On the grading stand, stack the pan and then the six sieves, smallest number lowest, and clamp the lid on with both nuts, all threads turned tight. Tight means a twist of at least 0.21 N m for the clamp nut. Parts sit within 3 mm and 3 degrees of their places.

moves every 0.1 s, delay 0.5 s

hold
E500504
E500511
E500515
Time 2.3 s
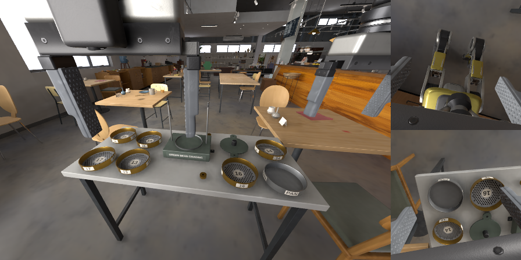C530 R573524313500600500400500499110e607485252 L484520286500600500600500501110e415480270 E500529

E500512
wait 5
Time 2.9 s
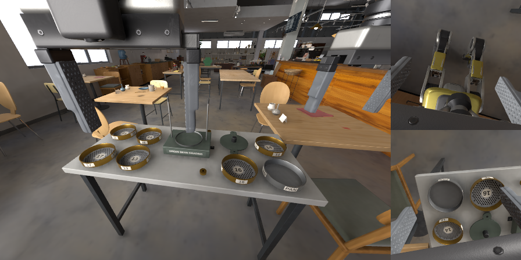C531 R573524313500600500400500499110e607484252 L484519287500600500600500501110e415480271 E500531

hold
R500499500 L500499500
R500493500e500493500 L500493500e500493500
R500485500e500485500 L500485500e500485500
R500480500e500479500 L500480500e500479500
R500481500e500480500 L500481500e500479500
R500486500e501485500 L500486500e500484500
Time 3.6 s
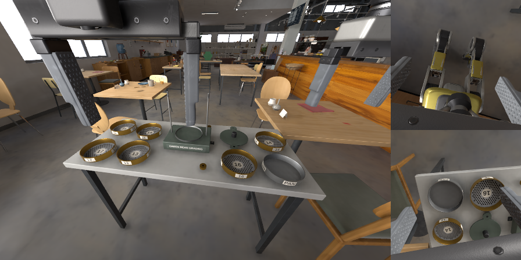C533 R573523314500600500400500499110e607484252 L484519287500600500600500501110e415479271 E500532

R500494500
L500499500
R500500500
hold
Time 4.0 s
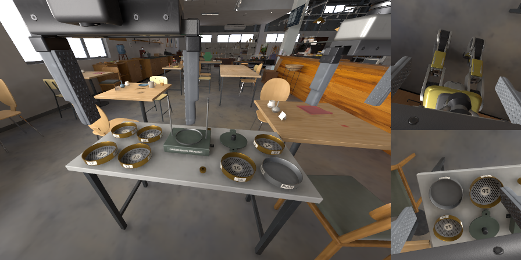C533 R573523314500600500400500499110e607485252 L484518287500600500600500501110e415480271 E500532

hold
B501500500
B508500501
B521500502
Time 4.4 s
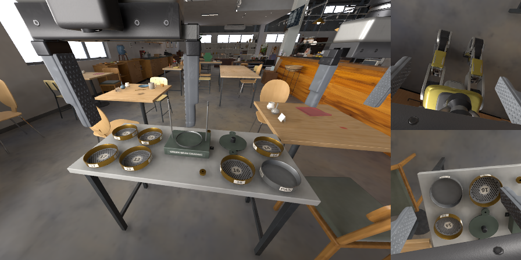C533 R573523314500600500400500499110e607484252 L484519287500600500600500501110e415479271 E500532

B536500502
B548500503
B556500504
B561500505
B562500505
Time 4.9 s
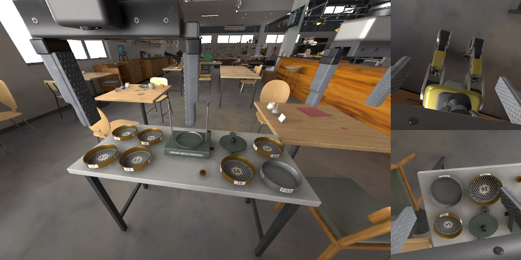C533 R573523314500600500400500499110e607484251 L484519287500600500600500501110e415479270 E500532

B560501504
B554501504
B545500503
B533500502
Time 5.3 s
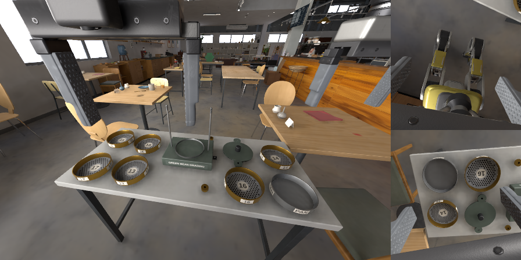C533 R573523314500600500400500499110e607484252 L484519287500600500600500501110e415479271 E500532

B519500501
hold
hold
hold
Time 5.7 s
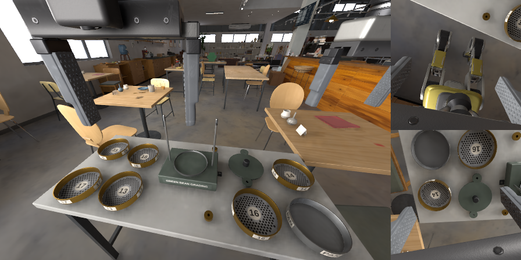C533 R573523313500600500400500499110e607484249 L484519287500600500600500501110e415479268 E500532

hold
hold
hold
R503507494 L495509501500501500500
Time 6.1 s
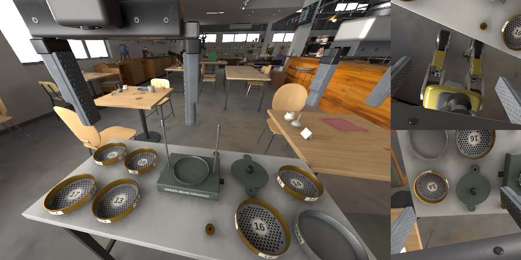C533 R573523313500600500400500499110e607484252 L484519287500600500600500501110e415479271 E500532

R507515487500501500492 L489519503500504500500
R513525479500504500500 L483529504500509500500
R517533472500506500489 L480535505500515500489
R519538469500509500500 L479537505500518500500
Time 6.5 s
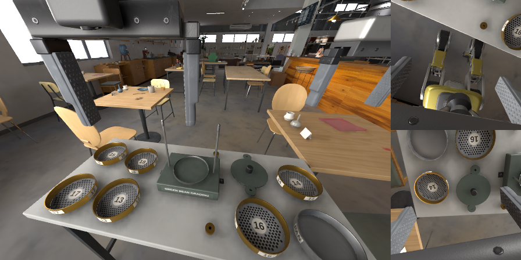C533 R573523313500600500400500499110e607484252 L484519287500600500600500501110e415479271 E500532

R519538468500511500488 L479536506500519500483e478523504
R519538467499512500500 L479537506500519500500e478523502
R518537469499512500488 L479537506500518500486
R512526479499508500500 L485526504500513501500
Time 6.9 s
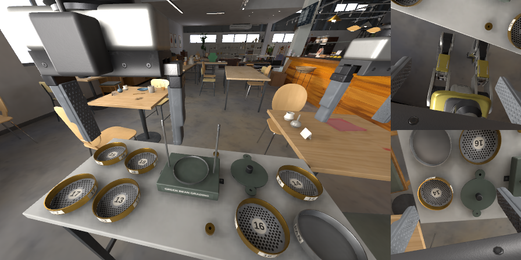C533 R576529308500600500400500502102e612488248 L480526288500600500600500494110e410483272 E500532

R506513489500504499500 L491514502500507501500
R504507494500502499500 L495508501500503500500
R504507494499502500500 L496507501500503500500
R505506495499502500500 L496507502500503500500
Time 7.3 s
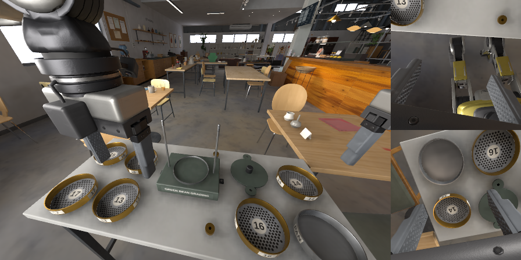C533 R584546295500600501401500517079e625506237 L471542290500600500595500468087e401494274 E500532

R503506496 L496507501500503500500
R500505497500500499500e500497494 L495507501500503500500
R501506496500501499500e497476482 L495507502500503500500
R505506493500504500500e496471471 L495507501500503500500
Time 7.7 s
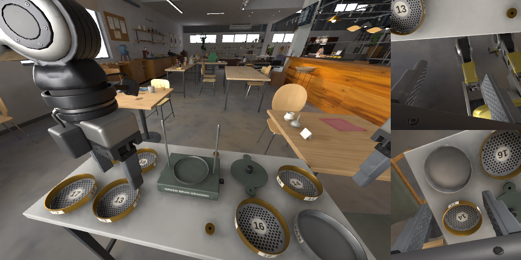C533 R587554289500600501403500525067e630523236 L466551291500600500589500455073e396500275 E500532

R506507492500504501500e495479474 L496507501500503500500
R505508494500503501500e496487480 L496508501500503500500
R505510494500503500489e494485482 L494510502500504500486
R511522488500506500500e488476470 L487522504501510500500
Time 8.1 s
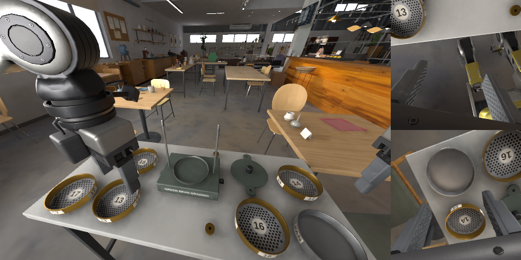C533 R588556287501600500404501526067e631528236 L464553292500600500587500450073e394502274 E500532

R519535482500510500489e484474460 L479535507501516500485
R524543483500512500500 L474542508500519500500
R525546489500511500496 L474541508500519500495
R525547498500508500500 L475540508500519500500
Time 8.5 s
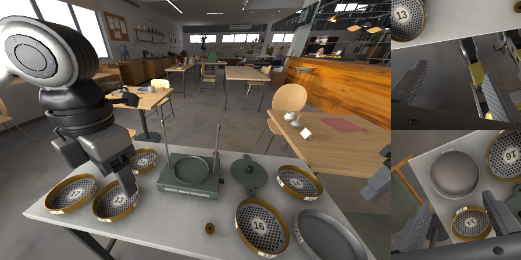C533 R590559284500600500405500531065e629519225 L462557292500600500584500446072e393504274 E500532

R525547504500506500500 L476539507500519501500e486519486
R522548506 L476537508500519501500
R518547506 L477536508501519500500
R510538504500500499500 L477537507501519500500
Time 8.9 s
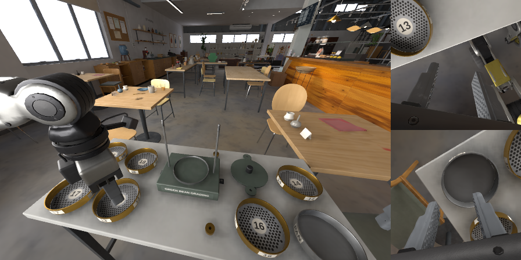C533 R597572279500600500410500543044e624510212 L455569295500600500572500431045e386514272 E500532

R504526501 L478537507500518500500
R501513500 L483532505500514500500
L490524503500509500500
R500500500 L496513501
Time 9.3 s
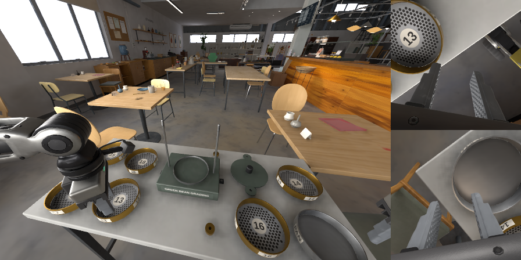C533 R608595280499600500414499551040e625511214 L443588298500600500548500412040e380523266 E500532

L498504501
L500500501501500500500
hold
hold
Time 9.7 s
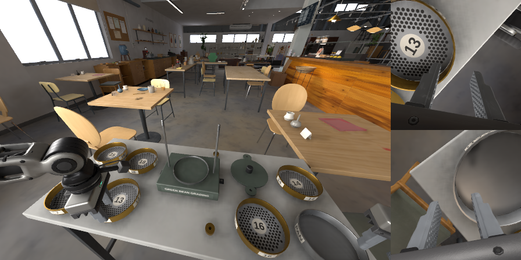C533 R610605280500600500414500551040e627515219 L435602301500600500526500403040e377530261 E500532

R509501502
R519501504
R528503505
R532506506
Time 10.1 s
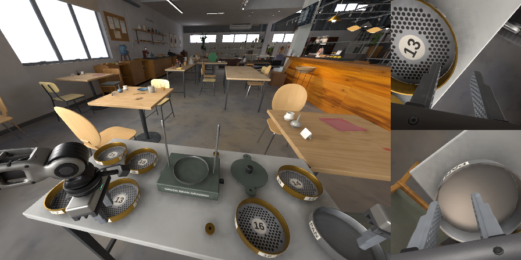C533 R610605280500600500414500551040e627515219 L434605301500600500524500403040e377531261 E500532

R524516504
R512524502
R504525501
R501519500
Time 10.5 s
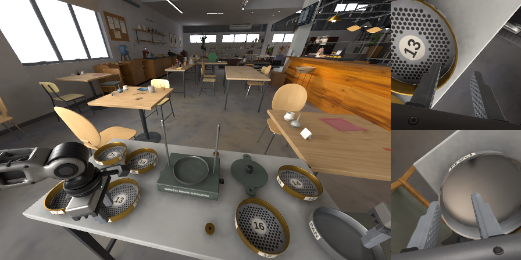C533 R615605281500600500414500551040e627515219 L434605301500600500524500403040e377531261 E500532

R500511500
hold
hold
R500499500500500500460
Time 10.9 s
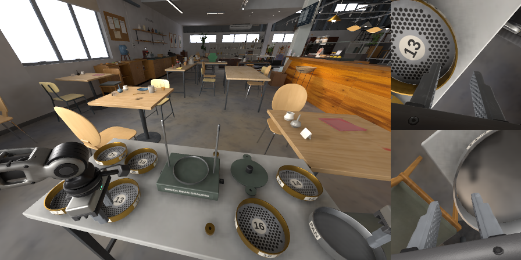C533 R624612283500600500414500551040e628517222 L434604301500600500524500403040e377531261 E500532

hold
hold
hold
hold
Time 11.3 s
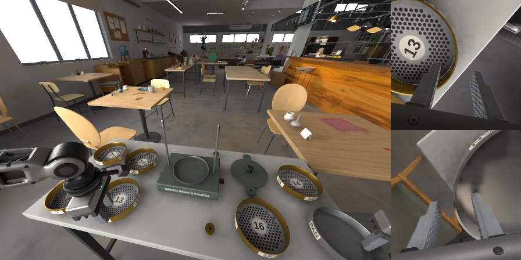C533 R624616283500600500414500551040e629520224 L434604301500600500524500403040e377531261 E500532

hold
R497491500500501500500
R492481501500502500500
R478475504500505500500
R462474507500508501500
R452477508500510501500
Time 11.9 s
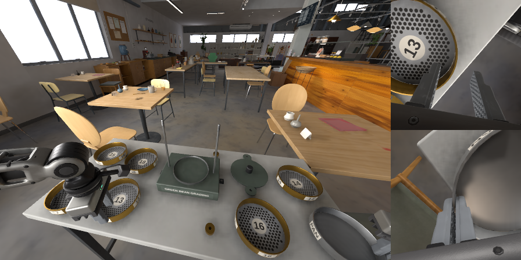C533 R624616283500600500414500551003e629520224 L434604301500600500524500403040e377531261 E500532

R447481509500511501500
R445485510501512501500
R444487510501512501500
R444488509500512501500
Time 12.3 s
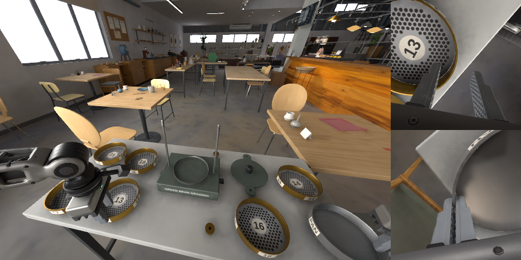C533 R620610284501600500416501554003e628518223 L434604301500600500524500403040e377531261 E500532

R443490509500513501500
R443492510500513501500e493554550
R443494510501513501500e482553557
R443495510501513501500e473547560
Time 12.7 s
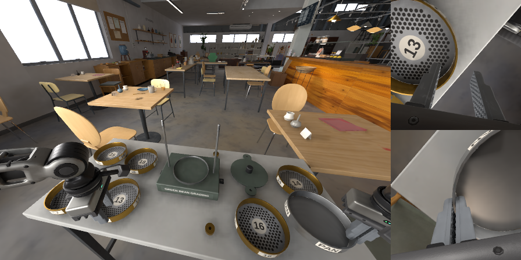C533 R598602287501600500425501567003e630523227 L434604301500600500524500403040e377531261 E500532

R443496509500514501500e466536561
R443497510500513501500e463518560
R442498510501512501500e460503558
R442498510501512501500e458493554
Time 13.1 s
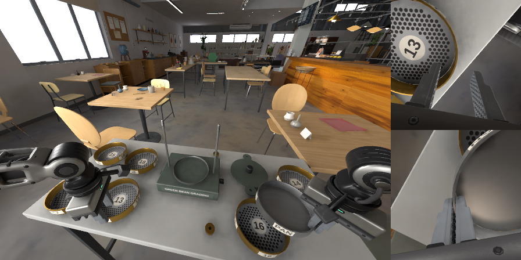C533 R577598290501600500437501578003e629543245 L434604301500600500524500403040e377531261 E500532

R443498510501512501500e455486549
R443499511501511501500e454479544
R444500512501511501500e452482537
R445500515501511501500e450493529
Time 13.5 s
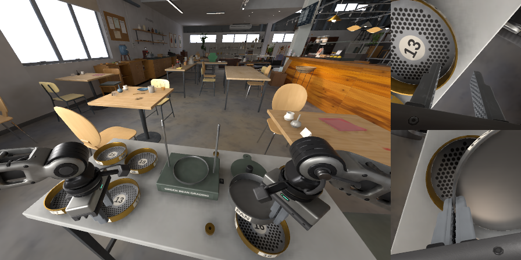C533 R553596294501600499453501588003e616558271 L434604301500600500524500403040e377531261 E500532

R446500519500512501500e449500522
R450501527500513501500
R456501535501515501500
R467501543502517501500
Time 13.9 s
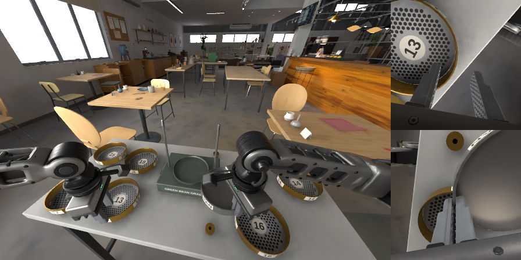C533 R526596299501600500471500596003e596553292 L434604301500600500524500403040e377531261 E500532

R478501548501517501500
R490503542501514501500
R497505530501510501500
R500504515
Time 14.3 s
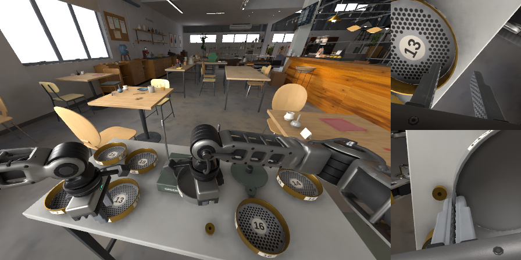C533 R504596307501600499488501599003e574551303 L434604301500600500524500403040e377531261 E500532

R501501505501502501500
hold
hold
R499506500501500500500 L499506500
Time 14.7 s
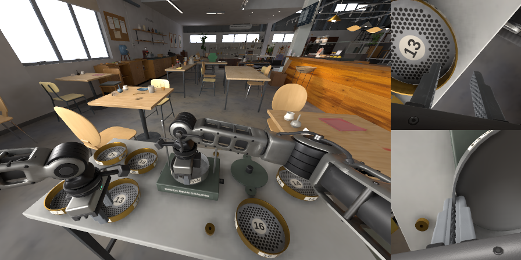C533 R493597324501600499511501599003e562550305 L434605301500600500524500403040e377531261 E500532

R499512501502500499500 L499513500
R499513501 L499521500
R500509500 L500525500
L500521500e504502507
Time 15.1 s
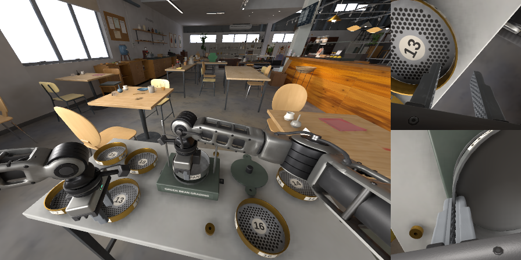C533 R493598328500600500516500599003e561550305 L434605301500600500524500403040e377531261 E500532

R500501500 L500514500e502501505
L500507500
hold
hold
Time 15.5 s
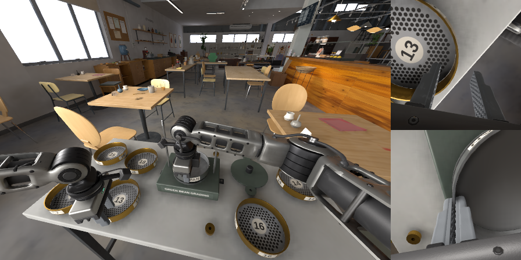C533 R493602329501600501516499599003e561552305 L434610301500600500524500403040e377533261 E500532

L500499500500500500460
hold
hold
hold
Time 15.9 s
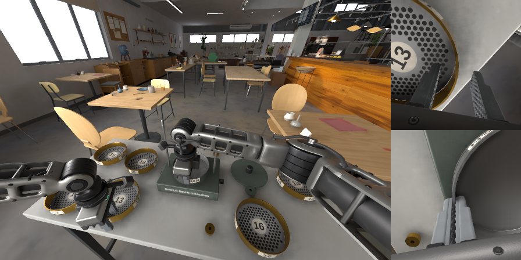C533 R493604329500600501516499599003e561552304 L434617301500600500524500403040e378534264 E500532

hold
hold
R500500500500500500533 L501491501
L504481501500501500500
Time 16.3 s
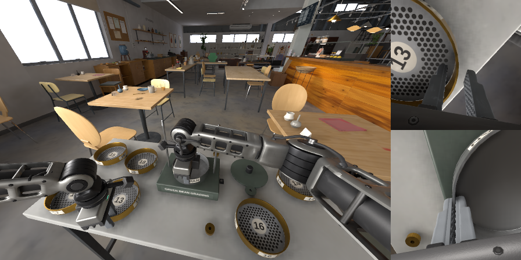C533 R493604329500600501516499599003e561552304 L434616301500600500524500403008e378534264 E500532

L514470502500503500500
R500499500 L525463502500504500500
R500492500 L534463503501505501500
R501483499499500500500 L540467503501506500500e522481531
R507480497 L544472504500508500500e527481535
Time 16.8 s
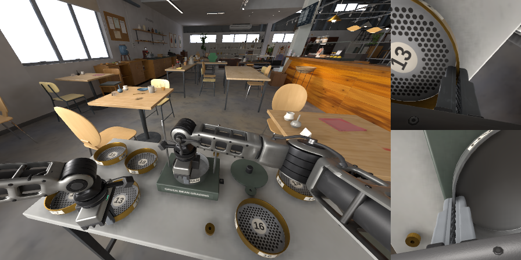C533 R493604329500600501516499599013e561552304 L434615301500600500524500403003e378534263 E500532

R516482495499501500500 L547475505500508500500e532482536
R530488491500502500500 L549480505501509500500e538486536
R542493487500503500500 L550485506501510500500e541488534
R549498486500504500500 L551492507500511499500e545493532
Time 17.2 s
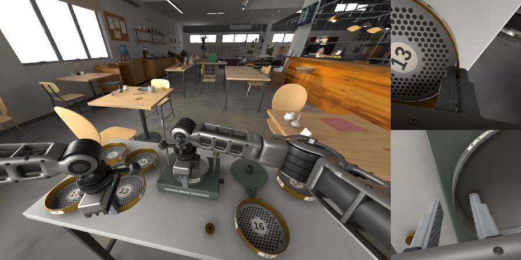C533 R493603329501600501516499599036e561552305 L441603302500600499520499402003e381529269 E500532

R551500488500504500479 L551496510500512499500e546497529
R552502490499503500500 L545500519501511499500e544501524
R553504493499503500500 L537501530501508500500e537503518
R553506496499503500507 L526502540501505500500e530505513
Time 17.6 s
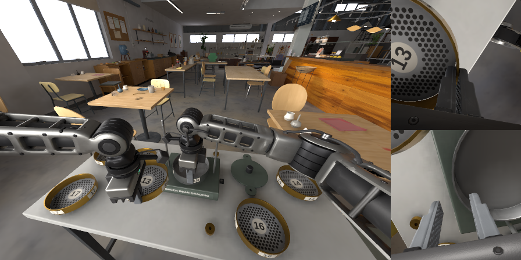C533 R499595326500600500517500598036e567549304 L463591304499600500507500400003e395522285 E500532

R553506499500503500514 L517503544501504499500e523506509
R553506500500503499500 L508504537
R553506500500503499507 L503506525
R552506500500503500500 L500504513
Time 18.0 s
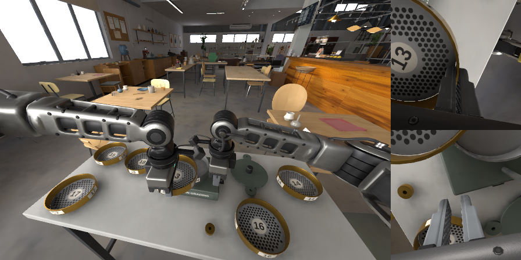C533 R521595321500600501523499597015e588550298 L484589309499600499490499400003e414520297 E500532

R553506500500503500504
R553506500
R553505500500502500500 L500499501501500500500
R553504500500503500500 L500499501
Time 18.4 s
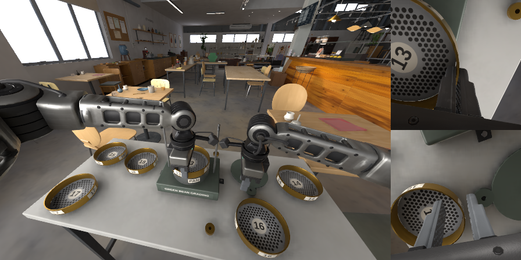C533 R543597321500600500527500596029e606549286 L492590325500600499484499401003e425523302 E500532

R553504500
R552504501500502499500
R549506500500502499500
R537509500500502500500
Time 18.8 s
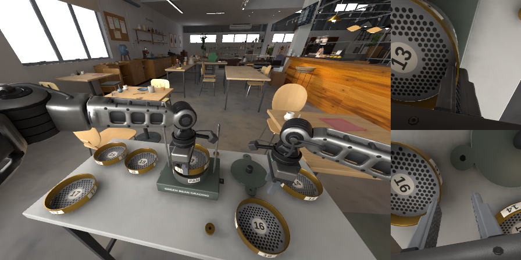C533 R563599321500600500530500595040e619547271 L492591328500600499484499401003e426524302 E500532

R523510500
R510507500
hold
R500500500 L500499500501500500500
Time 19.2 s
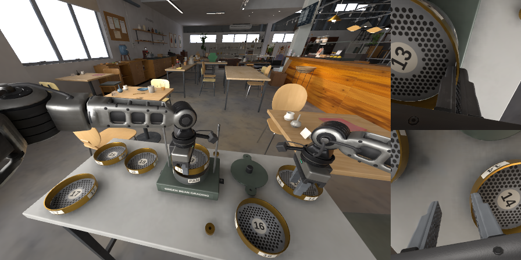C533 R588601321500600500534500594040e625544259 L492591329500600500484500401003e426524302 E500532

hold
R500501500 L500500500
R499506500 L500505501
R499512500 L501511501501500500500
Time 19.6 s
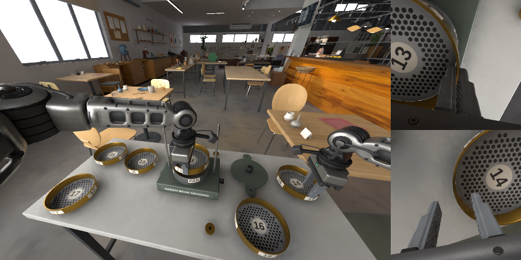C533 R600605321500600500535500594040e627543255 L492591328500600500484500401003e426524302 E500532

R499519500 L501512501
R499523500 L500509500
R499521500 L500504500
R499515499
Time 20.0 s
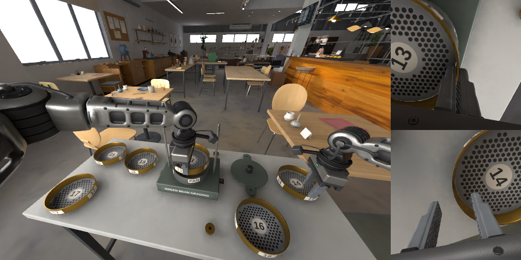C533 R600605321500600500535500594040e627543255 L492591328500600500484500401003e426524302 E500532

R500507500
hold
hold
R500499500500500500460 L500500500501500500533
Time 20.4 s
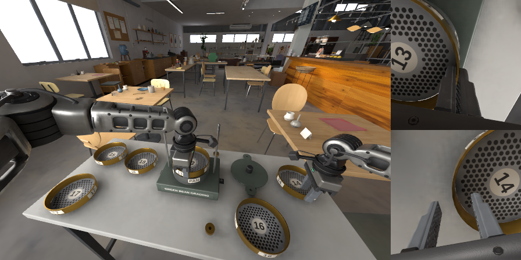C533 R599611321500600500535500594040e627545255 L492595329500600500484500401003e427526303 E500532

hold
hold
R500500500
hold
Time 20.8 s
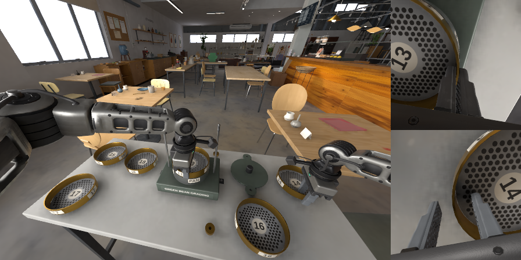C533 R599616321500600500535500594040e626546256 L492596329500600501484500401003e427526303 E500532

hold
R498491499 L500490500499500500500
R493481498 L498481500
R480473495 L490478500499499500500
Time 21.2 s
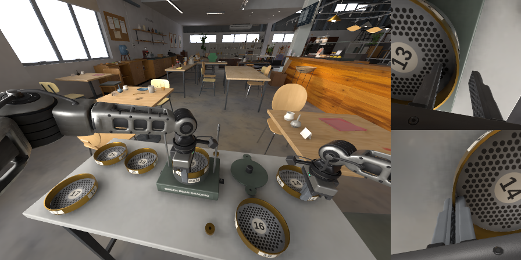C533 R599616321500600500535500594003e626546256 L492596329500600501484501401036e427526303 E500532

R466471489500499500500 L479482499499498500500
R456473486e498495507 L463489500500496500500e469493488
R451476485501498500500e496497513 L450495501500495500500e458493482
R449479484e493501517 L444501504500494500500
R449480484500498500500e490502523 L444504508500493500500
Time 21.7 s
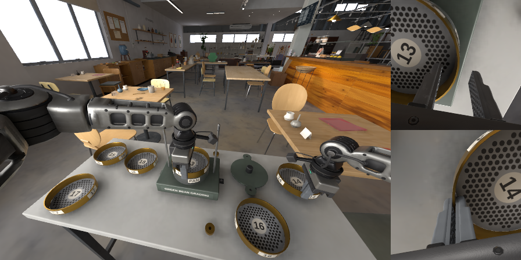C533 R597611320500600500535500594003e626545256 L492591329500600500484500401036e426524302 E500532

R449481485500498500500 L444507512500493500500
R449482485500498500500 L445509515500493500503
R449482485500498500500 L446510518500493501500
R449482486500498500500 L447511520500493501500
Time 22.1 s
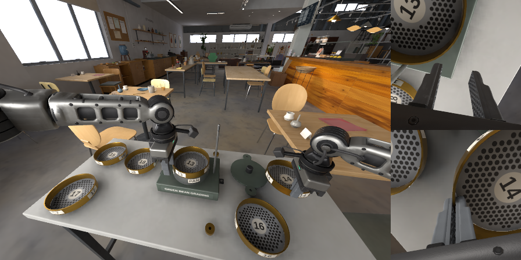C533 R581602315500600500534500594003e626544258 L478587329500600500489500401036e414521297 E500532

R448482487500498500500 L448511522500493500500e487505489
R447484488500497500500 L449512524500493500500
R446486490500497501500e459487539 L449510525500494501500
R446488493501497501500e455484536 L450511525500494501500
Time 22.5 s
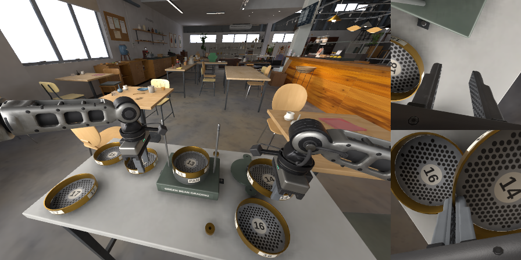C533 R557593307500600500531500595003e620545270 L451590334501600500501500400039e398524288 E500532

R445489497501496500500e451481533 L450510526500494500500
R445492500500495500500e449482528 L450510527501495500500
R445495507500495500500e448485523 L451511526501495501500
R447498514501496501500 L454512525500495501500e517514515
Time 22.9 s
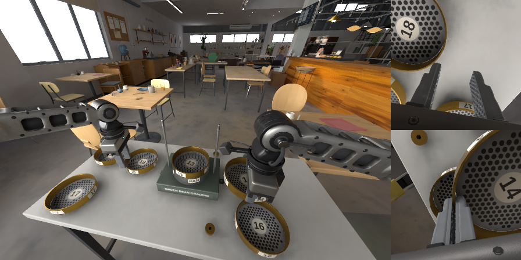C533 R534586302501600499527500596003e606546287 L429595344500600500511500401039e392527283 E500532

R455500527501496501500 L466513519500496500500e518511515
R465500538501497501500 L479512512
R480503547501498500500 L490509506
R491503551
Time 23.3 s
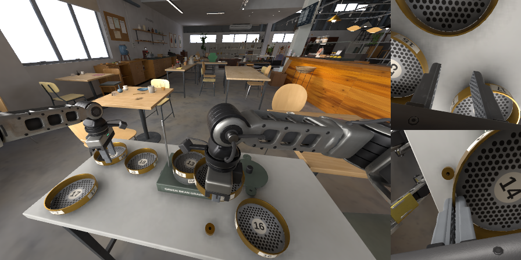C533 R511582301501600499522501598003e585538301 L407599355500600500519500402039e393531284 E500532

R500504543
R504505530
R504504516 L500500500
hold
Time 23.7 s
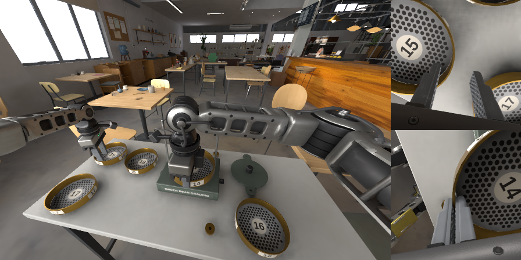C533 R493582313500600499517501599003e566536306 L394605361500600500523499403039e400536290 E500532

hold
hold
hold
R500506500501500500500 L500506500
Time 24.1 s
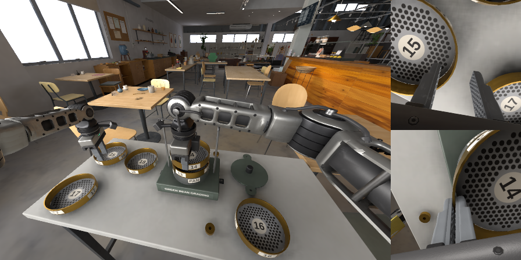C533 R493584328500600500516500599003e561536306 L394605362500600500523500403039e401537291 E500532

R500511500 L500513500
R500512500501500500500 L501520501
R500509501 L501523501
R500505500 L500521500
L499514500
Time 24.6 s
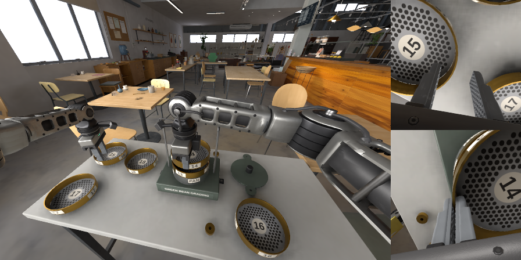C533 R493585329500600500516500599003e561536306 L394605362500600500523500403039e401537291 E500532

L500507500
hold
hold
R500502500500500500533 L500500500500500500461
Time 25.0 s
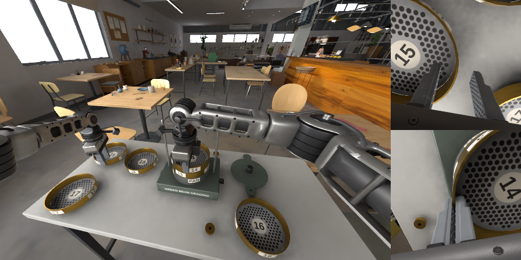C533 R493589329500600501516499599003e561538306 L394613362500600500523500403039e403541292 E500532

hold
hold
hold
hold
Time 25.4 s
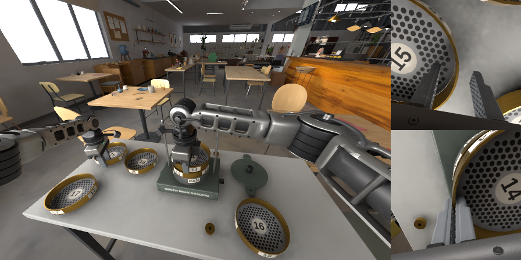C533 R493589329500600501516499599003e561538306 L394616362500600500523500403039e404544293 E500532

hold
R500491500 L501490499
R501482500499500500500 L503478496
R503479496499502500500 L510467488
R506482493500505500500e502495501 L517463478e469471476
R513488486500509500500e514498499 L524463471501501500500e469472471
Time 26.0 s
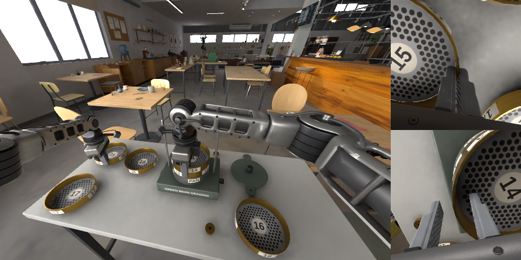C533 R493590329500600501516499599036e561538306 L394616362500600500523500403004e404544292 E500532

R519494480500513500500 L528465467500502500500e474477471
R524500476500517500500 L532468464500502500500e479484475
R526504476500518500500 L534470463500503500500e483486477
R528510475499518500500 L536473463500503499500e487487480
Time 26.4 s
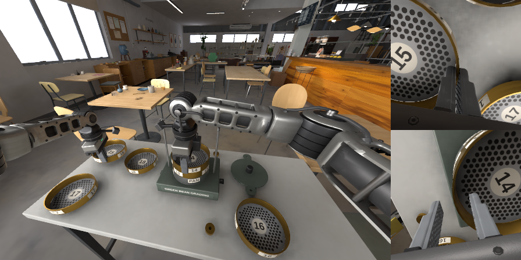C533 R493585328500600500517500599036e562536306 L395611360500600500523500403004e398538289 E500532

R529515476499518500503 L538476463500504499500e491490485
R528518476500518500500 L541479464500505500500
R528520477500518500500 L543481465500505500500
R527521477499518500500 L545484466500506500500
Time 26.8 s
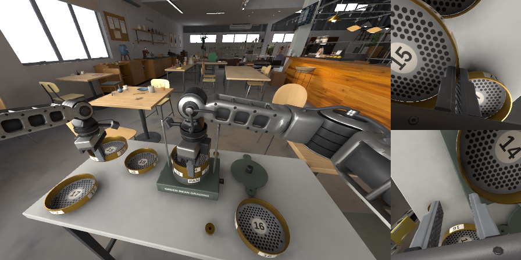C533 R501581321500600501535499594036e570536305 L408594346499600500521500402004e387529277 E500532

R527521478499518499500 L547485468500507499500
R525519478500517499500 L549488470500508500500e511489513
R524517478500517500500 L550490472500509500500e517487519
R523517479500517500500 L552492476500511500500e523487524
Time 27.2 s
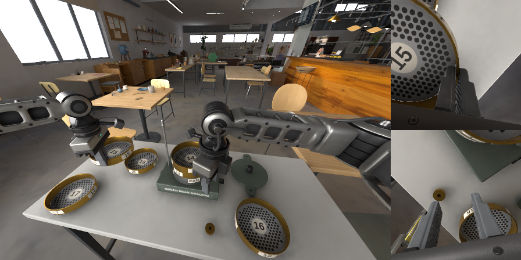C533 R513586310500600501559500581039e584539301 L424584330500600500516500401004e383524271 E500532

R522517481500517500500 L554494480499512499500e529487528
R517517485500513500500 L555496486500512499500e536488531
R511516491500509500500 L556496493500511499500e542490532
R506511495 L554498506500509499500e547494531
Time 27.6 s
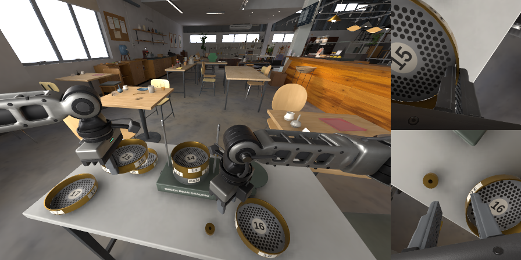C533 R523594302500600500576500565039e596544295 L440579318500600500508500400004e386521273 E500532

L551499520500507500500e547496527
L542500534501503500500
R499499501500500500500 L531501543501498499500
L519504541501496499500
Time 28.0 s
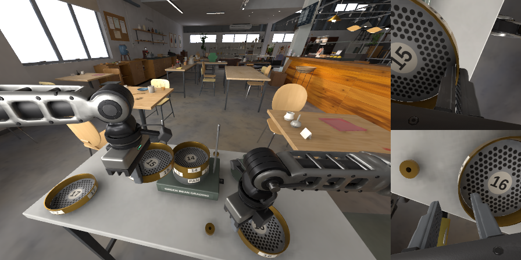C533 R533602293500600501590500543039e605548287 L466576308499600500489500401004e398516285 E500532

R500500500 L510505531502496499500
L503504518502498500500
L500501508
hold
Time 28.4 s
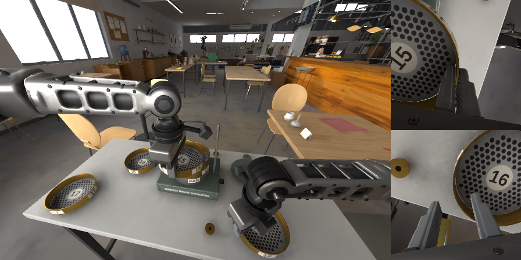C533 R534605292500600500592500540039e606549286 L487576315499600499479499402004e418514297 E500532

hold
R500506500 L499505501
R500513500 L500511501502500499500
R500520500 L500513500
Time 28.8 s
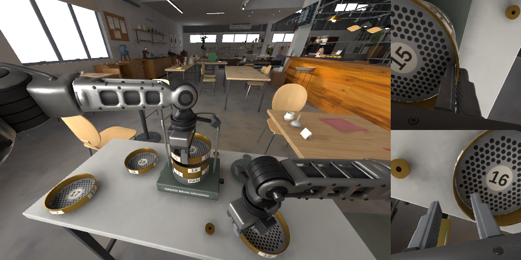C533 R534605292500600500592500540039e606549286 L493577328500600499484499401004e426517301 E500532

R500523500 L500509500
R499520500
R500514500
R500507500
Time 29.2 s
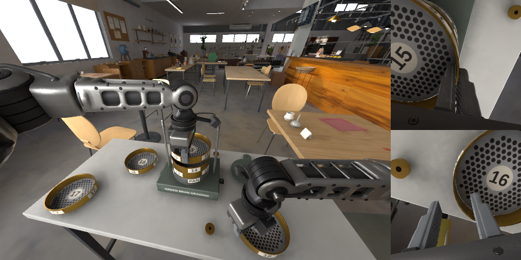C533 R534605292500600501592500540039e606550286 L492578329500600500484500401004e426517301 E500532

L500500500
hold
R500500499500500500461 L500500500500500500532
hold
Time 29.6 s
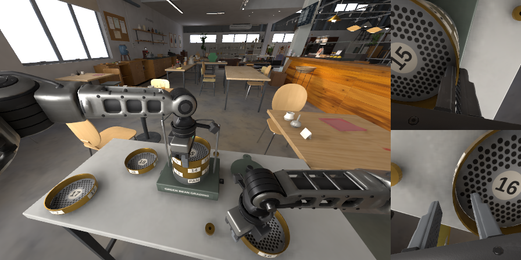C533 R534615292500600500592500540039e606554285 L492583329500600501484501401004e426520301 E500532

R500500500
hold
hold
hold
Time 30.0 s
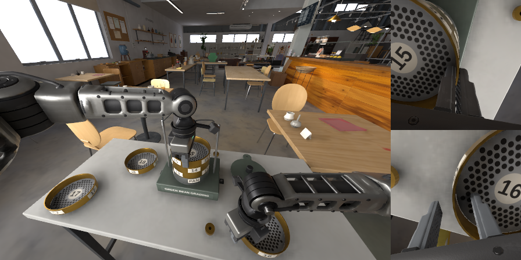C533 R534617292500600500592500540039e606555284 L493583329500600501484501401004e426520301 E500532

R500490500 L500491500e500492498
R498479500500499500500 L498482499499500501500
R492466502500494499500 L492479497499499501500
R485457502500489499500 L484483495499498500500
R479452503500485500500 L468488491500497499500
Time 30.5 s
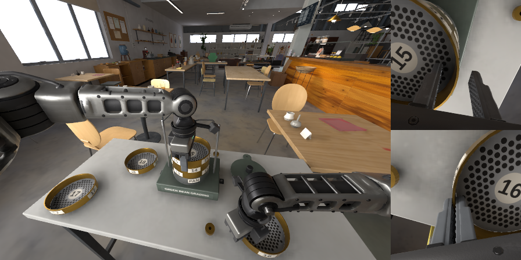C533 R534617292500600500592500540003e606555284 L493583329500600501484501401036e426520301 E500532

R476452503500482500500e475474523 L456494487500496500500
R473453503500482499500e471473524 L449501486500494500500
R472454504500483499500e468474522 L448506486500494500503
R469457506500484500500e466475520 L448510487500494500500
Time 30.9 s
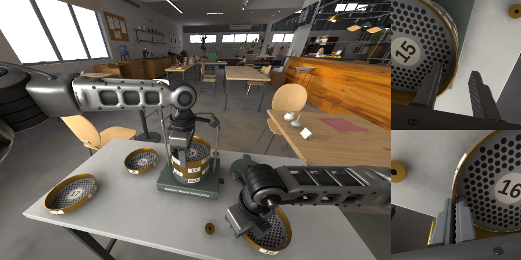C533 R533611292500600500591500541003e605552286 L492578329500600500484500401036e425516300 E500532

R466461508500484500500e463473517 L448512488500494501500
R462468511501484500500e460471514 L448515489499494501500
R458475515501483500500e460467510 L449518490499494500500
R458485521500482500500e459479508 L449520491499494500500
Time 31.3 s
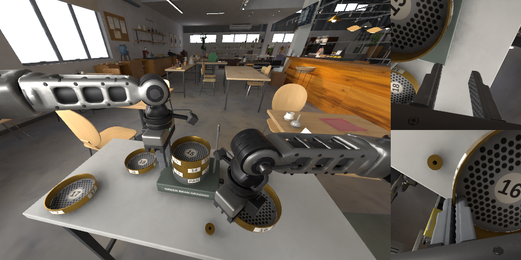C533 R524591293500600500579500561003e595541296 L477574324500600500489500401036e409515293 E500532

R461492527501482500500e463489506 L450518492500494501500
R471500534501483500500 L450518491500494501500
R481502542501483500500 L450519491500494500500
R493503548501485500500 L449518492500494500500
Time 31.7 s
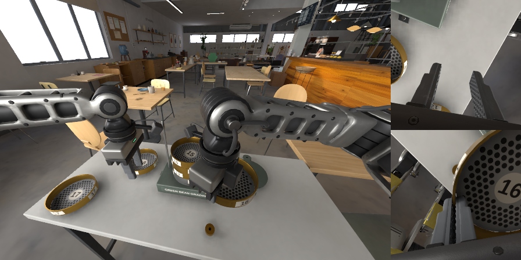C533 R509573296500600500560500580003e579531303 L452580318500600501499501400039e391520280 E500532

R503504548501487500500 L449518492500495501500
R508506539501491500500 L449517492500495501500
R508507526501495500500 L449517492500494501500
R506505514 L450518492500494500500
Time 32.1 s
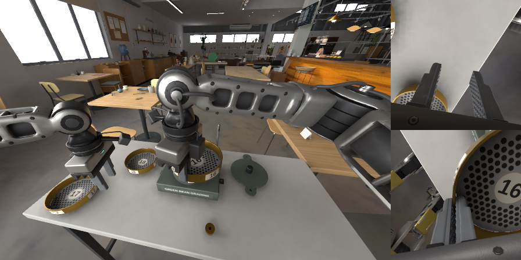C533 R493568307500600499537500593003e564524305 L431587314500600500508500400039e379526264 E500532

L454519492500495500500
R501500501501500500500 L466518494
L479515497500498501500
L490509499
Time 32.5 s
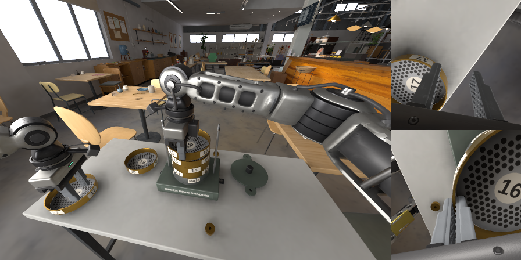C533 R491569324500600499519501598003e560526306 L412594311500600500515500401039e373532248 E500532

hold
hold
hold
hold
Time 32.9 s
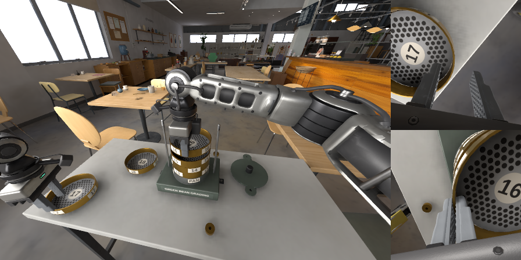C533 R493571329500600500516500599003e560527306 L391603307501600500523500403039e371535239 E500532

R500505500501500500500 L501506500
R500511500 L501513500
R500512500501500500500 L500520500
R499509500 L500523500
L500521500
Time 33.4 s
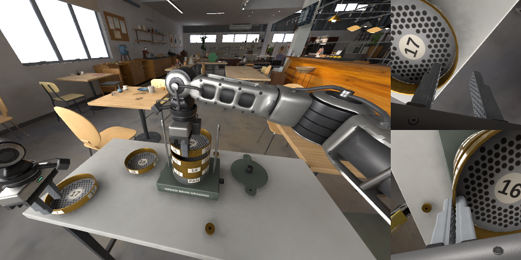C533 R493571329500600500516500599003e560527306 L388605307500600500524500403039e371536238 E500532

R500501500 L500515500
L500507500
hold
hold
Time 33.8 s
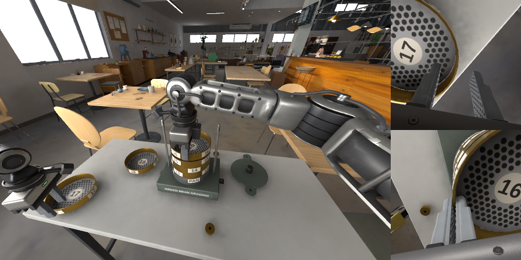C533 R493575329500600501516499599003e561528306 L388611307500600500524500403039e371536239 E500532

R500500500500500500533 L500500500500500500461
hold
hold
hold
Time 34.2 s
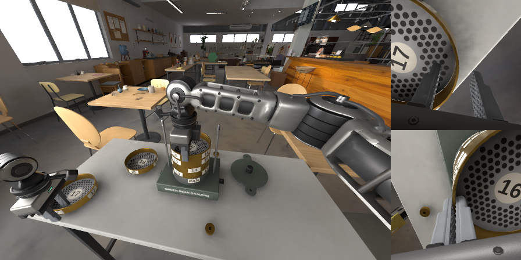C533 R493576329500600501516499599003e561529306 L388616307500600500524500403039e372536241 E500532

hold
hold
R500491500 L502490500
R501482499 L506480500500501500500
R508478497499501500500 L517469500501502500500
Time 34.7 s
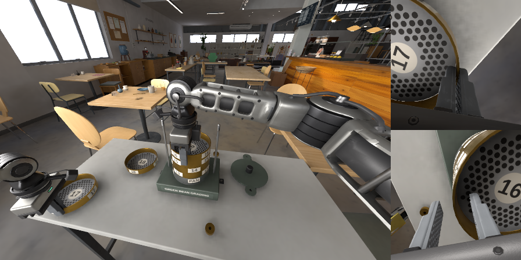C533 R493576329500600501516499599036e561529306 L388616307500600500524500403003e372536241 E500532

R518482495499503500500 L529463498501503500500
R534488492500507500500 L539462498501504500500
R547493491500509500503e524499497 L543465498500504500500e502491511
R554500494500510500500e549503488 L545467497500504500500
R556506499500510501504 L545467498500504500500
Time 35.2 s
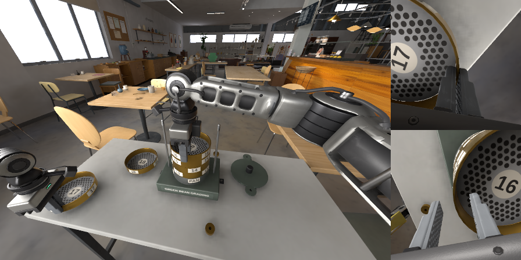C533 R493571328500600501516499599036e561527306 L390611307500600499523499403004e372536241 E500532

R554511507500511500500 L545468497500504499500
R550516514499510499503 L545468499501504499500
R546521520499509499500 L544469499501504500500
R543525525500509500503 L545468499500504500500
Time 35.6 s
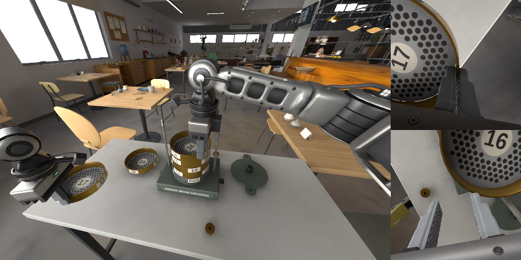C533 R506566326501600500525500597039e573525304 L404598306500600500519500402004e372534242 E500532

R540529527500509500500 L546469499500504500500
R537532527500509500500 L547470500500505500500
R534535527501509500500 L548473500500506499500e525475533
R532537526501508500500 L549475500501507499500e529475532
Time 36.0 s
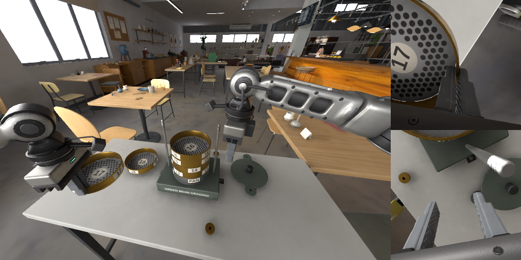C533 R528571329500600500539500592046e592529297 L423584305500600500513500401004e374528252 E500532

R530538524500508499500 L550478500501509500500e533477532
R526538522500508500500 L552482502501511500500e539478532
R518533516501505500500 L552486506500511499500
R511525508501503500500 L552490511500511499500
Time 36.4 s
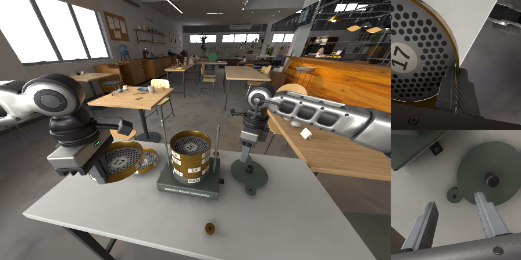C533 R547584341500600500552501585049e600535293 L445569305499600499505499400004e382520267 E500532

R504513503 L548495520500509499500
L543499530501506500500
L534504539501501500500e539501519
L525507543501498499500e534504515
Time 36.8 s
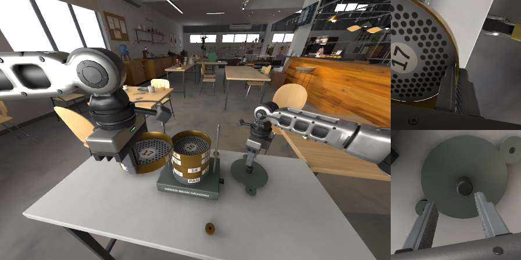C533 R559600351500600499562501579049e600541292 L467561305499600500491500400004e396509281 E500532

L514510537502497499500
L506510526502497500500
R500499500 L501506513
L500502505
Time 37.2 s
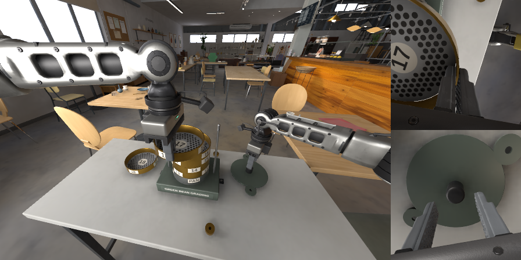C533 R561605352500600500563500578049e600544292 L487559315499600499480499402004e416507293 E500532

hold
hold
hold
hold
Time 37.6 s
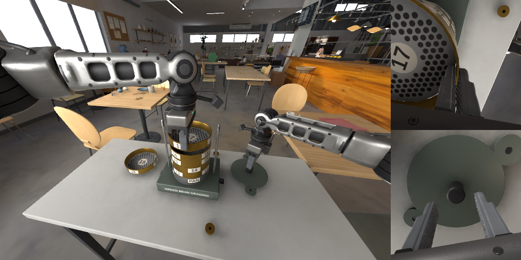C533 R561605352500600500563500578049e600544292 L492563328500600499484499401004e426509299 E500532

hold
L499499499
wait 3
L501505500501500500500
L501510500502500500500
L501512500
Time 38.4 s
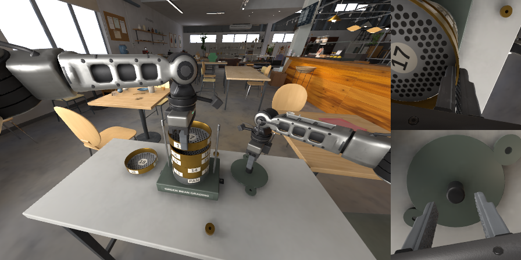C533 R561605352500600500563500578049e600544292 L492564329499600500484500401004e427510299 E500532

L500509501
L500505500
L500502500500500500532
hold
hold
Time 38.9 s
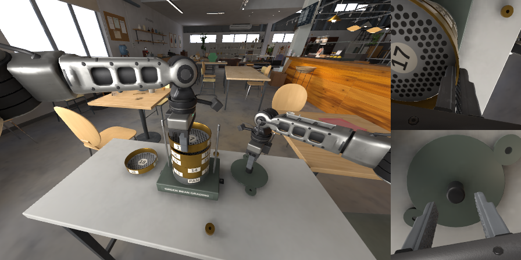C533 R561605352500600500563500578049e600544292 L492566328499600501484500401004e427510299 E500532

hold
hold
hold
L500490500
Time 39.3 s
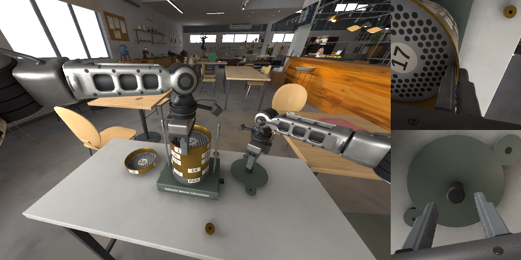C533 R561605352500600500563500578049e600544292 L492569329499600501484501401004e426512299 E500532

L498480500499500500500
L491477501499499500500e494489494
L480481504e486491492
L464488508500498500500e473496489
L452496511500497500503e464503487
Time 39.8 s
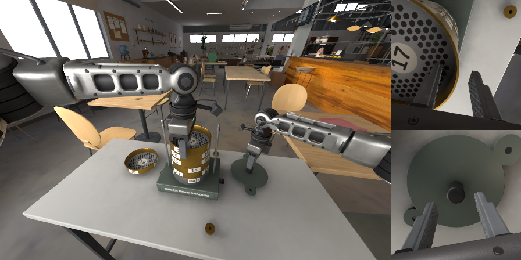C533 R561605352500600500563500578049e600544292 L492568329499600501484501401036e426512300 E500532

L447508513500495500500e463509487
L450519514500495500500e467513488
L456530515500495500500
L461537515500495500500
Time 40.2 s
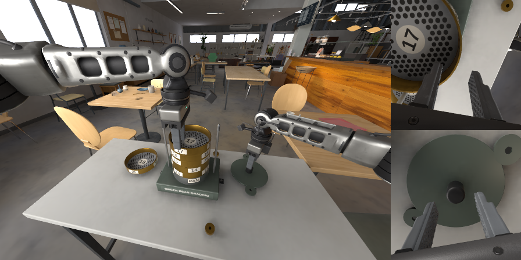C533 R561605352500600500563500578049e600544292 L488560329499600500485500401036e424508297 E500532

L464541516500495500500
L466543516500495501500
L467544516500496501500e490518497
L468543515500496500500
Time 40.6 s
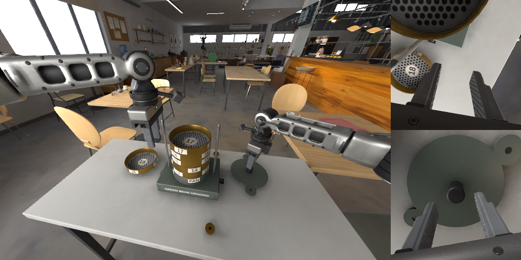C533 R561605352500600500563500578049e600544292 L465564335500600500492500400039e409511292 E500532

L468542515501497500500
L470542514501497500500
L478535510
L487525506500499500500
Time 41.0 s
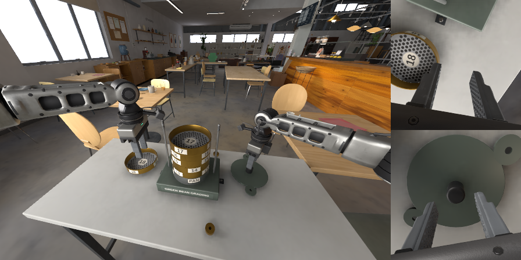C533 R561605352500600500563500578049e600544292 L450582342500600500499500400039e401521290 E500532

L495513503
hold
hold
hold
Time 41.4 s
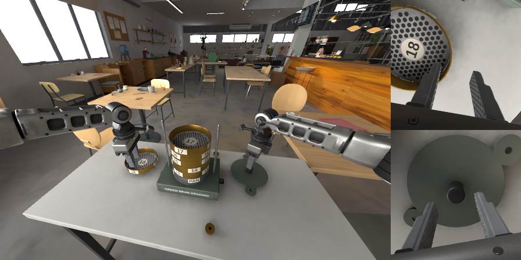C533 R561605352500600500563500578049e600544292 L437600347500600500504500400039e398529289 E500532

hold
hold
L501500500
hold
hold
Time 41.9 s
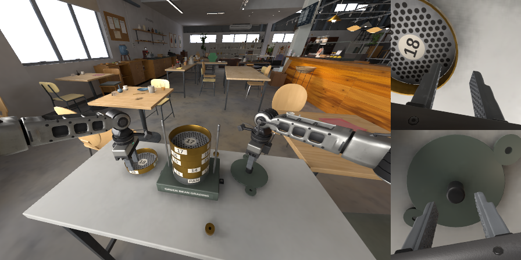C533 R561605352500600500563500578049e600544292 L435605349500600500504500400039e398533289 E500532

hold
L500506500
L500513500
L500520500e503507503
L501523500e504507503
L501520500e504507503
L500514501
L499507500
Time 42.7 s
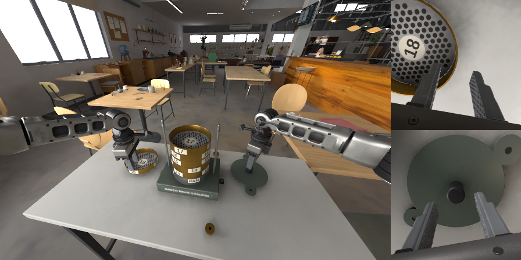C533 R561605352500600500563500578049e600544292 L435606349500600500504500400039e398533289 E500532

L500503500
hold
L500500500500500500462
hold
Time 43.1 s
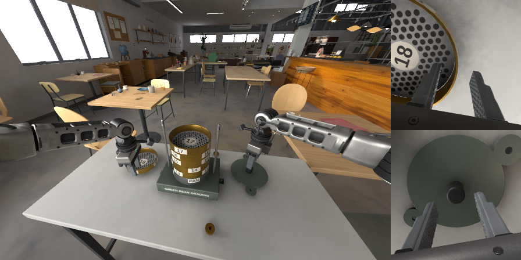C533 R561605352500600500563500578049e600544292 L436614349500600500504500400039e400536290 E500532

hold
hold
hold
hold
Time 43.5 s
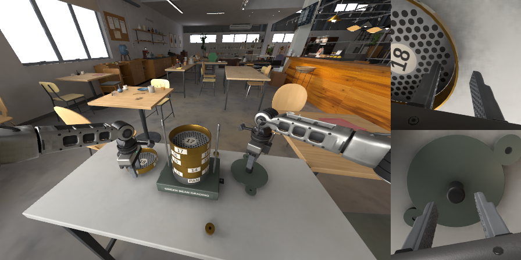C533 R561605352500600500563500578049e600544292 L435616349500600500504500400039e400537290 E500532

L501489501
L503477502
L510462507
L517453510501501500500
L522448513501502500500e515475509
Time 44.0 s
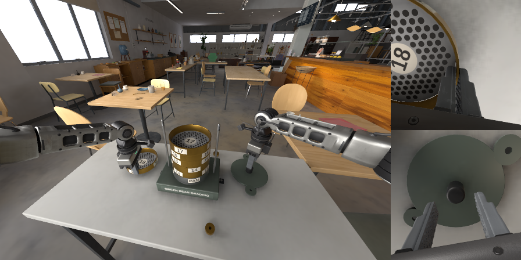C533 R561605352500600500563500578049e600544292 L435616349500600500504500400003e400537290 E500532

L524448513
L526450513500502500500
L528451513
L529452513501502500500
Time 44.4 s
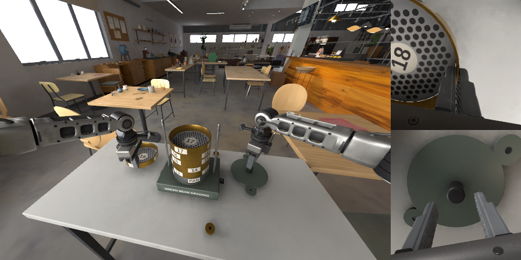C533 R561605352500600500563500578049e600544292 L438605350500600500504500400004e401534291 E500532

L530452512501502500500
L533454510501503500500e535479509
L537456508501503500500e539479507
L542463502501504500500e539483506
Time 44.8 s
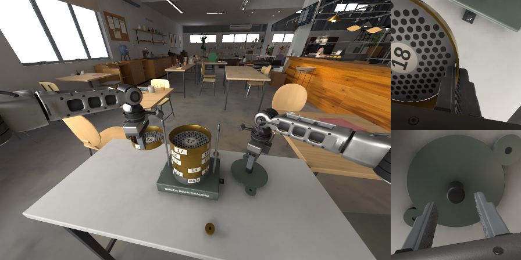C533 R561605352500600500563500578049e600544292 L448584356500600499501499400004e408524295 E500532

L546470496500504500500e539487504
L549481488501505500500e530489501
L550491479501505500500e521492500
L542499467501505500500e504493498
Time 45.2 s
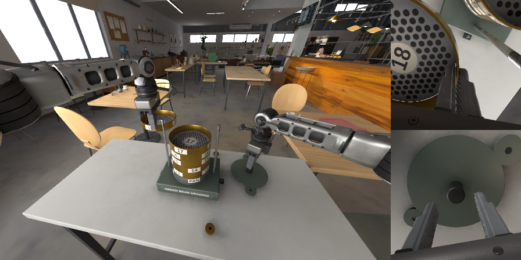C533 R561605352500600500563500578049e600544292 L462564360500600499498499400004e422517299 E500532

L532503457500505500500e491493496
L517504450500504499500e478493495
L506504448e472493493
L498505458e475496494
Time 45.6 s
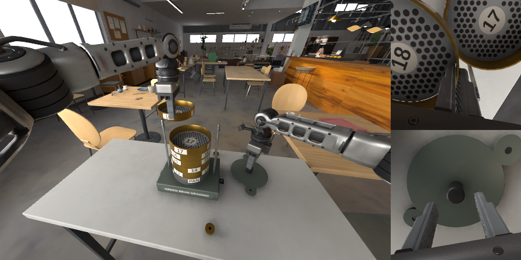C533 R561605352500600500563500578049e600544292 L482553357500600500491500400004e437511301 E500532

L496506471e482498495
L497504486
L498501495500501500500
hold
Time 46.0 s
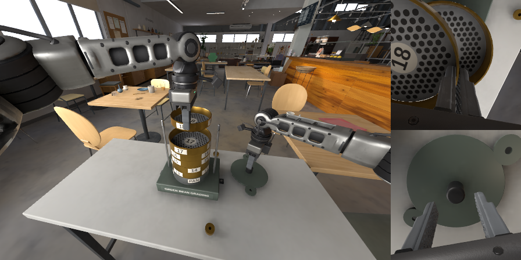C533 R561605352500600500563500578049e600544292 L493554339499600500485500401004e435508300 E500532

hold
hold
hold
R500506500 L500506500501500500500
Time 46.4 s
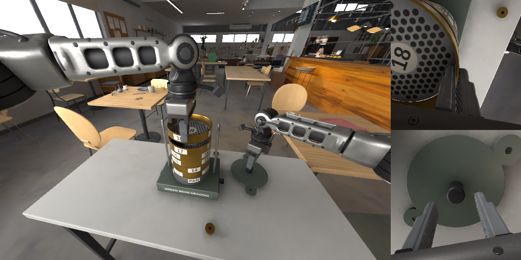C533 R561605352500600500563500578049e600544292 L493556329500600500485500401004e428506298 E500532

R500513500 L500511500502500499500
R499520500 L500512501
R499523500 L500509501
R500520500 L501505500
R501514500
R500507499
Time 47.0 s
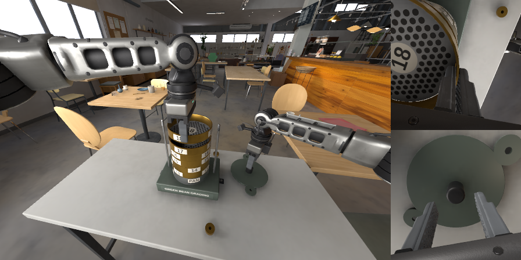C533 R561606352500600500563500578049e600544292 L493557329500600500484500401004e427507298 E500532

hold
R500500500
R500500500500500500460 L500500500500500500533
R500500500500500500460
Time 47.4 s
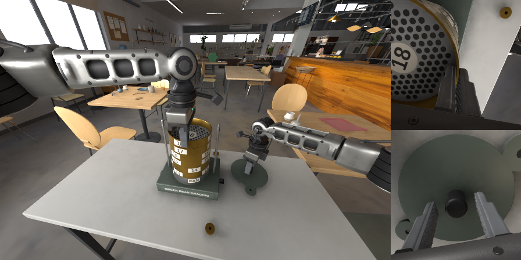C533 R561615352500600500563500578049e599548292 L493561329501600501484501401004e426509298 E500532

R500500500500500500460
R500500500500500500490
R500500500500500500490
R500500500500500500490
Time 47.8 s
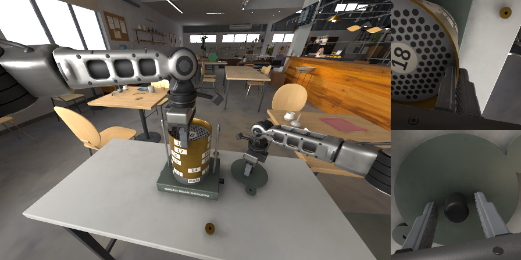C533 R561617352500600500563500578049e598549292 L493561329501600501484501401004e427509298 E500532

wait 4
R500490501 L500491500
R498479502500498500500 L500482498499499501500
R493463506501492500500 L502477492499496501500
R489453508500486500500 L504480485500491500500
R485448511500482500500 L508490473500483500500e499485493
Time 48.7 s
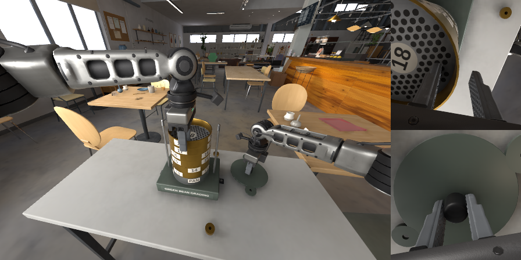C533 R561617352500600500563500578027e598549292 L493561329501600501484501401037e427509298 E500532

R483449512500479500500 L512502463500476500503e500487494
R482450513500478500500 L515519463500473500500e504493498
R481450514500478500500 L515534470500473500500e507501502
R481450514501478500500 L514543478499474500503e511506505
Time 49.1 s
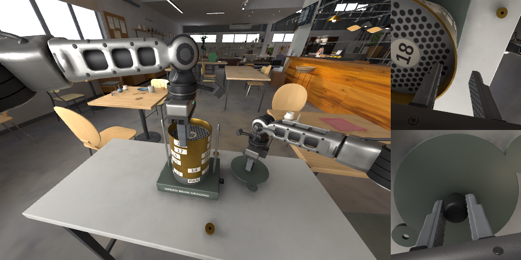C533 R560609353500600500559500581027e598546293 L493555327500600500486500401037e427506298 E500532

R481451513501478500500 L514547482499474500506
R480451512500479500500 L513548484500473499500
R478451511500479500500 L513549484500472499500
R476452509500478500500 L513549484500470500500e522512508
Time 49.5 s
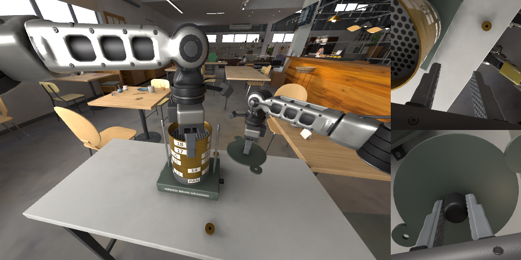C533 R554591357500600500537500593027e592537298 L497555316500600501512501401040e428501296 E500532

R473454505501478500500 L513548484500468500500e526512507
R468458500501479500500 L512547484500468500500e525513506
R463462495500479500500 L511545485500470499503
R458471488500478500500 L508536489500478499500
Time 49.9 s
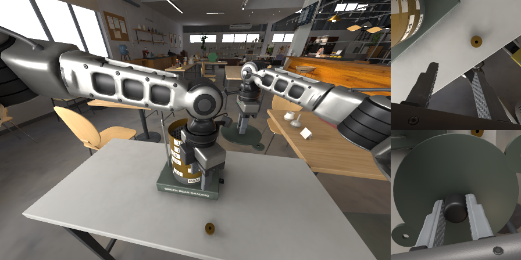C533 R545568364500600500501500600027e580526302 L504575306500600500553500415046e434505298 E500532

R455480483501477500500 L504524494500487500500
R454490478500477500500 L502512497500494500500
R454498474500477500500 L501504499
R456504473500478500500e495501499
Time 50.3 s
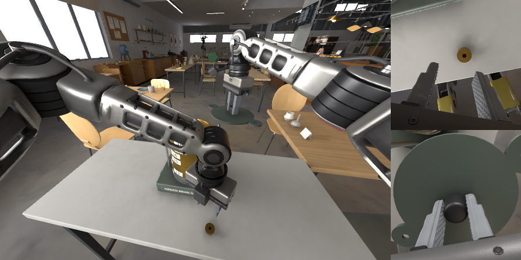C533 R533549366500600500470500595027e563516304 L509596299499600500585501447046e444511302 E500532

R460508474500479500500e495498498
R470510479499484500500
R481509486500490500500
R491505494
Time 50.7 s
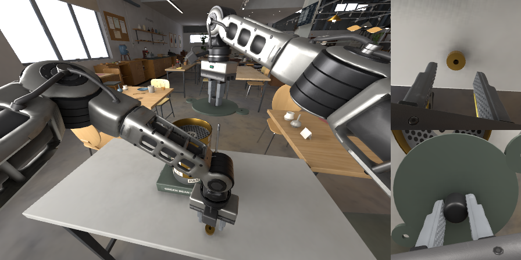C533 R514540359500600500440500580027e551511302 L512608296500600500595500467049e450516303 E500532

R497501498500499501500
hold
hold
hold
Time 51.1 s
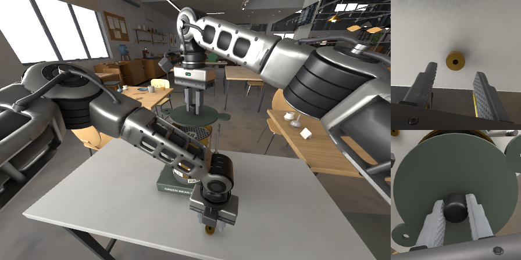C533 R498544348501600500419500559027e549511302 L512608296500600500595500467049e450516303 E500532

hold
hold
R501497499
hold
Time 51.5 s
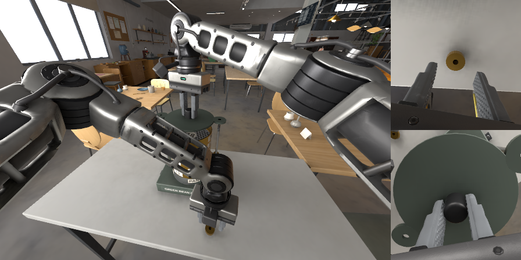C533 R495546347500600500417500556027e549512302 L512608296500600500595500467049e450516303 E500532

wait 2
R500505500 L500506500
R500511501499501500500 L500513500
R500516501 L500520501
R500515500 L500523500
R501514500 L500520500
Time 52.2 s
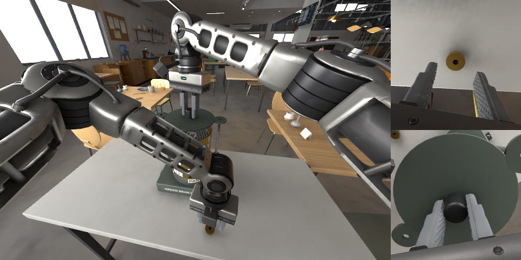C533 R496545347500600500417500556027e549512302 L512608296500600500595500467049e450516303 E500532

R501509500 L500514500e504506501
R500504500 L500507500e503502500
Le501501500
hold
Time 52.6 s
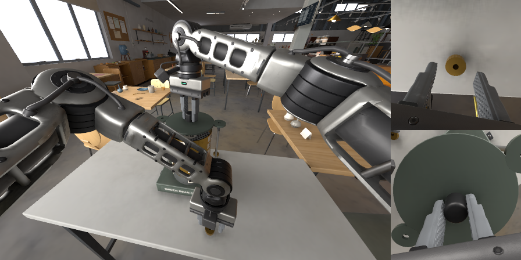C533 R496549347500600499417500556027e550514303 L512612296500600500595500467049e451519304 E500532

L500499500500500500460
L500500500500500500460
L500500500500500500468
hold
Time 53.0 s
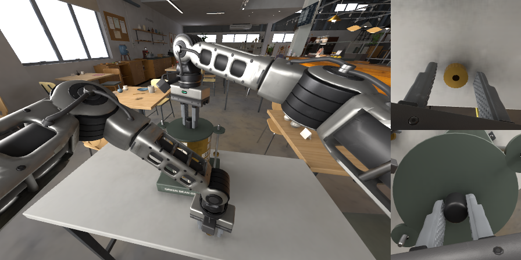C533 R496555347500600499418500557027e551517304 L512619297500600500595500467049e453523304 E500532

hold
hold
R500500500500500500525 L500491500500499500500
L497480501500496500500
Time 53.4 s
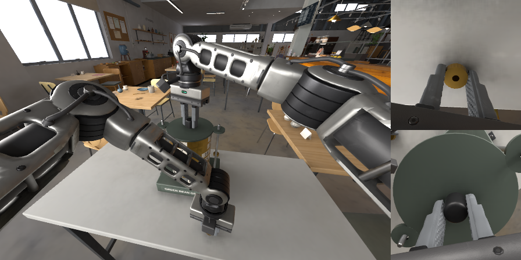C533 R496555347500600499418500557027e551517304 L512619297500600500595500467027e453523304 E500532

L489468505500488500500
R500499499 L480461509500479500500e472471494
R500491499 L473458512500472500500e467467490
R501481500 L470459513500468500500e464469487
R504478503500502500500 L469459515500467500500
R509481507500507500500 L469460516500467501500
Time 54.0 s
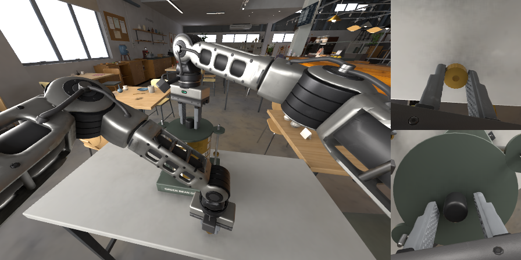C533 R496555347500600499418500557052e551517304 L511616297500600500595500470027e451521304 E500532

R522490517499516501500 L471459518499468501500
R533500526498525502500 L472459519499469500500
R540511531498531502500 L474458521500470500500e475480480
R539519531498533503469 L476458522500470501500e482480480
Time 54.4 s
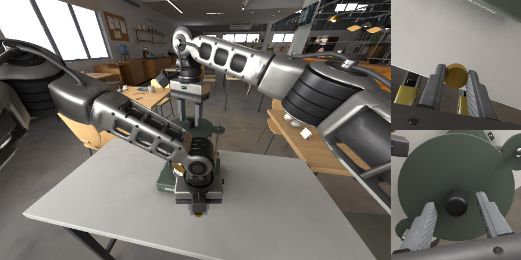C533 R496550347500600499418500557052e550514303 L501598301500600500600500507027e438508300 E500532

R535528529499534503500 L479458524500470501500e488483483
R530536528499535503493 L481459526500470500500e492487486
R523543525500536503500 L483459529500470500500e498488489
R517547523500536503515 L486461532500469501500
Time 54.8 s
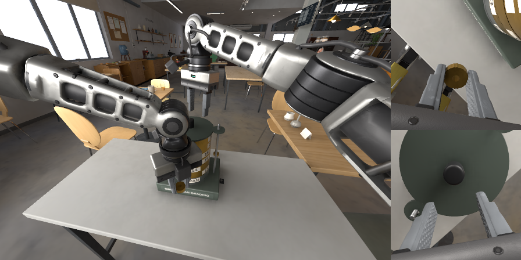C533 R504546354498600498432500573052e551512303 L488581309500600500585500552027e423499293 E500532

R511550521501536504500 L489465537500468501500
R508552519501537504505 L490471542501467500500
R506553516501538503500 L492481546501468500500
R505552514502538503500 L495490547500470500500e529505515
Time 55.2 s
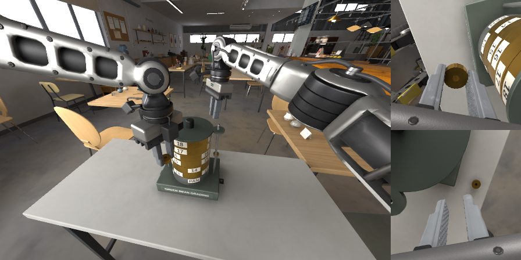C533 R518555365493600498469500595021e555519305 L480565317500600500559500581027e417492285 E500532

R505552512503536503500 L497499538500477501500e525508515
R505551510503534503500 L499503525501485501500e515510512
R502541506502525502500 L499504512501493500500
R501528503501515501500
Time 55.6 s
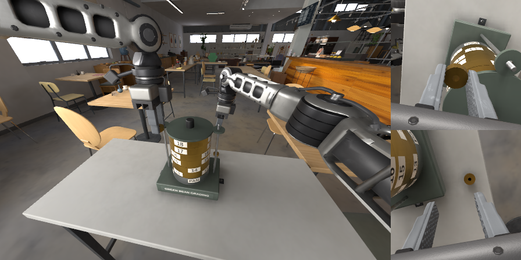C533 R525578375487599504529500596048e559530306 L473548334500600500510500600027e421489284 E500532

R501513501 L500500501
hold
R500500501
hold
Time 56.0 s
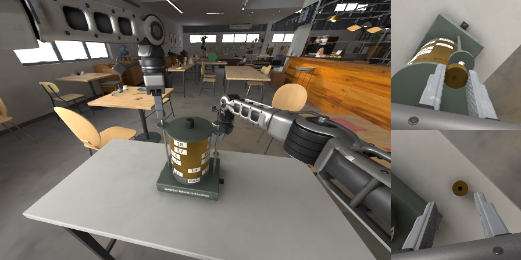C533 R527600380488598514573500568048e561541306 L472546349499600500475500597027e430492290 E500532

hold
R500505500 L501504500
R500512501 L501509500
R500520501 L500512500
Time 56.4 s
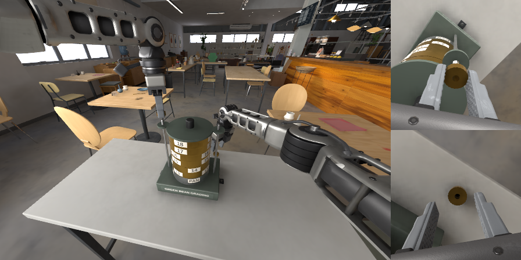C533 R527608381489598516582500557048e560545306 L471547351500600500473500596027e430493291 E500532

R500524501 L499512500
R500521501 L500510500
R500514501 L500508501
R500507500 L500504500
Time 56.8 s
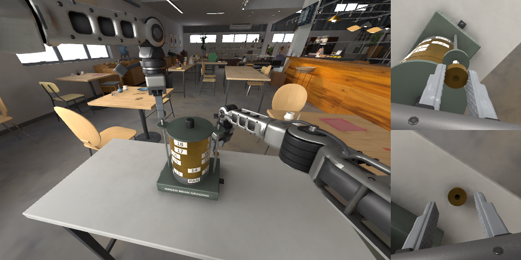C533 R527609381489598516582500558048e559545306 L472547351500600500474500596027e431493291 E500532

hold
hold
R500500500500500500460
R500500500500501500460
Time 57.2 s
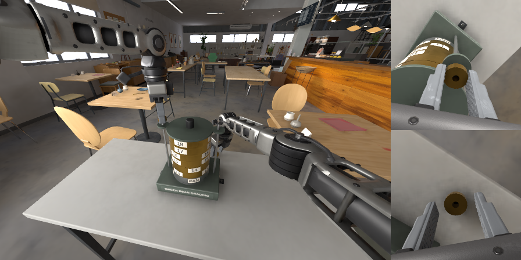C533 R527617382489598516582500558048e553550305 L472552351500600500474500596027e430495292 E500532

R500500501500501500462
hold
hold
hold
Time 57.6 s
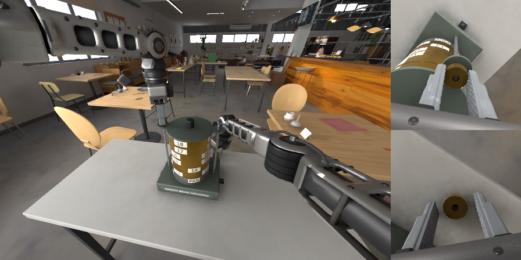C533 R527619382489598516582500558048e552551305 L472553350500600500474500596027e429495292 E500532

hold
hold
hold
R499501501
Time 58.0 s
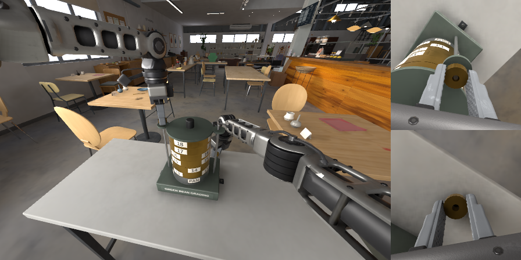C533 R527619382489598516582500557028e551551305 L472553350500600500474500596027e429495292 E500532

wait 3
R501491499
R501479498
R501463494
R500453489
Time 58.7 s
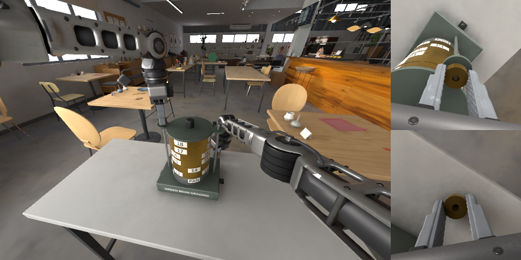C533 R527619382489598516582500557027e549551305 L472553350500600500474500596027e429495292 E500532

R501448484
R500448482
R499448480
R498448480
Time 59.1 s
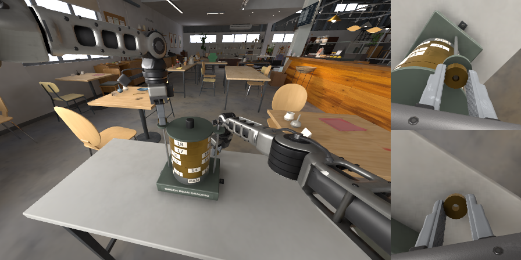C533 R527615382489598516582500557027e555549305 L472553350500600500474500596027e429495292 E500532

R497448479
R496448478
R495449478
R495450477
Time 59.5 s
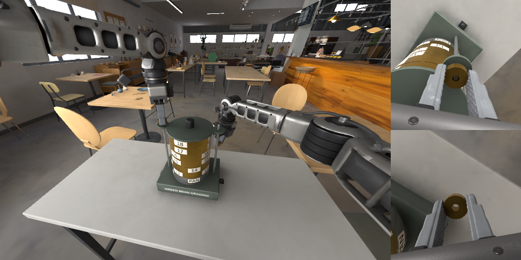C533 R527595376489598517582500557027e571538305 L472553350500600500474500596027e429495292 E500532

R493451476
R492454474
R489463470
R488474467e505483493
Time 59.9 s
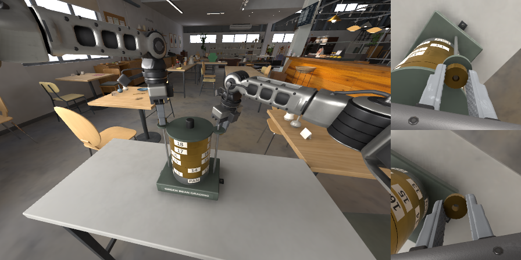C533 R526573367489598517582500557027e579527303 L472553350500600500474500596027e429495292 E500532

R489490471
R493503479
R496506490
hold
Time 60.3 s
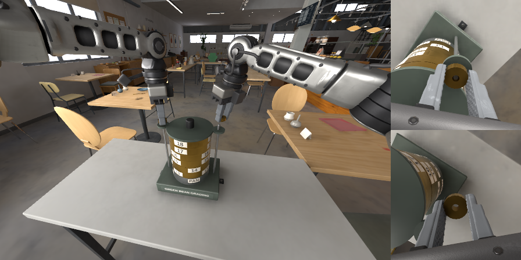C533 R524554358489598517582500557027e581517300 L472553350500600500474500596027e429495292 E500532

R500500500
hold
R500501500
R500505500
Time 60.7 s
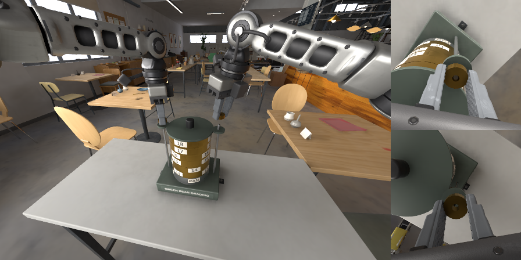C533 R519546344489598517582500557027e584513298 L472553350500600500474500596027e429495292 E500532

R500509500
R500511501
R499511501
R499510500
R499511501
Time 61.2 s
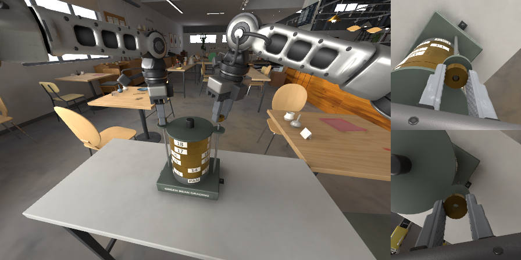C533 R519547343489598516582500557027e584513298 L472553350500600500474500596027e429495292 E500532

R500506502
hold
R499500502
hold
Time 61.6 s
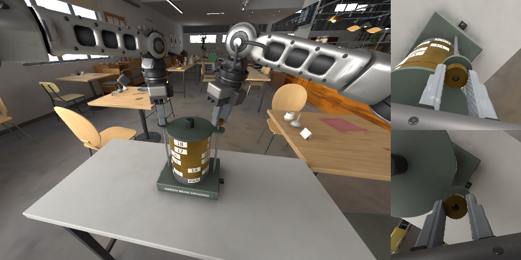C533 R519550343489598516582500557027e585515298 L472553351500600500474500596027e429495292 E500532

R500500501500500500500
hold
hold
hold
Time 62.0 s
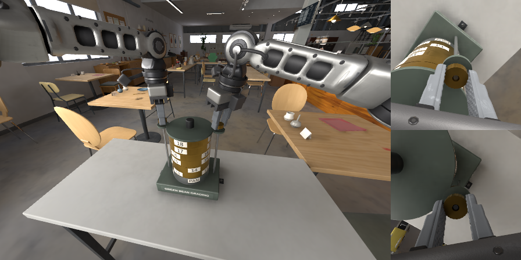C533 R519553343489598516582500557027e585516298 L472553351500600500474500596027e429495292 E500532

R500500500
hold
hold
hold
R500500500500500500519
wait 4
R500500501500493500500
R499500502500481500500
R499501501499467499500
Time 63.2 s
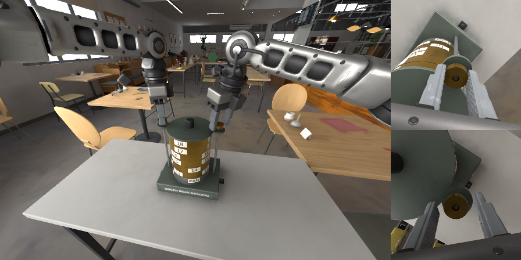C533 R519553343489598516582500557046e585516298 L472553350500600500474500596027e429495292 E500532

R500501500498454498500
R500500500499447497500
R500500500499444497500
R500500499500444496500
R500500499501444496500
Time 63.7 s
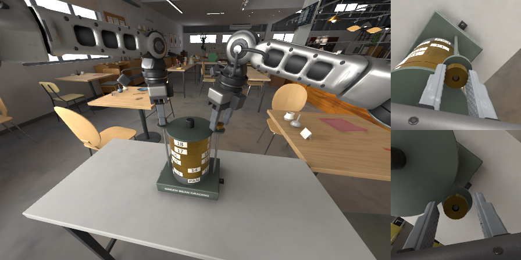C533 R519553343487598514574500567046e585517298 L472553350500600500474500596027e429495292 E500532

R500500500501444497500e486497504
R500501500501444497500e488491501
R500500500502444498500e491487499
R500499500503444498500e492488499
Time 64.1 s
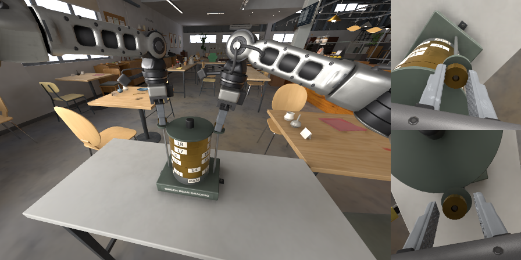C533 R519553343485599502511500599046e582519300 L472553350500600500474500596027e429495292 E500532

R501499500504444499500
R501500500504444499500
R501501500503444500500e500492498
R500500500503444500500
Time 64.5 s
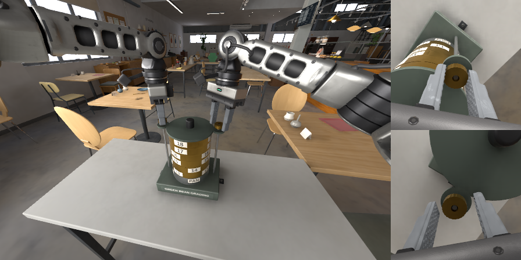C533 R519553343493600493435500576046e576518302 L472553350500600500474500596027e429495292 E500532

R500499500503451501500
R500501500502462501460
R500501500501477501460
R500500500500490500467
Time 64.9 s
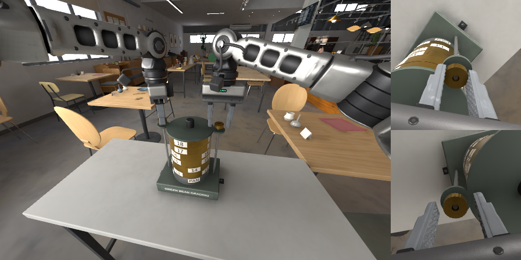C533 R519553343500600496400500505046e574515302 L472553350500600500474500596027e429495292 E500532

hold
hold
hold
R499500500500515501500 L500501501500512500500
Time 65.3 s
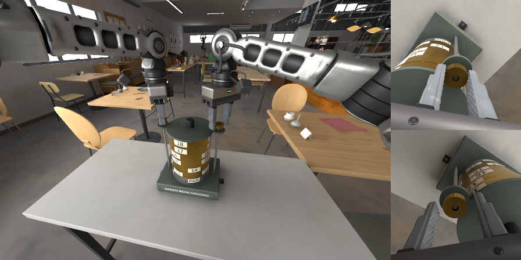C533 R519553342501600500421500439033e575514301 L472553350500600500474500596027e429495292 E500532

R499500500500532501500 L500501500500527500500
R500500499500547500500 L500501500500543500500
R500500499500557500500 L500500500500555500500e496507503
R500500499500561500500e501492497 L500500500500561500500
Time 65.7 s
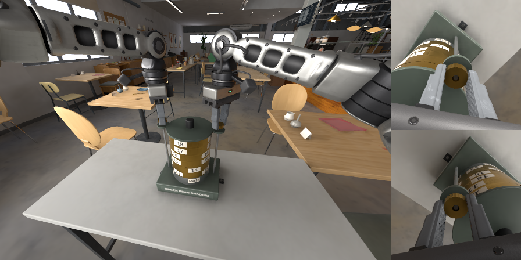C533 R519553342501600500426501433028e576514301 L472553350500600500474500596027e429495292 E500532

R500500499500562500500 L500500500500561500500
R499500499500563500500 L500500500500561500500
R499500499500563500500 L500500500500562500500e496508503
R499500499500562500500 L500500500500562500500
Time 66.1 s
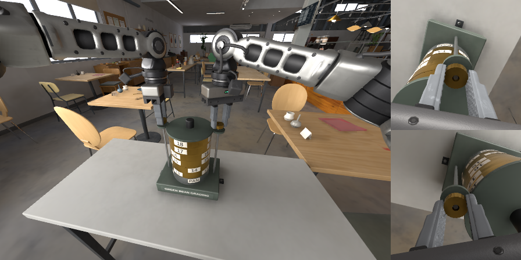C533 R519553342500600500403500477027e576514301 L472553350500600500519500598027e428497293 E500532

R499500499500562500500 L500500500500561500500e498506502
R499500499500562500500 L500500500500561500500
R499500499500562500500e499490496 L500500500500562500500
R499500499500562500500 L500500500500562500500
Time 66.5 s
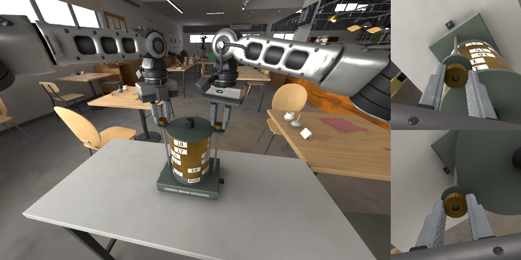C533 R519553342500600500415500553027e576511300 L472553350500600500583500556027e426501295 E500532

R499500499500562500500 L500500500500561500500e498506502
R499500499500563500500 L500500500500561500500
R499500500500563500500 L500500500500562500500e499505502
R499500500500562500500 L500500500500562500500
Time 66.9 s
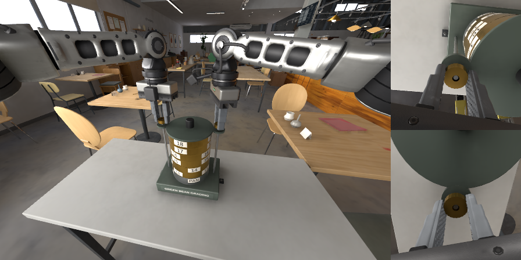C533 R519553342500600500499500600027e576509299 L472553350500600500592500460027e425504296 E500532

R499500500500562500500 L500500500500561500500e499505501
R499500500500562500500 L500500499500561500500
R499500500500562500500e497488494 L500500499500562500500
R500500500500562500500 L500499500500562500500
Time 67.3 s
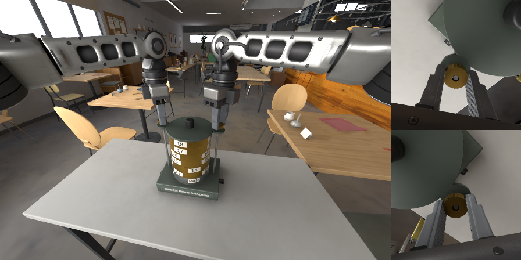C533 R519553342500600500570500571027e575505298 L472553350500600500537500407027e424507297 E500532

R500500500500561500500 L500499500500561500500e500503501
R500500500500561500500 L500499499500561500500
R500500500500560500500 L500499499500560500500
R500500500500553500500 L500499499500549500500e500502501
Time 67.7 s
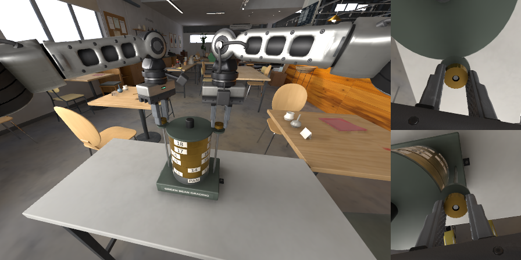C533 R519553342500600500598500478027e574502296 L472553350500600500441500419027e423509298 E500532

R500500500500541499500 L500499499500536500500
R500500500500524500500 L500499499500520500500
hold
hold
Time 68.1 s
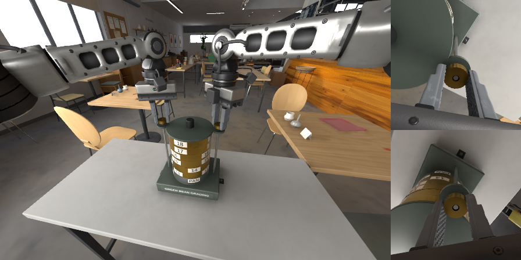C533 R519553342500600500544500410027e573497294 L472553350500600500400500496027e423512298 E500532

hold
R500500499500500500515 L500499499500500500515
hold
R500500500
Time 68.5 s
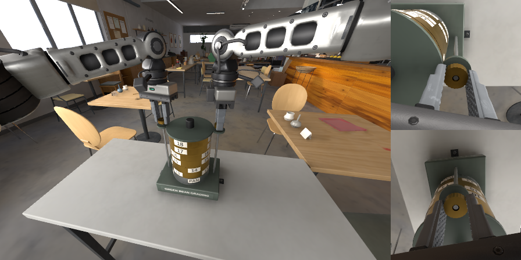C533 R519553342500600500495500400027e571494293 L472553350500600500408500539027e423513299 E500532

hold
R500500500500491500500 L500501501500491500500
R500500500500477500500 L500501501500476500500
R500500500500461500500 L500500500500461500500e501496499
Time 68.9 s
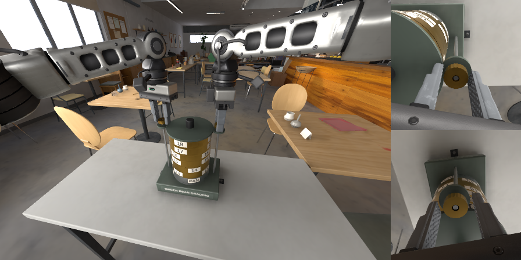C533 R519553342500600500495500400042e571494293 L472553350500600500408500540043e423513299 E500532

R500500500500448500500 L500500500500448500500
R500500500500441500500 L500500499500441500500e501494499
R500500500500439500500 L500500500500439500500
R500501500500439500500e503507503 L500500500500439500500e501494498
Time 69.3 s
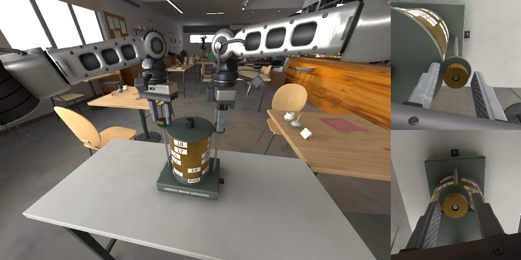C533 R519553342500600500505500400042e572495293 L472553350500600500405500531042e423513299 E500532

R500501500500439500500 L500500500500439500500
R500500500500438500500 L500500500500438500500e501493498
R500500500500438500500 L500500500500438500500
R500500500500439500500 L500500500500439500500
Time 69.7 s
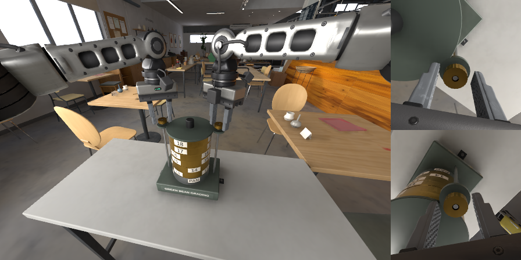C533 R519553342500600500572500431042e573498295 L472553350500600500410500457042e423511298 E500532

R500500500500439500500 L500500500500439499500e502493498
R500500500500438500500 L500500500500438499500
R500500500500438500500 L500499500500438500500
R500500500500439500500 L500500500500439500500e503492498
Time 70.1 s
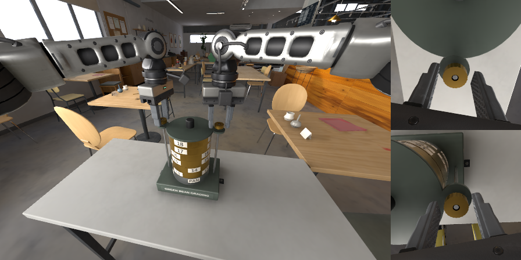C533 R519553342500600500600500502042e574502296 L472553350500600500467500406042e424509298 E500532

R500500500500439500500 L501500500500439500500
R500500500500439500500 L501500500500439500500
R500500500499438500500e500504502 L500500500500438500500e503492497
R500500500499438500500 L499500500500438500500
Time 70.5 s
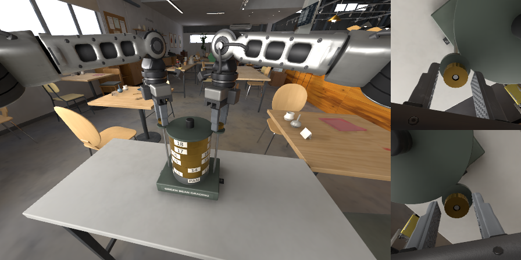C533 R519553342500600500551500586042e575506298 L472553350500600500563500422042e424506297 E500532

R500500500500438500500 L500500499500439499500e503491496
R500501500500439500500 L500500500500439499500
R500500500500439500500 L500500500500438500500
R500499500500439500500 L500500500500438500500e505490496
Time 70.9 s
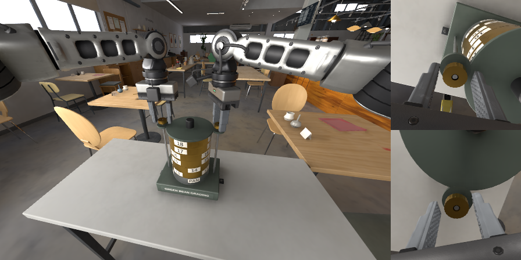C533 R519553342500600500476500597042e576510299 L472553350500600500599500488042e425504296 E500532

R500500500500438500500 L500500500500439500500
R500501500500443500500 L500499500500444500500
R500500500500453500500 L500500500500453500500e505492497
R500500500500468500460 L500500500500468500460
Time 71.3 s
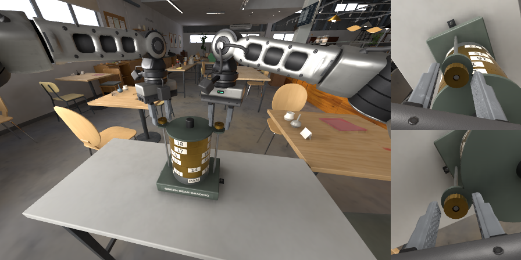C533 R519553342500600500405500531042e576512300 L472553350500600500562500578042e426500294 E500532

R500500500500485500460 L500500500500485500460
R500500500500496500460 L500500500500496500461
R499500500500500500490
R499500500500508500490 L500500499500509500500
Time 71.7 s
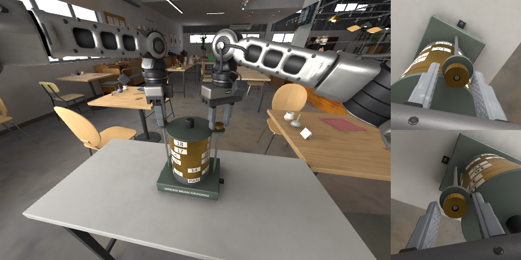C533 R519553342500600500414500449042e576515301 L472553350500600500483500599042e428496293 E500532

R499500500500523500490 L500500499500523500500
R499500500500539500500e500494498 L500500499500539500500
R499500500500552500500 L500500499500553500500e496507503
R500500500500560500500 L500500499500560500500
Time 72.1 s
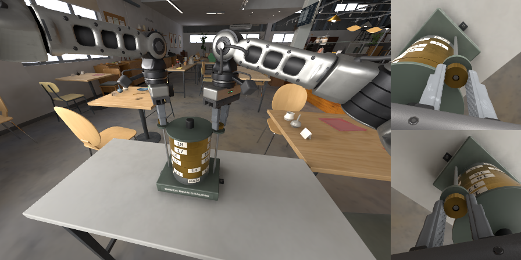C533 R519553342500600500426500432027e576515301 L472553350500600500462500593027e429495292 E500532

R500500500500562500500 L500500499500562500500
R500500500500562500500 L500500499500563500500e496508504
R500500500500562500500 L500500499499563500500
R500500500500561500500e499492498 L500500499500563500500
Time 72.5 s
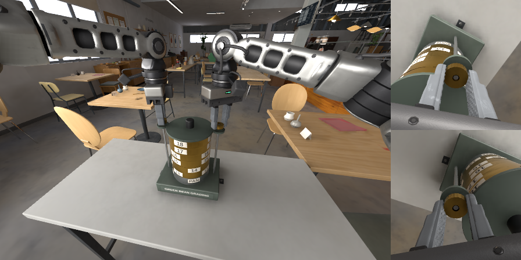C533 R519553342500600500409500458027e576514301 L472553350500600500492500600027e428496293 E500532

R500500500500561500500 L500500499500563500500
R500500500500562500500 L500500499500562500500e498507503
R500500499500562500500 L500500499500562500500
R500500499500562500500 L500500499500562501500e499506503
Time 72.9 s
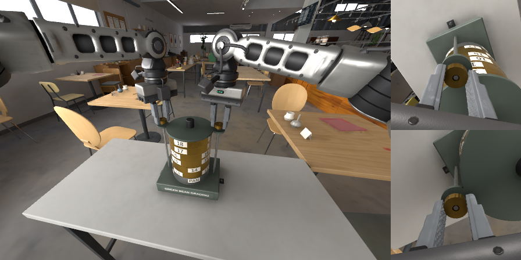C533 R519553342500600500415500553027e576512300 L472553350500600500579500562027e426500294 E500532

R500500499500561500500 L500500499500562501500
R500500499500561500500e499490496 L500500499500562501500
R500500499500562500500 L500500499500562500500e499506502
R500500499500562500500 L500500499500562500500
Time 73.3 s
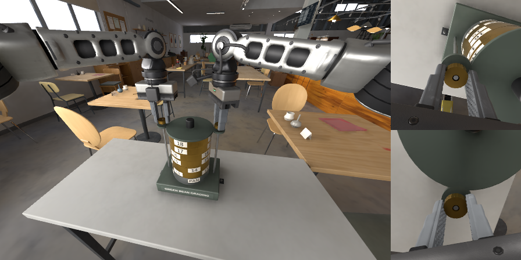C533 R519553342500600500489500599027e576509299 L472553350500600501597500477027e425503295 E500532

R500500499500561500500 L500500499500562500500
R500500499500561500500 L500500499500562500500e499505502
R500500499500562500500 L500500499500562500500
R499500499500562500500 L500500499500562500500
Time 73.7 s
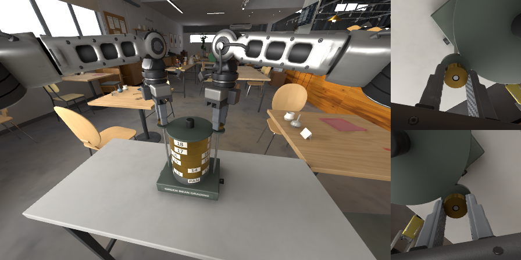C533 R519553342500600500562500578027e576506298 L472553350500600500552500415027e424507297 E500532

R499500499500561500500 L500500499500562500500e499505501
R499500499500561500500e495488494 L500500499500562500500
R499500499500562500500 L500500499500562500500
R499500499500557500500 L500500499500557500500
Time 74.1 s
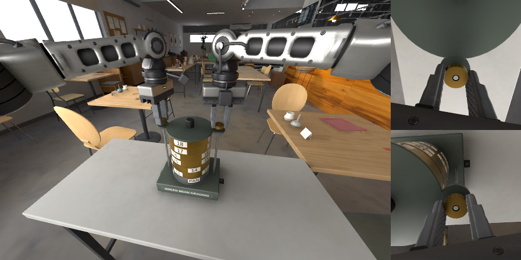C533 R519553342500600500600500500027e575502296 L472553350500600500466500406027e423509297 E500532

R499500499500547500500 L500500499500548500500e499501500
R499500499500532500500 L500500499500533500500
R499500499500515500500 L500500499500516500500
R499500499500504500500
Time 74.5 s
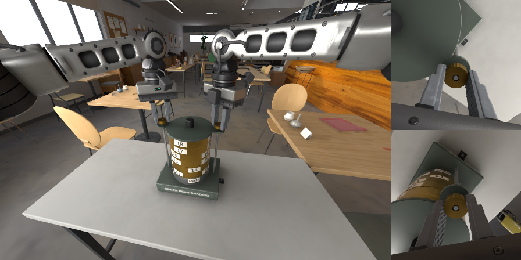C533 R519553342500600500553500415027e573498295 L472553350500600500402500479027e423511298 E500532

hold
hold
R499500499500499500515 L500500499500500500515
hold
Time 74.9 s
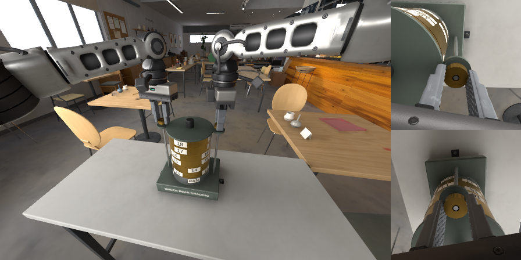C533 R519553342500600500499500400027e572495293 L472553350500600500407500536027e423512299 E500532

R500500500
hold
hold
hold
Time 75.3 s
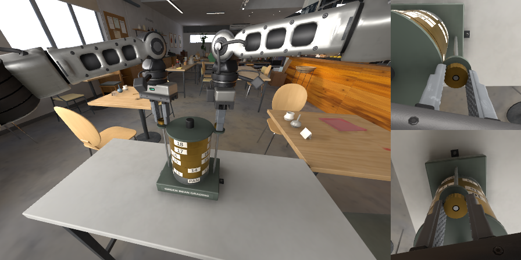C533 R519553342500600500495500400027e572494293 L472553350500600500408500539027e423513299 E500532

R500500500500492500500 L500500501500491500500
R500500500500477500500 L500500501500477500500
R500500500500461500500 L500500500500461500500
R500500500500448500500 L500500500500448500500e499496498
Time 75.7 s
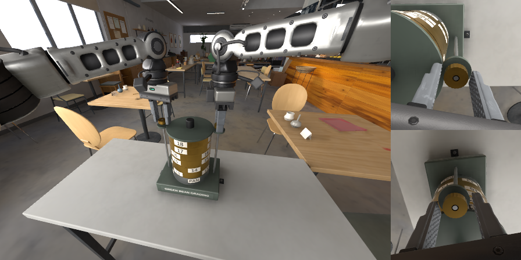C533 R519554342500600500496500400042e572495293 L472553350500600500408500540037e423513299 E500532

R500500500500441500500 L500500500500441500500
R500500500500439500500 L500500500500439500500
R500500500500439500500 L500500500500439500500e501494498
R500500500500439500500 L500500500500438500500
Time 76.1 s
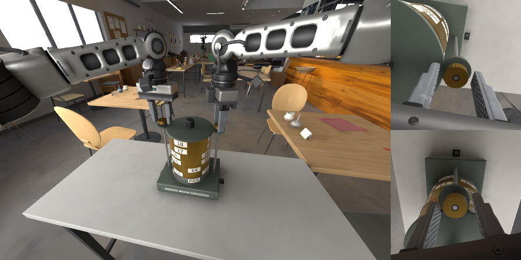C533 R519553342500600500518500402042e572495293 L472553350500600500402500518042e423513299 E500532

R500500500500438500500e501507503 L500500500500438500500
R500501501500438500500 L500500500500439500500e501493498
R500500500500439500500 L500500500500439500500
R500500500500439500500 L500500500500438500500e501493498
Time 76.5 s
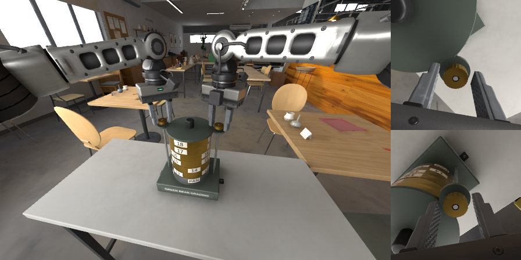C533 R519554342500600500586500449042e574500295 L472554350500600500422500438042e423512298 E500532

R500500500500438500500 L500500500500438500500
R500500500500438500500 L500499500500439500500e502492497
R500500500500439500500 L500500499500439500500
R500501500500439500500 L500500500500438500500
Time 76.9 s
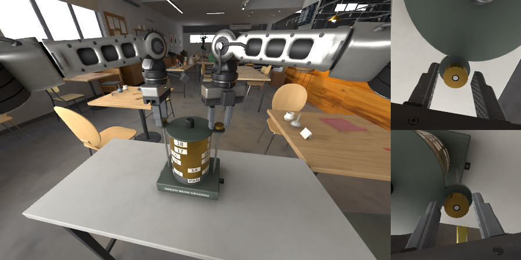C533 R519553342500600500594500535042e575503297 L472553350500600500500500400042e424509297 E500532

R500500500500439500500 L500501500500438500500e503492497
R501500500500438500500 L500500500500439500500
R500500500500438500500 L500499500500439500500
R500500500500439500500e500504501 L500500500500438499500e503492497
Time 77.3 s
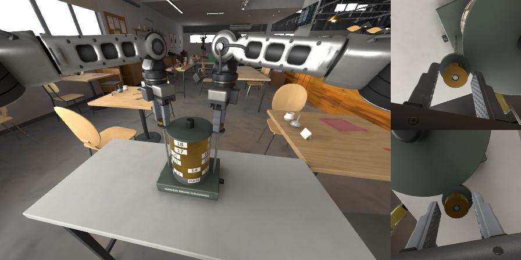C533 R519553342500600500531500595042e576507299 L472553350500600500578500437042e424506297 E500532

R499500500500439500500 L500500500500438500500
R500499500500438500500 L500499500500439500500e504490496
R500500500500438500500 L500500500500439500500
R500501500500439500500 L500501500500439500500e505491496
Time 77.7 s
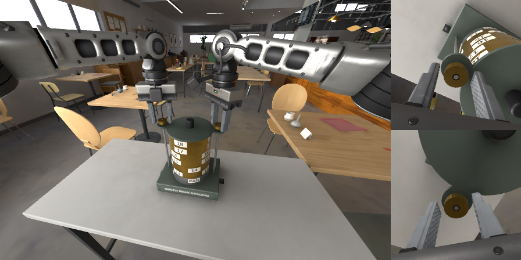C533 R519553342500600500445500583042e576511300 L472553350499600500598501522042e425503295 E500532

R500501500500444500500 L500501500500444500500
R500500500500452500500 L500499500500452500500
R500500500500467499460 L500499500500467500460
R500500500500485499460 L500500500500485500460
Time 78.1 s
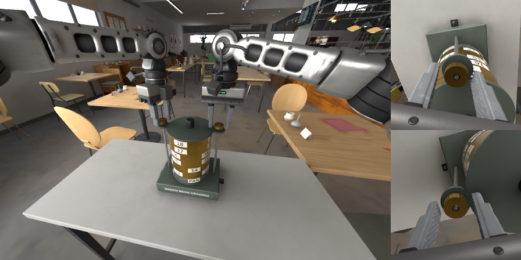C533 R519553342500600500400500509042e576513300 L472553350500600500543500590042e427499294 E500532

R500500500500496500471 L500500500500496500460
L500501499500500500490
R499500500500509500500 L500501499500509500490e500498499
R499500500500524500500 L500501499500524500490
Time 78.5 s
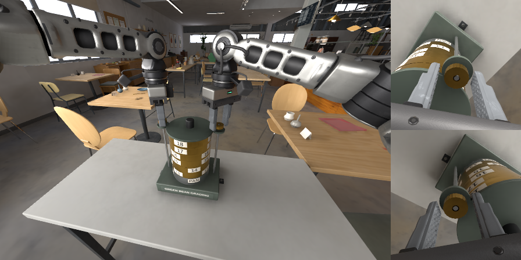C533 R519553342500600500418500443042e576515301 L472553350500600500475500597042e428496293 E500532

R499500500500539500500 L500501499500540500500
R499500500500552500500e501494497 L500501499500553500500
R499500500500559500500 L500501499500560500500e496508503
R500500500500562500500 L500501499500562500500
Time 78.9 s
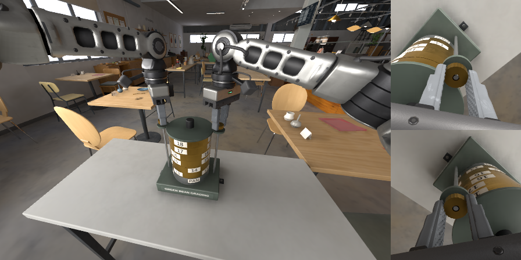C533 R519553342500600500427500432027e576515301 L472553350500600500462500593027e429496292 E500532

R500500500500562500500 L500501499500562500500
R500500500501562500500 L500501499500563500500e496508504
R500500500501561500500 L500501499500563500500
R500500500500561500500 L500500499500563500500
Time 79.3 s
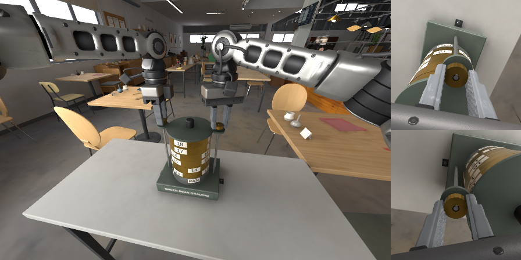C533 R519553342500600500401500489027e576514301 L472553350500600500524500597027e427498293 E500532

R500500500500562500500e500491497 L500500499500562500500e498507503
R500500500500562500500 L500500499500562500500
R500500499500562500500 L500500499500563500500
R500500499500561500500 L500500499500563500500e499506503
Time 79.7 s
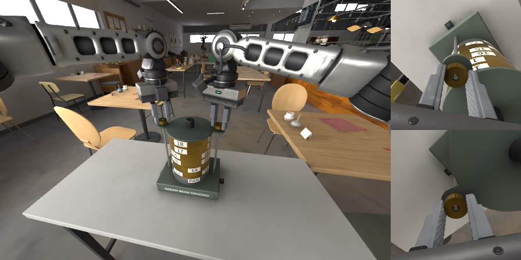C533 R519554342500600500429500571027e576512300 L472553350500600500591500542027e426501295 E500532

R500500499500561500500 L500500499500563500500
R500500499500562500500 L500500499500562500500
R500500499500562500500 L500500499500562500500e499506502
R500500499500561500500e497489496 L500500499500562500500
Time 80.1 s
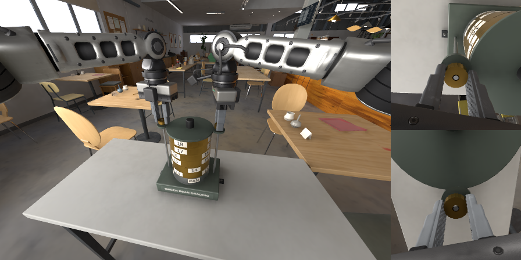C533 R519554342500600500511500599027e576508299 L472553350500600500590500456027e424505296 E500532

R500500499500561500500 L500500499500562500500
R500500499500562500500 L500500499500562500500
R500500499500562500500 L500500499500562500500e499505501
R499500499500561500500 L500500499501562500500
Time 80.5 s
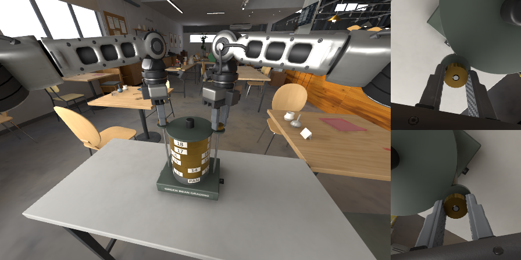C533 R519554342500600500585500553027e576506298 L472553350500600500521500402027e424508297 E500532

R499500499500561500500 L500500499500562500500
R499500499500562500500 L500500499500562500500e499504501
R499500499500557500500 L500500499500557500500
R499500499500547500500e494489495 L500500499500548500500
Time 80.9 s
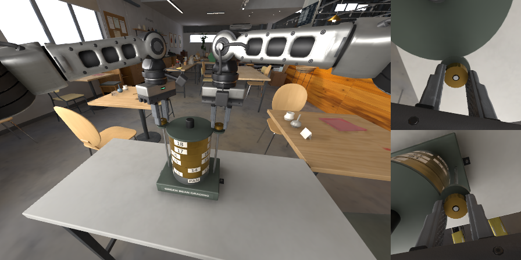C533 R519554342500600500594500467027e575502296 L472553350500600500436500423027e423510298 E500532

R499500499500532500500 L500500499500533500500
R499500499500515500500 L500500499500516500500
hold
hold
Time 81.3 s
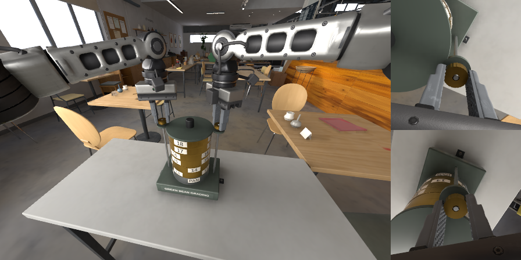C533 R519554342500600500543500410027e573498294 L472553350500600500400500490027e423512299 E500532

R499500499500500500515 L500500499500500500515
hold
hold
hold
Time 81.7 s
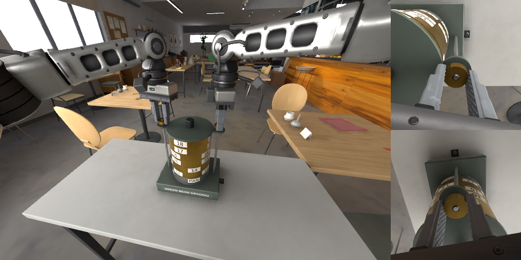C533 R519554342500600500495500400027e572495293 L472553350500600500408500539027e423513299 E500532

R501500501500497500500 L500500500500497500500
R501499501500484500500 L500500500500484500500
R500499500500468500500 L500500500500469500500e501494499
R500500500500454500500 L500500501500454500500
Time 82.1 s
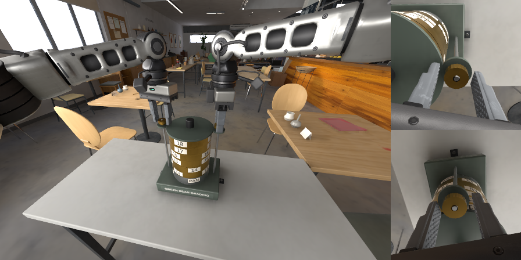C533 R519554342500600500495500400042e572495293 L472553350500600500408500540042e423513299 E500532

R500501500500444500500 L500500500500444500500
R500500500500440500500 L500501500500439500500e500497499
R500500500500439500500 L500500500500438500500
R500500500500438500500 L500499500500438500500e501493498
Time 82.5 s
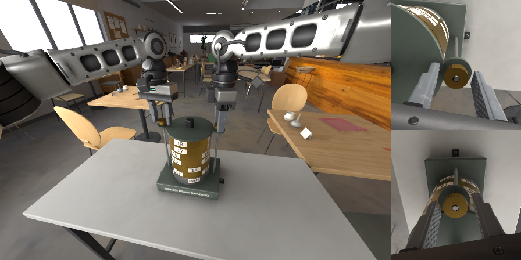C533 R519553342500600500511500401042e572495293 L472553350500600500403500525042e423513299 E500532

R500500500500438500500 L500500500500439500500
R500500500500439500500 L500500500500439500500e501493498
R500500500500439500500 L500500500500439500500
R500500500500438500500 L500500500500438500500e501493497
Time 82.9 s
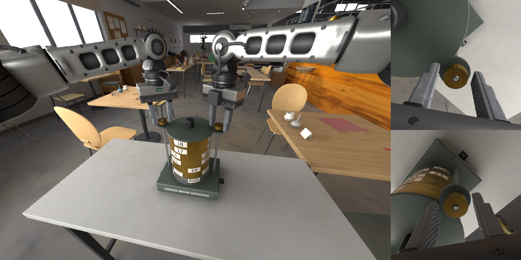C533 R519554342500600500579500439042e574499295 L472554350500600500415500447042e423512298 E500532

R500500500500438500500 L500501500500438500500
R500500500500439500500e501506502 L500500500500439500500
R500501500500439500500 L500500500500439499500
R500501500500439500500 L500500500500438500500e502492497
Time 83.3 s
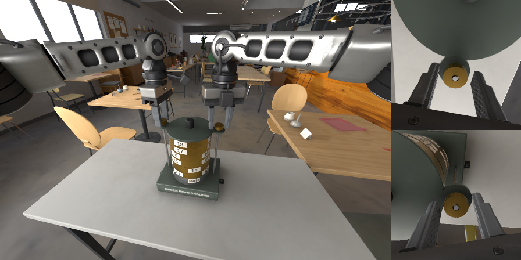C533 R519554342500600500597500524042e575504297 L472554350500600500489500401042e423509298 E500532

R500500500500438500500 L500500500500438500500
R500500500500438500500 L501499500500439500500e503491496
R500500500500439500500 L500500500500439500500
R500500500500439500500 L500500500500439500500e503491496
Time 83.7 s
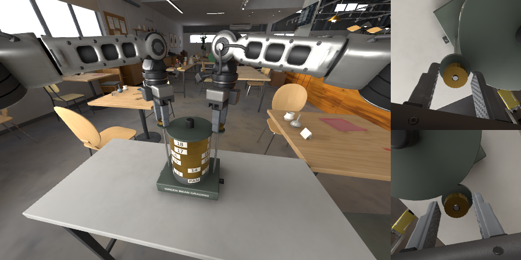C533 R519554342500600500542500591042e576507299 L472554350500600500570500429042e424507297 E500532

R500500500500438500500 L500500500500438499500
R499500500500438500500 L500499500500438500500
R500500500500439500500e499503501 L500500500500439500500e504491496
R500500500500439500500 L500500500500439500500
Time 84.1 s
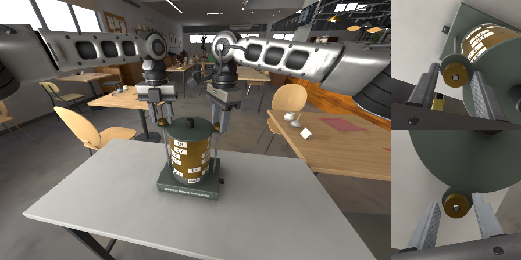C533 R519554342500600500455500589042e576510300 L472554350499600500599501511042e425504296 E500532

R500500500500440500500 L500500499500440500500
R500500500500448499500 L500500500500448500500e504492496
R500500500500459499460 L500500500500459500460
R500500500500476500460 L500500500500476500460
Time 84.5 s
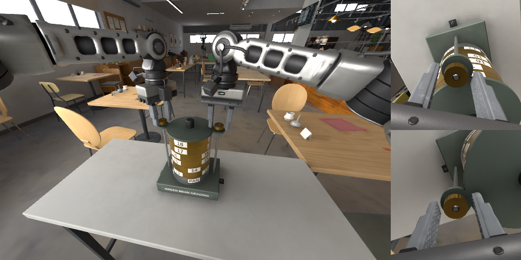C533 R519554342500600500402500520042e576513301 L472554350500600500553500585042e426500295 E500532

R499500500500491500472 L500500500500491500464
hold
R499500500500503500500 L500500499500504500500
R499500500500516501500 L500500499500517500500
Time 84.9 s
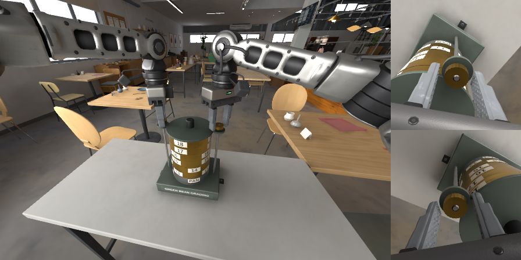C533 R519554342500600500417500444038e576515301 L472554350500600500476500597042e428497293 E500532

R499500500500532500500 L500501499500532500500e498503501
R499500500500547500500 L500500499500547500500
R499500500500556500500 L500500499500557500500
R499500500500560500500e501492497 L500500499500561500500e495509504
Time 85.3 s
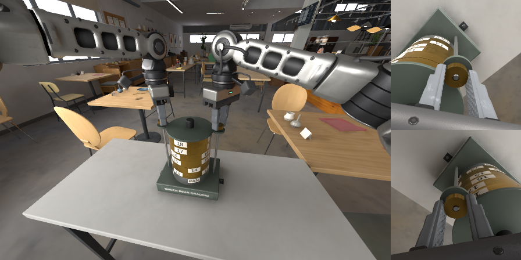C533 R519554342501600500426501432027e576515301 L472553350500600500462500593027e429496292 E500532

R499500500501562500500 L500500499500562500500
R500500500501562500500 L500500499500563500500e496508504
R500500500500562500500 L500500499499563500500
R500500500500562500500 L500500499499562500500e498507503
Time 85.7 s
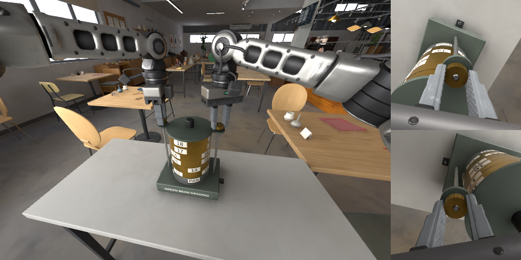C533 R519553342501600500403501478027e576515301 L472553350500600500513500599027e428497293 E500532

R500500500501561500500 L500500499500562500500
R500500500501561500500 L500500499500562500500
R500500500501562500500 L500500499500562500500e498507503
R500500500501562500500 L500500499500562500500
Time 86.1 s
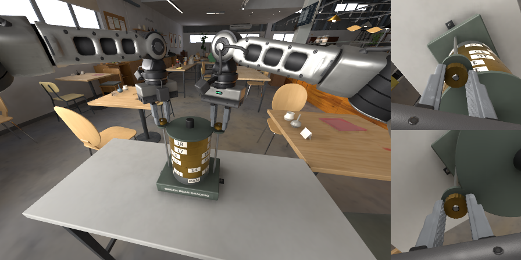C533 R519554342501600500422500562027e576512300 L472553350500600501586500552027e426501295 E500532

R500500499500562500500e499490496 L500500499500562500500
R500500499500561500500 L500500499500561501500
R500500499500561500500 L500500499500561501500e500505502
R500500499500561500500 L500500499500562500500
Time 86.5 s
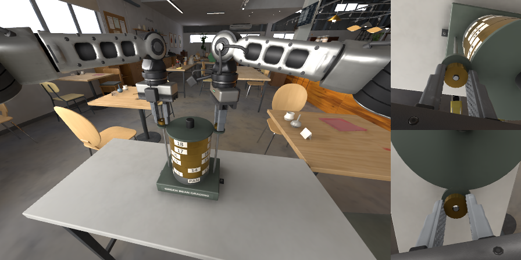C533 R519554342500600500500500600027e576509299 L472554350500600500594500465027e424505296 E500532

R500500499500562500500 L500500499500562500500e499505502
R500500499500562500500 L500500499500562500500
R500500499500561500500 L500500499500562500500e499505502
R499500499500561500500 L500500499500562500500
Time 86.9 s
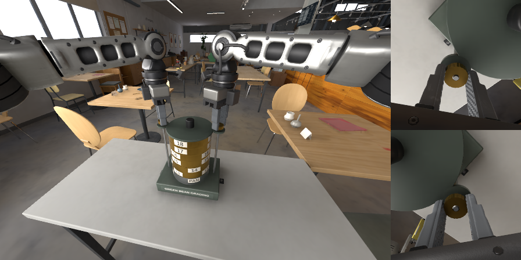C533 R519554342500600500571500571027e575506298 L472553350500600500542500409027e424508297 E500532

R499500499500562499500 L500500499500561500500e499504501
R499500499500562500500 L500500499500561500500
R499500499500560500500e494488494 L500500499500560500500
R499500499500552500500 L500500499500553500500
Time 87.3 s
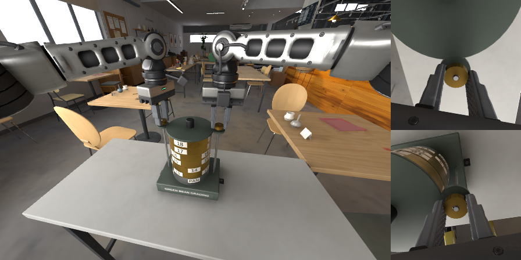C533 R519554342500600500597500478027e575503297 L472554350500600500445500416027e423510298 E500532

R499500499500541500500 L500500499500542500500e500501501
R499500499500523500500 L500500499500524500500
R499500499500508500500
hold
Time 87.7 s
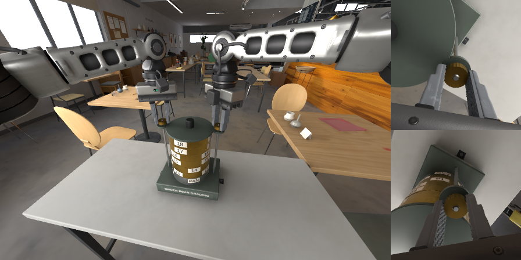C533 R519554342500600500543500410027e574499295 L472554350500600500400500490027e423512298 E500532

R499500499500500500500 L500500499500500500500
hold
R499500499500499500515 L500500499500500500515
hold
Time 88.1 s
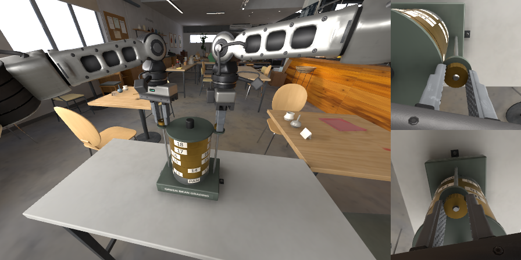C533 R519554342500600500496500400027e572495293 L472554350500600500408500539027e423513299 E500532

hold
R500500501500500500500
R500500501500498500500 L500500500500498500500
R500500500500488500500 L500500500500488500500
R501500500500475500500 L500500500500475500500
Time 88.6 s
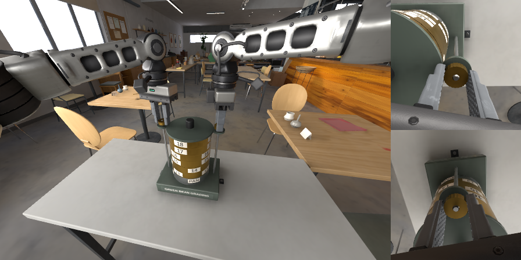C533 R519554342500600500495500400040e572495293 L472554350500600500408500540042e423513299 E500532

R501500500500460500500 L500500500500460500500
R500500500500448500500 L500500500500448500500e500495498
R499500500500443500500 L500500500500442500500
R500500500500442500500 L500500500500441500500
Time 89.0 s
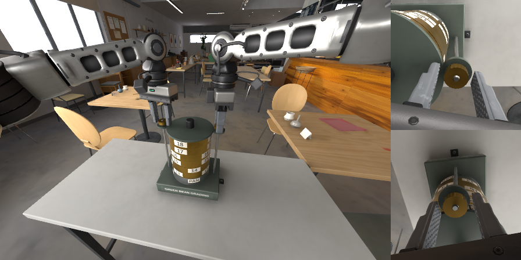C533 R519554342500600500496500400042e572495293 L472554350500600500408500539042e423513299 E500532

R500500500500442500500 L500500500500442500500e501494498
R500500500500441500500 L500500500500442500500
R500500500500441500500 L500500500500441500500
R500500500500441500500 L500500500499441500500e501494498
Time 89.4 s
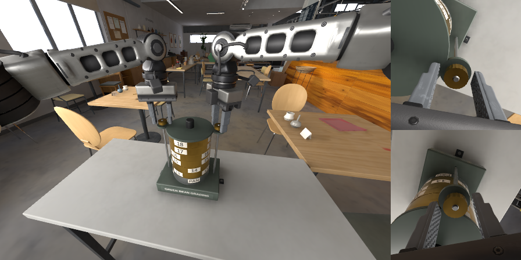C533 R519554342500600500548500412042e573498295 L472554350500600500401500486042e423513299 E500532

R500501500500442500500 L500500500500441500500
R500500500500442500500 L500500500500441500500e501493497
R500500500500441500500e501506502 L500501500500442500500
R500500501500441500500 L500499500500442500500
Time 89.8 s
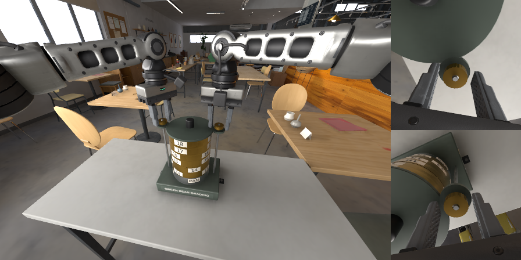C533 R519554342500600500595500468042e575502297 L472554350500600501437500422042e423510298 E500532

R500500500500441500500 L500499500500441500500
R500500500500442500500 L500501500500441500500e502493497
R500500500500442500500 L500500500500442500500
R500501500500441500500 L501499500500442499500
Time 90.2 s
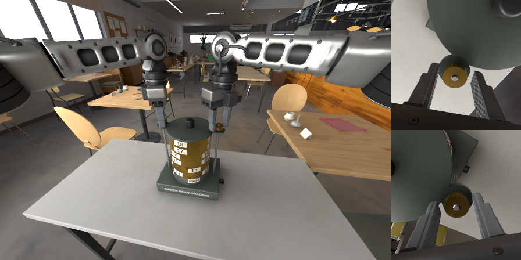C533 R519554342500600500586500551042e576507298 L472554350499600500518500402042e424508297 E500532

R500500500500441500500e500504501 L500500500500441499500e502492498
R500500500500441500500 L499500500500441500500
R500500499500441500500 L500500500500441500500
R500501500500444500500 L500500500500443500500e503492497
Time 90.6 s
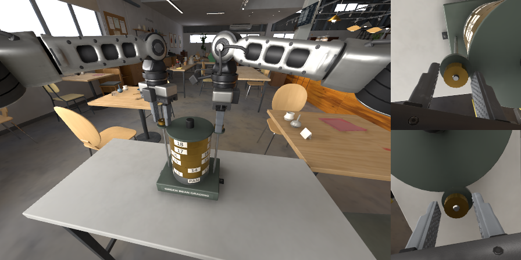C533 R519554342500600500507500600042e576509299 L472554350499600500591501459042e424505296 E500532

R500500500500454500500 L500500500500453500500
R500500500500466499460 L501500499500467500460
R500500500500481499460 L500500500500482500460
R500500500500493500464 L500500500500494500471
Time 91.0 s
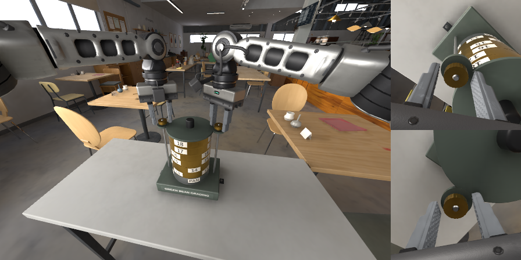C533 R519554342500600501429500571042e576511300 L472554350500600500591500542042e425502295 E500532

L499500500500499500500
R500500500500502500500 L499500500500502500500
R500500500500512500500 L499500500500512500500
R500500500500524500500 L499500500500525500500e499502500
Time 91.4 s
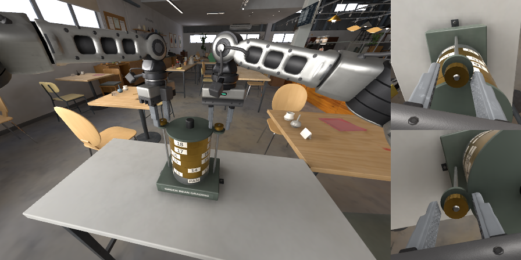C533 R519554342500600500401500510036e576514301 L472554350500600500544500590029e426500294 E500532

R500500500500539500500 L499500500500541500500
R500500500500550500500e500493498 L499500500500552500500
R500500500500555500500 L499500500500557500500
R500500500500556500500 L499500501500558500500e498507503
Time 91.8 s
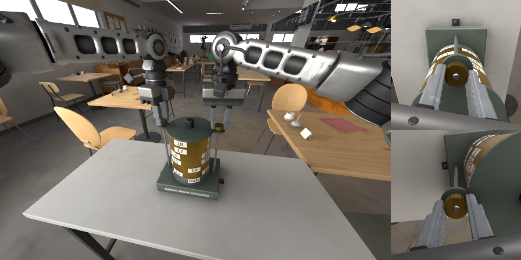C533 R519554342500600500400500505027e576514301 L472554350500600500540500592027e426500294 E500532

R500500500500556500500 L499500501500559500500
R500500500500556500500 L500500501500559500500e498506502
R500500500500556500500 L500500501500559500500
R500500499500556500500 L500500501500559500500
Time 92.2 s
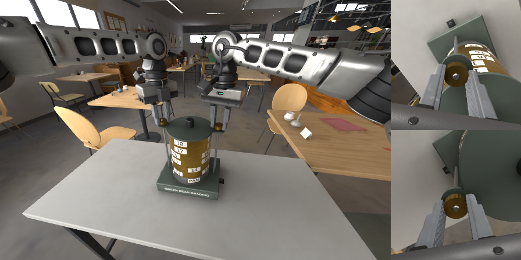C533 R519554342500600500416500554027e576512300 L472554350500600500581500558027e425502295 E500532

R500500499500556500500e499491496 L501500501500559500500e499506502
R500500499500554500500 L501500501500557500500
R500500499500545500500 L501500500500547500500
R500500499500533500500 L502500500500534499500
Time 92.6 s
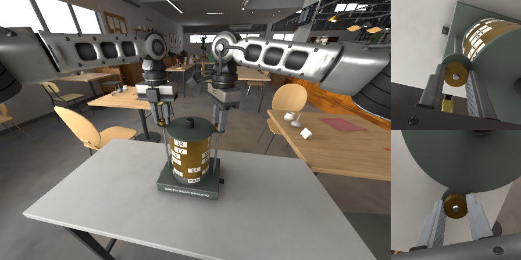C533 R519554342500600500482500598027e576510300 L472554350500600500597500477027e424505296 E500532

R500500499500518500500 L502500500500519499500
Le500498499
hold
hold
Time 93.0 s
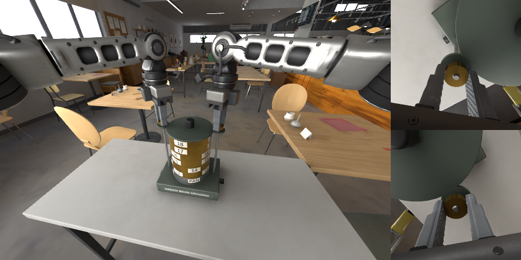C533 R519554342500600500551500586027e576507298 L471554350499600500555500417027e424508297 E500532

R500500499500508500500 L502500499500509500500
R500500499500519500500 L502500499500519500500
R500500499500530500500 L502500499500531500500
R500500499500539500500 L502500499500539500500e500503501
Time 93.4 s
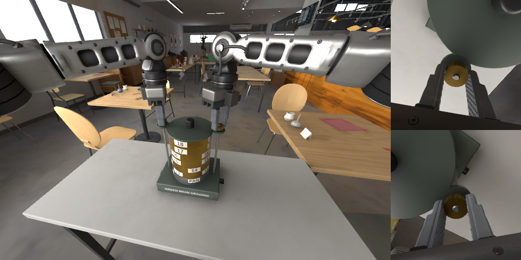C533 R519554343500600500581500559027e576506298 L471554350500600500516500401027e423509297 E500532

R500500499500543500500 L502500499500543499500
R500500499500544500500 L502500499500545499500
R500500499500545500500 L502500499500545500500e500503501
R499500499500544500500 L502500498500544500500
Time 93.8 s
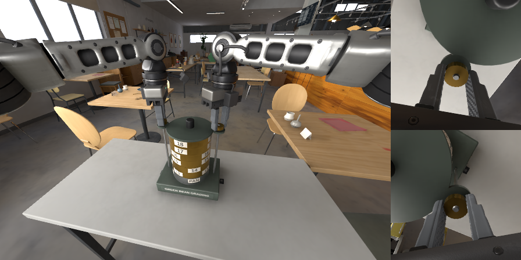C533 R519554342500600500588500548027e576506298 L471554350499600500503500400027e423509297 E500532

R499500499500536500500e497492496 L501500498500537500500
R499500499500526500500 L501500498499527500500
R499500499500515500500 L501500498499515500500
L500500499
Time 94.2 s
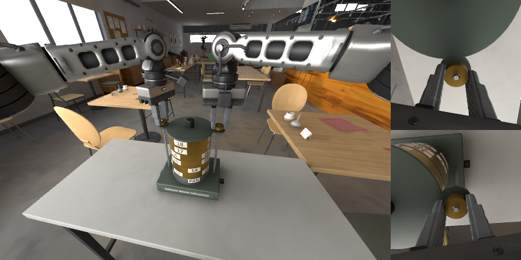C533 R519554342500600500600500491027e575503297 L471554350500600500446500416027e423511298 E500532

L500500500500502500500
hold
R500500500500502500500
R500500500500509500500
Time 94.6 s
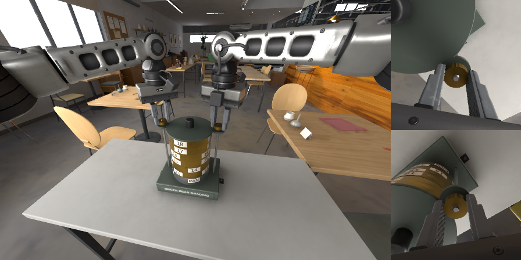C533 R519554342500600500582500443028e574500296 L472554350500600500412500453029e423512298 E500532

R500500500500517500500
R500500500500527500500
R500500500500533500500
R500500500500530500500
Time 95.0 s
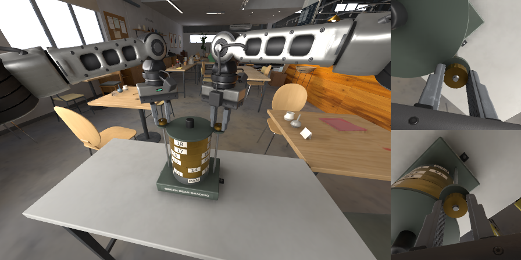C533 R519554342500600500579500439028e574500296 L472554350500600500410500457029e423512299 E500532

R501500500500522500500
R501500500500512500500
hold
hold
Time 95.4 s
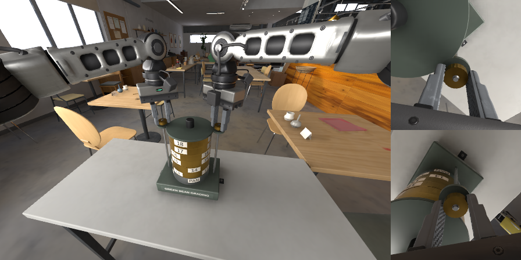C533 R519554342500600500564500423030e574499295 L472554350500600500410500457029e423512299 E500532

R500500500500500500514 L500500500500501500513
hold
hold
hold
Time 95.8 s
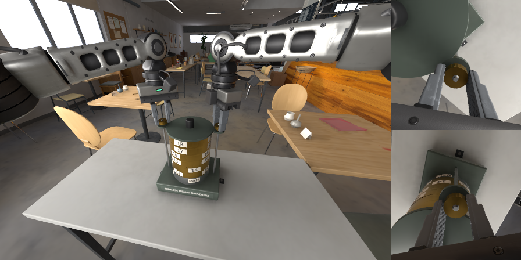C533 R519554342500600500535500406028e573498295 L472554350500600500410500457029e423512299 E500532

R500500500500497500500 L500500500500498500500
R500500500500486500500 L500500500500486500500e499496498
R500500500500471500500 L500500500500471500500
R500500500500456500500 L500500500500456500500
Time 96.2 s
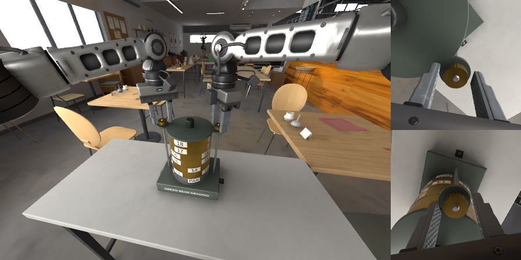C533 R519554342500600500535500406042e573498295 L472554350500600500409500458042e423512299 E500532

R500500500499445500500 L500500500500445500500e500495498
R500500500500440500500 L500500500500440500500
R500500500500439500500 L500500500500439500500e501494498
R500500500500438500500 L500500500500438500500
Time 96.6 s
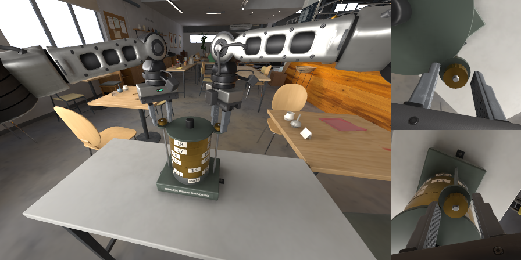C533 R519554342500600500547500412042e573498295 L472554350500600500416500446042e423512298 E500532

R500500500500438500500e501506502 L500499500500438500500e501493497
R500500500500439500500 L500500500500439500500
R500500500500439500500 L500500500500439500500e501492497
R500500500500439500500 L501500500500438500500
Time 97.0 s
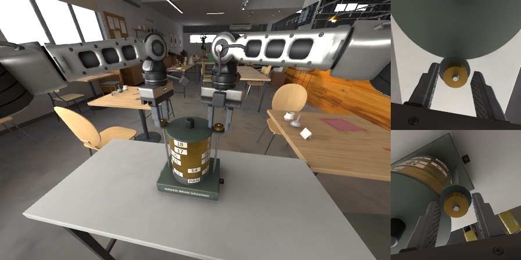C533 R519554342500600500596500473042e575502297 L472554350500600500480500402042e423510298 E500532

R500500500500440500500 L500500499500440500500
R500501500500449500500 L500500500500450500500e502494497
R500500500500462500460 L500500500500462500460
R500500500500479500460 L500500500500478500460
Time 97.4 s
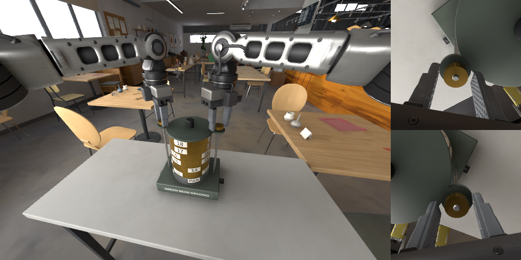C533 R519554342500600500587500549042e575505298 L472554350500600500555500417042e424507297 E500532

R500500499500492500470 L500500500500492500460
hold
L500500500
L500500500500500499471
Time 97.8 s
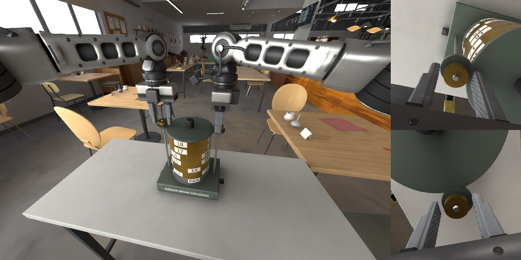C533 R519554342500600500516500599041e576509299 L472554350499600500600501492042e425505296 E500532

hold
hold
R500500499500510500500
R500500499500522500500
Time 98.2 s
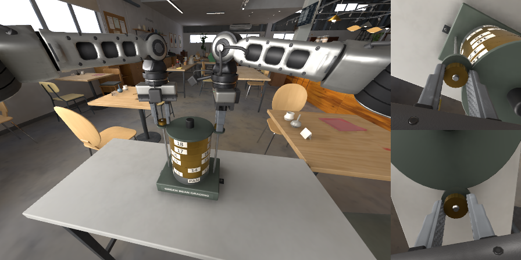C533 R519554342500600501503499600029e576509299 L472554350499600500600501505029e425504296 E500532

R500500499499534500500
R500500499499541500500
R500500499500538500500
R500500499500529500500e500493497
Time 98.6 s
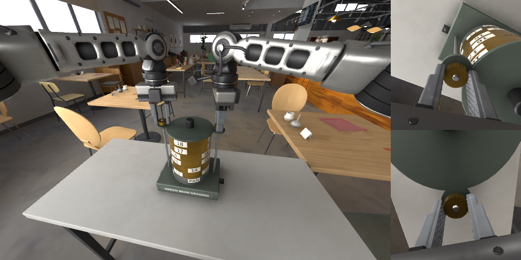C533 R519554342500600501504499600029e576509299 L472554350500600500600500505029e425504296 E500532

R500500499500516500500
hold
hold
R499500499500502500525 L500500500500500500524
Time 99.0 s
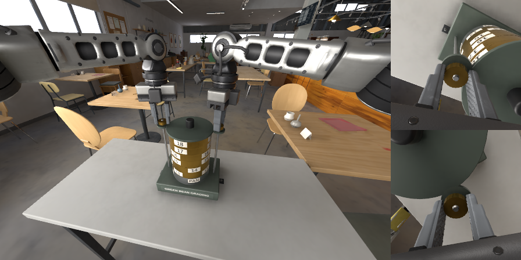C533 R519554342500600500551500586028e576508299 L472554350500600500600500505029e425504296 E500532

hold
R500500500
hold
R500498501 L500499500
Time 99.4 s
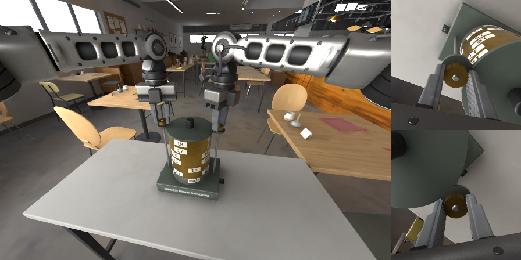C533 R519554342500600501566500575027e576507298 L472554350500600500600500505029e425504296 E500532

R500492500 L500492500
R500485499 L500484499
R502475498 L498475498
R504469495 L495469496
R510472486 L486472490
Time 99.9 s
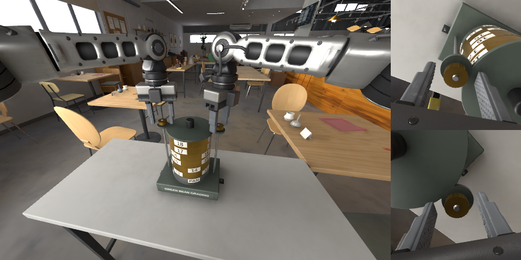C533 R519554342500600501567499574052e576507298 L472554350500600500600500505053e425504296 E500532

R517479477 L477479483e477487484
R522486468 L468486477
R526490462 L463490474
R527493462 L462493473
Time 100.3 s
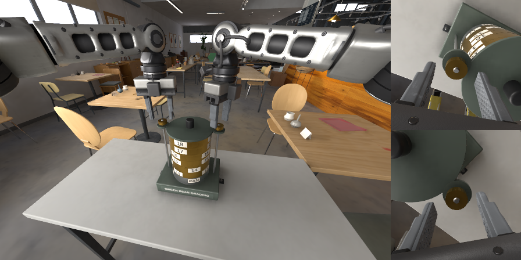C533 R519548342500600501567500574052e575504297 L471548350500600500600500505053e425502295 E500532

R525494465499500500500 L465494475
R519495473 L473495481
R513497482 L482496487
R506499492 L492498494
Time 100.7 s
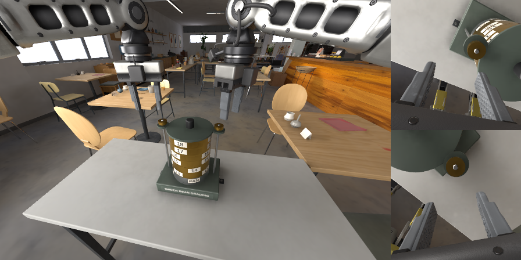C533 R524539335500600501567499574052e583500292 L465539345500600500600500505053e417497289 E500532

R502500497 L498500498
Le501497498
hold
hold
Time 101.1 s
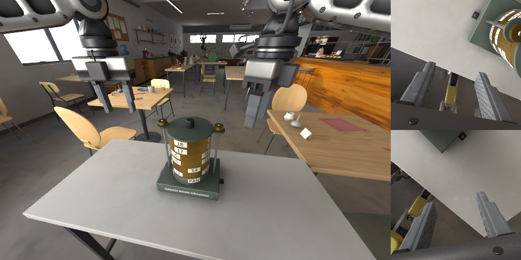C533 R536536319500600501567499574052e597500284 L448536333500600500600500505053e402498280 E500532

hold
hold
hold
hold
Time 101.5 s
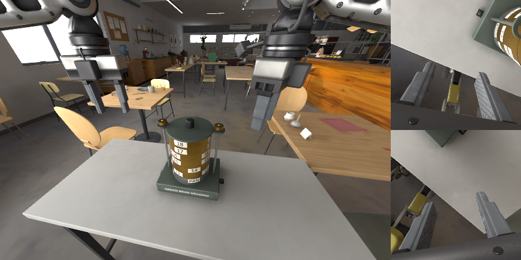C533 R538536316500600500567500574052e599500283 L446535331500600500600500505053e401498278 E500532

hold
hold
hold
hold
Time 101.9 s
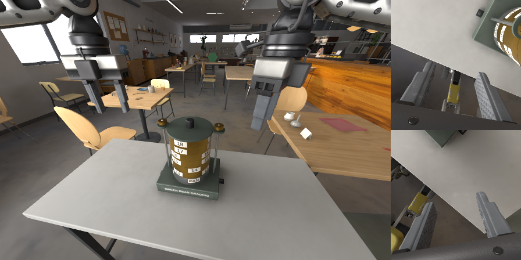C533 R538535316500600500567500574052e598500283 L446535331500600500600500505053e401498278 E500532

hold
hold
hold
hold
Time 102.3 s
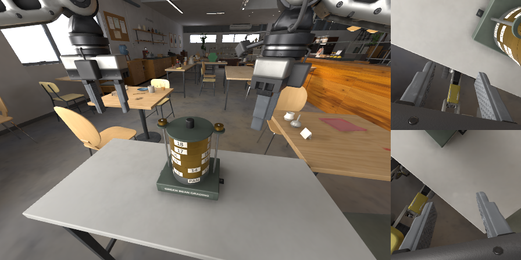C533 R538535316500600500567500574052e598500283 L446535331500600500600500505053e401498278 E500532

done
